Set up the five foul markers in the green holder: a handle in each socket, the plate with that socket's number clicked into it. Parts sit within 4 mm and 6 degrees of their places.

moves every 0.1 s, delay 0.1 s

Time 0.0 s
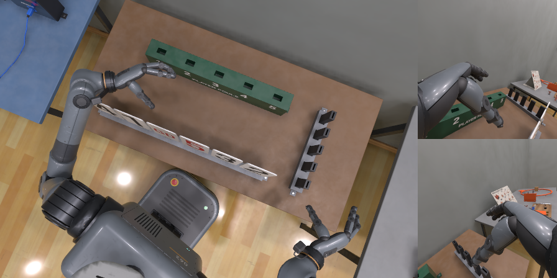C585 R589713217519562577597478494096t517487622i529606624m506607625r482607621e538699095 L465720308578550461441534427096t517513622i529394624m506393625r482393621e377741236

hold
R500498500 L500498500
R500494500e500494500 L500494500e500494500
R500488500e500487500 L500488500e500487499
R500482500e500481500 L500482500e500481499
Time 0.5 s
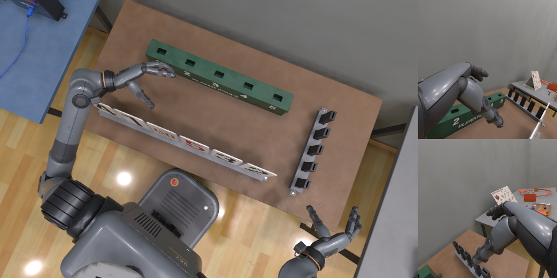C585 R589711217519562576597478494096t517487622i529606624m506607625r482607621e538698095 L465718308578550461441534427096t517513622i529394624m506393625r482393621e377740236

R500478500e500479500 L500478500e500479500
R500473500e501477500 L500473500e499477502
R500474500e501477500 L500475500e499478502
R500478500e500479500 L500478500e500479500
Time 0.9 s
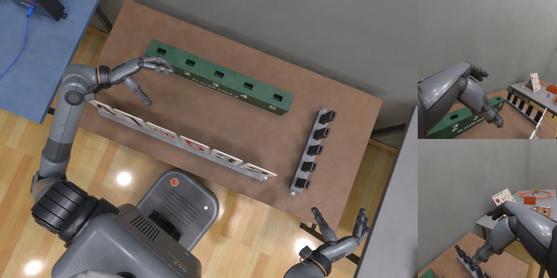C585 R589700217519562577597478494096t517487622i529606624m506607625r482607621e538689095 L465708308578550461441534427096t517513622i529394624m506393625r482393621e377731236

R500480500e499479500 L500480500e500479499
R500478500e500478500 L500477500e500478500
R500478500e500478500 L500478500e500479500
R500479500e500479500 L500479500e500480500
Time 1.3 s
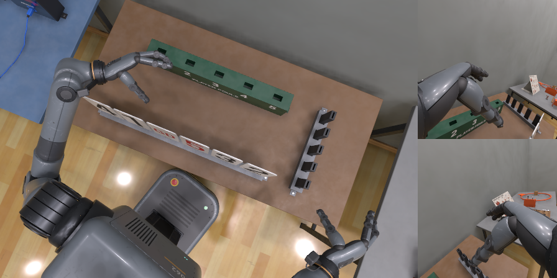C585 R589691218519562577597478494096t517487622i529606624m506607625r482607621e538679095 L465698308578550461441534427096t517513622i529394624m506393625r482393621e377721236

R500481500e499480500 L500481500e500480499
R500480500e499479500 L500480500e500479499
R500479500e499479500 L500479500e500479499
R500477500e500478500 L500478500e500479500
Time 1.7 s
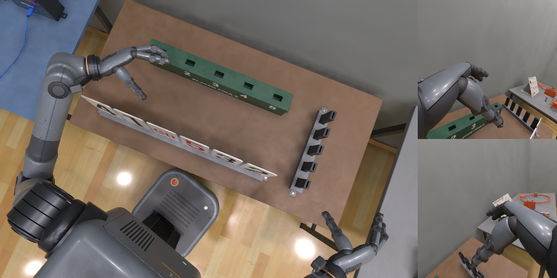C585 R589683218519562576597478494096t517487622i529606624m506607625r482607621e538670095 L465690308578550461441534427096t517513622i529394623m506393625r482393621e377712236

R500479500e500479500 L500479500e500479500
R500480500e499479500 L499480500e500479500
R500482500e499480499 L499482500e500479498
R500487500e498482499 L500487500e501482497
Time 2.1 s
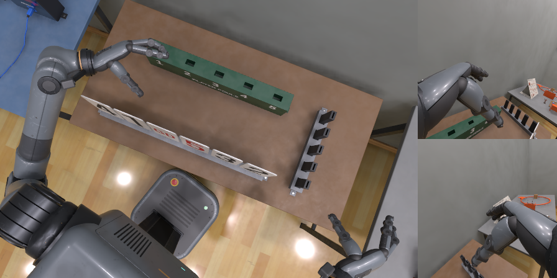C585 R589673218519562577597478494096t517487622i529606623m506607625r482607621e538661095 L465680308578550461441534427096t517513622i529394623m506393625r482393621e377703236

R500494500e499490500 L500494500e501490498
R500498500 L500498500
hold
hold
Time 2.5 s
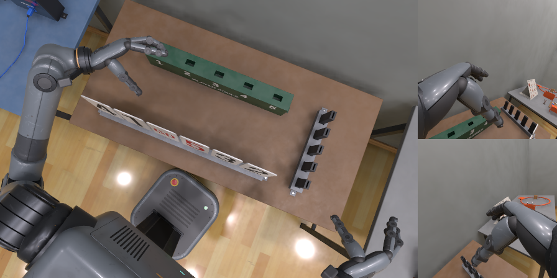C585 R589671217519562577597478494096t517487622i529606623m506607625r482607621e538656095 L465678308578550461441534427096t517513622i529394623m506393625r482393621e377698235

hold
hold
B501500504
B503500515
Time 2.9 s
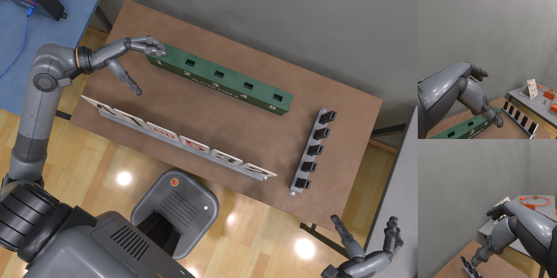C585 R589670218519562577597478494096t517487622i529606623m506607625r482607621e538656095 L465678308578550461441534427096t517513622i529394623m506393625r482393621e377698236

B506500530
R500500502 B510500545
L499501502 B513501557
B515501566
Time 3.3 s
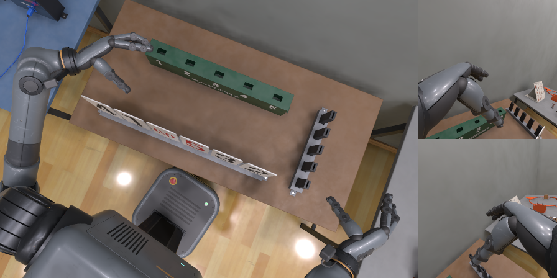C585 R586670233511561578598478503096t517487622i529606623m506607625r482607621e545656104 L455677310581550469449535421096t517513622i529394623m506393625r482393621e375698232

R499500503 B515501571
L499500500 B516501573
B516501574
B516501571
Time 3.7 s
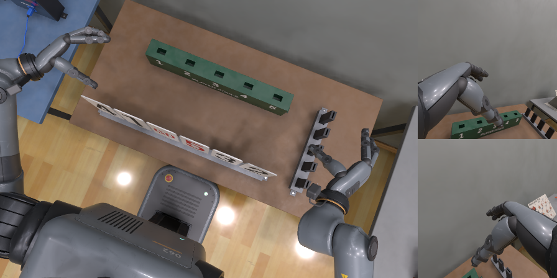C585 R575671267494562578595478524096t517487622i529606623m506607625r482607621e563656131 L430678314586550487467534412096t517513622i529394623m506393625r482393621e369698220

B514501564
B512501555
B510501543
R501499497 B508500531
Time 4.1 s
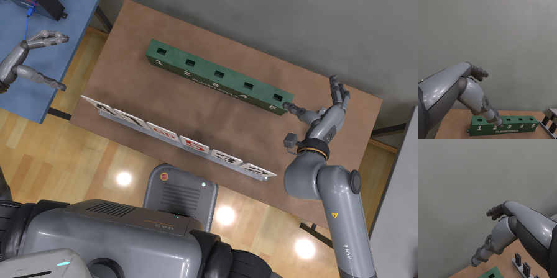C585 R562671292481562576589478540096t517487622i529606623m506607625r482607621e574656159 L411678314587550502482534408096t517513622i529394623m506393625r482393621e366698208

L501499499 B504500516
R502500498 L502499500
L502499499
hold
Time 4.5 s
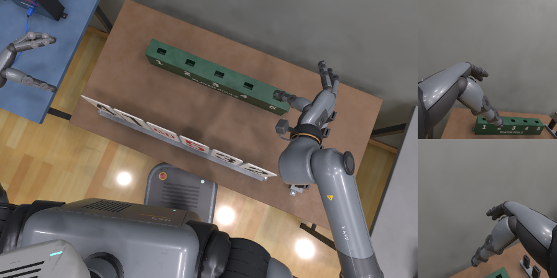C585 R556671299476562575587478545096t517487622i529606623m506607625r482607621e576656168 L404678313587550507488534407096t517513622i529394623m506393625r482393621e366698205

hold
hold
hold
hold
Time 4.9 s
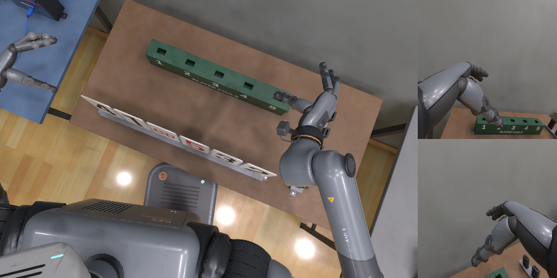C585 R557670299477562575587478545096t517487622i529606623m506607625r482607621e576656167 L405678313587550507488534407096t517513622i529394623m506393625r482393621e366698205

Rr501492501
Rr503463497
Rr505438472
Rr504447451
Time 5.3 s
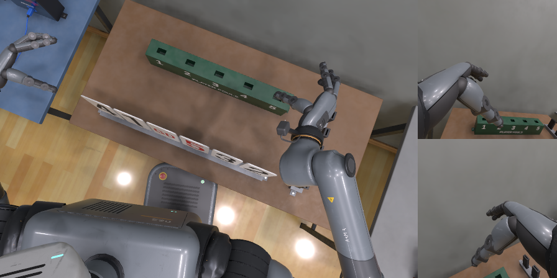C585 R557670299476562575587478545096t517487622i529606623m506607625r483592622e576656167 L405678312587550507488534407096t517513622i529394623m506393625r482393621e366698205

Rr501474456
Rr500495476
Rr500498492
Rr500500495
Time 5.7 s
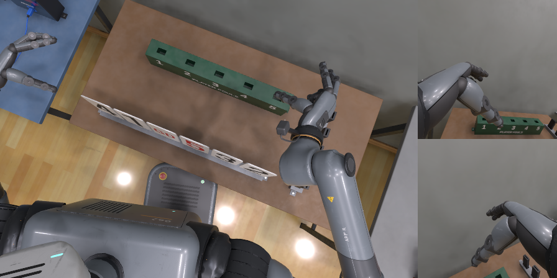C585 R557670299476562575587478545096t517487622i529606623m506607625r487540572e576656168 L404678313587550507488534407096t517513622i529394623m506393625r482393621e366698205

R502501500501500502500t500505502i499495501m500494500r500501496 Lt500495501i499505501m500506500r501506500
R504503501504501507500t500511502i499489501m500489500 L501502501499501501500t500489502i499511501m500511500r501511500
R507507502507502514500t500511502i499489501m500488500 L502503501498501501500t500490501i499511501m500512500r501512500
R511510501510503520500t500510500i499488500m500488500 L502504501497501502500t500488500i499512500m500512500r501512500
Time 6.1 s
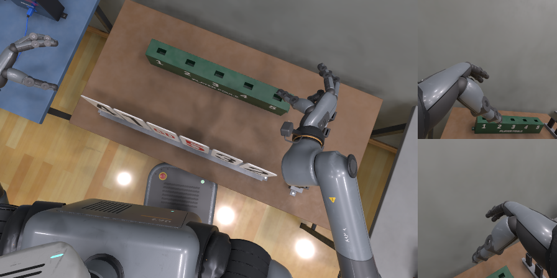C585 R557671299473557578588483543087t517495624i528597625m506599625r487540567e575657166 L405678313586550506487533407086t517505624i528403625m506401625r483401621e366698206

R513513499513503525500t500510500i499489500m500488500 L503506501497502503500t500489500i499512500m500512500r501512500
R513514496515504529500t500509500i499489500m500488500 L504507501497502503500t500488500i499511500m500512500r501512500
R511514493515504531500t500511500i499489500m500488500 L504507500497502503500t500486500i499511500m500512500r501512500
R510514491515504530500t500510500i499489500m500488500 L504507500497501504500t500488500i499512500m500512500r501512500
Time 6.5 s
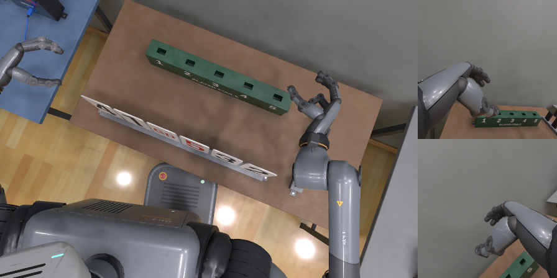C585 R562676299460526588592511538060t517507624i527583625m506584625r487540567e566668160 L406681313584554501483528406058t517491624i527417625m506416625r484417621e364697207

R510513489515505530500t500509500i500495500m500495500 L505507500496501504500t500490500i499512500m500512500r501512500
R509512488516505530500t500499500 L505508500496502503500t500491500m500511500r501510500
R508511488516505530500t500509499i500494499m500495499r500500499 L505508500497502503500t500492500i499506500m500505500r500505500
R508510488516506530500t500501500i500498500m500498500r500499500 L505508499498501503500t500497500m500503500r500503500
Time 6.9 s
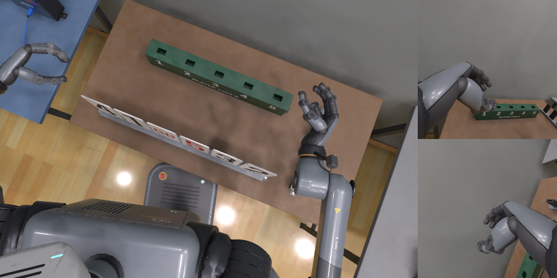C585 R566680294463487592582542539045t517514624i526576625m506576625r487540567e556674154 L408685313581558496479522405031t517478624i526430625m506431625r485431621e361695208

R508509487515505530500t500505500i500499500r500500501 L505508499498501503500t500497500
R508510486515505531500t501512498i500495499m500495499r500500499 L504508499497501504500t500494499i500505499m500503499
R508510486516505530500t500502500i500501500m500501500r500501500 L504508499497502503500t500498500i500501500m500501500
R507510486516505530500m500501500e492503497 L504508499498502503500i500499500
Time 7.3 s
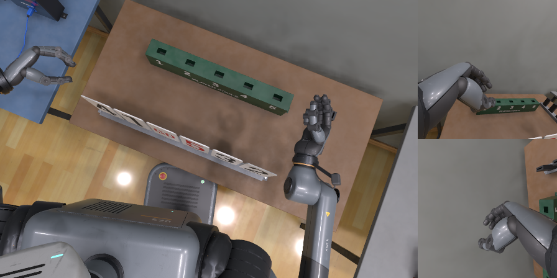C585 R571683289485453587559566546030t518524623i526571624m506571624r487540566e551675151 L410688312578562492476517404021t517472623i525435625m506434624r486433621e360694209

R506509486516504530500r500500501 L504508499498501503500
R506508485517504530500i500501500 L505508498498501503500
R506509485517504529500 L504508498499501503500
R506509485517504529500 L504508498499501502500
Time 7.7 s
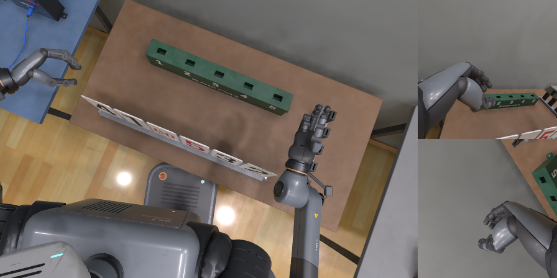C585 R575686282517433572530573561037t517520624i526574625m506573624r487540567e548676150 L412692311575565489474514405023t517473624i525433625m506433625r486433621e359694210

R506508485517504529500 L504508498498501502500
R506509485518504529500 L504508498498501503500
R506509485519504528500 L503508498
R506508485519504528500 L503508498499501502500
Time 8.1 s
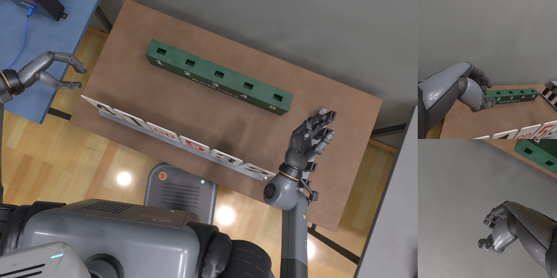C585 R579690274551431551504561579037t517520624i526574625m506573624r487540567e545677149 L414696310573567486472510405023t517473624i525433625m506433625r486433621e358693210

R506509484520504528500e487506497 L504509498499501502500
R505510484521504527500e487505497 L504509498499501502500
R506510484521504527500e488504497 L503508498499501502500
R506510484521504527500 L503508497499501503500
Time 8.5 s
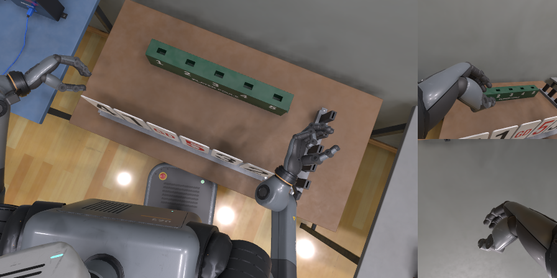C585 R582695267580447528489533594037t517520624i526574625m506573624r487540567e540680148 L415700309570569484470508405023t517473624i525433625m506433625r486433621e358693209

R506511484521504526500 L503509497499501502500
R506511484522505526500 L503508497499501502500
R505512484523505525500 L503509497499501502500
R505513484523505525500 L503509497499501502500
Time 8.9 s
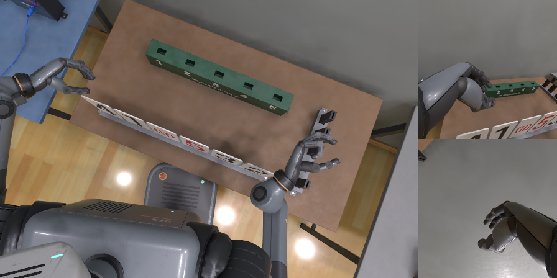C585 R586701259597477510489496599037t517520624i526574625m506573624r487540567e535681147 L416703308568571482468506405023t517473624i525433625m506433625r486433621e358693209

R505513484523505524500 L502508497
R505514484523506525500 L502508497499501502500
R505515484523507524500 L502509496
R505516484524507524500 L502509497500501502500
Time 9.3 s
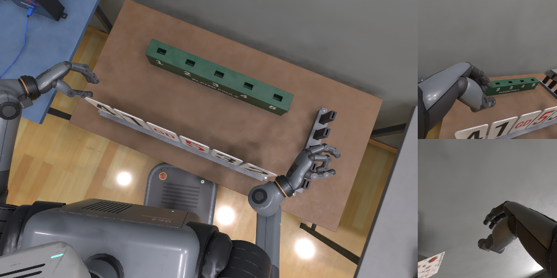C585 R588708252599513500505460592037t517520624i526574625m506573624r487540567e530681145 L417707307566573480467504406023t517473624i525433625m506433625r486433621e358692208

R505517483524507523500 L502509497
R505518483524508523500 L502508497499501501500
R504519484524509523500 L502508496499501501500
R504521484524509523500 L502508496
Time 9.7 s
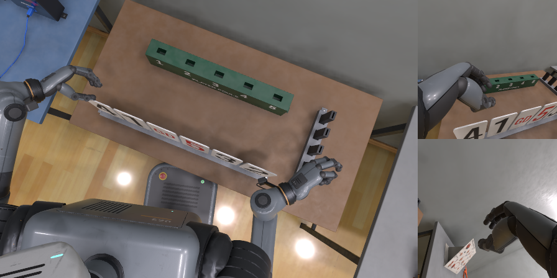C585 R590717244588547500533437570037t517520624i526574625m506573624r487540567e524680143 L418711305564574478466502406023t517473624i525433625m506433625r486433621e358692207

R504522484524510522500 L502509496500501501500
R504523483524511522500 L502509496500501502500
R503525484524511522500 L501509496
R503526484524511522500 L501508496500501501500
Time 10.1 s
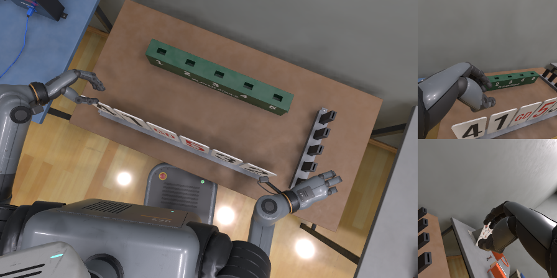C585 R591728238568572511564434538037t517520624i526574625m506573624r487540567e517680142 L419715303562575478465502407023t517473624i525433625m506433625r486433621e358692206

R504528484524512522500 L501508496499501501500
R503529484523513522500e497497498 L501508496
R501529485523513522500e503496497 L501509496500501501500
R500531484523514521500e499497498 L501509496
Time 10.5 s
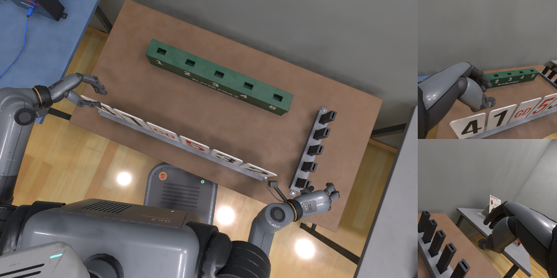C585 R591739232548584527585449508037t517520624i526574625m506573624r487540567e512679142 L419718302561575477464501407023t517473624i525433625m506433625r486433621e358692205

R498530484522514520500e498498499 L501508496500501501500
R496528484520514519500e498497498 L500508496
R494524486516513516500e494500500 L500507496
R494519488513511513500e490502502 L500505497500500501500
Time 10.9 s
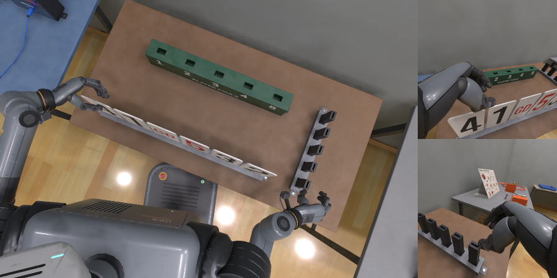C585 R589754226528583549595484474037t517520624i526574625m506573624r487540567e512678141 L419722300560576476462500407023t517473624i525433625m506433625r486433621e359692203

R495514491509508509500e491502502 L500503498
R496509494506506506500e494501502 L500502499
R498505497503503503500
L500501500
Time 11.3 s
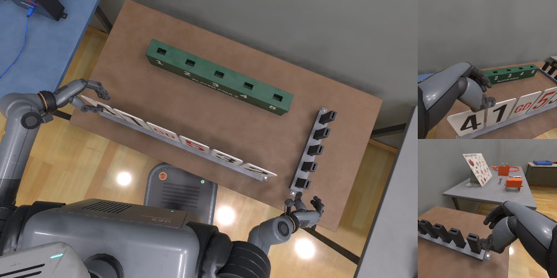C585 R587759222524579557592500462037t517520624i526574625m506573624r487540567e508678141 L419724299560577476462500407023t517473624i525433625m506433625r486433621e359692202

hold
hold
hold
R502506504
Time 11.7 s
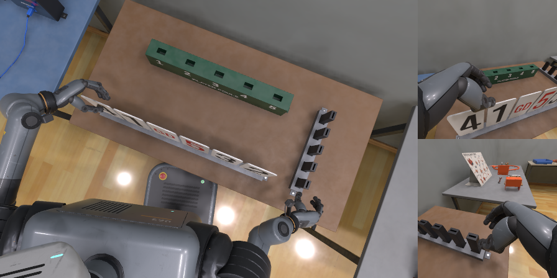C585 R587759222523579557592500462037t517520624i526574625m506573624r487540567e508678142 L419724299559577476462500407023t517473624i525433625m506433625r486433621e359692202

R504513509
R506520513
R507523515500499500500t500504500i500498500m500498500
R507523515t500506500i500495500m500496500e512518515
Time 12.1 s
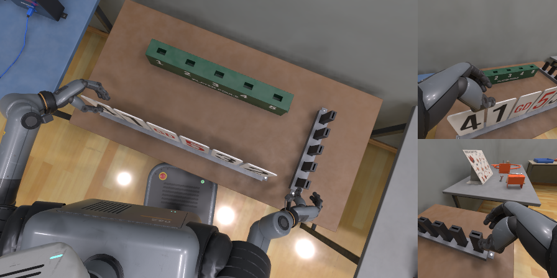C585 R589766227523579557593500462037t517520624i526574625m506573624r487540567e510683145 L419724299559577476462500407023t517473624i525433625m506433625r486433621e359692202

R507521514t500506500m500496500
R505517512t500505500i500495500m500496500
R503513509t500504500i500495500m500496500
R502507505t500504500i500495500m500496500
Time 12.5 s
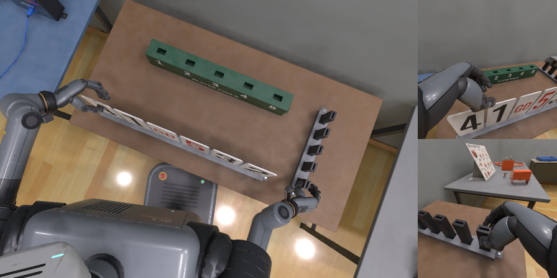C585 R592774232523579557593500463024t517527624i525568625m506568624r487540567e514690152 L419724299559577476462500407023t517473624i525433625m506433625r486433621e359692202

Rt500505500i500495500m500496500
Rt500505500i500495500m500496500
Rt500500499i500499500m500495500
Rt501508498i500496499m500497499r500500499
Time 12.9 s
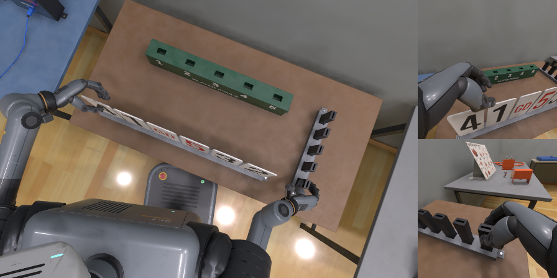C585 R592775233523579557593500463017t517530624i525564625m506564625r487540567e514692153 L419724299559577476462500407023t517473624i525433625m506433625r486433621e359692202

Rt502525491i499489496m500491496r500500497
Rt505538482i499482493m500485492
Rt506540479i498479491m500482490r500500497
R500499500i498478491m500481490r500500497
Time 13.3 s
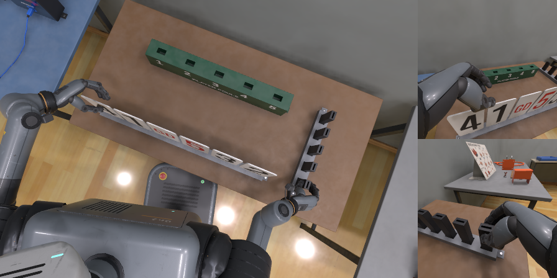C585 R592775233523579557593500463014t516533623i525563625m506563624r487540565e514692153 L419724299559577476462500407023t517473624i525433625m506433625r486433621e359692202

R500493500m500481491r500500497
R500485500t506538480r500500497
R499474501r500500497e502488488
R497465503500499500500e504484484
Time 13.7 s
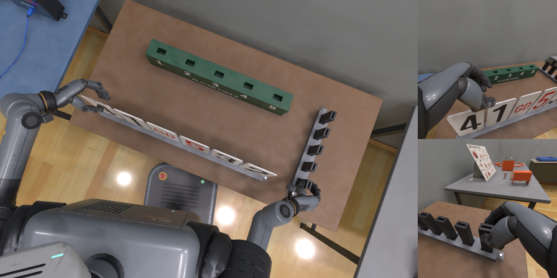C585 R592772233523579557593500463013t516533623i525563625m506563624r487541561e514691152 L419724299559577476462500407023t517473624i525433625m506433625r486433621e359692202

R492460509500495500500r500501497e505482483
R486459517500490500500e507481484
R480460524500488500500e510482486
R475465528500487500500t507538480m500481490r500501499e512486490
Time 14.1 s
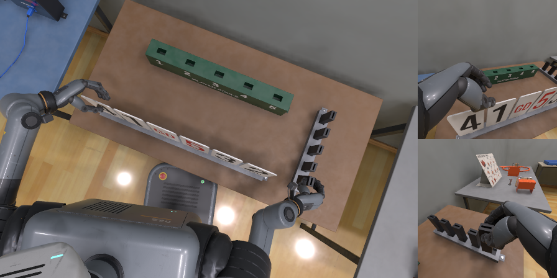C585 R587753239517579559596500472013t516533623i525563625m506563624r487541557e516683145 L419724299559577476462500407023t517473624i525433625m506433625r486433621e359692202

R470475531501486500500e512492495
R466485535501486500500e511501501
R464494536500486500500e510508507
R463498537500486500500e510512511
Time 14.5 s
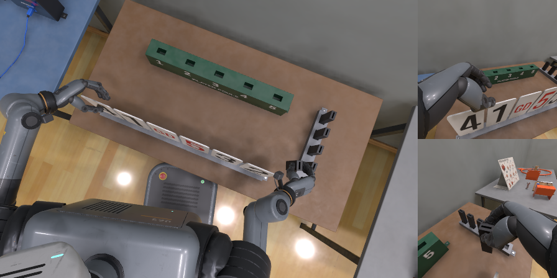C585 R573744253505579562600500492013t516533623i525563625m506563624r486542557e521680143 L419724299559577476462500407023t517473624i525433625m506433625r486433621e359692202

R463500537501487500500e510514514
R462500537501487500500e510516516
R462500537501487500500e511517518
R463501536500487500500e511517520
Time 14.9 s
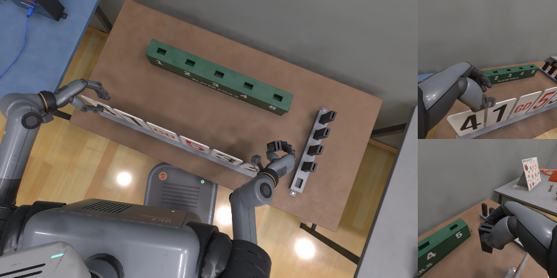C585 R556744269494578562599499512013t516533623i525563625m506563624r486542557e525686148 L419724299559577476462500407023t517473624i525433625m506433625r486433621e359692202

R463501536500487500500e511517523
R462500537501487500500e511518525
R461500537501487500500
R462500537500487500500
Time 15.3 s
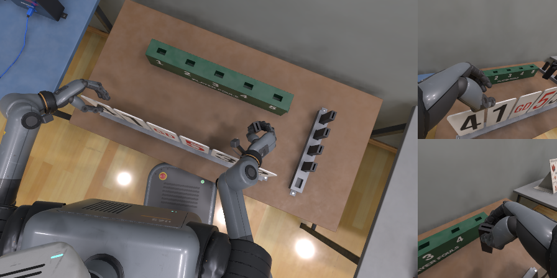C585 R542744283484578560596498528013t516533623i525563625m506563624r486542557e530694158 L419724299559577476462500407023t517473624i525433625m506433625r486433621e359692202

R462500537500487501500
R462500537500486501500e509516534
R462500537500486500500e509514537
R462500536500487500500e506513538
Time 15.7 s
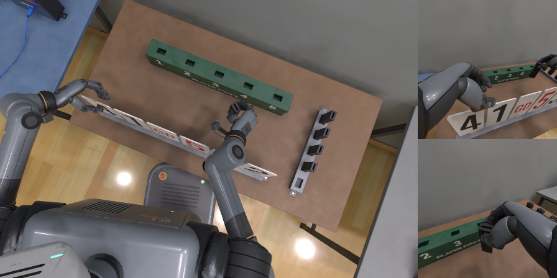C585 R524744299472578556589498546013t516533623i525563625m506563624r486542557e533702172 L419724299559577476462500407023t517473624i525433625m506433625r486433621e359692202

R461500537501487500500e503512539
R462500536501487500500e501511540
R462499536500487500500e500508542
R462499536500487500500e499506543
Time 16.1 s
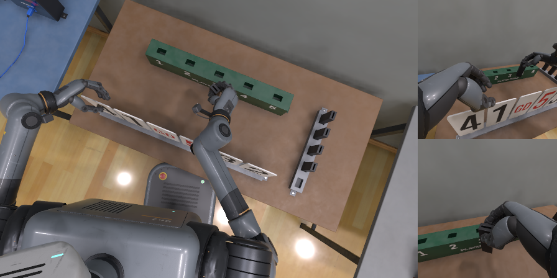C585 R505745317462578549576497565013t516533623i525563625m506563624r486542557e534708190 L419724299559577476462500407023t517473624i525433625m506433625r486433621e359692202

R462500537500487500500e497503544
R462500537500487500500e495501545
R462499537500487500500e494498545
R462500537500487500500e493496545
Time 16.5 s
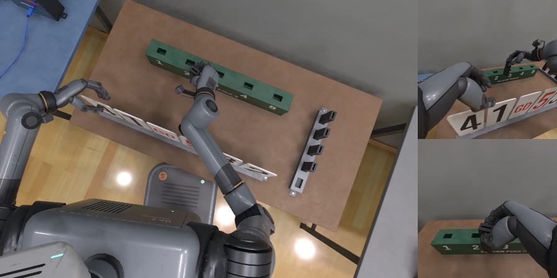C585 R488745333453579540562497578013t516533623i525563625m506563624r486542557e533709209 L419724299559577476462500407023t517473624i525433625m506433625r486433621e359692202

R461500537501487501500e490493546
R462500536501488500500e488490545
R464500533500488500500e492485546
R469500530500489500500e496481544
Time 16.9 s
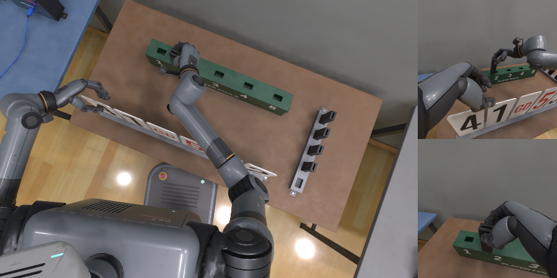C585 R471745349447579531546496589013t516533623i525563625m506563624r486542557e528706230 L419724299559577476462500407023t517473624i525433625m506433625r486433621e359692202

R479500522500493500500e496485531
R488499513500496501500
R495499505500498501500
L500499499500501500500
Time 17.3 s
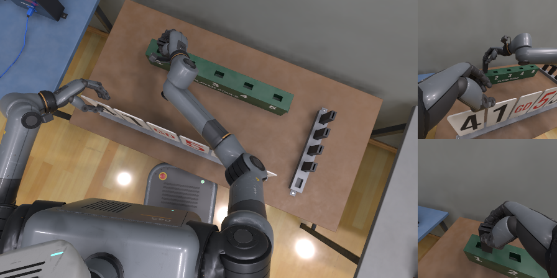C585 R463745358444579526537496593013t516533623i525563625m506563624r486542557e526700244 L419724299560577476462500407023t517473624i525433625m506433625r486433621e359692202

R500500499t508538481r500501500
hold
R499501501
R495503504500501500500
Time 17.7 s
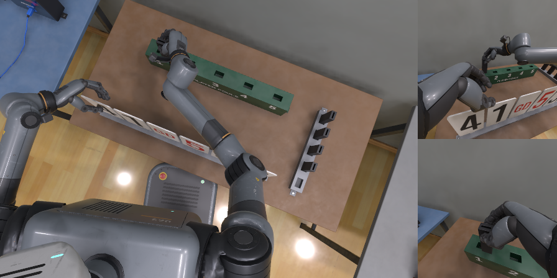C585 R463745358443578526537496593013t518533623i525563625m506563624r486543556e526700244 L419724299559577475462500408023t517473624i525433625m506433625r486433621e359692202

R491504508500502500500
R489505510500503499500
R489505509500503499500
R491504507500503500500
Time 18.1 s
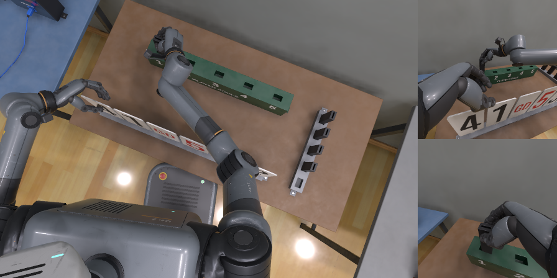C585 R459747361445579527540496592013t518533623i525563625m506563624r486543556e520699247 L419724299559577475462500408023t517473624i525433625m506433625r486433621e359692202

R494504505
R498505502
R500506500
R501508500
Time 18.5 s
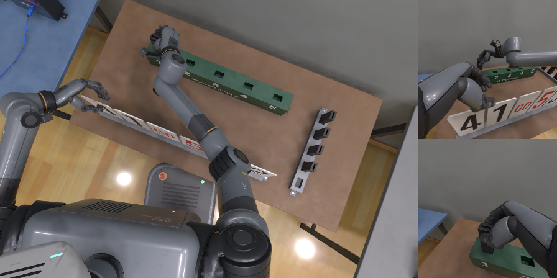C585 R457749363445579528541496591013t518533623i525563625m506563624r486543556e515698249 L419724299559577475462500408023t517473624i525433625m506433625r486433621e359692202

R500509500
hold
hold
hold
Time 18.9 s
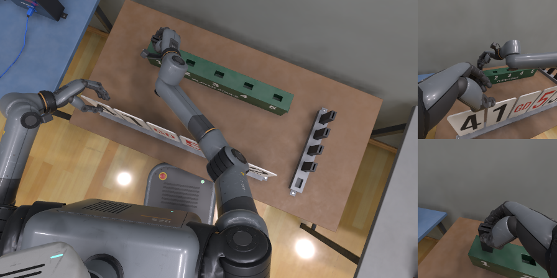C585 R457752363445579528541496591013t518533623i525563625m506563624r486543556e514698249 L419724299559577475462500408023t517473624i525433625m506433625r486433621e359692202

hold
R500505499
R500509499
R500512500500501500500
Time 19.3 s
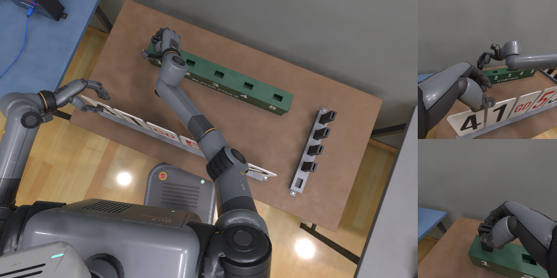C585 R457752363445579528541496591013t517533623i525563625m506563624r486543556e513698249 L419724299559577475462500408023t517473624i525433625m506433625r486433621e359692202

R500513500
R500513500e495497504
R500511500e497496505
R500509499e498497504
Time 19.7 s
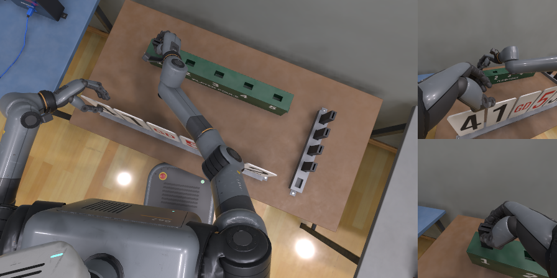C585 R457758363445579529542496591013t517533623i525563625m506563624r486543556e511697250 L419724299559577475462500408023t517473624i525433625m506433625r486433621e359692202

R500506499e499498503
R500505499
Rt506538481i498477490
hold
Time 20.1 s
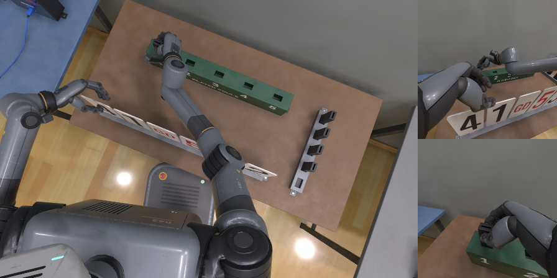C585 R457759363445578529542496591013t518533623i525563625m506563624r486543556e511696251 L419724299559577476462500408023t517473624i525433625m506433625r486433621e359692202

hold
R500503499t502520493i499488496m500490496 L500500501
R500502500t501500500i500500501m500499500
R500502500t500499500i500501500m500501500
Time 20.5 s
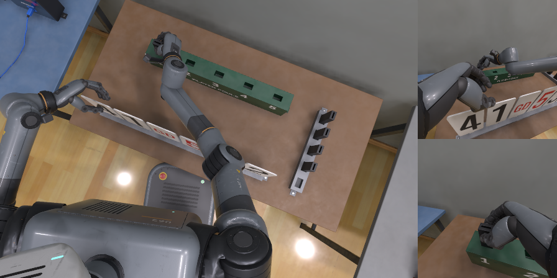C585 R457759363445578529542496591014t517533623i525563625m506563624r486543556e511696251 L419724299559577475462500408023t517473624i525433625m506433625r486433621e359692202

Rt500499500i500501500m500501500
Rt500499499i500502499m500502499
Rt500498500i500502500m500502500
Rt500490500i501509500m500509500r500498504
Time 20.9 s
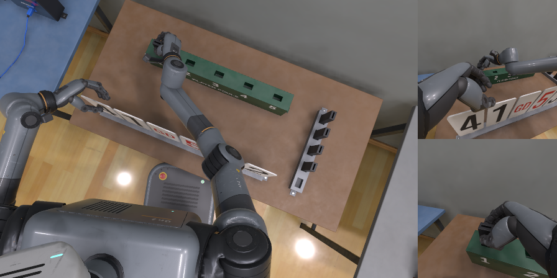C585 R457760363445579529542496591019t517530623i525566625m506566624r486543556e511696251 L419724299559577475462500408023t517473624i525433625m506433625r486433621e359692202

Rt500489500i501509500m500511501r500497506
Ri501505500m500507501r500498507
Rt499497500m500501500r500499505
Rm500498500r500500504
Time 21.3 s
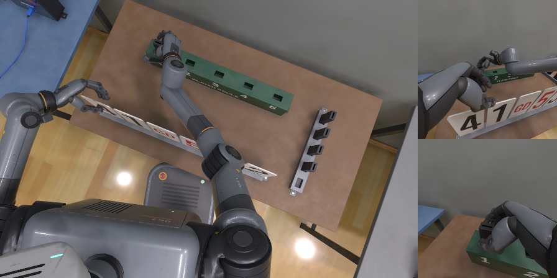C585 R457760363445579529542496591038t517520623i526574625m506576625r487540563e511696251 L419724299559577475462500408023t517473624i525433625m506433625r486433621e359692202

R501499500
hold
Rr500500501
hold
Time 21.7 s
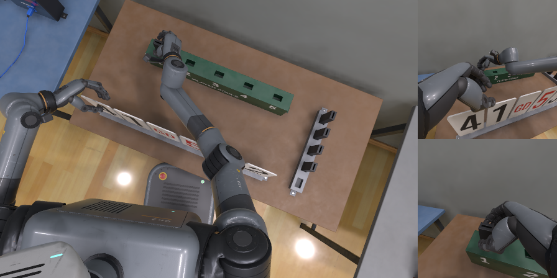C585 R457760363445579529542496591037t517520623i526574625m506574625r487540566e511696251 L419724299559577475462500408023t517473624i525433625m506433625r486433621e359692202

hold
R503493499 L502502499501501500500
R507486497 L504505499502502499500
R513478495 L508509498503504498500
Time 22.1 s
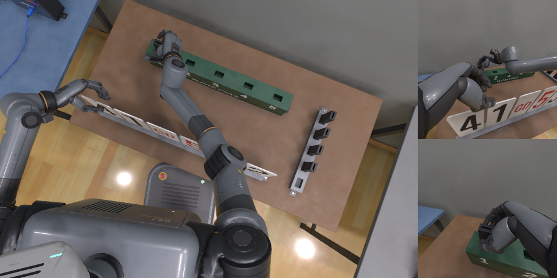C585 R458758363445579529542496591037t516520623i526573625m506574625r487540567e512697250 L420724299559577476461501408023t517473624i525433625m506433625r486433621e359692202

R518473492 L512513497504506498500
R525477484500504500500e534509482 L513518496503505499500
R531485475500508500500e531512472 L512520496502503499500
R536492468500511500500e526515462 L508517497
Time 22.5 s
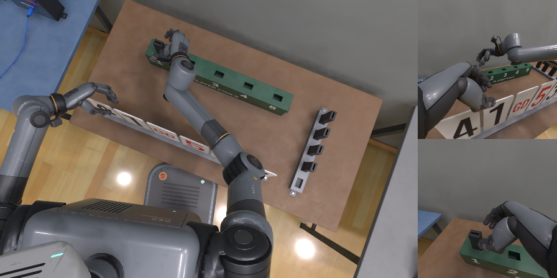C585 R467748357447579531546496589037t516520623i526573625m506574625r487540567e525700245 L424731298560576475455506411023t517473624i525433625m506433625r486433621e361694203

R539497464501513501500e521514457 L504510497
R540500462501514501500 L502505498
R540500463500513501500
R540501463500513501500
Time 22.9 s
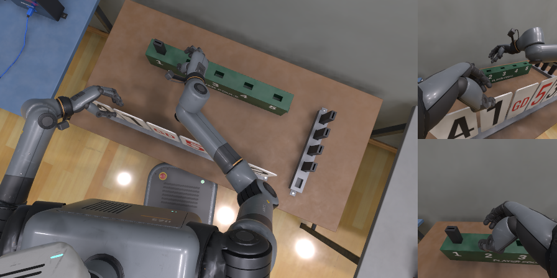C585 R484746342453578541562496579037t516520623i526573625m506574625r487540567e535706226 L426735297560576475454507411023t517473624i525433625m506433625r486433621e362695202

R541501463501514500500e512503455
R540501463501514500500e511500457
R540501463500514501500e508498457
R540501463500514501500e506496457
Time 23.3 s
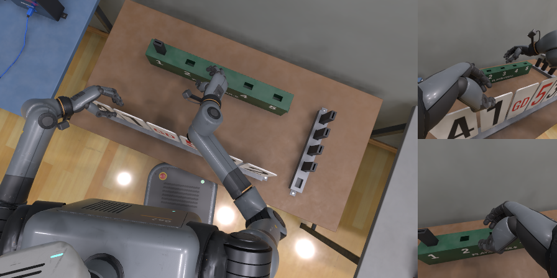C585 R501746326461577550576496565037t516520623i526573625m506574625r487540567e540707207 L426735297560576475454507411023t517473624i525433625m506433625r486433621e363695202

R540501463501514500500e505494458
R539501463501514500500e504492459
R540501463500514500500e503489460
R539501463500513500500e501488462
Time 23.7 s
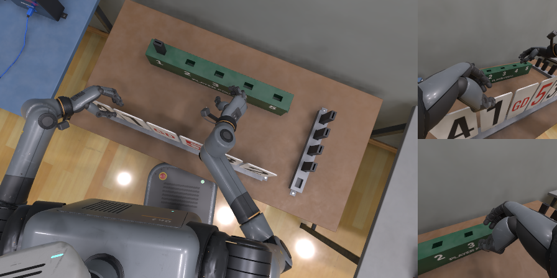C585 R519746310471576558588497548037t516520623i526573625m506574625r487540567e542704188 L426735297560576475454507411023t517473624i525433625m506433625r486433621e363695202

R539501463501514500500e500486463
R539501463501514500500
R540501463500514500500
R539501463500513500500e498483469
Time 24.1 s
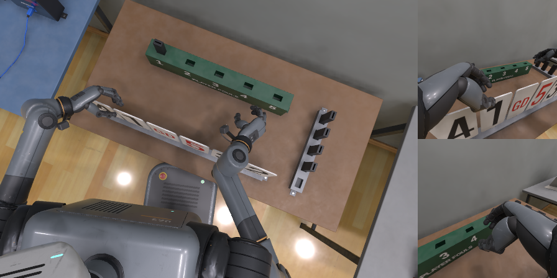C585 R536746293483576563595497530037t516520623i526573625m506574625r487540567e543698172 L426735297560576475454507411023t517473624i525433625m506433625r486433621e363695202

R539500464501513500500e498482471
R539500464501514501500e496482473
R539500464500514501500e495482475
R539500464500513500500e494483477
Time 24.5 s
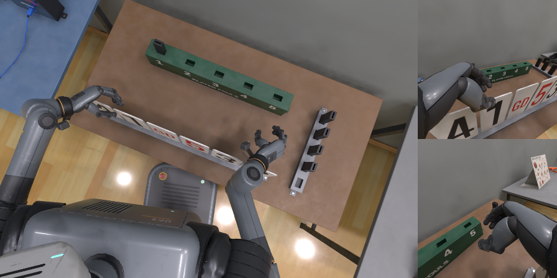C585 R551746279493575566599498512037t516520623i526573625m506574625r487540567e541690159 L426735297560576475454507411023t517473624i525433625m506433625r486433621e363695202

R539500463500514500500e493483479
R538500463500514500500e492484481
R539500463500514500500
R538500465501513500500e476493485
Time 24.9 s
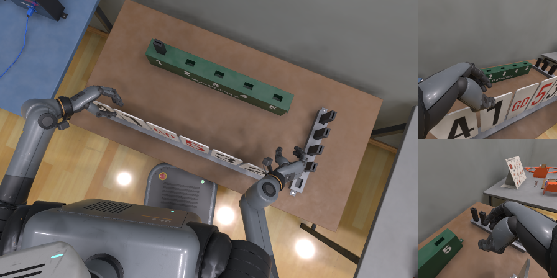C585 R571746261507575566599499490037t516520623i526573625m506574625r487540567e539682150 L426735297560576475454507411023t517473624i525433625m506433625r486433621e362695202

R539500464501514500500e460502488
R538502464500514500500e456508494
R535505467500513500500e464510501
R527515477500510500500e474514509
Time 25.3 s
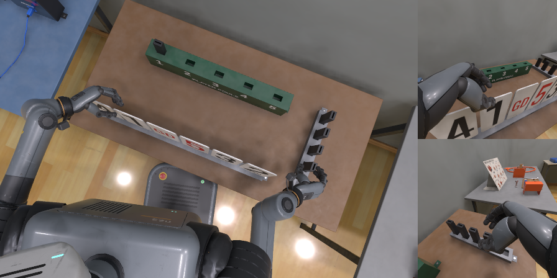C585 R588747246520574564595500470037t516520623i526573625m506574625r487540567e525682145 L426735297560576475454507411023t517473624i525433625m506433625r486433621e363695202

R519527488500506500500
R510536497
R504537503
R501529504e501514514
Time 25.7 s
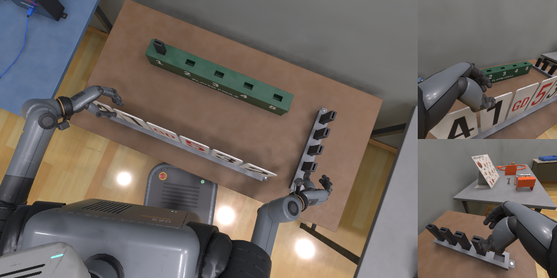C585 R595759241524574562593500463037t516520623i526573625m506574625r487540567e518688150 L426735297560576475454507411023t517473624i525433625m506433625r486433621e363695202

R500519503e503509509 L499500500
R500509502e501504505
Re500501502
R500500500
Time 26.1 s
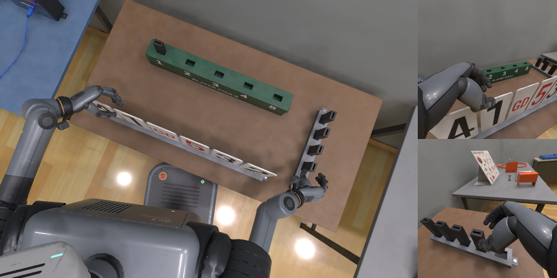C585 R596766242524574562593500463037t516520623i526573625m506574625r487540567e518693154 L426735297560576475454507411023t517473624i525433625m506433625r486433621e362695202

hold
hold
hold
R501502502 L501505500
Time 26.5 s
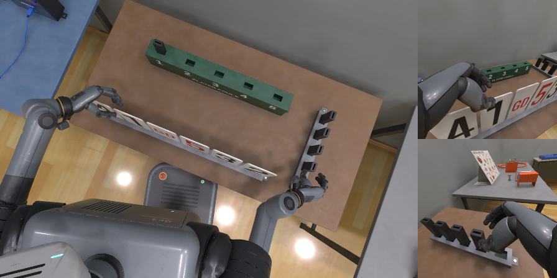C585 R596766242524574562593500463037t516520623i526573625m506574625r487540567e518693154 L426735297560576475454507411023t517473624i525433625m506433625r486433621e363695202

R503506504500501500500 L503510499
R504510507 L506515498
R504512509t500503500i500496500m500497500 L509519497501500500500t500497500i500503500m500503500r500503500
R504513511t500505500i499494500m500495500 L510520496t500495500i499505500m500505500r500505500
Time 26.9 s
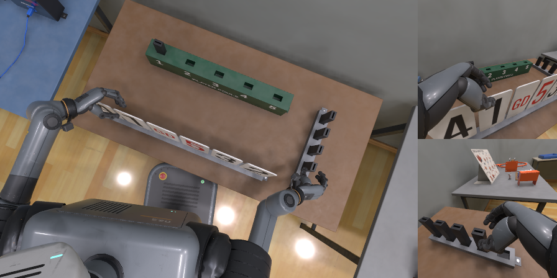C585 R597769245525574562593500462037t516520623i526573625m506573625r487540567e519694157 L428740296560576475454507411023t517473624i525433625m506433625r486433621e364696202

R504512510i499494500m500495500 L511517495t500495500i499505500m500505500r500505500
R503509507t500504500i499494500m500495500 L510512496t500495500i499506500m500505500r500505500
R502507505t500504500i499494500m500495500 L507509497t500495500i499506500m500505500r500505500
Rt500504500i499494500m500495500 L503505499t500495500i499506500m500505500r500505500
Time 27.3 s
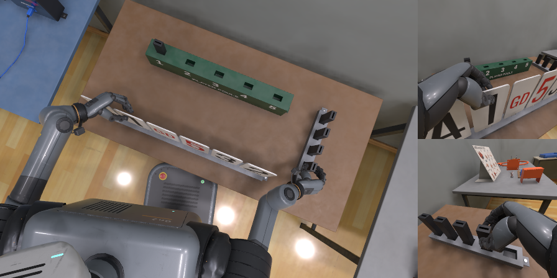C585 R599774248525574562593500462025t517525623i525566625m506567625r487540567e520698162 L432746295560576476454508411011t517467624i525440625m506440625r486439621e367697202

R500501501t500504500i499493500m500495500 Lt500495500i499506500m500506500r500506500
Rt500504500i499493499m500495500 Lt500499500i499506500m500506500r500506500
Rt500499500i500498499m500495500 Lt500499499i500502499m500501499r501506500
Rt501508498i500494498m500497498 Lt501483494i499509496m500503498r500505500
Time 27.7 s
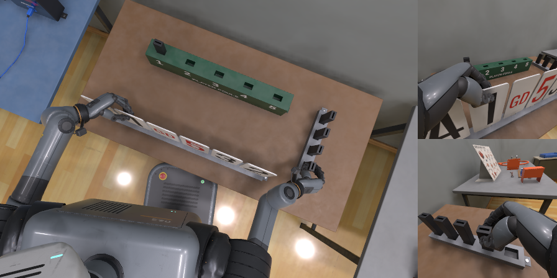C585 R599775249525574562593500462017t516527624i525560625m506561625r487540567e521699163 L433747294560576476454508411002t517465624i524445626m506447625r487446621e367698202

Rt503525492i499487495m500491495r500500498 Lt504468485i499516491m500506495
Rt505538484i498480492m500485492r500500497 Lt506460478i498523488m500510495
Rt506541480i498478490m500483491r500500497 Lm500509495r501507496
Ri498477490m500482491r500500497 Lt506463479i498524488r501508496
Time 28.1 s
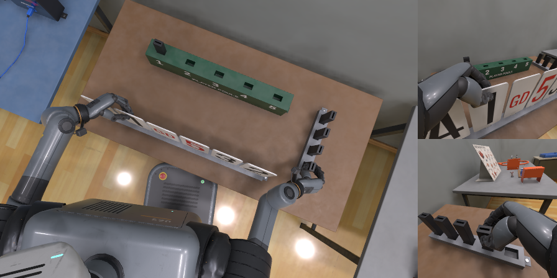C585 R599775249525574562593500462014t516529623i525559625m506560624r487540565e521699163 L433747294560576476454508411000t517461623i524446625m506447623r487449622e367698201

Rr500500497
R500496500r500500497 L501497501r500506497
R500490500m500481490r500500497e503496494 L500492501
R500480500e503493490 L501485502
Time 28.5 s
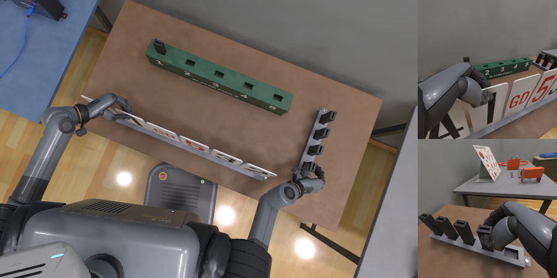C585 R599773249525574562593500462013t516530623i525559625m506561624r487540561e520699162 L433747294560576476454508411000t517461623i524446625m506447623r487450621e367698201

R499469501i498476489r500501497e501490487 L501479503
R495462506500497500500e503488485 L503479508
R489460513500491500500e508486483 L506484517
R483460521500487500500r500501499e513484483 L510486528501500499500
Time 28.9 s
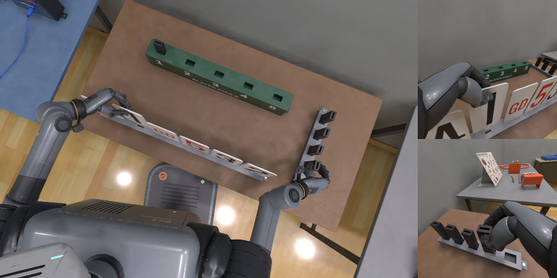C585 R597760251523574563594500466013t516530623i525559625m506561624r487541558e522694157 L434739297560576476454508411000t517460623i524446625m506447623r487450621e366697203

R479463526500485499500e516484487 L513485534
R474470530501483500500e517488492 L514479536502500499500
R468480533501483500500e516494498 L511473534
R465490534500483500500e515500505 L508469530502500500500
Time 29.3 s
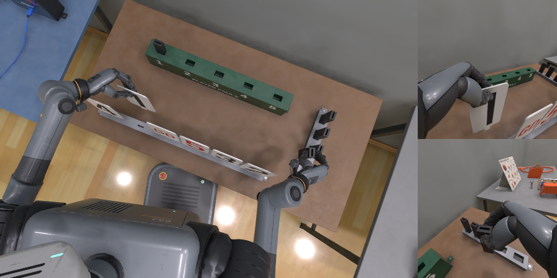C585 R586745262508574567599500488013t516530623i525559625m506561624r487542557e528688151 L440731311561576477454510412000t517460623i524446625m506447623r487450621e368701216

R463496536500483500500e515505510 L507466529502500499500
R462499537501484500500e515507513 L507466529502500499500
R462500536501484500500e515508516 L507466530502499499500
R462501536500484500500e516509518 L507466530502499499500
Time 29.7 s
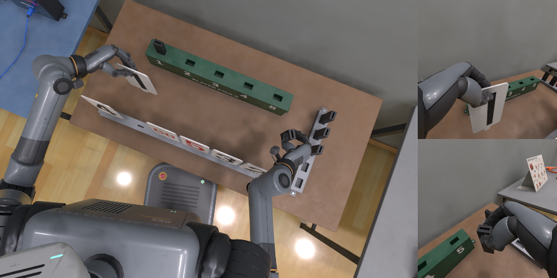C585 R571744276494574567600499510013t516530623i525559625m506561624r487542557e534690155 L443718322561576478454512412000t517460623i524446625m506447623r487450621e369701230

R463501536500484500500e517509521 L507466528502500499500
R463500536501484500500e518509524 L507467529502500499500
R463500536501484500500e518509527 L507469530
R462500536500484500500e517509530 L509474532501500500500
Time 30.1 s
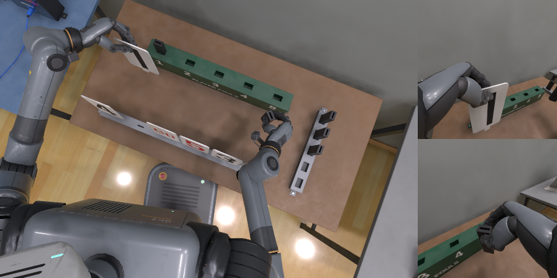C585 R552744294477574564593498536013t516530623i525559625m506561624r487542557e541694164 L446702337562576481454515412000t517460623i524446625m506447623r487450621e372699245

R462500536500484500500e516509533 L512480535501500500500
R462500536500484500500e516508535 L514487536
R463500536500484500500e515507538 L514492536
R462500537500484500500e514506541 L513496533501499500500
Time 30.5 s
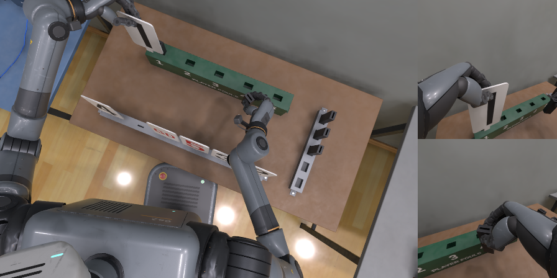C585 R537744308465574558584498554013t516530623i525559625m506561624r487542557e548698178 L451695350562576481454516413000t517460623i524446625m506447623r487450621e377693261

R462500536500484500500e511504542 L511500525
R462499536501484500500e509502544 L507504516
R461499536501484500500e508500546 L503508507
R461500536500484500500 L500508502t507464480i498525487m500509495
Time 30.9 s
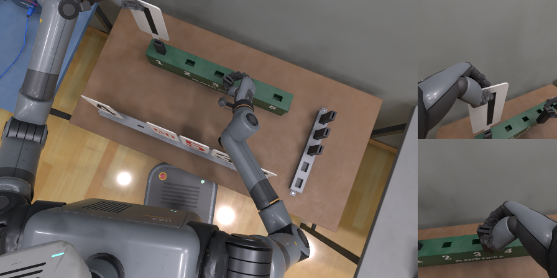C585 R520744324453574548569497573013t516530623i525559625m506561624r487542557e553700197 L456695362562576482454516413000t517460623i524446625m506447623r487450621e383689270

R462500536500484500500
R464499534500485500500
R467499531500487500500
R474499525500489501500
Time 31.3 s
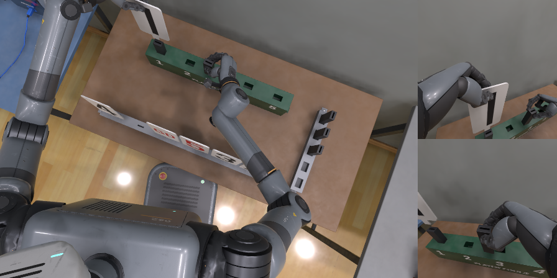C585 R502745341442574534548496588013t516530623i525559625m506561624r487542557e554699218 L456697363562576482455517412000t517461623i524446625m506447623r487450621e384689270

R482499516500493501500
R491500508500496500500
hold
hold
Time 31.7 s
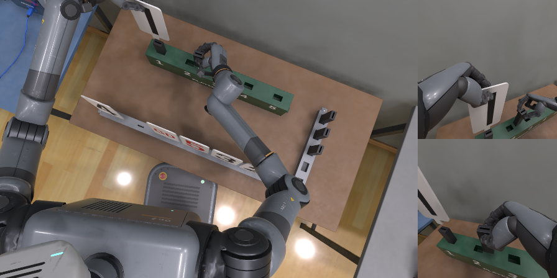C585 R495745347439574528539497592013t516530623i525559625m506561624r487542557e553697230 L456697363562576482455517412000t517461623i524446625m506447623r487450621e383689270

R500499499t508539481r500501499
hold
R496501502500501500500e498500503 L500502499
R489504505499502501500 L501506497
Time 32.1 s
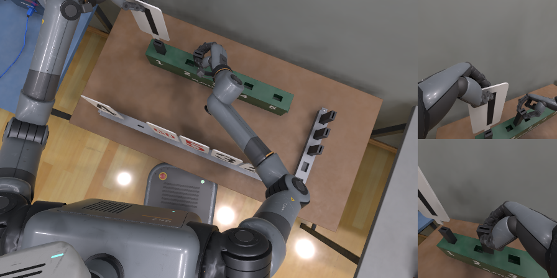C585 R495745347439574528539497592013t517530623i525560625m506560624r486543556e553697230 L456697363562576482455517412000t517461623i524446625m506447623r487450621e383689270

R484505507499503501500 L502508496
R482504508499503501500 L501508497
R485503507499503501500 L500507497
R489502505499503501500 L500507498
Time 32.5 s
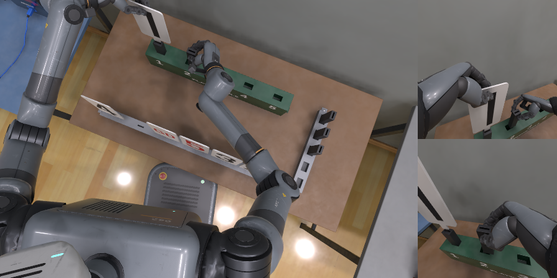C585 R489747350439574530543499590013t517530623i525560625m506560624r486543556e547699233 L456701361562576482455517412000t517461623i524446625m506447623r487450621e384691269

R494503502 L501507499
R498505501 L501508500
R499507500 L501507500
R500509499
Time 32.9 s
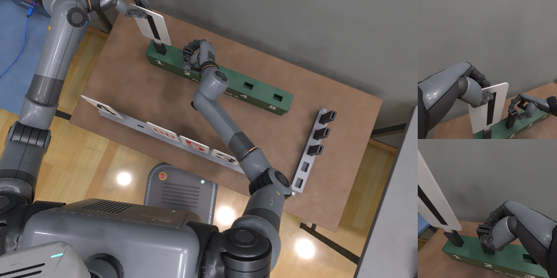C585 R486748352439573530544500590013t517530623i525560625m506560624r486543556e542700234 L456704361562576482455517412000t517461623i524446625m506447623r487450621e384692268

R500507499
R500504499
hold
hold
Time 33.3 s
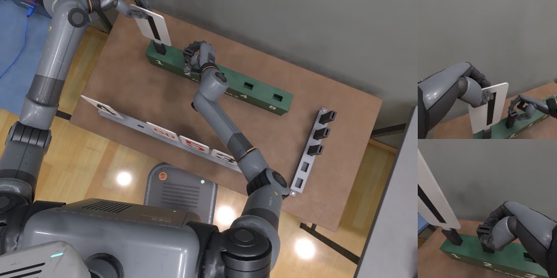C585 R486751352439573531544499590013t517530623i525560625m506560624r486543556e541701234 L456705361562576482455517412000t517461623i524446625m506447623r487450621e384692267

hold
hold
hold
R499500499
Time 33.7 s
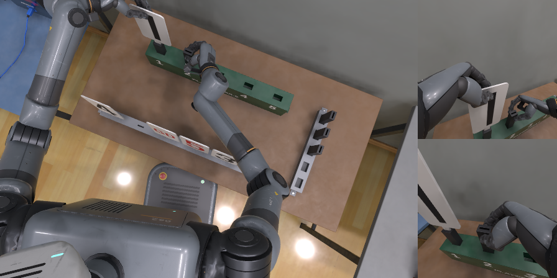C585 R486751352439573531544499590013t517530623i525560625m506560624r486543556e541701234 L457705361562576482455517412000t517461623i524446625m506447623r487450621e384692267

hold
hold
hold
R500504500 L498504500499501499500
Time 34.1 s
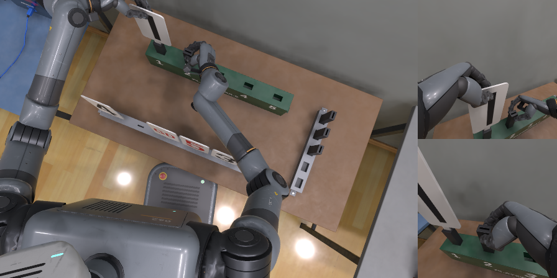C585 R486751351439573531544499590013t517530623i525559625m506560624r486543556e541701234 L457704361562576482455517412000t517461623i524446625m506447623r487450621e384692267

R500508500t506539481i498475489 L498507502
R500511500 L498509502499500499500
R499513499 L498510502499500499500
R500512499 L499510500
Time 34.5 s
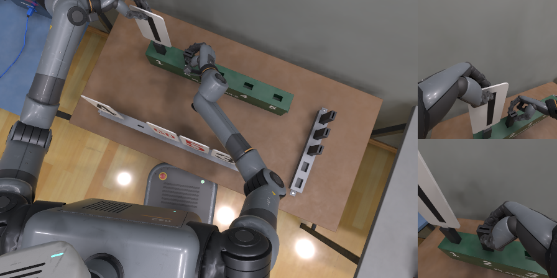C585 R486755352439573530544499590013t516530623i525559625m506560624r486543556e539702234 L456708362563575481454516413000t517460623i524446625m506447623r487450621e384692268

R500511499 L500511499
R500509500 L500514499
R500507501 L499517500
R500506501 L499517500t505463479i498524488
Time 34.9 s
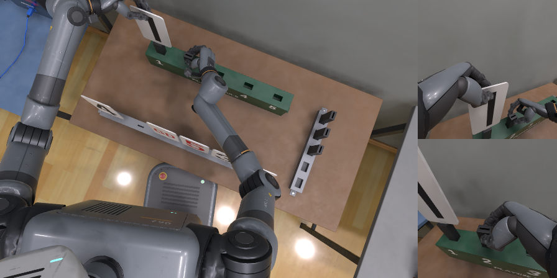C585 R486758351439573531544499590013t516530623i525559625m506561624r486543556e536703234 L456708362564574481454518413000t518460623i524445625m506448623r487450621e385692268

L500516500
L500510500
L500504500
L500496500
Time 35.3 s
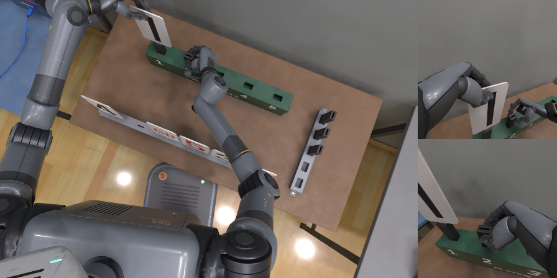C585 R486759351439573531544499590013t516530623i525559625m506561624r486543556e535703234 L456708362564574481454517413000t518460623i524445625m506447623r487450621e385692268

L500489500
L500489500
L500494500
hold
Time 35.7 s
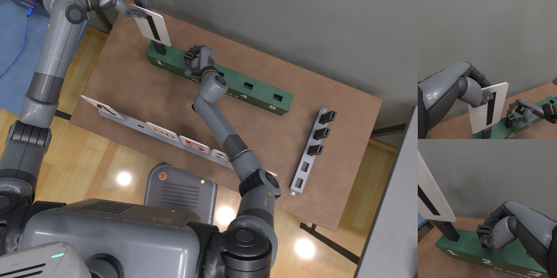C585 R486759352439573531544499590013t516530623i525559625m506560624r486543556e536703234 L456705362564575480454516413000t517460623i524445625m506447623r487450621e384691268

hold
hold
hold
R500503499499500500500t503521493i499487495m500490496 L500503500
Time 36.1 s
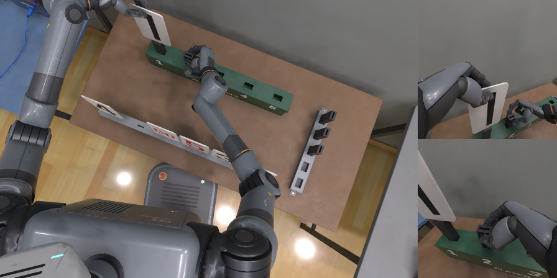C585 R486759352439573531544499590013t516530623i525559625m506560624r486543556e536703233 L456705362564575480454516413000t517460623i524445625m506447623r487450621e384691268

R500502499t499500500i500499500m500499500 L499506500500501500500
Rt500499500i500501500m500501500 L499508500
Rt500499500i500502500m500502500 L500508501499501499500t504471486i498518492m500507497r500504498
Rt500499500i500502500m500502500 L500505500t501490497i499507498m500502499r500501499
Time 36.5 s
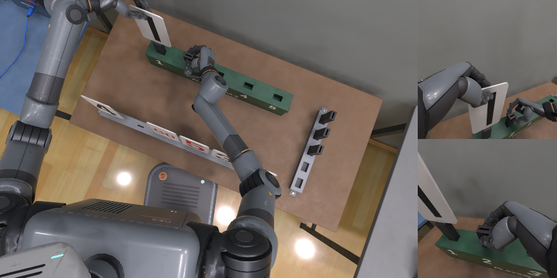C585 R486759352439573530544500590017t516527623i525561626m506562625r486543556e536703234 L456708362564574480453516413000t517460623i524445625m506447623r487450621e384692268

Rt500498500i500503500m500502500 L500502500500500500500t500501500i500499500m500499500r500499500
Rt501493499i501510499m500508499r500498504 Lt500501500m500499500r500499500
Rt501492500i501512499m500511500r500499505 Lt500501500i500498500m500498500r500498500
Rt501495500m500508500r500499505 Lt500502500i500498500m500498500r500497500
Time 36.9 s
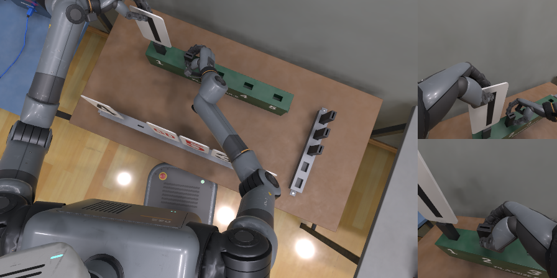C585 R486759351439573530544500590028t516523623i525568625m506568624r487542558e536703234 L456708362564574479453516413002t518462623i524443625m506446624r487449621e385692268

Rr500499506 L500501500t499505500i501494500m500494500r499493500
Ri500501500 Lt499511500i501490499m500489501r499490500
Rr500499504 Li501492499r499491500
Lt500506500r499491500
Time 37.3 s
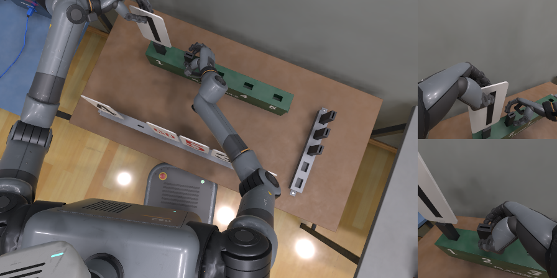C585 R486760351439573530544500590038t517520623i526574625m506574624r487541565e536703234 L456709362564574479453516413017t517470623i525435625m506437624r486440621e385692268

Lm500498500
Lm500499500
hold
hold
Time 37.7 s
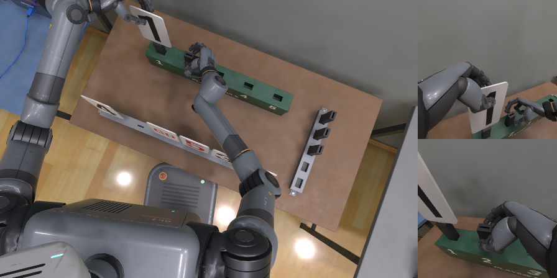C585 R486759351439573530544500590038t517520623i526574625m506574624r487540566e536703234 L456709362564574479453516413024t517473623i525433624m506433624r486433621e385692268

R503493498 L498492500
R507486497 L495483501
R512477495e525492496 L492471503
R517473492500501500500e530490493 L491465502
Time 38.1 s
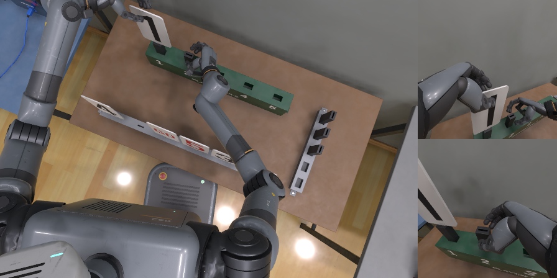C585 R488755351439573530544500590038t517520623i526574625m506574624r487540566e539702233 L454704362564574479453516413024t517474623i525433624m506433624r486433621e384691269

R525477485498505500500 L497470494
R532485477496509499500 L505481482
R537493471494512498500 L513492466
R540498467493515497500 L520497455499500501500
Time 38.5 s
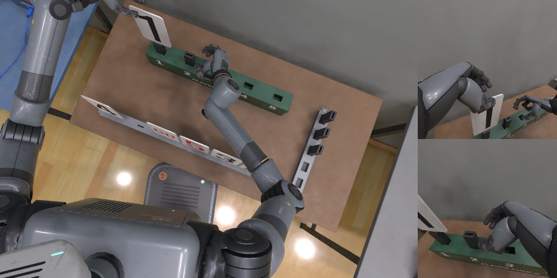C585 R500747343443575533553503585038t517520623i526574625m506574624r487540566e550700226 L454693358564574479453516413024t517474623i525433624m506433624r486433621e381689269

R542501466493516497500e513498467 L525501451
R543502466493516497500e514496468 L528503451
R543503467493516497500e511495469 L530507453499500500500
R543503467493516497500e509495470 L532510455
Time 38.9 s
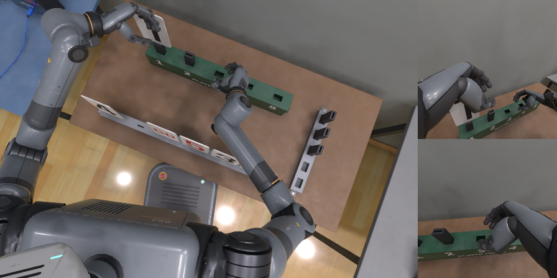C585 R518747328454581537571508570038t517520623i526574625m506574624r487540566e556699211 L465693336563575479453515413024t517474623i525433624m506433624r486433621e379697257

R543502466493516497500e508494472 L534513457499500501500
R542502466493516497500e507493473 L536515459
R543502467493517497500e506492475 L537516460
R542502467492516497500e505492478 L537517461499500501500
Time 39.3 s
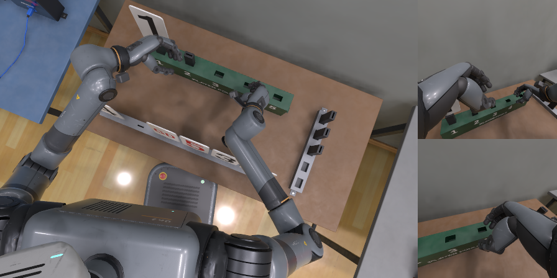C585 R537748313467586538586512549038t517520623i526574625m506574624r487540566e560696198 L479699318562575478454513412024t517474623i525433624m506433624r486433621e383703247

R542503467492516497500e505492478 L537518461
R542503467493516497500e504492480 L537518461
R543502466493516496500e504492481 L537518461
R543502466492516497500e503492483 L536517460499500501500
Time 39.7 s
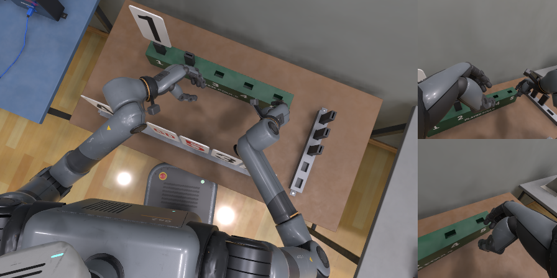C585 R555749299479591535596512526038t517520623i526574625m506574624r487540566e562692189 L495706301562575478454512412024t517474623i525433624m506433624r486433621e390708237

R542502467492516497500e502492485 L536516460e516504483
R542502468493516497500e502492487 L537517461e510502491
R542502468493516497500e502493488 L537518462e506501500
R541502468493516497500e501494490 L535517462499500501500e505499509
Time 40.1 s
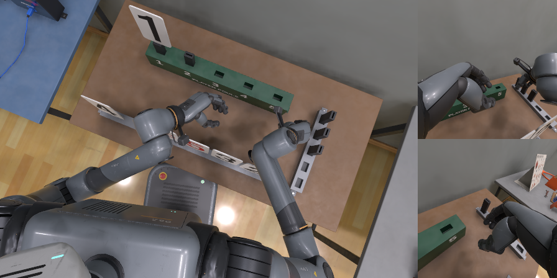C585 R574750284490595529599510501038t517520623i526574625m506574624r487540566e563688181 L511714283561576477454510412024t517474623i525433624m506433624r486433621e397711230

R541502468492516496500e501494492 L535517462e508499511
R542503468492516496500e502495494 L536517461e517501499
R541504469493516497500e502497497 L537517460499500500500e525503485
R538507472493515497500e501499500 L535518461
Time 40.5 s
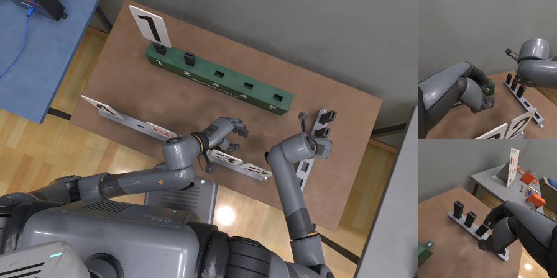C585 R593751270501598520597504476038t517520623i526574625m506574624r487540566e564686177 L527721266560576476454509412024t517474623i525433624m506433624r486433621e402711231

R529516481495511498500e500503506 L529521464
R519525493497506499500e498507510 L520524469
R509525500e498508511 L509522478
R503518504500501499500 L502516487
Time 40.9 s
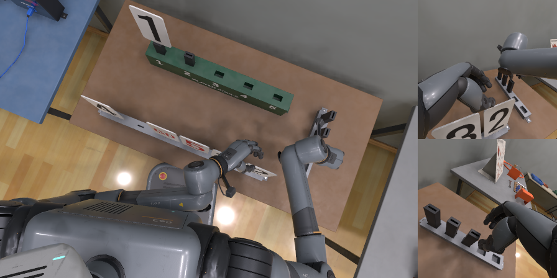C585 R604758263504599513593501463038t517520623i526574625m506574624r487540566e564687179 L538729253560576476454508411024t517474623i525433624m506433624r486433621e411711222

R500509503 L500509494
hold
hold
hold
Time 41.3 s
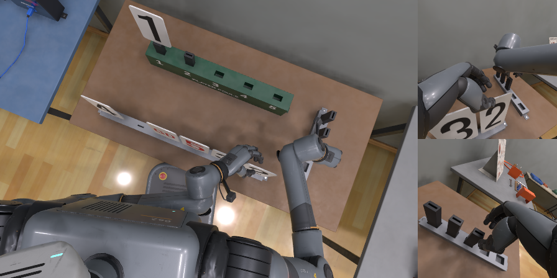C585 R605763264505599513593500462038t517520623i526574625m506574624r487540566e563689181 L538734249560576476454508411024t517474623i525433624m506433624r486433621e411711219

R501503501 L500505500
R502507502 L502511500
R502512503 L505517499500500501500
R502516503t500502500i500497500m500498500 L507521497t500498500i500502500m500503500r500502500
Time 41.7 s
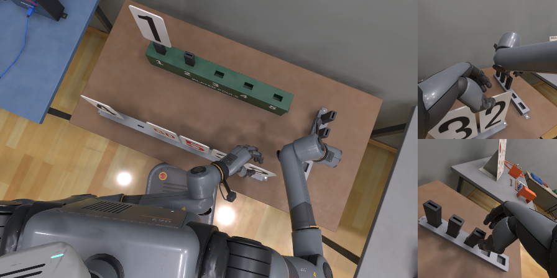C585 R605765264505599513593500462038t517520623i526574625m506574624r487540566e563689182 L539737249560576476454508411024t517474623i525433624m506433624r486433621e411711219

R502518503t500504500i500495500m500495500 L509520496t500495500i500504500m500505500r500505500e507499505
R501517502t500504500 L510517496m500505500e506499512
R500513502t500504500i500495500m500495500 L510513497t500496500i500504500m500505500r500505500e507499511
R500509501t500503500i500495500m500495500 L507509497t500497500i500504500m500505500r500505500e506499508
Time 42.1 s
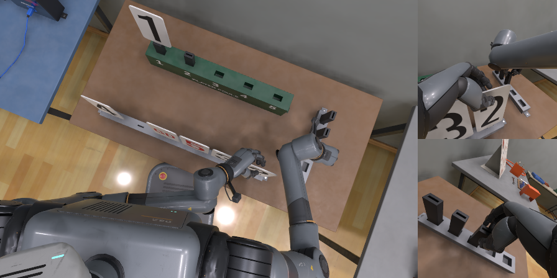C585 R606772265505599513593500462029t517523623i526569625m506569624r487540566e562692186 L543745247559577476454508411015t517469623i525436624m506438625r486437621e415711221

R500504501t500503500i500495500m500495500 L503505498t500497500i500504500m500505500r500505500
Rt500503500i500495500m500495500 L501502499t500497500i500504500m500505500r500505500
Rt500503500i500495500m500495500 Lt500497500i500504500m500505500r500505500
Rt500504500i500495500m500495500 Lt500496500i500505500m500505500r500505500
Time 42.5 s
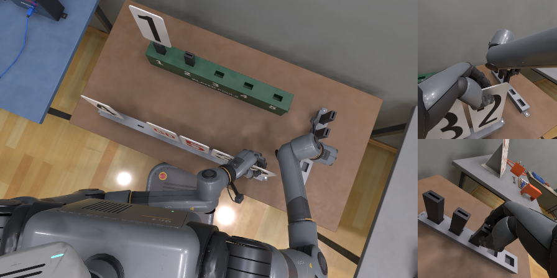C585 R606774266505599513593500462020t517527623i525563625m506563624r487540566e561692187 L545747246560577476454508411006t517466623i525441625m506444625r487444621e416710223

Rt500499500i499495500m500495500 Lt500496500i500505500m500504500r500504500
Rt500507499i500496499m500497499 Lt500498500i500505500m500501500
Rt502524492i499490496m500491495r500500498 Lt501493498i500504499m500503499r500504500
Rt505538483i499484492m500485491r500500497 Lt503478491i499511495m500507496
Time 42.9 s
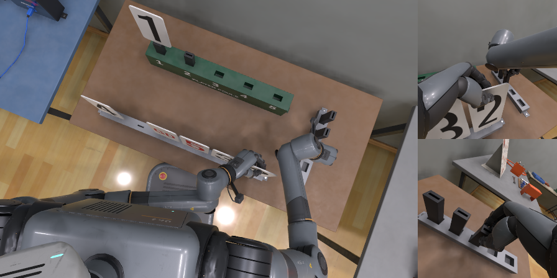C585 R606774266505599513593500462016t517527624i525560625m506560625r487540566e561692187 L545747246560577476454508411001t517464624i524445625m506447625r487448621e416710222

R500499500t505540481i498481491m500482490 Lt505465482i499519490m500511494
R500494500i498479491m500481490r500500497 Lt506462478i498521488m500512492r501506497
R500488500m500480490r500500497 L500498500i498522489m500513493r501507497
R500479500 L500491501e498500510
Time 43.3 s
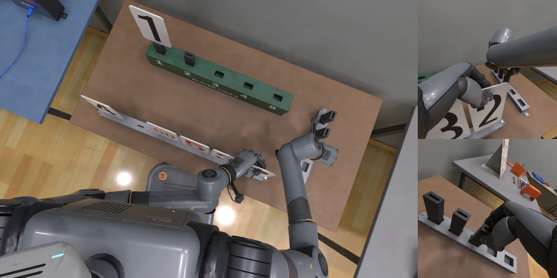C585 R606772266505599513593500462013t516530623i525560624m506560624r487540562e561692186 L545747246559577476454507411000t517461623i524446624m506448624r487450621e416710222

R499470501499499500500r500500497 L501484502e497500519
R495466505499495500500e510488492 L502480506t505464480i498523488e500499519
R490465511500491500500e511487493 L505477513e503497524
R486466515500488500500t506538482m500480489r500501498e510487495 L509478527500500499500e507492541
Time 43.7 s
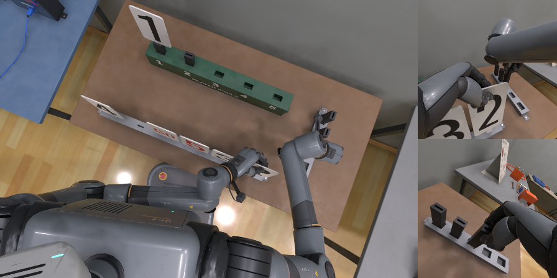C585 R605760267505599513594500467013t516530623i525560625m506560625r487540559e564688183 L546740248560577476454507411000t517461623i524446625m506449625r487451621e416710228

R483468519500485500500 L509482539e507488548
R480473522500484501500 L496482543501500500500e496490539
R477479524500484501500r500501499 L480481542e481493529
R473485524500484500500 L468481538501500499500e470495524
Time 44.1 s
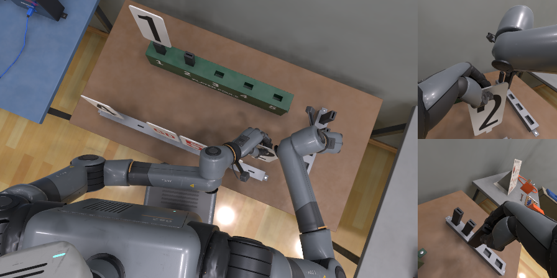C585 R597747276502599514599500489013t516530623i525560625m506560625r487541557e568683181 L546732264560577476454508412000t517461623i524446625m506449625r487451621e417706246

R470490524501484500500 L463480535e465493522
R467495525501484500500 L461480535501500499500e465493515
R467499526500484500500 L461480535
R467501527500483500500 L462481536501500500500
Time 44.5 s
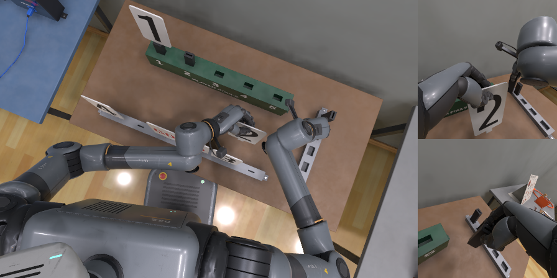C585 R585743285499599514600499510013t516530623i525560625m506560625r487542557e570683186 L533725278561576477454510412000t517461623i524446625m506449625r487451621e403704255

R467501527501483500500 L462481536
R467500527501484501500 L462481535501500499500
R467499527500484501500e501504520 L461481535e464478517
R467500526500484500500e501503521 L461480535501500500500e465474518
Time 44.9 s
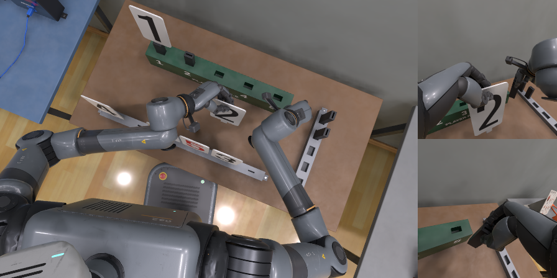C585 R569744299496599513593499537013t516530623i525560625m506560625r487542557e570686193 L514716296562576478454512412000t517461623i524446625m506449625r487451621e388697262

R467500526501484500500 L461480536501500500500e466471515
R466500527501484501500 L462480536501500499500e467469513
R466500526500483501500 L462481536501500499500
R467500526500484500500 L462481535501500500500
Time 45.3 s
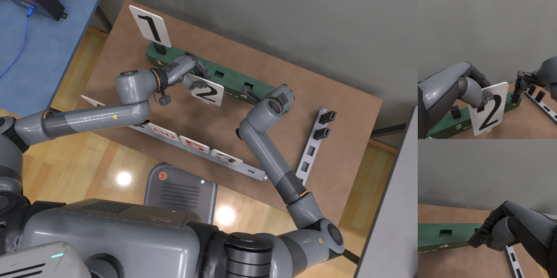C585 R555744310493599512581499558013t516530623i525560625m506560625r487542557e569688203 L497707311562575479454514412000t517461623i524446625m506449625r487451621e373685268

R467499527501484500500 L461480536502500500500
R467500526501484500500 L465481537
R466500526500483501500 L471482540
R467500526500484501500t507538482r500501500e494500526 L487486544
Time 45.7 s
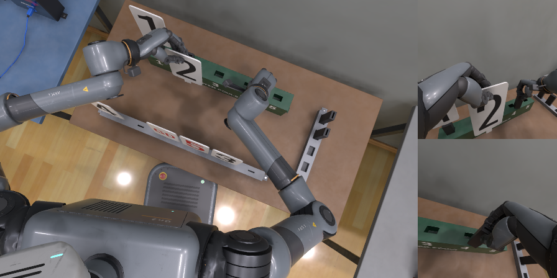C585 R540744322491599510565499576013t516530623i525560625m506560625r487542557e566690213 L482700327562576481454516413000t517461623i524446625m506449625r487452621e361670272

R468500526501484500500e494499527 L501490547500500500500
R473501523500486500500 L511495542
R477501519500488501500 L513499535e523491520
R483499513501492501500 L510504521e517496513
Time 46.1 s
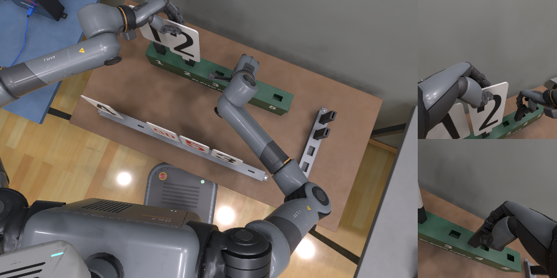C585 R527744333489599507546499589013t517530623i525560625m506560624r486543557e563690225 L483696346562576480454515413000t517461623i524446625m506449625r487452621e366660281

R489499506501495500500 L504509508
R495499502 L500508501
hold
hold
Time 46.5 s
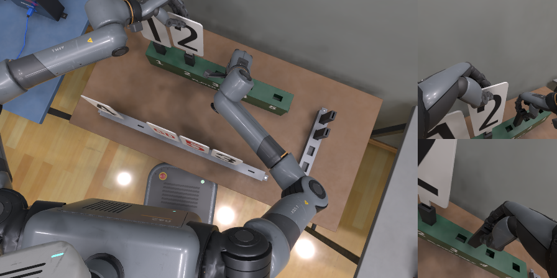C585 R523744335488599507540498592013t517530623i525560625m506560624r486543557e562690229 L485699351562576480454515413000t517461623i524446625m506449625r487452621e371659285

hold
hold
hold
R492501503500498500500 L499502500
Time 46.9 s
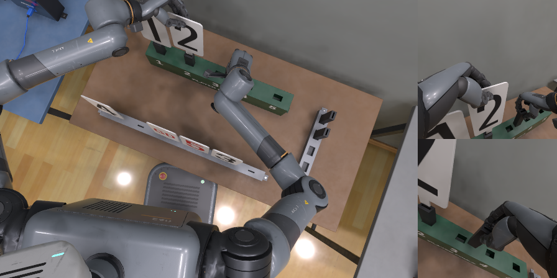C585 R523744336488599507540498592013t517530623i525560625m506560624r486543557e562690229 L485699351562576481454515413000t517461623i524446625m506449625r487452621e371659285

R484503507500497499500 L498505501
R481504509500496499500 L498506502
R483504508500496500500 L499506502
R486502507500497500500 L500506501r500506497
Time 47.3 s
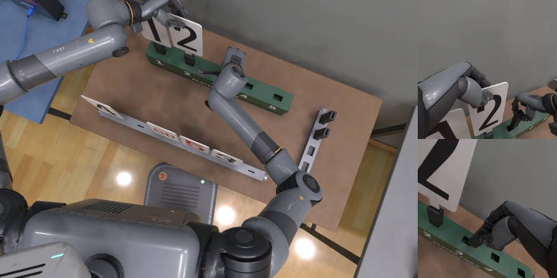C585 R517746339489599506535498593013t517530623i525560625m506560624r486543557e559691232 L484701351562576481454515413000t517461623i524446625m506449625r487452621e371660285

R491502504500498500500 L500506500
R495504501 L501507499
R499506500 L500507499
R500508500 L500505500
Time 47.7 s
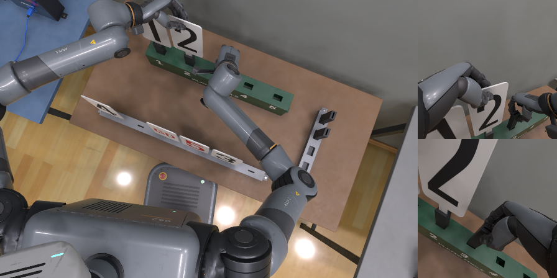C585 R513747340488599506533498594013t517530623i525560625m506560624r486543557e556692235 L484704351562576481454515413000t517461623i524446625m506449625r487452621e372661284

R500508500
hold
R500501499
hold
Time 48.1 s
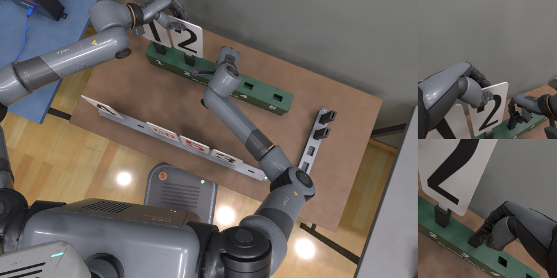C585 R513750340488599506533498594013t517530623i525560625m506560624r486543557e555693235 L484706352562576481454515413000t517461623i524446625m506449625r487452621e372662284

hold
R500504500 L499503497502501500500
R500509500 L499507495503501499500
R499512500 L499510495
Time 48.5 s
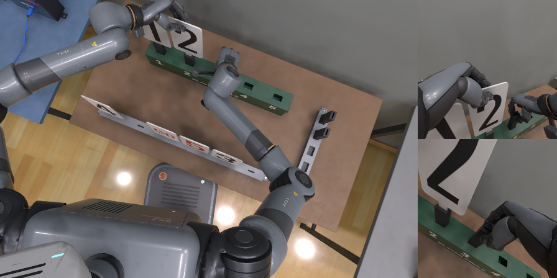C585 R514752340488599506533498594013t517530623i525560625m506560624r486543557e555693235 L484706351562576482453517413000t517461623i524446625m506449625r487452621e372662284

R499513499 L500510496502500500500
R500512499e498500502 L500510498
R500511500 L499512498
R501509501 L499515499
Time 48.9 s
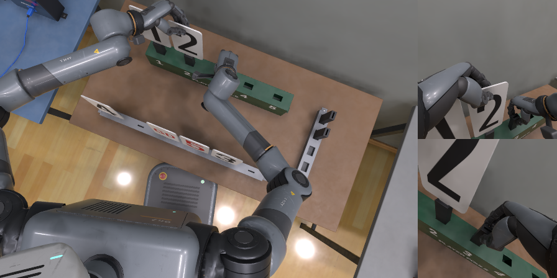C585 R513757340489599506533498594013t518530623i525560625m506560624r486543557e553694235 L484709350563576484454520414000t517461623i524446625m506449625r487452621e372665282

R500507501 L500517500
L500518500t505463479i498523488
R500503501 L499516500
L499511500
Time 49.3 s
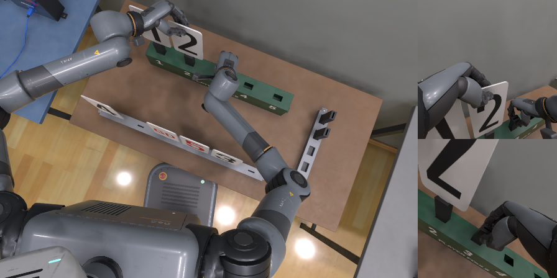C585 R513758340489599507533497594013t518530623i525561625m506560624r486543557e552694235 L484709350564575485454522414000t518460622i524445625m506449624r487452621e372666282

L500504500
L500497500498500501500
L500490501
L500489501
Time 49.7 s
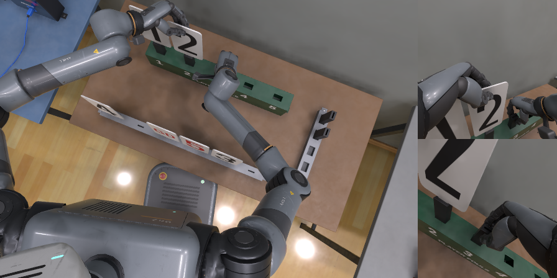C585 R513759340488599507533498594013t518530623i525560625m506560624r486543557e553694235 L484708349563576483453519414000t517461622i524446625m506449625r487452621e371665282

L500494500
hold
hold
hold
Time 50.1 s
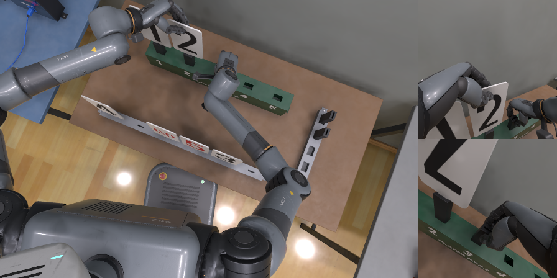C585 R513759340488599506533498594013t518530623i525560625m506560624r486543557e553694235 L484706349563576483453519414000t517461622i524445625m506449625r487452621e371664283

Rt503529488i499483493m500485492 L500503500
R500501499t501511497i500494498m500495498 L500506500500501500500
Rt500499500i500501500m500501500 L500508500
Rt500499500i500501500m500501500 L500507501t504471486i499517492m500509495r500504498
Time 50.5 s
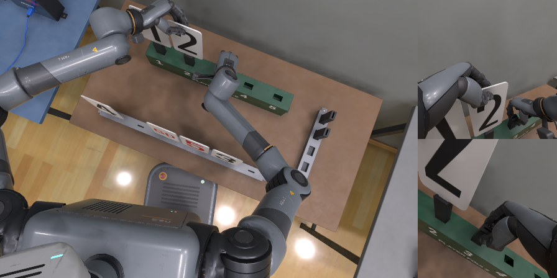C585 R513758340488599506533498594015t517529623i525561625m506560624r486543557e553694235 L484708349563576483453519414000t517461622i524445625m506449625r487452621e371664283

Rt500499500i500502500m500502500 L499505500t501490497i500506498m500503499r500501499
Rt500499500i500502500m500502500 L499502499500500500500t500501500i500499500m500499500r500499500
Rt500496500i501506500m500506500r500499501 Lt500501500i500499500m500499500r500499500
Rt500490500i501511500m500512500r500499505 L500502500t500501500i500499500m500498500r500498500
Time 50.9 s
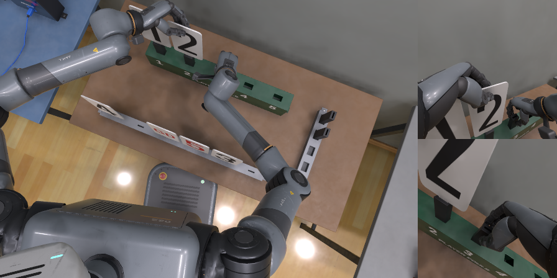C585 R513759340488599506533498594020t517527623i525564625m506563624r486543557e553694235 L484709349563576483453520414001t518463623i524444625m506447625r487451621e371665282

Rt500493500i501509500m500510500r500497507 Lt500502500i500498500m500498500r500497500
Rr500498507 Lt499505500i501495500m500493500r499493500
Rr500499505 Lt499512500i501489499m500487499r499487500
Lt499509500i501491499r499490500
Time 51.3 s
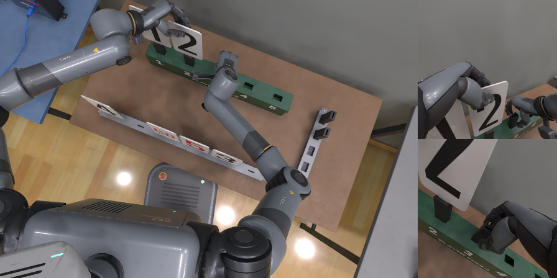C585 R513759340488599506533498594037t517520623i526574625m506574624r487540564e553694235 L484709349563576483453520414009t517466623i525440625m506442625r487445621e372665282

Lt500505500i500495500m500493500r499490500
L500500500
hold
hold
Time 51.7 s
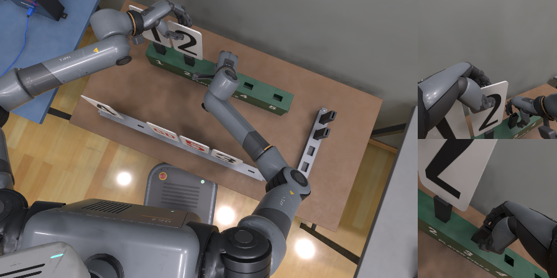C585 R513759340488599506533498594038t517519623i526574625m506574624r487540566e553694235 L484709349563576483453520414024t517473623i525433625m506433625r486434621e372665282

hold
R503494499 L499495500
R507486497 L497490501
R512478495 L495481502e494485503
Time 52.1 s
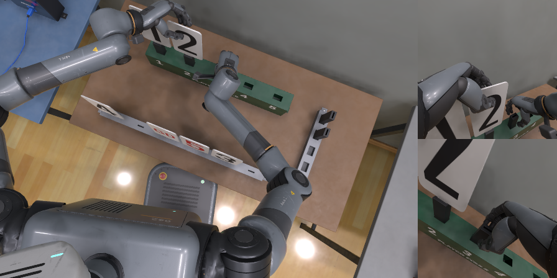C585 R514758340488599506533498594038t517519623i526574625m506574624r487540566e553694235 L484709349563576482453520414024t517474623i525433625m506433625r486433621e371664282

R517473492 L493474502
R523477487502505501500 L492471501
R529486481504511502500 L493473498
R533495476505515503500 L496480489
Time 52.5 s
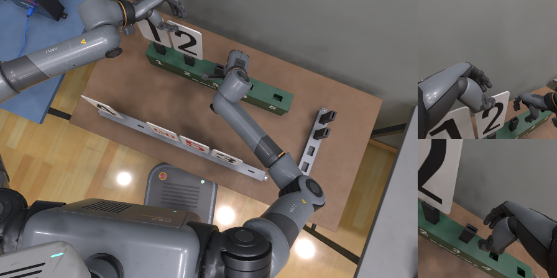C585 R523747335488599509538496592038t517519623i526574625m506574624r487540566e560691229 L480698351563576483453520414024t517474623i525433625m506433625r486433621e368658283

R534501474506517503500e510502463 L500490478499500500500
R534504474507517503500e507501463 L503497468
R534504474507517503500e504502463 L505500462499500500500
R534504474507517503500e501502464 L507504458498500500500
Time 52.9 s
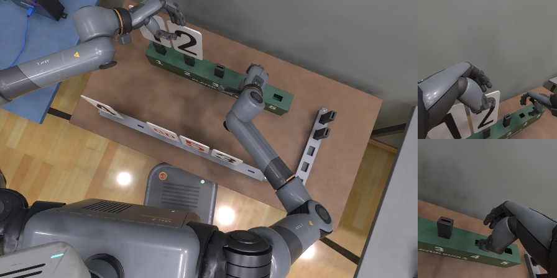C585 R537747325487597522560490580038t517519623i526574625m506574624r487540566e565692214 L481693340563576482453519414024t517474623i525433625m506433625r486433621e363658280

R534504474507517503500e499501465 L509507458498500501500
R534504474507517503500e497501467 L511510460
R533504474507517503500e495501468 L513513462499500500500
R534505474507518503500e493501470 L515517463498500500500
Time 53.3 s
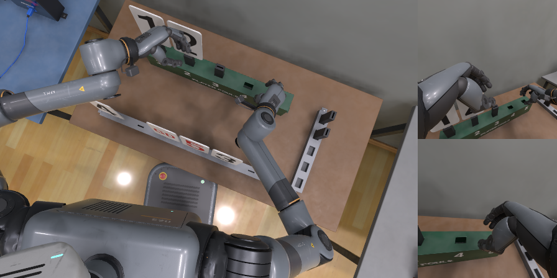C585 R552749314489593535578486561038t517519623i526574625m506574624r487540566e564692198 L484696322562576481453517413024t517474623i525433625m506433625r486433621e360666273

R533505475507518503500e491500472 L516519465498500501500
R533504474507517503500e490500474 L516521465498500501500
R534504474507517503500e490500475 L516521465
R533504474506517503500e489501478 L516520465499500501500
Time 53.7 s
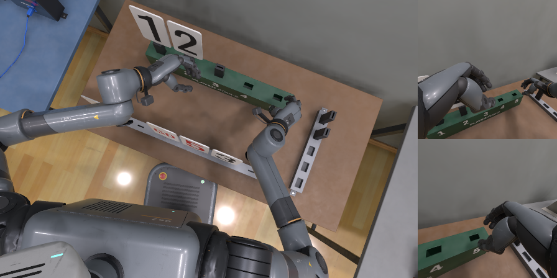C585 R567750303495588547592486537038t517519623i526574625m506574624r487540566e561692185 L491704306562576479453514413024t517474623i525433625m506433625r486433621e364678267

R532504474506517503500e489501480 L516520466499499501500
R533504474507518502500e488501482 L517521465498500500500
R533504475507517502500e488501484 L516520465498500500500
R532504475507517503500e488501486 L516520465499500501500
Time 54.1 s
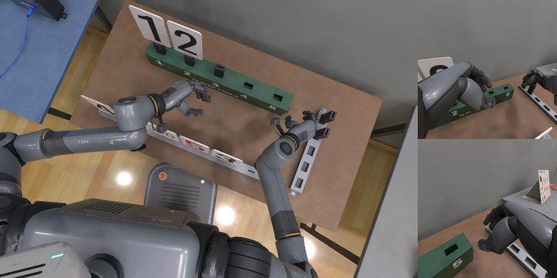C585 R582752292504583556599488510038t517519623i526574625m506574624r487540566e556692176 L498713291561576478454512412024t517474623i525433625m506433625r486433621e369690259

R532504475507517503500e488502488 L516521466499500501500
R533504475507517503500e488502490 L516521466498500501500
R532505475507517503500e489503493 L515520466
R531506477506517503500e490505496 L514521467
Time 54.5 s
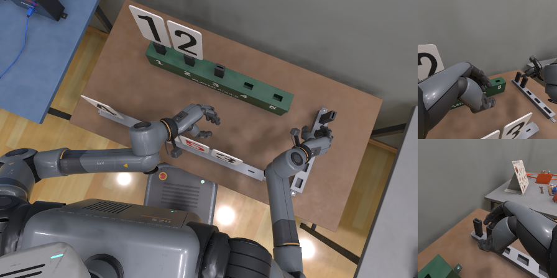C585 R596753281515577562599494484038t517519623i526574625m506574624r487540566e551693171 L505722276560576477454509412024t517474623i525433625m506433625r486433621e376699250

R528509479506517503500 L513521469499500500500
R523517487505513502500e482514508 L509522474
R517525495503507501500e477519515 L505522480
R509525501e479518517 L502517486
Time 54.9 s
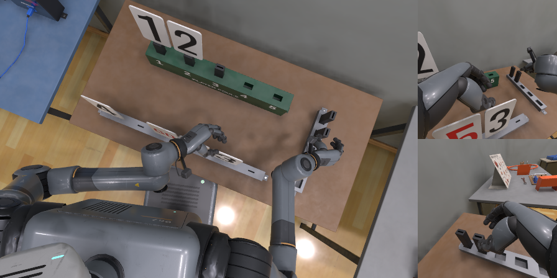C585 R608759273525572565593500464038t517519623i526574625m506574624r487540566e545696171 L509731264560576476454508412024t517474623i525433625m506433625r486433621e381705239

R502519503500501500500 L501511492
R500510503
hold
hold
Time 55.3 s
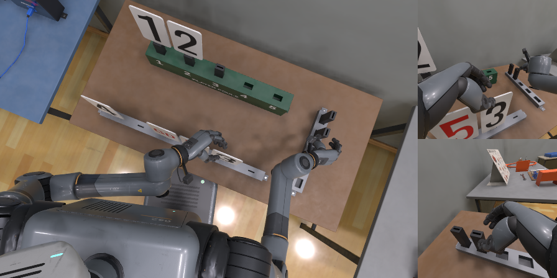C585 R610766274526572564593500462038t517519623i526574625m506574624r487540566e540701176 L510735261560576476454508412024t517474623i525433625m506433625r486433621e381706234

hold
R501503501 L501505500
R502507504 L502510499
R503511508 L505515497
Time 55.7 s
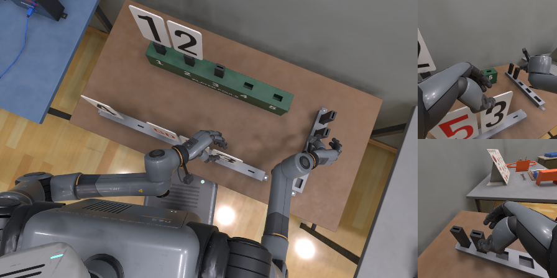C585 R610767275526572564593500462038t517519623i526574625m506574624r487540566e540701177 L510736261560576476454508412024t517474623i525433625m506433625r486433621e382706234

R505514509t500502500i500497500m500497500 L509519496499500501500t500498501i500503500m500503500r500502500
R505514510t500505500i499495500m500495500 L511519496t500496501i500505500m500505500r500505500e512504497
R504513511i499495500e498506517 L511516496500500500500t500496500i500505500m500505500e511504496
R503510509t500504500i499494500m500495500e494507516 L509512496t500494500i499505500m500505500r500505500e510504495
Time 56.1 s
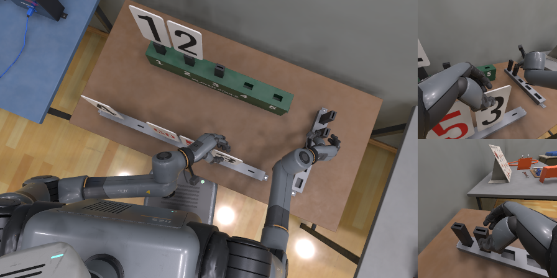C585 R612772278526572564593500462033t517521623i526571625m506571624r487540566e541703183 L514743259559577475454507411020t517472624i525435625m506435625r486435621e385708232

R502507506t500503500i499494500m500495500e494506512 L507509496t500495500i499505500m500505500r500505500e508503496
R501503503t499503500i499494500m500495500 L503505498t500495500i499506500m500505500r500505500
Rt499503500i499494500m500495500 Lt500495500i499506500m500505500r500505500
Rt500503500i499494500m500495500 Lt500495500i499506500m500505500r500505500
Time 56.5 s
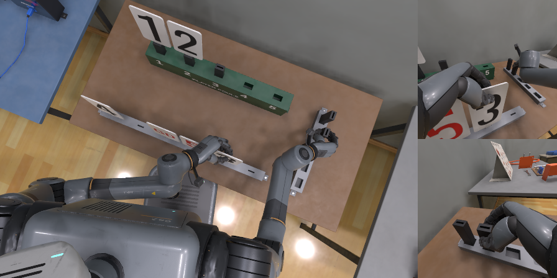C585 R613775281526572564593500462021t517526623i525563625m506564624r487540566e539706188 L517747258560576476454508411006t517465624i524443625m506443625r486442621e389709230

Rt500504500i499494499m500495500 Lt500495500i500505500m500505500r500505500
Rt500499500i500499499m500495500 Lt501492497i500506498m500502499r501506500
Rt501508498i500495498m500497498 Lt503476489i499514493m500505496
Rt503525492i499488496m500491495r500500498 Lt505464480i498522488m500508494
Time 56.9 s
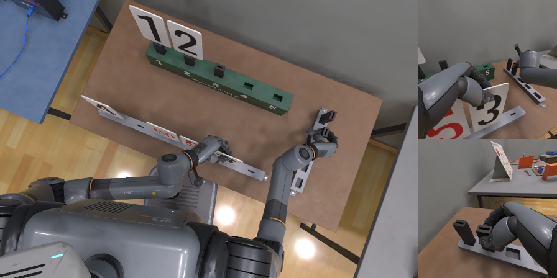C585 R613775281526572564593500462018t516525624i525560625m506560625r487540566e539706188 L517747258560576476454508411000t517463624i524446626m506447624r487449621e389709230

Rt505538483i498481492m500485491r500500497 Lt506462478i498524487m500509495r500506497
R500498500t505540481i498479491m500483491 Li498525487m500510495r501507497
R500492500i498477490m500482490r500500497 L500495500
R500485500r500500497 L500489501
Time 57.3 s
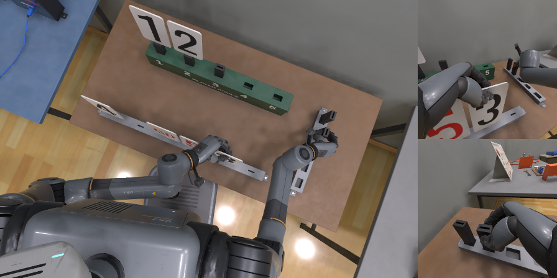C585 R613775281526572564593500462013t516529623i525559625m506560624r487540564e539706188 L517747258560577476454508411000t517460623i524445625m506447623r487450621e389709230

R499474500m500481490 L500482502
R497466502500499500500r500500497 L502478504
R494464506500492500500e508491483 L505481512
R491467510500486500500e515487480 L508486522501500500500
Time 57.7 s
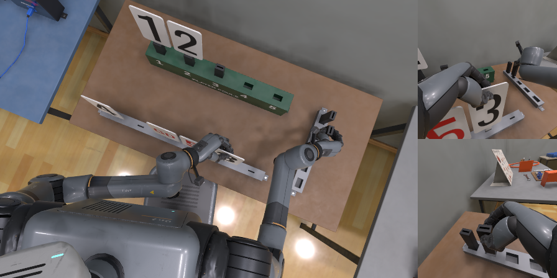C585 R612762282525572565593500464013t516529623i525559625m506560624r487540560e538705184 L517739259560576476454508411000t517460623i524445625m506447623r487450621e389709233

R489470512500483500500t507539482r500501498e517485481 L511486531
R487473514500482500500e519484483 L510484537501500499500
R484476515500481500500e521483486 L502479538502500499500
R482479516500481500500r500501499e522483489 L492475536502500499500
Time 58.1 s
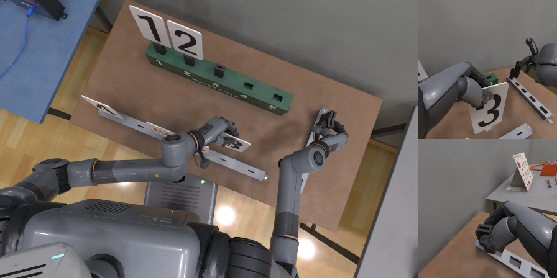C585 R606750288508572569599500489013t516529623i525559625m506560624r487541557e545698175 L522733273560576477454509412000t517460623i524445625m506447623r487450621e393707243

R479484516500481500500e521483493 L487473534502500499500
R477488517501482500500e520484497 L486473532i498526486r501507496
R476493517501482501500 L486473533502500499500
R475498518500481501500 L486473533e487482525
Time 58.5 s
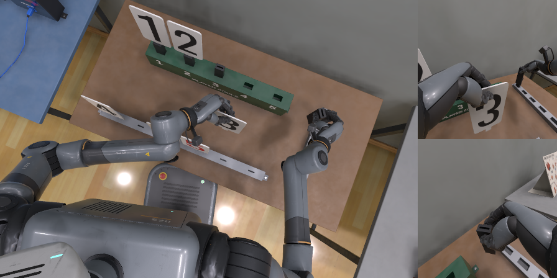C585 R596743295489572569599499517013t516529623i525559625m506560624r487542557e554691172 L516722288561576478454512412000t517460623i524445625m506447623r487450621e389702255

R473500519500481500500 L486473533501500500500e487480526
R472500519500482500500 L486473533502500500500e488479524
R472500520500482500500 L485473532502500499500e488478521
R473500519500481500500 L485473532m500509496r500506497
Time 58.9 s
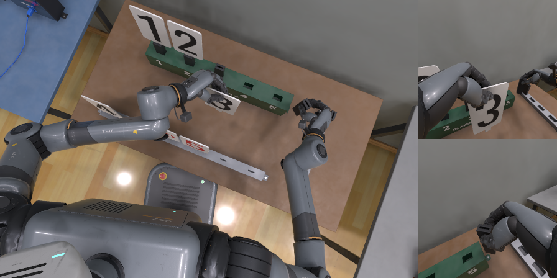C585 R584744303470572563590500543013t516529623i525559625m506560624r487542557e562686175 L511710302561576480454515413000t517460623i524445625m506447623r487450621e384693266

R472499520500481500500 L487474534501500499500
R472500520500482501500 L491476535502500499500
R472500520500482501500 L497481537
R472500520500481500500 L504486538
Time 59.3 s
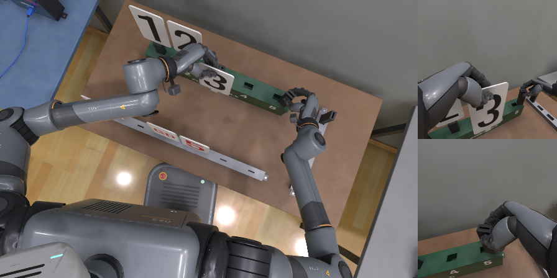C585 R572744310456572553577500564013t516529623i525559625m506560624r487542557e571681184 L506701315562576481454517413000t517460623i524445625m506447624r487450621e380684274

R472500520500481500500 L509491537
R472500520500482500500 L512495535e517484519
R473500519500482500500 L512499529
R475500517500484500500 L508502521
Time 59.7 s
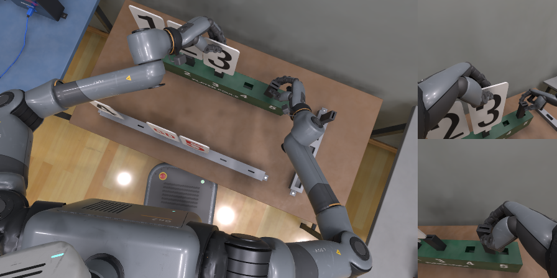C585 R558744320442572537553500585013t516529623i525559625m506560624r487542557e578675198 L510697333562576482453517413000t517460623i524445625m506447624r487450621e386676283

R481499512500488500500 L504506511
R488499507500493500500 L501508503
R494499502500496500500 L500505499
R498499500
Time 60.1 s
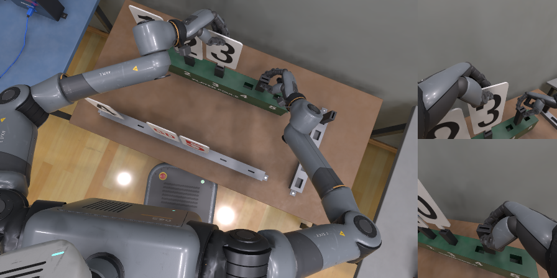C585 R551744324437572528540500592013t516529623i525559625m506560624r487542557e581670209 L512699337562576482453517413000t517460623i524445625m506447624r487450621e390675285

hold
hold
R493502503500501501500 L499503500
R486505505501502501500 L498506500
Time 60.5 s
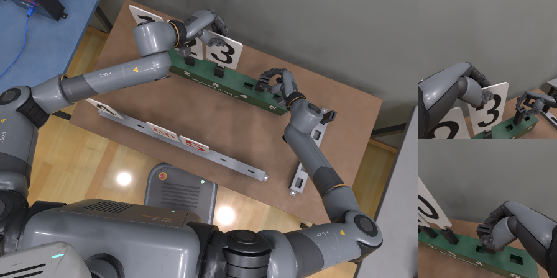C585 R551744324436572527539500592013t516529623i525559625m506560624r487542557e581670210 L512700337562576482454517413000t517460623i524445625m506447624r487450621e390675285

R483506506502502501500 L498507500
R484505506501501502500 L498507500
R488504505501501502500 L499508500
R492504504 L500508500
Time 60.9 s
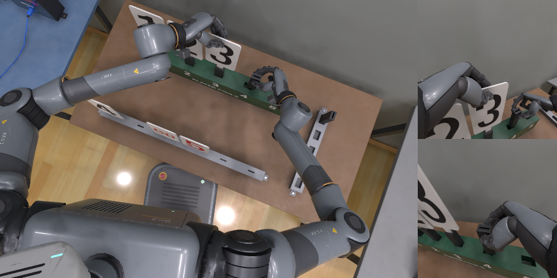C585 R545746327435570530541499591013t516529623i525559625m506560624r487542557e578676211 L512703337562576482454517413000t517460623i524445625m506447624r487450621e390676284

R496505502 Lt505464480m500508496
R498506500 L500501500
R499508499
R500508499
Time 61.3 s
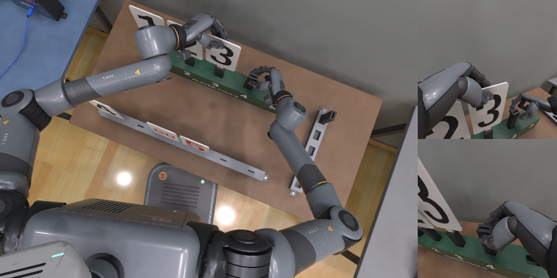C585 R542749328435570530541499591013t516529623i525559625m506560624r487542557e576679211 L512705337562576482454517413000t517460623i524445625m506447624r487450621e390677283

R500505500
R500502500
hold
hold
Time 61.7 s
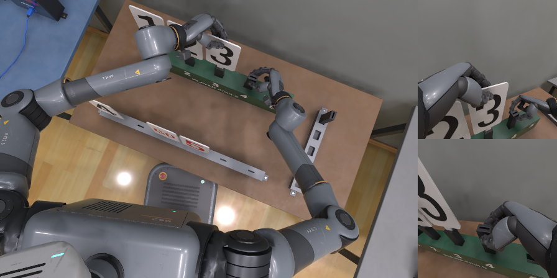C585 R542751328435570530541499591013t516529623i525559625m506560624r487542557e575681211 L512705337562576482454517413000t517460623i524445625m506447624r487450621e390677283

R500504499t508539481r500501500 L499503500
R500508499 L499507500
R499511500 L500511500500499500500
R500513500 L500511500
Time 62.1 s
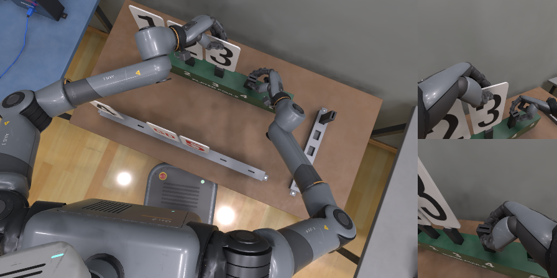C585 R542754328435570531541499591013t517529623i525559625m506560624r486543557e574682212 L512707337562576482454517413000t517460623i524445625m506447624r487450621e390678283

R499513500 L500510500
R500511499 L499512500
R500509500 L499515500
R500507501 L499517500
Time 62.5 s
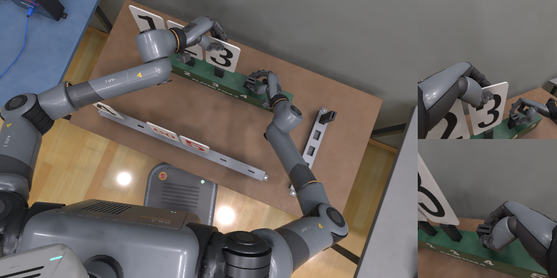C585 R542758328435570531541498591013t516529623i525559625m506560624r486543557e571686212 L512709338564575483455519413000t517460623i524445625m506447624r487450621e391679282

R500505501 L500518500t505463478i498525487m500510494r500505498
L500516500
L500511500
L500504501
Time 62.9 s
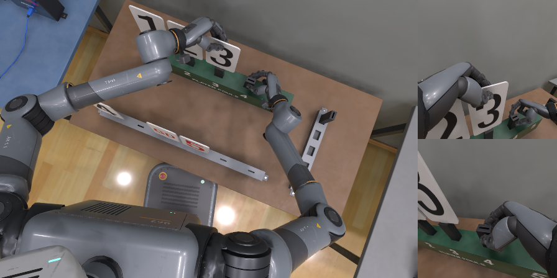C585 R542759328435569531541498591013t517529623i525559625m506560624r486543557e570687213 L512709337564575483455519413000t518459622i524445625m506447623r487450621e391680282

L500496501
R501502500 L500490501
L500489500
L500493499
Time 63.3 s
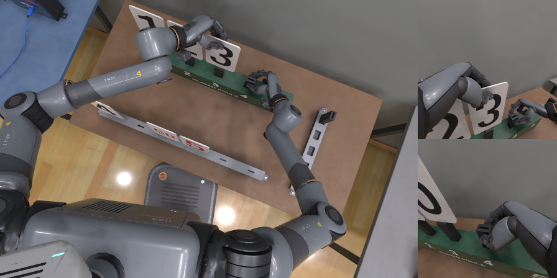C585 R542760328435569531541498591013t517529623i525559625m506559624r486543557e570687213 L512706338563576483455517413000t517460622i524445625m506447623r487450621e390679282

hold
hold
hold
Rt504530489i499482493m500486494 L500504500
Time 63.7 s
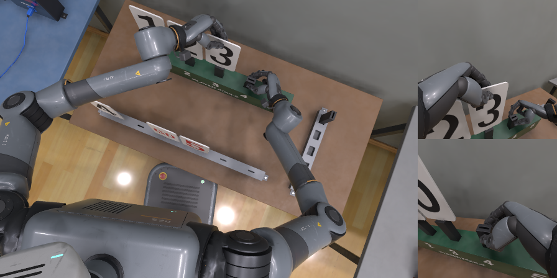C585 R542760328435569531541498591013t517529623i525559625m506559624r486543557e570686213 L512705337563576483455517413000t517460622i524445625m506447623r487450621e390678283

Rt501511497i499494498m500495498 L500507500
Rt500499500i500501500m500501500 L500508500e500501499
Rt500499500i500501500m500501500 L500507500t504471486i498519491m500508496r500505498e500500499
Rt500499500i500502500m500502500 Lt501490497i499507498m500503499r500502499e499501499
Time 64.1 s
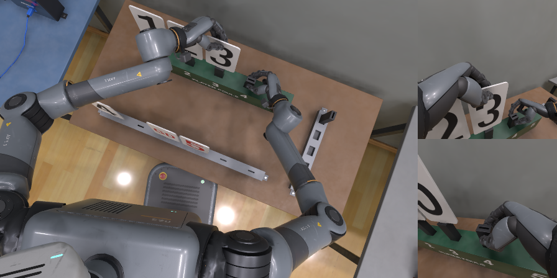C585 R542760328435569531541498591016t517528623i525560625m506561624r486543557e570686213 L512708337563576483455517413000t517460622i524445625m506447623r487450621e391679282

Rt500498500i500502500m500502500 L500503499t500501500i500499500m500499500r500499500
R500500500t500496500i501507500m500505500r500499501 Lt500501500i500499500r500498500
Rt500491500i501512499m500511500r500499505 Lt500501499i500498499m500498499r500498500
Rt500494500r500497507 Lt499502500i500498500m500498500r500497500
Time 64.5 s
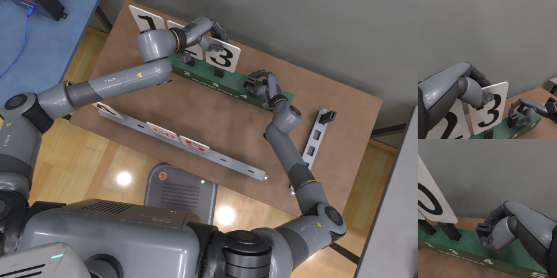C585 R542760328435570531541499591025t517524623i525566625m506565625r486542557e570686213 L512709337563576483455518413001t518462623i524443626m506445624r487448621e391679282

Rr500498507 Lt499505500i501494500m500494500r499493500
Ri500502500r500499505 Lt499511501i501490500m500489501r499490500
Lr499491499
L499499500i500496499r499491500
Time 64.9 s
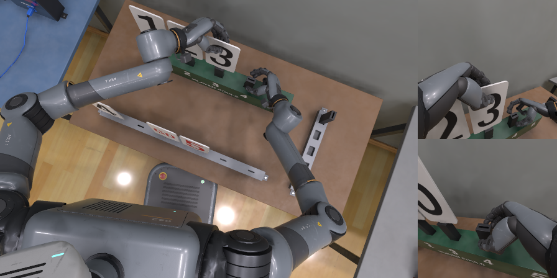C585 R542760328435570530541499591038t517519623i526574624m506574625r487540566e570686213 L512709337563576483455517413017t517470623i525435625m506437624r486440621e391680282

Rr500500501
Lm500499500
hold
hold
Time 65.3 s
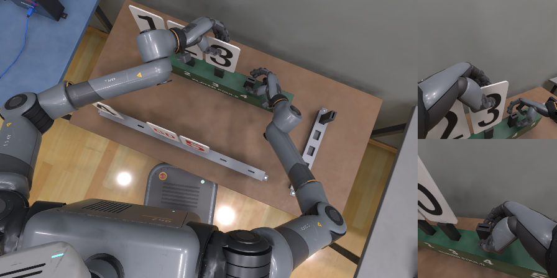C585 R542760328435570531541499591038t517519623i526574624m506574625r487540567e570686213 L512709337563576483455517413024t516473624i525433624m506433624r486433621e390679282

hold
hold
R503494498 L498494501
R507486497 L496485502
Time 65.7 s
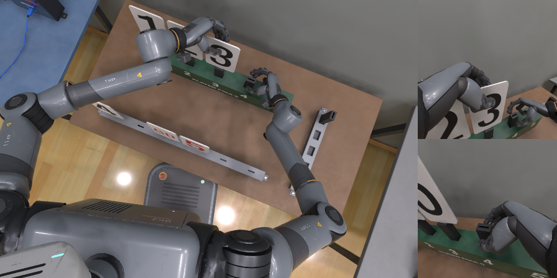C585 R542760328435570530541499591038t517519623i526574624m506574625r487540567e570686213 L511709337563576482455517413024t516474624i525433624m506433624r486433621e390679282

R512478495 L493473503
R516474493500501500500 L489465502
R521478490500506500500 L482470498e480483503
R524485487500511500500 L475478492e474487497
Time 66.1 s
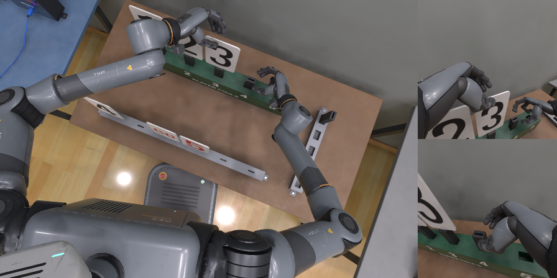C585 R547752326435570531542499591038t517519623i526574624m506574625r487540567e576680210 L509699339563576483455517413024t516474624i525433624m506433624r486433621e387675284

R525494484500515500500 L466489484499500500500e465492489
R525500483500518500500 L458497478e458494481
R526503482500519500500e480520468 L453503477499500500500e455492476
R527504482500518500500 L452506479498500501500
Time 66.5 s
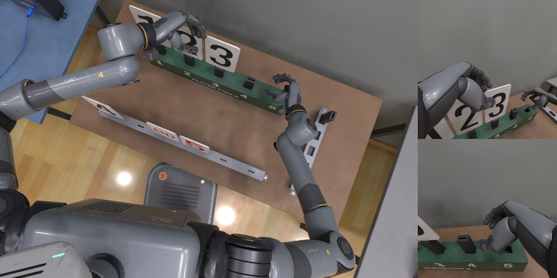C585 R560748319445570546563499578038t517519623i526574624m506574625r487540567e573683196 L492693331563576483455517412024t516474624i525433624m506433624r486433621e372671280

R527504483500518500500 L452511484
R527504484500519500500 L452515489
R527505484500519500500 L451520492498501500500
R527504483499519500500 L451522495
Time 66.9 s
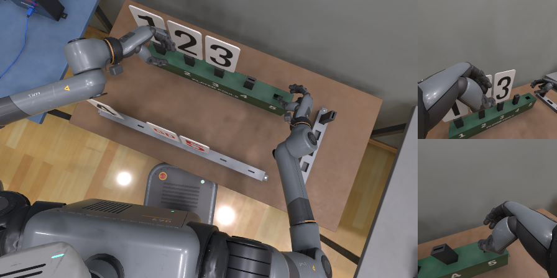C585 R572750312459570559582499557038t517519623i526574624m506574625r487540567e563690185 L471698325562576481455515412024t516474624i525433624m506433624r486433621e354665268

R526504484499518500500 L451522497498500501500
R525504485500518500500 L452522497
R524504485500518499500 L456521497499501501500
R524504485500517499500e477512498 L458520497499501501500
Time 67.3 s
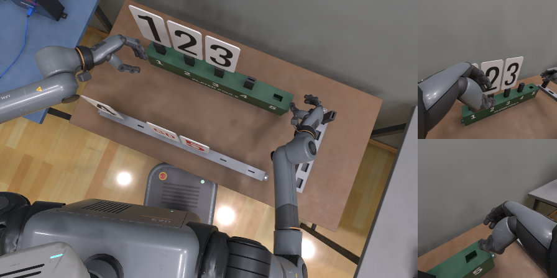C585 R583751306474570567593500536038t517519623i526574624m506574625r487540567e551697180 L452707324562576480455513412024t516474624i525433624m506433624r486433621e343652258

R524504486500516500500e481509501 L457520498498500501500e492479488
R524504486500517500500e480510504 L456521498e492498482
R524503486499518500500e480511507 L455522496498501501500
R525503485499518500500e481510509 L452522495
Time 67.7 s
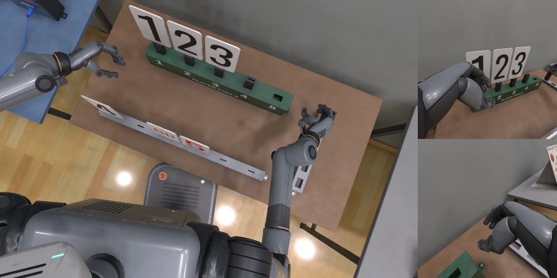C585 R596753299494570571600500508038t517519623i526574624m506574625r487540567e542702180 L431717323561576479455511411024t516474624i525433624m506433624r486433621e339643252

R525503485500518500500e484509511 L453521495499501500500
R525503485500519499500e486508513 L453522496498501500500
R525505487499519499500 L455522493498500501500
R523508490499518500500 L459521489499500501500
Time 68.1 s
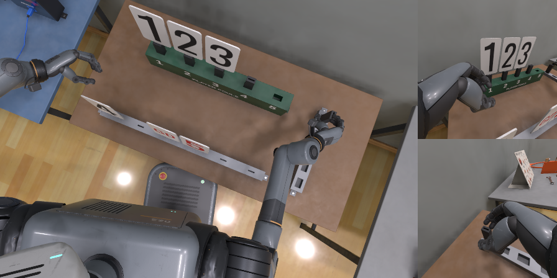C585 R607754292514570570598500480038t517519623i526574624m506574625r487540567e535706185 L410727321561576477455509411024t516474624i525433624m506433624r486433621e336648243

R520515493500514500500 L470520482
R516523497500509500500 L482517475
R511525500500505500500 L491512474
R506521502 L496508479e498501487
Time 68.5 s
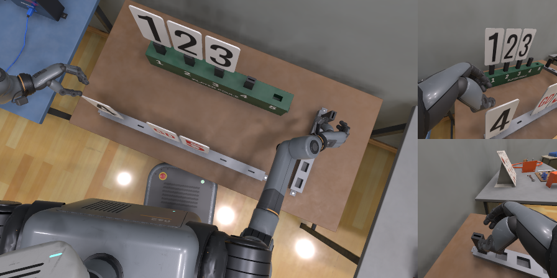C585 R616762290526571566593500463038t517519623i526574624m506574625r487540567e532708193 L398735312560576477455508411024t516474624i525433624m506433624r486433621e335650236

R503513502 L499505488e499503491
Le500503497
hold
R499500500 L500500500
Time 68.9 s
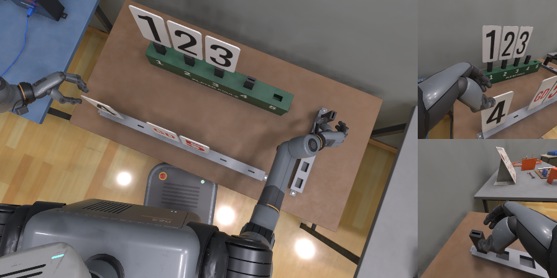C585 R617767290527570566592500462038t517519623i526574624m506574625r487540567e533709197 L397736308560577477455508411024t516474624i525433624m506433624r486433621e334650232

hold
R501502501 L501502499
R502504503 L503507498
R503507507 L506513498499500500500
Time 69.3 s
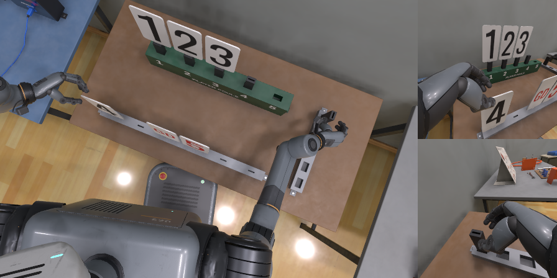C585 R617767291527571566592500462038t517519623i526574624m506574625r487540567e533709197 L398737308560576476455508411024t516474624i525433624m506433624r486433621e334650232

R504510510m500499500 L508518497t500499500i500499500r500501500
R505512512t500504500i500496500m500495500 L510519497t500494500i500503500m500505500r500505500
R505512511 L511517496
R504510509t500504500i500496500m500495500 L511513496t500495500i500503500m500505500r500505500
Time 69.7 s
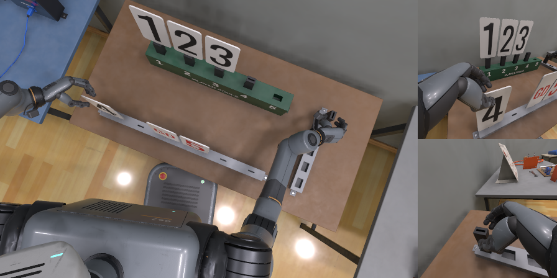C585 R619772295527571566592500462034t517521623i526572625m506571625r487540567e535709203 L401744307560576476455507411019t516471624i525434624m506435624r486435621e335656232

R502508506t500504500i500496500m500495500 L509510496t500495500i500504500m500505500r500505500
R501504504i500496500m500495500 L505507497t500495500m500505500r500505500
Rt500503500i500496500m500495500 Lt500495500i500504500m500505500r500505500
Rt500503500i500496500m500495500 Lt500495500i500504500m500505500r500505500
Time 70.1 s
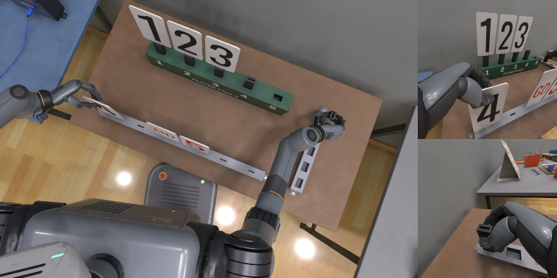C585 R620775297527571566592500462024t517525623i525567625m506565625r487540567e537708208 L405748305560576476455507411008t517464624i525438624m506442625r486442621e337659233

Rt500504500i500496500m500495500 L500500500t500495500i500504500m500505500r500505500
Rt500504500i500495500m500495500 Lt500500499i500504500m500505500r500505500
Rt500499500i500495500m500500499 Li500504500m500500499
Ri500495500m500500499 Li500504500
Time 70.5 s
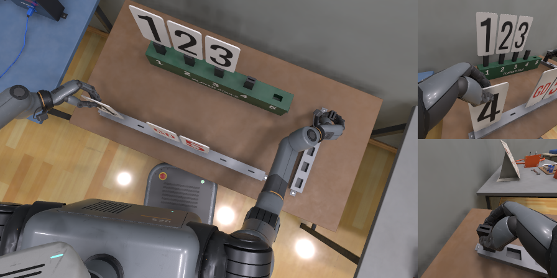C585 R620774297527571566592500462017t517527624i525562625m506561625r487540567e537708208 L405748305560576476455508411002t516463624i524443625m506446625r487448621e337660233

Rt500503500i500499500m500497499 Li500505500m500499500
Rt502521494i499493497m500490496r500500498 Lt501489497i500504498m500504499r500502500
R500498500t504535487i499486494m500484493r500500497 L500495501t503474490i499512494m500508497
R500493500t505542480i498481491m500480489r500500497 L500488501t506462479i498519489m500512494
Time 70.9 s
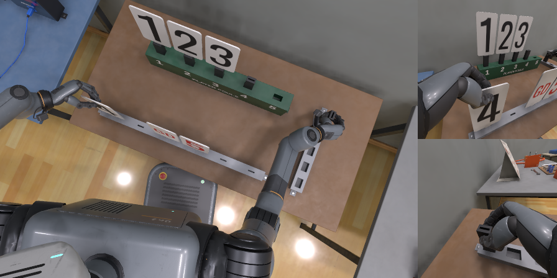C585 R620774297527571566592500462015t517528623i525560624m506560624r487540566e537708208 L405748305560576476455507411000t516463623i524445625m506447624r487449621e337660233

R500485500t505540481m500479489r500500497 L502482504t506462479i498521489r501507496
R500477499i498480492r500500497e499500489 L504479509m500512494r501509496
R499472500500498500500r500500497e501500486 L508482521i498522489r501508496
R497471502500495500500t506539481r500500497 L515488535501500500500r501506497
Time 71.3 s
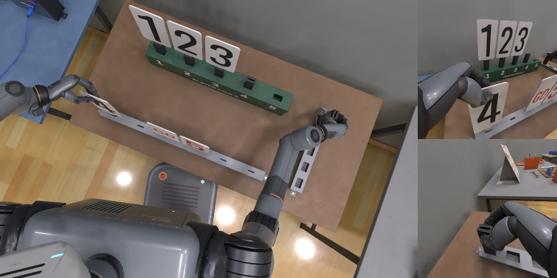C585 R620769297527571566592500462013t516530623i525560624m506560625r487540562e536708205 L405742307560576476455507411000t516460623i524445624m506447624r487450621e336655234

R496476502500491500500 L519492546r500506497
R495482503500487500500i498480491m500478488r500501497 L521493550501500500500e515516535
R493485503500485500500 L523492549e517514535
R493485503500485500500 L524490545502499499500e518512533
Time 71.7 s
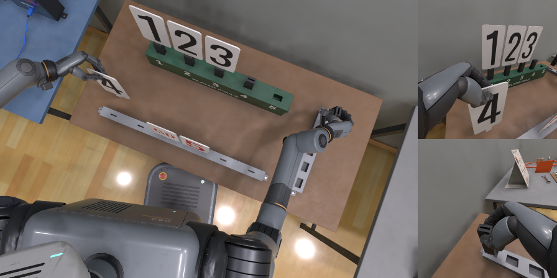C585 R617757298516571569597500477013t516530623i525560625m506560625r487541558e538708197 L414737328560576476454508412000t516460623i524445624m506448624r487450621e340660246

R492485503501485500500r500501499 L530489530
R492485503501485500500 L538486510
R492486502500485501500 L545484495502500500500
R492487502500485501500 L549483487
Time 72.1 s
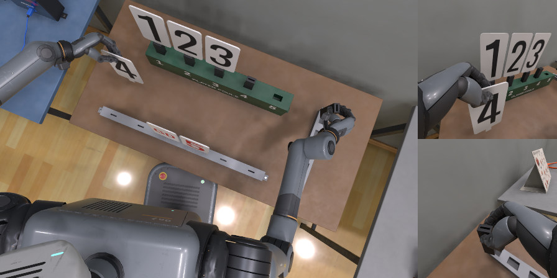C585 R613751300501570571600500499013t516530623i525560625m506560625r487542557e544704189 L429732338561576477454510412000t516460623i524445624m506448624r487450621e346663258

R491489503501486500500 L547483485
R491492504501487500500 L542485487501500500500
R492493504500488500500 L539487488e506507505
R490493504500487500500 L544486486501500499500
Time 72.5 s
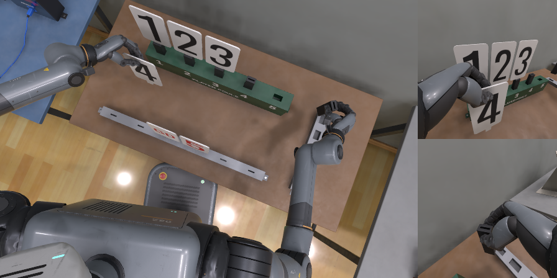C585 R609747301486570570598500520013t516530623i525560625m506560625r487542557e553697183 L449726332560577478454511412000t516460623i524445624m506448624r487450621e348656264

R489493504500486501500 L547485485
R488494504500486501500 L550483484501499499500
R488496505500485500500 L550482485502499499500
R487497506501485500500 L550483486
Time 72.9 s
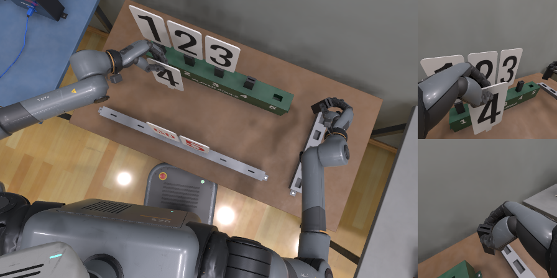C585 R603744303472570565592500539013t516530623i525560625m506560625r487542557e563688181 L469718325561576479454512412000t516460623i524445624m506448624r487450621e354671263

R486498507501485501500 L551483485
R485499507500485501500 L550483484501500499500
R485500507500485500500 L550483484
R485500506500485500500 L550483484501500500500e540518511
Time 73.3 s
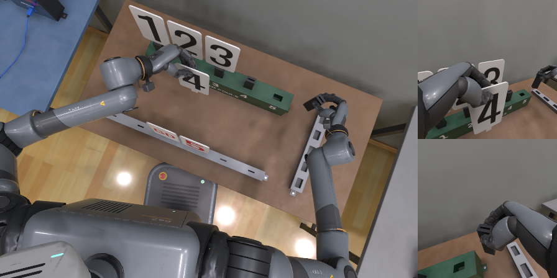C585 R596744306457570558581500559013t516530623i525560625m506560625r487542557e572679183 L491711318562576480454514412000t516460623i524445624m506448624r487450621e368685265

R485500506500485500500 L552482484501500500500e542514512
R485500507500485500500 L551483485501500499500e544511511
R484500507500485500500 L551483484501500499500e545508510
R484500507500485501500 L550483488e546503510
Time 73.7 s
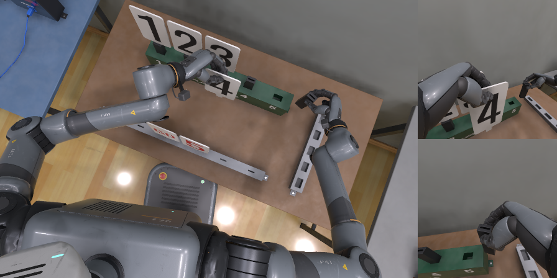C585 R590744308447570548567500574013t516530623i525560625m506560625r487542557e580670191 L511704312562576481454515413000t516460623i524445624m506448624r487450621e387691269

R485500507500485501500 L548484494501500499500e546498511
R485499507500486500500e505492521 L543486510
R486500506500487500500e502496518 L533490528501500500500e533481520
R489501504500490500500e502497515 L524493536e524477521
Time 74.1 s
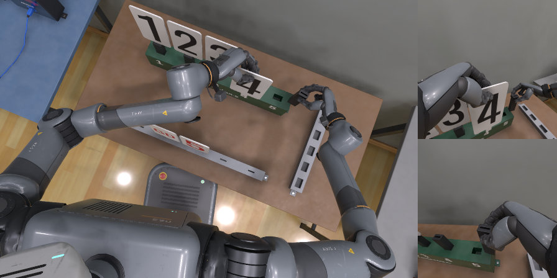C585 R583744311438570536550500587013t516530623i525560625m506560625r487542557e584664200 L532698310562576482454516413000t516460623i524445624m506448624r487450621e406690275

R493499503500494500500 L515497536e518480516
R496499501500497500500 L507503525e511489507
L502509512e505498501
L499508504
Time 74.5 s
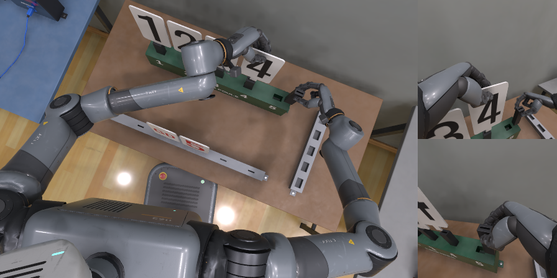C585 R580744312434570529540500592013t516530623i525560625m506560625r487542557e584663205 L540698324562576482454517413000t516460623i524445624m506448624r487450621e415682281

hold
hold
Rt507539482r500501499 Lt506464480m500512493
hold
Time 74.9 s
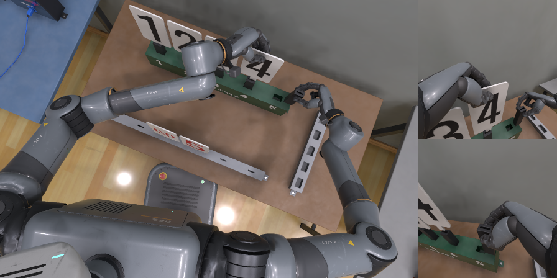C585 R580744312434570529540500592013t516530623i525560625m506560625r487542557e584663205 L540699325562576482454517413000t516460623i524445624m506448624r487450621e415682281

hold
R492502503500499499500 L499502500
R484504507501499498500 L498505501
R481505509501499497500 L498505502
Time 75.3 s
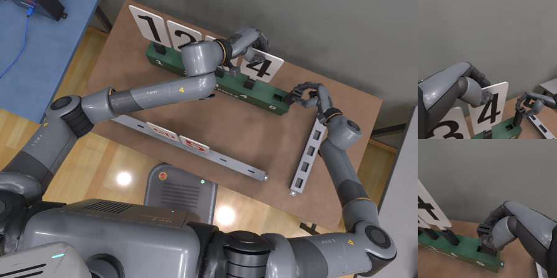C585 R578745313435570528539500592013t518530623i525560625m506559624r486543556e584663205 L540700325562576482454517413000t516460623i524445624m506448624r487450621e415683281

R481505508501499497500 L498504502
R485503506 L499505500
R490503504500500499500 L499507499
R496504502 L500508499
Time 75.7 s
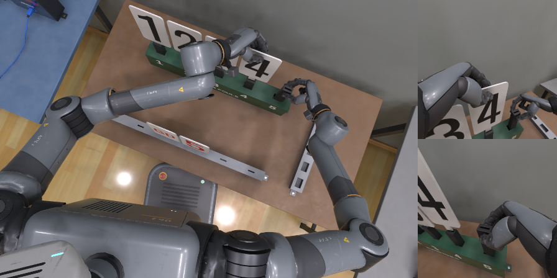C585 R571747316436572529538497592013t518530623i525560625m506559624r486543556e583667206 L540702326562576482454517413000t516460623i524445624m506448624r487450621e415683280

R498506500 L500508500
R500509499 L500505500
R500509500
hold
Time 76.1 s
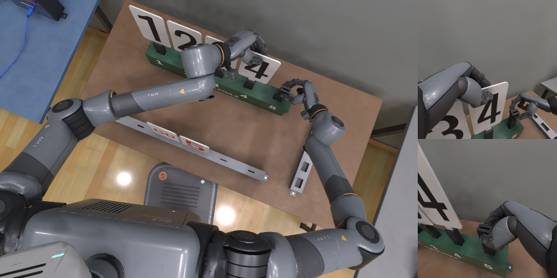C585 R570750317437572529538497592013t518530623i525560625m506559624r486543556e582669207 L540705326562576482454517413000t516460623i524445624m506448624r487450621e415684279

R500504498
hold
hold
R499505500 L499503500
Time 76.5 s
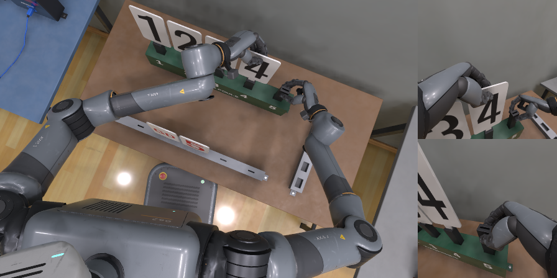C585 R570751317437572529538497592013t518530623i525560625m506559624r486543556e581670207 L540705326562576482454517413000t516460623i524445624m506448624r487450621e415684279

R499509500 L499507501
R499512499 L499510501
R500513499500500500500 L499511501499501500500
R500513500 L499510500
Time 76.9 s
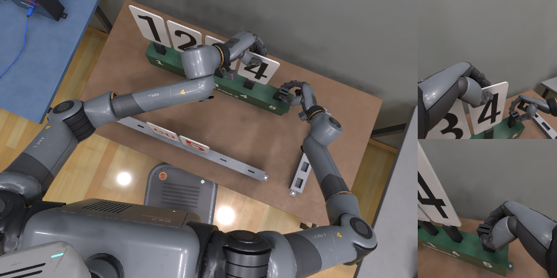C585 R570754317437572529538497592013t517530623i525560625m506559624r486543556e580673208 L540707326562576482454517413000t516460623i524445624m506448624r487450621e415685279

R500511500 L499511500500500500500
R500508500 L499515500
R500507500 L499517501t506465481i498523488
L500517501t506464479i498522489m500511494
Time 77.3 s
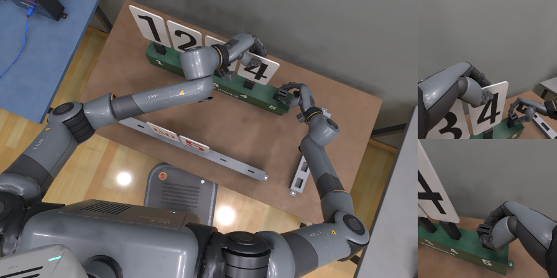C585 R570759316437572529538496592013t517530623i525560625m506559625r486543556e578676209 L539709326564575482453519413000t517460623i524445624m506448624r487451621e415686278

L500516502
L500510502
R501504501 L500504502
L501496502
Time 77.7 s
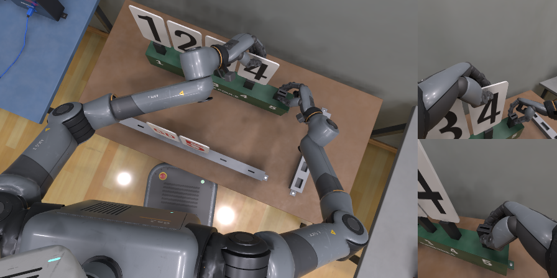C585 R570759316437572529538496592013t517530623i525560625m506559624r486543556e578676210 L539709325563575482453518413000t518460622i524444624m506447624r487451621e415686278

Rt505539481m500478487 L500489502
L500489501
L500495500
Le499496503
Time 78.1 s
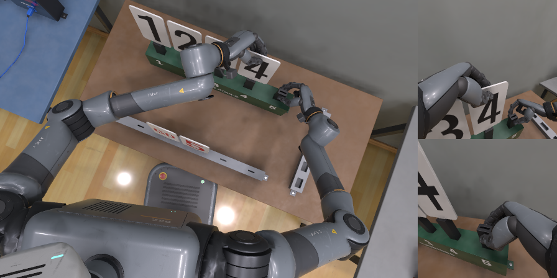C585 R570759317437572529538496592013t518530623i525560624m506559624r486543556e578676210 L539706326563576481453517413000t517460622i524445624m506447624r487450621e415685279

hold
L500500501
hold
hold
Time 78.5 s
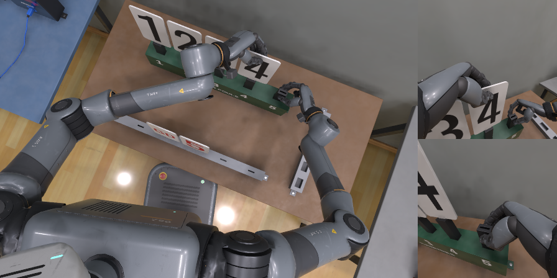C585 R570759317437572529538496592013t518530623i525560624m506559624r486543556e578676210 L540705326563576481453517413000t517460622i524445624m506447624r487450621e415684280

L500500501
hold
L500500501
hold
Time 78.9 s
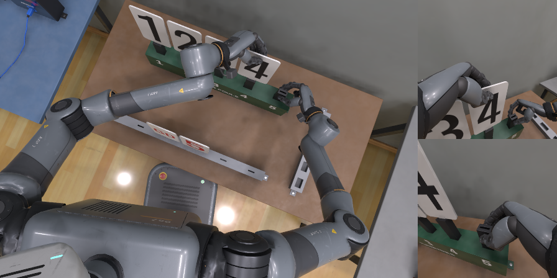C585 R570759317437572529538496592013t518530623i525560624m506559624r486543556e578676210 L539705326563576481453517413000t517460622i524445624m506447624r487450621e415684280

hold
Rt502521493i499490496m500488494 L500503501
R500502499t500501500i500499500m500499500 L500506501
Rt500499500i500501500m500501500 L500508500500501500500
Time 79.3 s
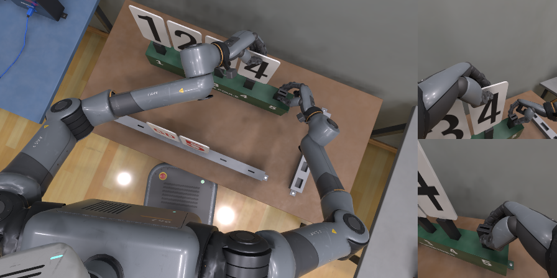C585 R570759317437572529538496592014t518529623i525560625m506559624r486543556e578676210 L539706326563576481453517413000t517460622i524445624m506447624r487450621e415684280

Rt500499500i500501500m500501500 L500508500t505471486i499517493m500509496r500504498
R499501499t500499500i500502500m500502500 L500505500500501500500t501490497i500506498m500503499r500501499
Rt500498500i500502500m500502500 L500502500t500501500i500499500m500499500r500499500
Rt500493500i501509500m500510500r500498504 Lt500501500r500499500
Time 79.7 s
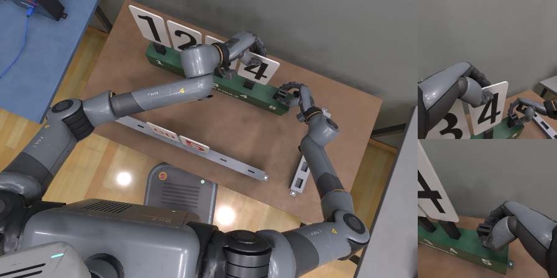C585 R570760316437572529538497592019t518527624i525563625m506562625r486543556e578676209 L540708326563576481452518414000t517461623i524444625m506447624r487450621e415685279

R500500501t499491500i501511500m500513500r500497506 Lt500501499i500499499m500498499r500498500
Rt499495500m500509500r500498508 Lt500502500i500498500m500498500r500497500
Lt499505500i501495500m500493500r499493500
Rr500500504 Lt499511500i501489500m500489500r499489500
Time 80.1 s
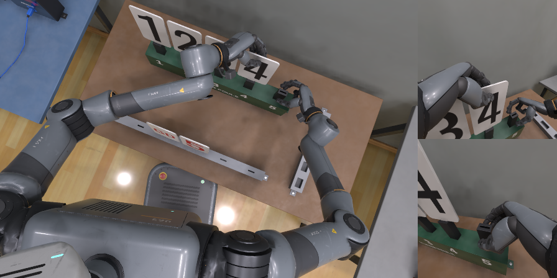C585 R570760317437572529538497592038t517519624i526573625m506574625r487540563e578676210 L539709326562576481452517414004t517463623i525441625m506444624r487447621e415684279

Lt500509500i501492500m500490500
Rr500500502 Li500496500r499491500
Lt500502501
hold
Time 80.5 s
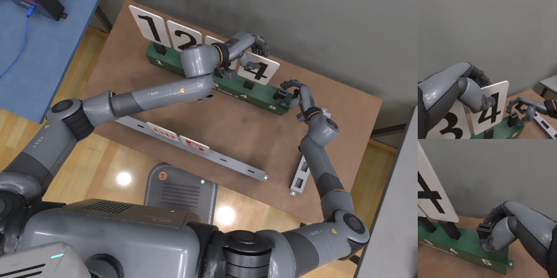C585 R570759316437572529538497592038t517519624i526574625m506574625r487540566e578676210 L539709326562576481452517414023t517473623i525433625m506433624r486435621e415685279

hold
Lr500499500
hold
hold
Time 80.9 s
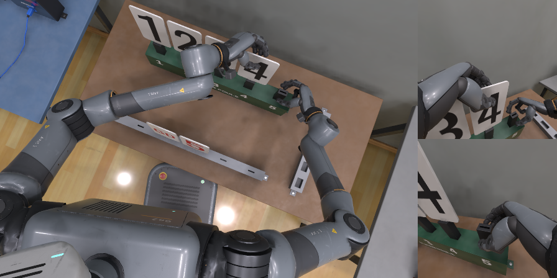C585 R570760317437572529538497592038t517519624i526574625m506574625r487540567e578676210 L539709326562576481452517414024t517473624i525433625m506433624r486433621e415685279

hold
hold
L500500499
hold
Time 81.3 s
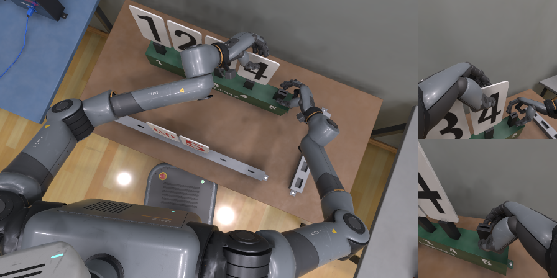C585 R570760317437572529538497592038t517519624i526574625m506574625r487540567e578676209 L539709326562576481452517414024t517473624i525433625m506433624r486433621e415685279

hold
hold
R501496499 L497493500
R503492498 L495484501
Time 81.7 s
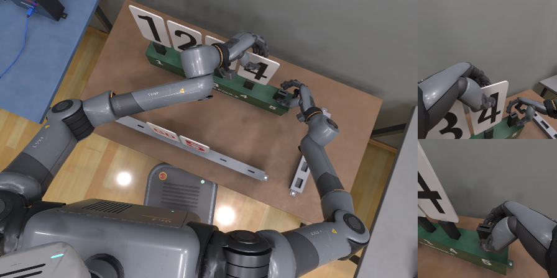C585 R570759316437572529538497592038t517519624i526574625m506574625r487540567e578676210 L539709326562576481452517414024t517473624i525433625m506433624r486433621e415685279

R507486497 L492472503
R510481496 L488464503
R512478495 L484470494
R514477493 L480480483499499500500
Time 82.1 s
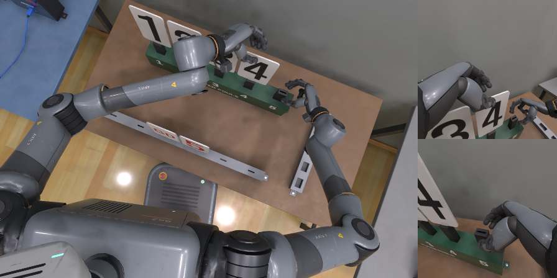C585 R574753315437572529538497592038t517519624i526574625m506574625r487540567e580671208 L535696327562576481452517414024t517473624i525433625m506433624r486433621e411682282

R517479487 L474492470e472509492
R521481481 L470501461498500501500
R524483477 L466510458498500501500
R526485475 L465517460498500501500
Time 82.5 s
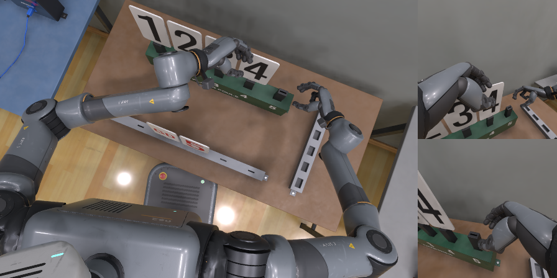C585 R582744309437572529538497592038t517519624i526574625m506574625r487540567e584663203 L523694313562576480453515413024t517473624i525433625m506433624r486433621e399685279

R526486474 L465524465498500501500
R526487474 L465529469498500501500
R527487475 L464533470498500501500
R527487474 L464532470498500501500e463506466
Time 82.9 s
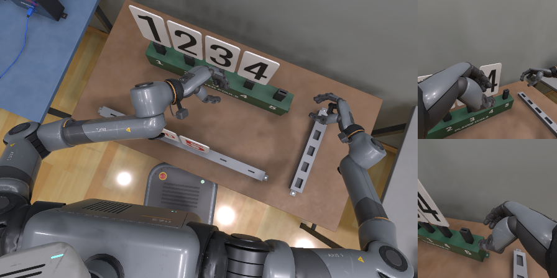C585 R593738297437572528538497592038t517519624i526574625m506574625r487540567e586654197 L508704299561576479454513412024t517473624i525433625m506433624r486433621e384693266

R527486474 L464532470498500501500e464502465
R526487474 L464532470498500501500e465499462
R523488477 L464532470498500501500
R519490481 L466532471498500501500
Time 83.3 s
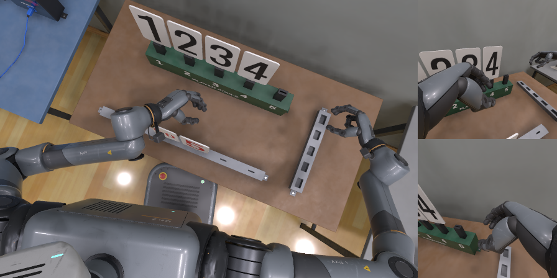C585 R603733288437572528538497592038t517519624i526574625m506574625r487540567e587647193 L494716287561576478454511412024t517473624i525433625m506433624r486433621e368694250

R513493487 L474533472498500501500
R507496493 L484532474
R504499497 L493526481499500501500
L499518488
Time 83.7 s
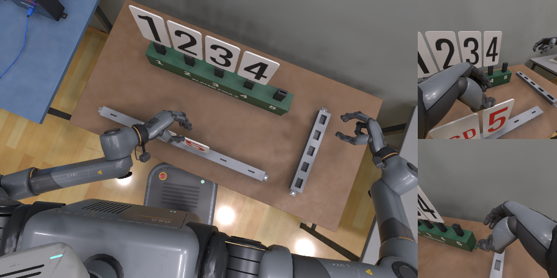C585 R609729281437572528538497592038t517519624i526574625m506574625r487540567e587643192 L482729275560576476455508411024t517473624i525433625m506433624r486433621e358693233

L501509495
hold
hold
hold
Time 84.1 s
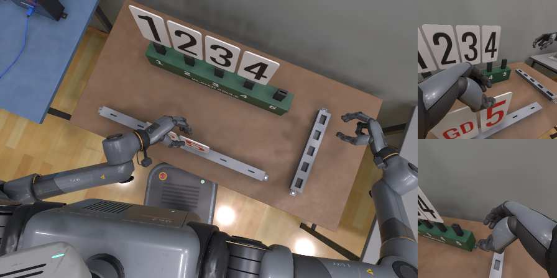C585 R610730281437572528538497592038t517519624i526574625m506574625r487540567e587643192 L482734272560576476455508411024t517473624i525433625m506433624r486433621e359694229

L501504499
L503510498
L505516498
L507520497t500496500i500502500m500502500r500503500
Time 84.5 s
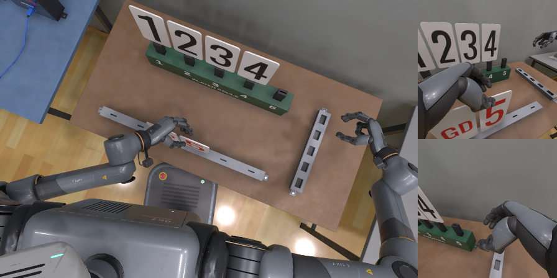C585 R610730281437572528538497592038t517519624i526574625m506574625r487540567e587643192 L483737272560576476455508411024t517473624i525433625m506433624r486433621e360695228

L509520496t500494500i500504500m500504500r500505500
L510517496i500505500
L510513496t500495500i500505500m500504500r500505500
L508509496t500495500i500505500m500504500r500505500
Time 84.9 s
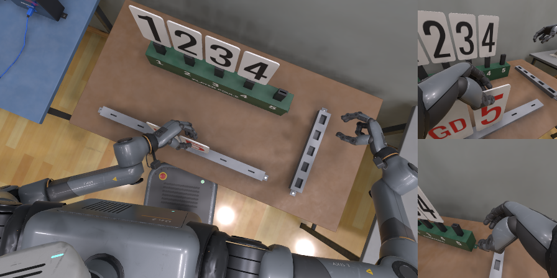C585 R610730281437572528538497592038t517519624i526574625m506574625r487540567e587643192 L486745270560576476455508411015t517468624i525436625m506436624r486437621e365699225

L504505498t500495500i500505500m500504500r500505500
Lt500495500i500505500m500504500r500505500
Lt500495500i500505500m500504500r500505500
Lt500495500i499505500m500504501r500505500
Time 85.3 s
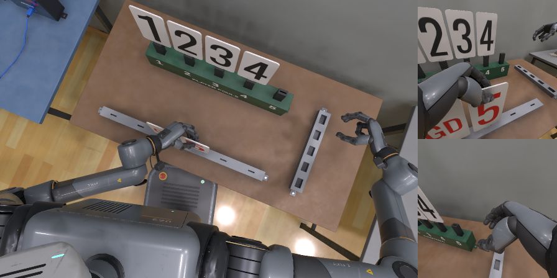C585 R610730281437572528538497592038t517519624i526574625m506574625r487540567e587643192 L489747269560576476455508411005t517463624i524442625m506441624r487443621e367701224

Lt500500499i500500499m500504500r500504500
Li500500499m500505500
Lt501488497i499508498m500502499r500504500
Lt503472489i499516494m500505497
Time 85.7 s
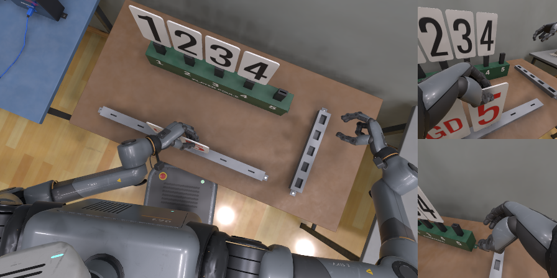C585 R610730281437572528538497592038t517519624i526574625m506574625r487540567e587643192 L489747270560576476455508411002t517463624i524443625m506446625r487448621e367701224

L500499500t506460479i498523489m500509494r500506497
L500493501t507458476i498526487m500511494r501508496e497497507
L501486502e495496510
L502480505e496497512
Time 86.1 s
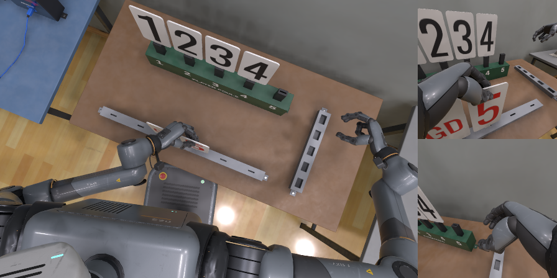C585 R610730281437572528538497592038t517519624i526574625m506574625r487540567e587643192 L489746270560576476455507411000t517459624i524445625m506446624r487449621e367700225

L504478510m500510494e499498515
L509479523501500500500
L516482533
L527481532501500499500
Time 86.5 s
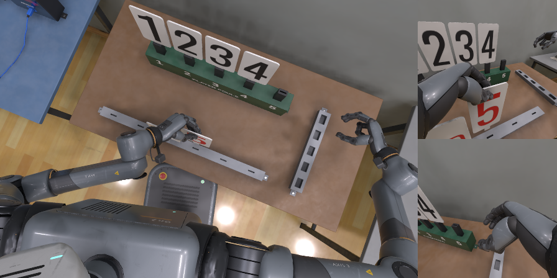C585 R609729281437572528538497592038t517519624i526574625m506574625r487540567e587643192 L492737277560577477455508411000t517459624i524444625m506446624r487449621e367700232

L536477525502500499500
L542474516
L544474509502500500500e539506525
L545473506502500499500e541504524
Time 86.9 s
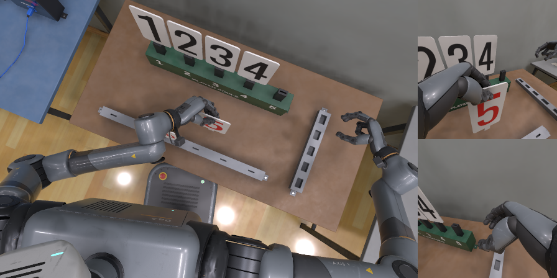C585 R610730281437572528538497592038t517519624i526574625m506574625r487540567e587643192 L508727286560576478454510412000t517459624i524444625m506446624r487449621e380702246

L544474507502500499500
L544474507
L544473507502500499500
L544473507
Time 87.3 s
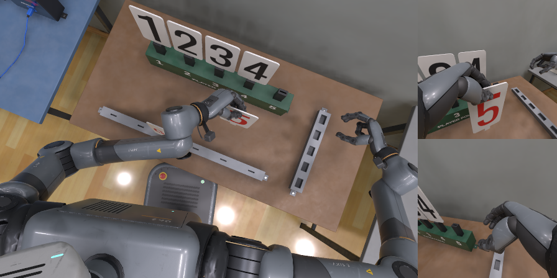C585 R610730281437572528538497592038t517519624i526574625m506574625r487540567e587643192 L527716289561577479454513412000t517459624i524444625m506446624r487449621e399703255

L544473507502500499500e544488517
L544474507e543484518
L544474508502500499500t507460476i498527486m500509495e540476524
L542476513502500499500e535468529
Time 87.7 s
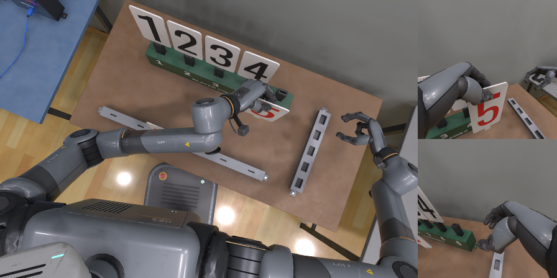C585 R610730281437572528538497592038t517519624i526574625m506574625r487540567e587643192 L547704292561576481454515413000t517459624i524444625m506446624r487449621e418698262

L538479520e530460533
L531484530501500499500e523455535
L524489538e518454532
L517494539e514459524
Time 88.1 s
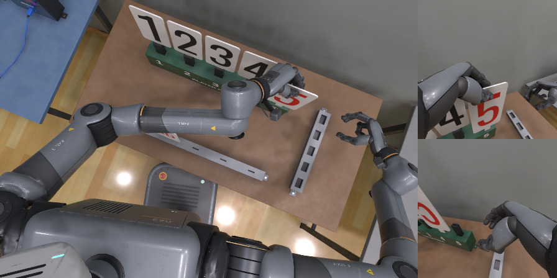C585 R610730281437572528538497592038t517519624i526574625m506574625r487540567e587643192 L563697301561577482453517413000t517459624i524444625m506446624r487449621e432682276

L512497534e512465516
L506503521e507479508
L501508509e502492503
L499507503e500499500
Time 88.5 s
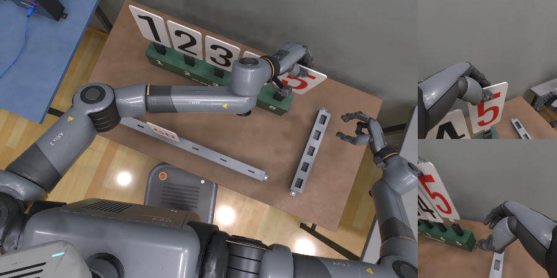C585 R610730281437572528538497592038t517519624i526574625m506574625r487540567e587643192 L568697313562577482453517413000t517459624i524444625m506446624r487449621e438667283

Le499501499
hold
L499500500
hold
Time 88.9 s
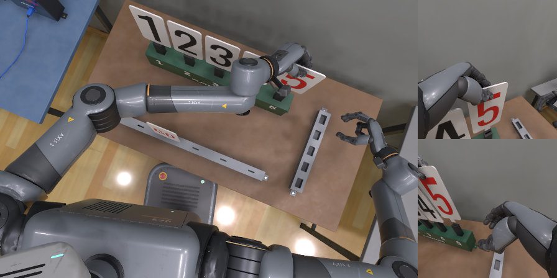C585 R610730281437572528538497592038t517519624i526574625m506574625r487540567e587644192 L568699313562577482454517413000t517459624i524444625m506446624r487449621e438667283

L499503499e499499501
L499505497e498498502
L499505497e499498502
L499505497e499498502
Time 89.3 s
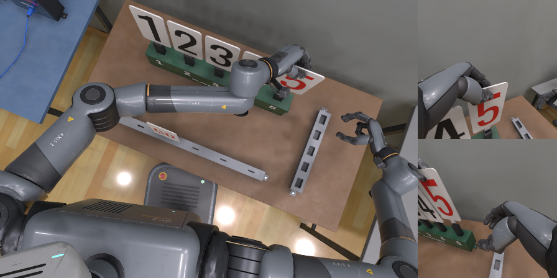C585 R610730281437572528538497592038t517519624i526574625m506574625r487540567e587644192 L568700313562577482454517413000t517459624i524444625m506446624r487449621e438667284

L499505499t507461477i498528485m500508496e499500500
L500506500e500502498
L500508500e501501499
L500508499
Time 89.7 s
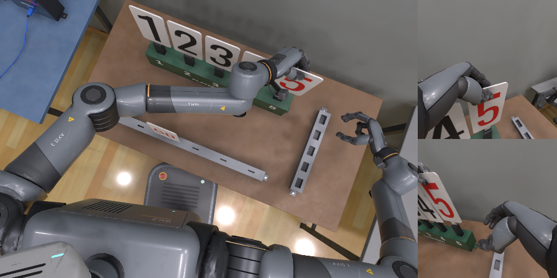C585 R610730281437572528538497592038t517519624i526574625m506574625r487540567e587643192 L568703312562577482454517413000t517459624i524444625m506446624r487449621e438667284

L499505500e500500500
Le500499500
hold
hold
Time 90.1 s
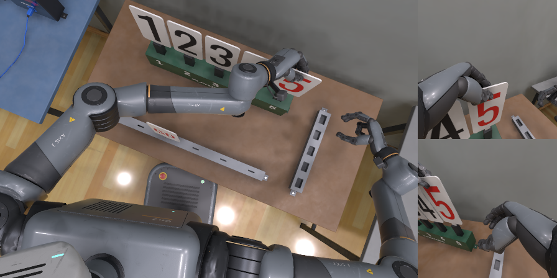C585 R610730281437572528538497592038t517519624i526574625m506574625r487540567e587643192 L568705312562577482454517413000t517459624i524444625m506446624r487449621e438667284

L499503501499500499500
L499507503
L499509504498500499500e501500500
L499510503e501497501
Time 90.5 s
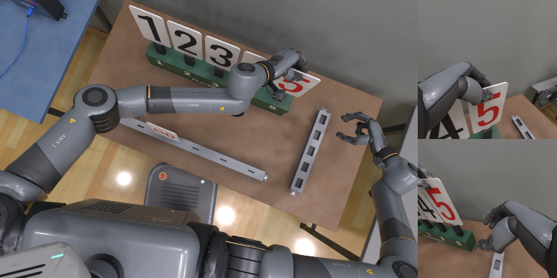C585 R610730281437572528538497592038t517519624i526574625m506574625r487540567e587644192 L568707313562576481454516413000t517459624i524444625m506446624r487449621e438668283

L498510502e501498501
L499511501e501500499
L499513501e502502498
L500516501e502503498
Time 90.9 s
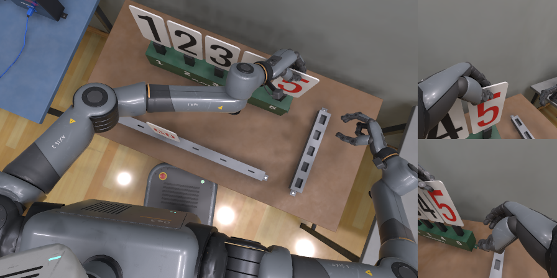C585 R609729281437572528538497592038t517519624i526574625m506574625r487540567e587644192 L567709313563575480454516413000t517459624i524444625m506446624r487449621e438666284

Lt506460476i498526487m500510494r500506497
hold
L501509503e502497501
L501503503
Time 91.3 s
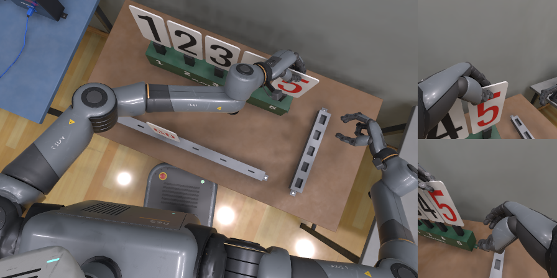C585 R609729281437572529538497592038t517519624i526574625m506574625r487540567e587644192 L567709313564574480454516413000t518458623i524443625m506446624r487449621e438666284

L501495503
L500488501
L500488500
hold
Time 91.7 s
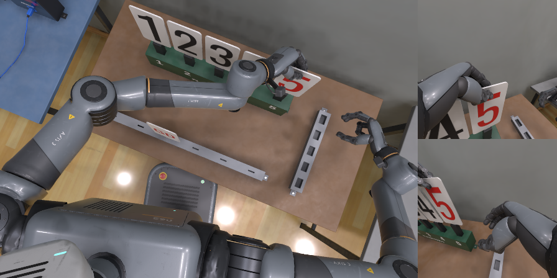C585 R610730281437572528538497592038t517519624i526574625m506574625r487540567e587644192 L568706314563575480454515413000t517458623i524444625m506446624r487449621e438662286

hold
L499499499
hold
hold
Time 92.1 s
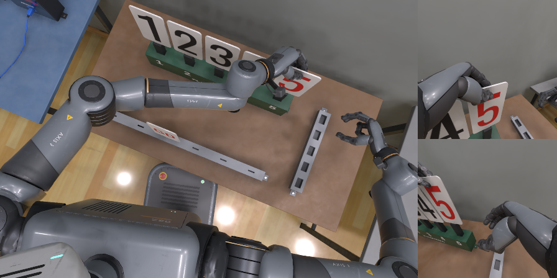C585 R610729281437572528538497592038t517519624i526574625m506574625r487540567e587643192 L567706313563575480454515413000t517458623i524444625m506446624r487449621e438662286

hold
L499502499
L499505499
L499507499
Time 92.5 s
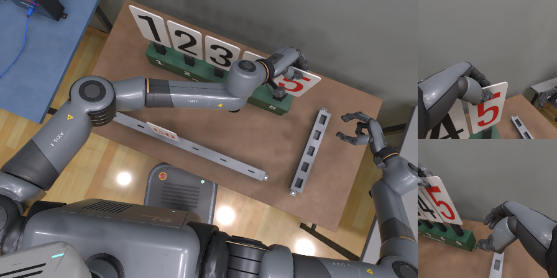C585 R610730281437572528538497592038t517519624i526574625m506574625r487540567e587643192 L567706313563575480454515413000t517458623i524444625m506446624r487449621e438662286

L499508500500501499500t505468484i498520491m500508496r500505498
Lt501489496i499507498m500503499r500502499
L499501500t500501500i500499500m500499500r500499500
L499501500t500501500i500499500m500499500
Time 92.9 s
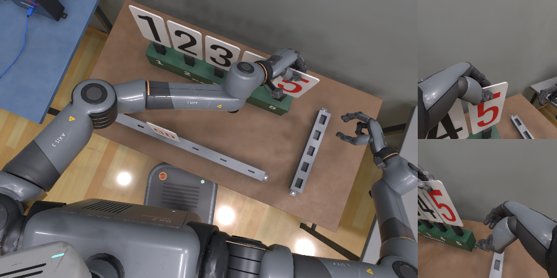C585 R610730281437572528538497592038t517519624i526574625m506574625r487540567e587643192 L567709313563575479453516413000t517460624i524443626m506445624r487449621e438664285

Lt500501500i500498500m500498500r500498500
Lt500501500i500498500m500498500r500497500
Lt500506499i500495499m500494499r499493500
L500500500t499513499i501491499m500489500r499492499
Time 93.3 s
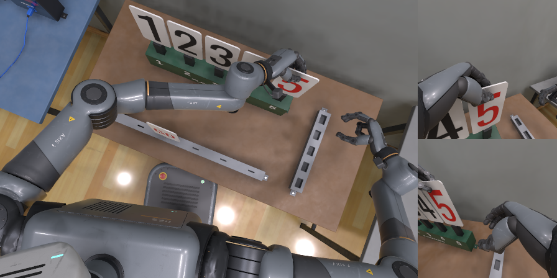C585 R610730281437572528538497592038t517519624i526574625m506574625r487540567e587643192 L567709313563575479453516413004t517462624i525440626m506443624r487446621e438664285

Li501493499r499488500
Lt500507500m500495501
hold
hold
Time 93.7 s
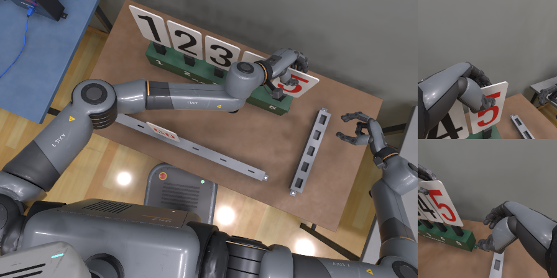C585 R610730281437572528538497592038t517519624i526574625m506574625r487540567e587643192 L567709313563575479453516413024t517473623i525433625m506433625r486433621e438664285

hold
hold
L498494500t500506500i500495500m500494500r499494500
L496487501t500511500i501489500m500489500r499489500
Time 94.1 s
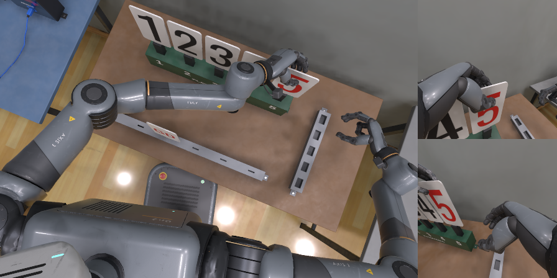C585 R610730281437572528538497592038t517519624i526574625m506574625r487540567e587643192 L567709313563575479453515413025t517474623i525432625m506433625r486432621e438664285

L493477503t500516500i501485500m500484500r499487500e491482512
L490468503t500514500i501486500m500486500r499487500
L485469500i501492500
L480473494500500500500
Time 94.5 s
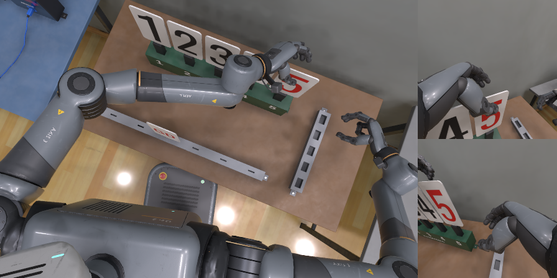C585 R610730281437572528538497592038t517519624i526574625m506574625r487540567e587643192 L564698314563575480453516413058t517490623i527416625m506415625r484416621e434658289

L472482486m500499500
L465491478e462500509
L460495474500500500500e460501507
L460495473
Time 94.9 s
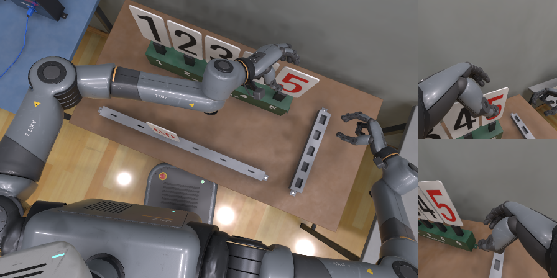C585 R610730281437572528538497592038t517519624i526574625m506574625r487540567e587644192 L551691308563575480454516413062t517493623i527414625m506414625r484414621e420656294

L463496474
L468497477
L476498483
L485499490
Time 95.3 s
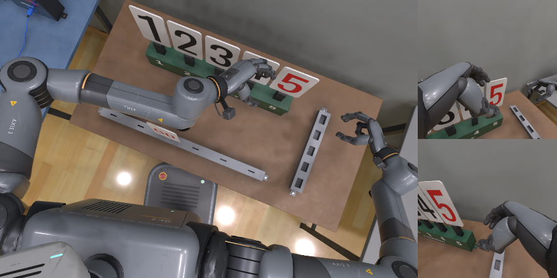C585 R609729281437572528538497592038t517519624i526574625m506574625r487540567e587644192 L535689297563575480454516413062t517493623i527414625m506414625r484414621e404657295

L493500495
hold
hold
hold
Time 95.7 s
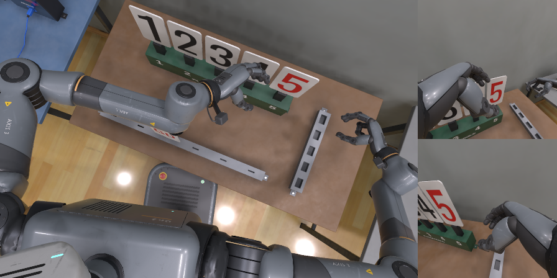C585 R610730281437572528538497592038t517519624i526574625m506574625r487540567e587644192 L532689295563575480454516413062t517493623i527414625m506414625r484414621e400658295

hold
hold
hold
hold
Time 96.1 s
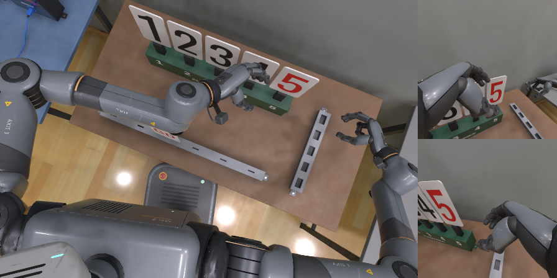C585 R610730281437572528538497592038t517519624i526574625m506574625r487540567e587643192 L532689295563575480454516413062t517493623i527414625m506414625r484414621e401658295

hold
hold
hold
hold
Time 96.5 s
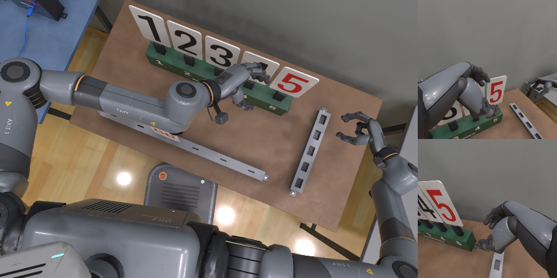C585 R610730281437572528538497592038t517519624i526574625m506574625r487540567e587643192 L532689296563575480454516413062t517493623i527414625m506414625r484414621e401658295

hold
hold
hold
hold
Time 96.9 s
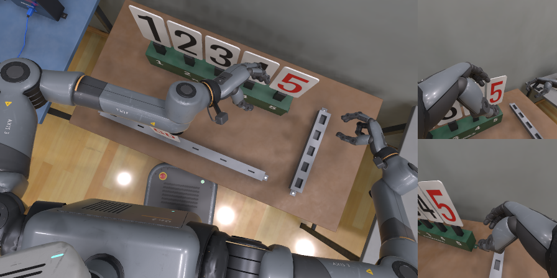C585 R610730281437572528538497592038t517519624i526574625m506574625r487540567e587643192 L532689295563575480454516413062t517493623i527414625m506414625r484414621e401658295

done
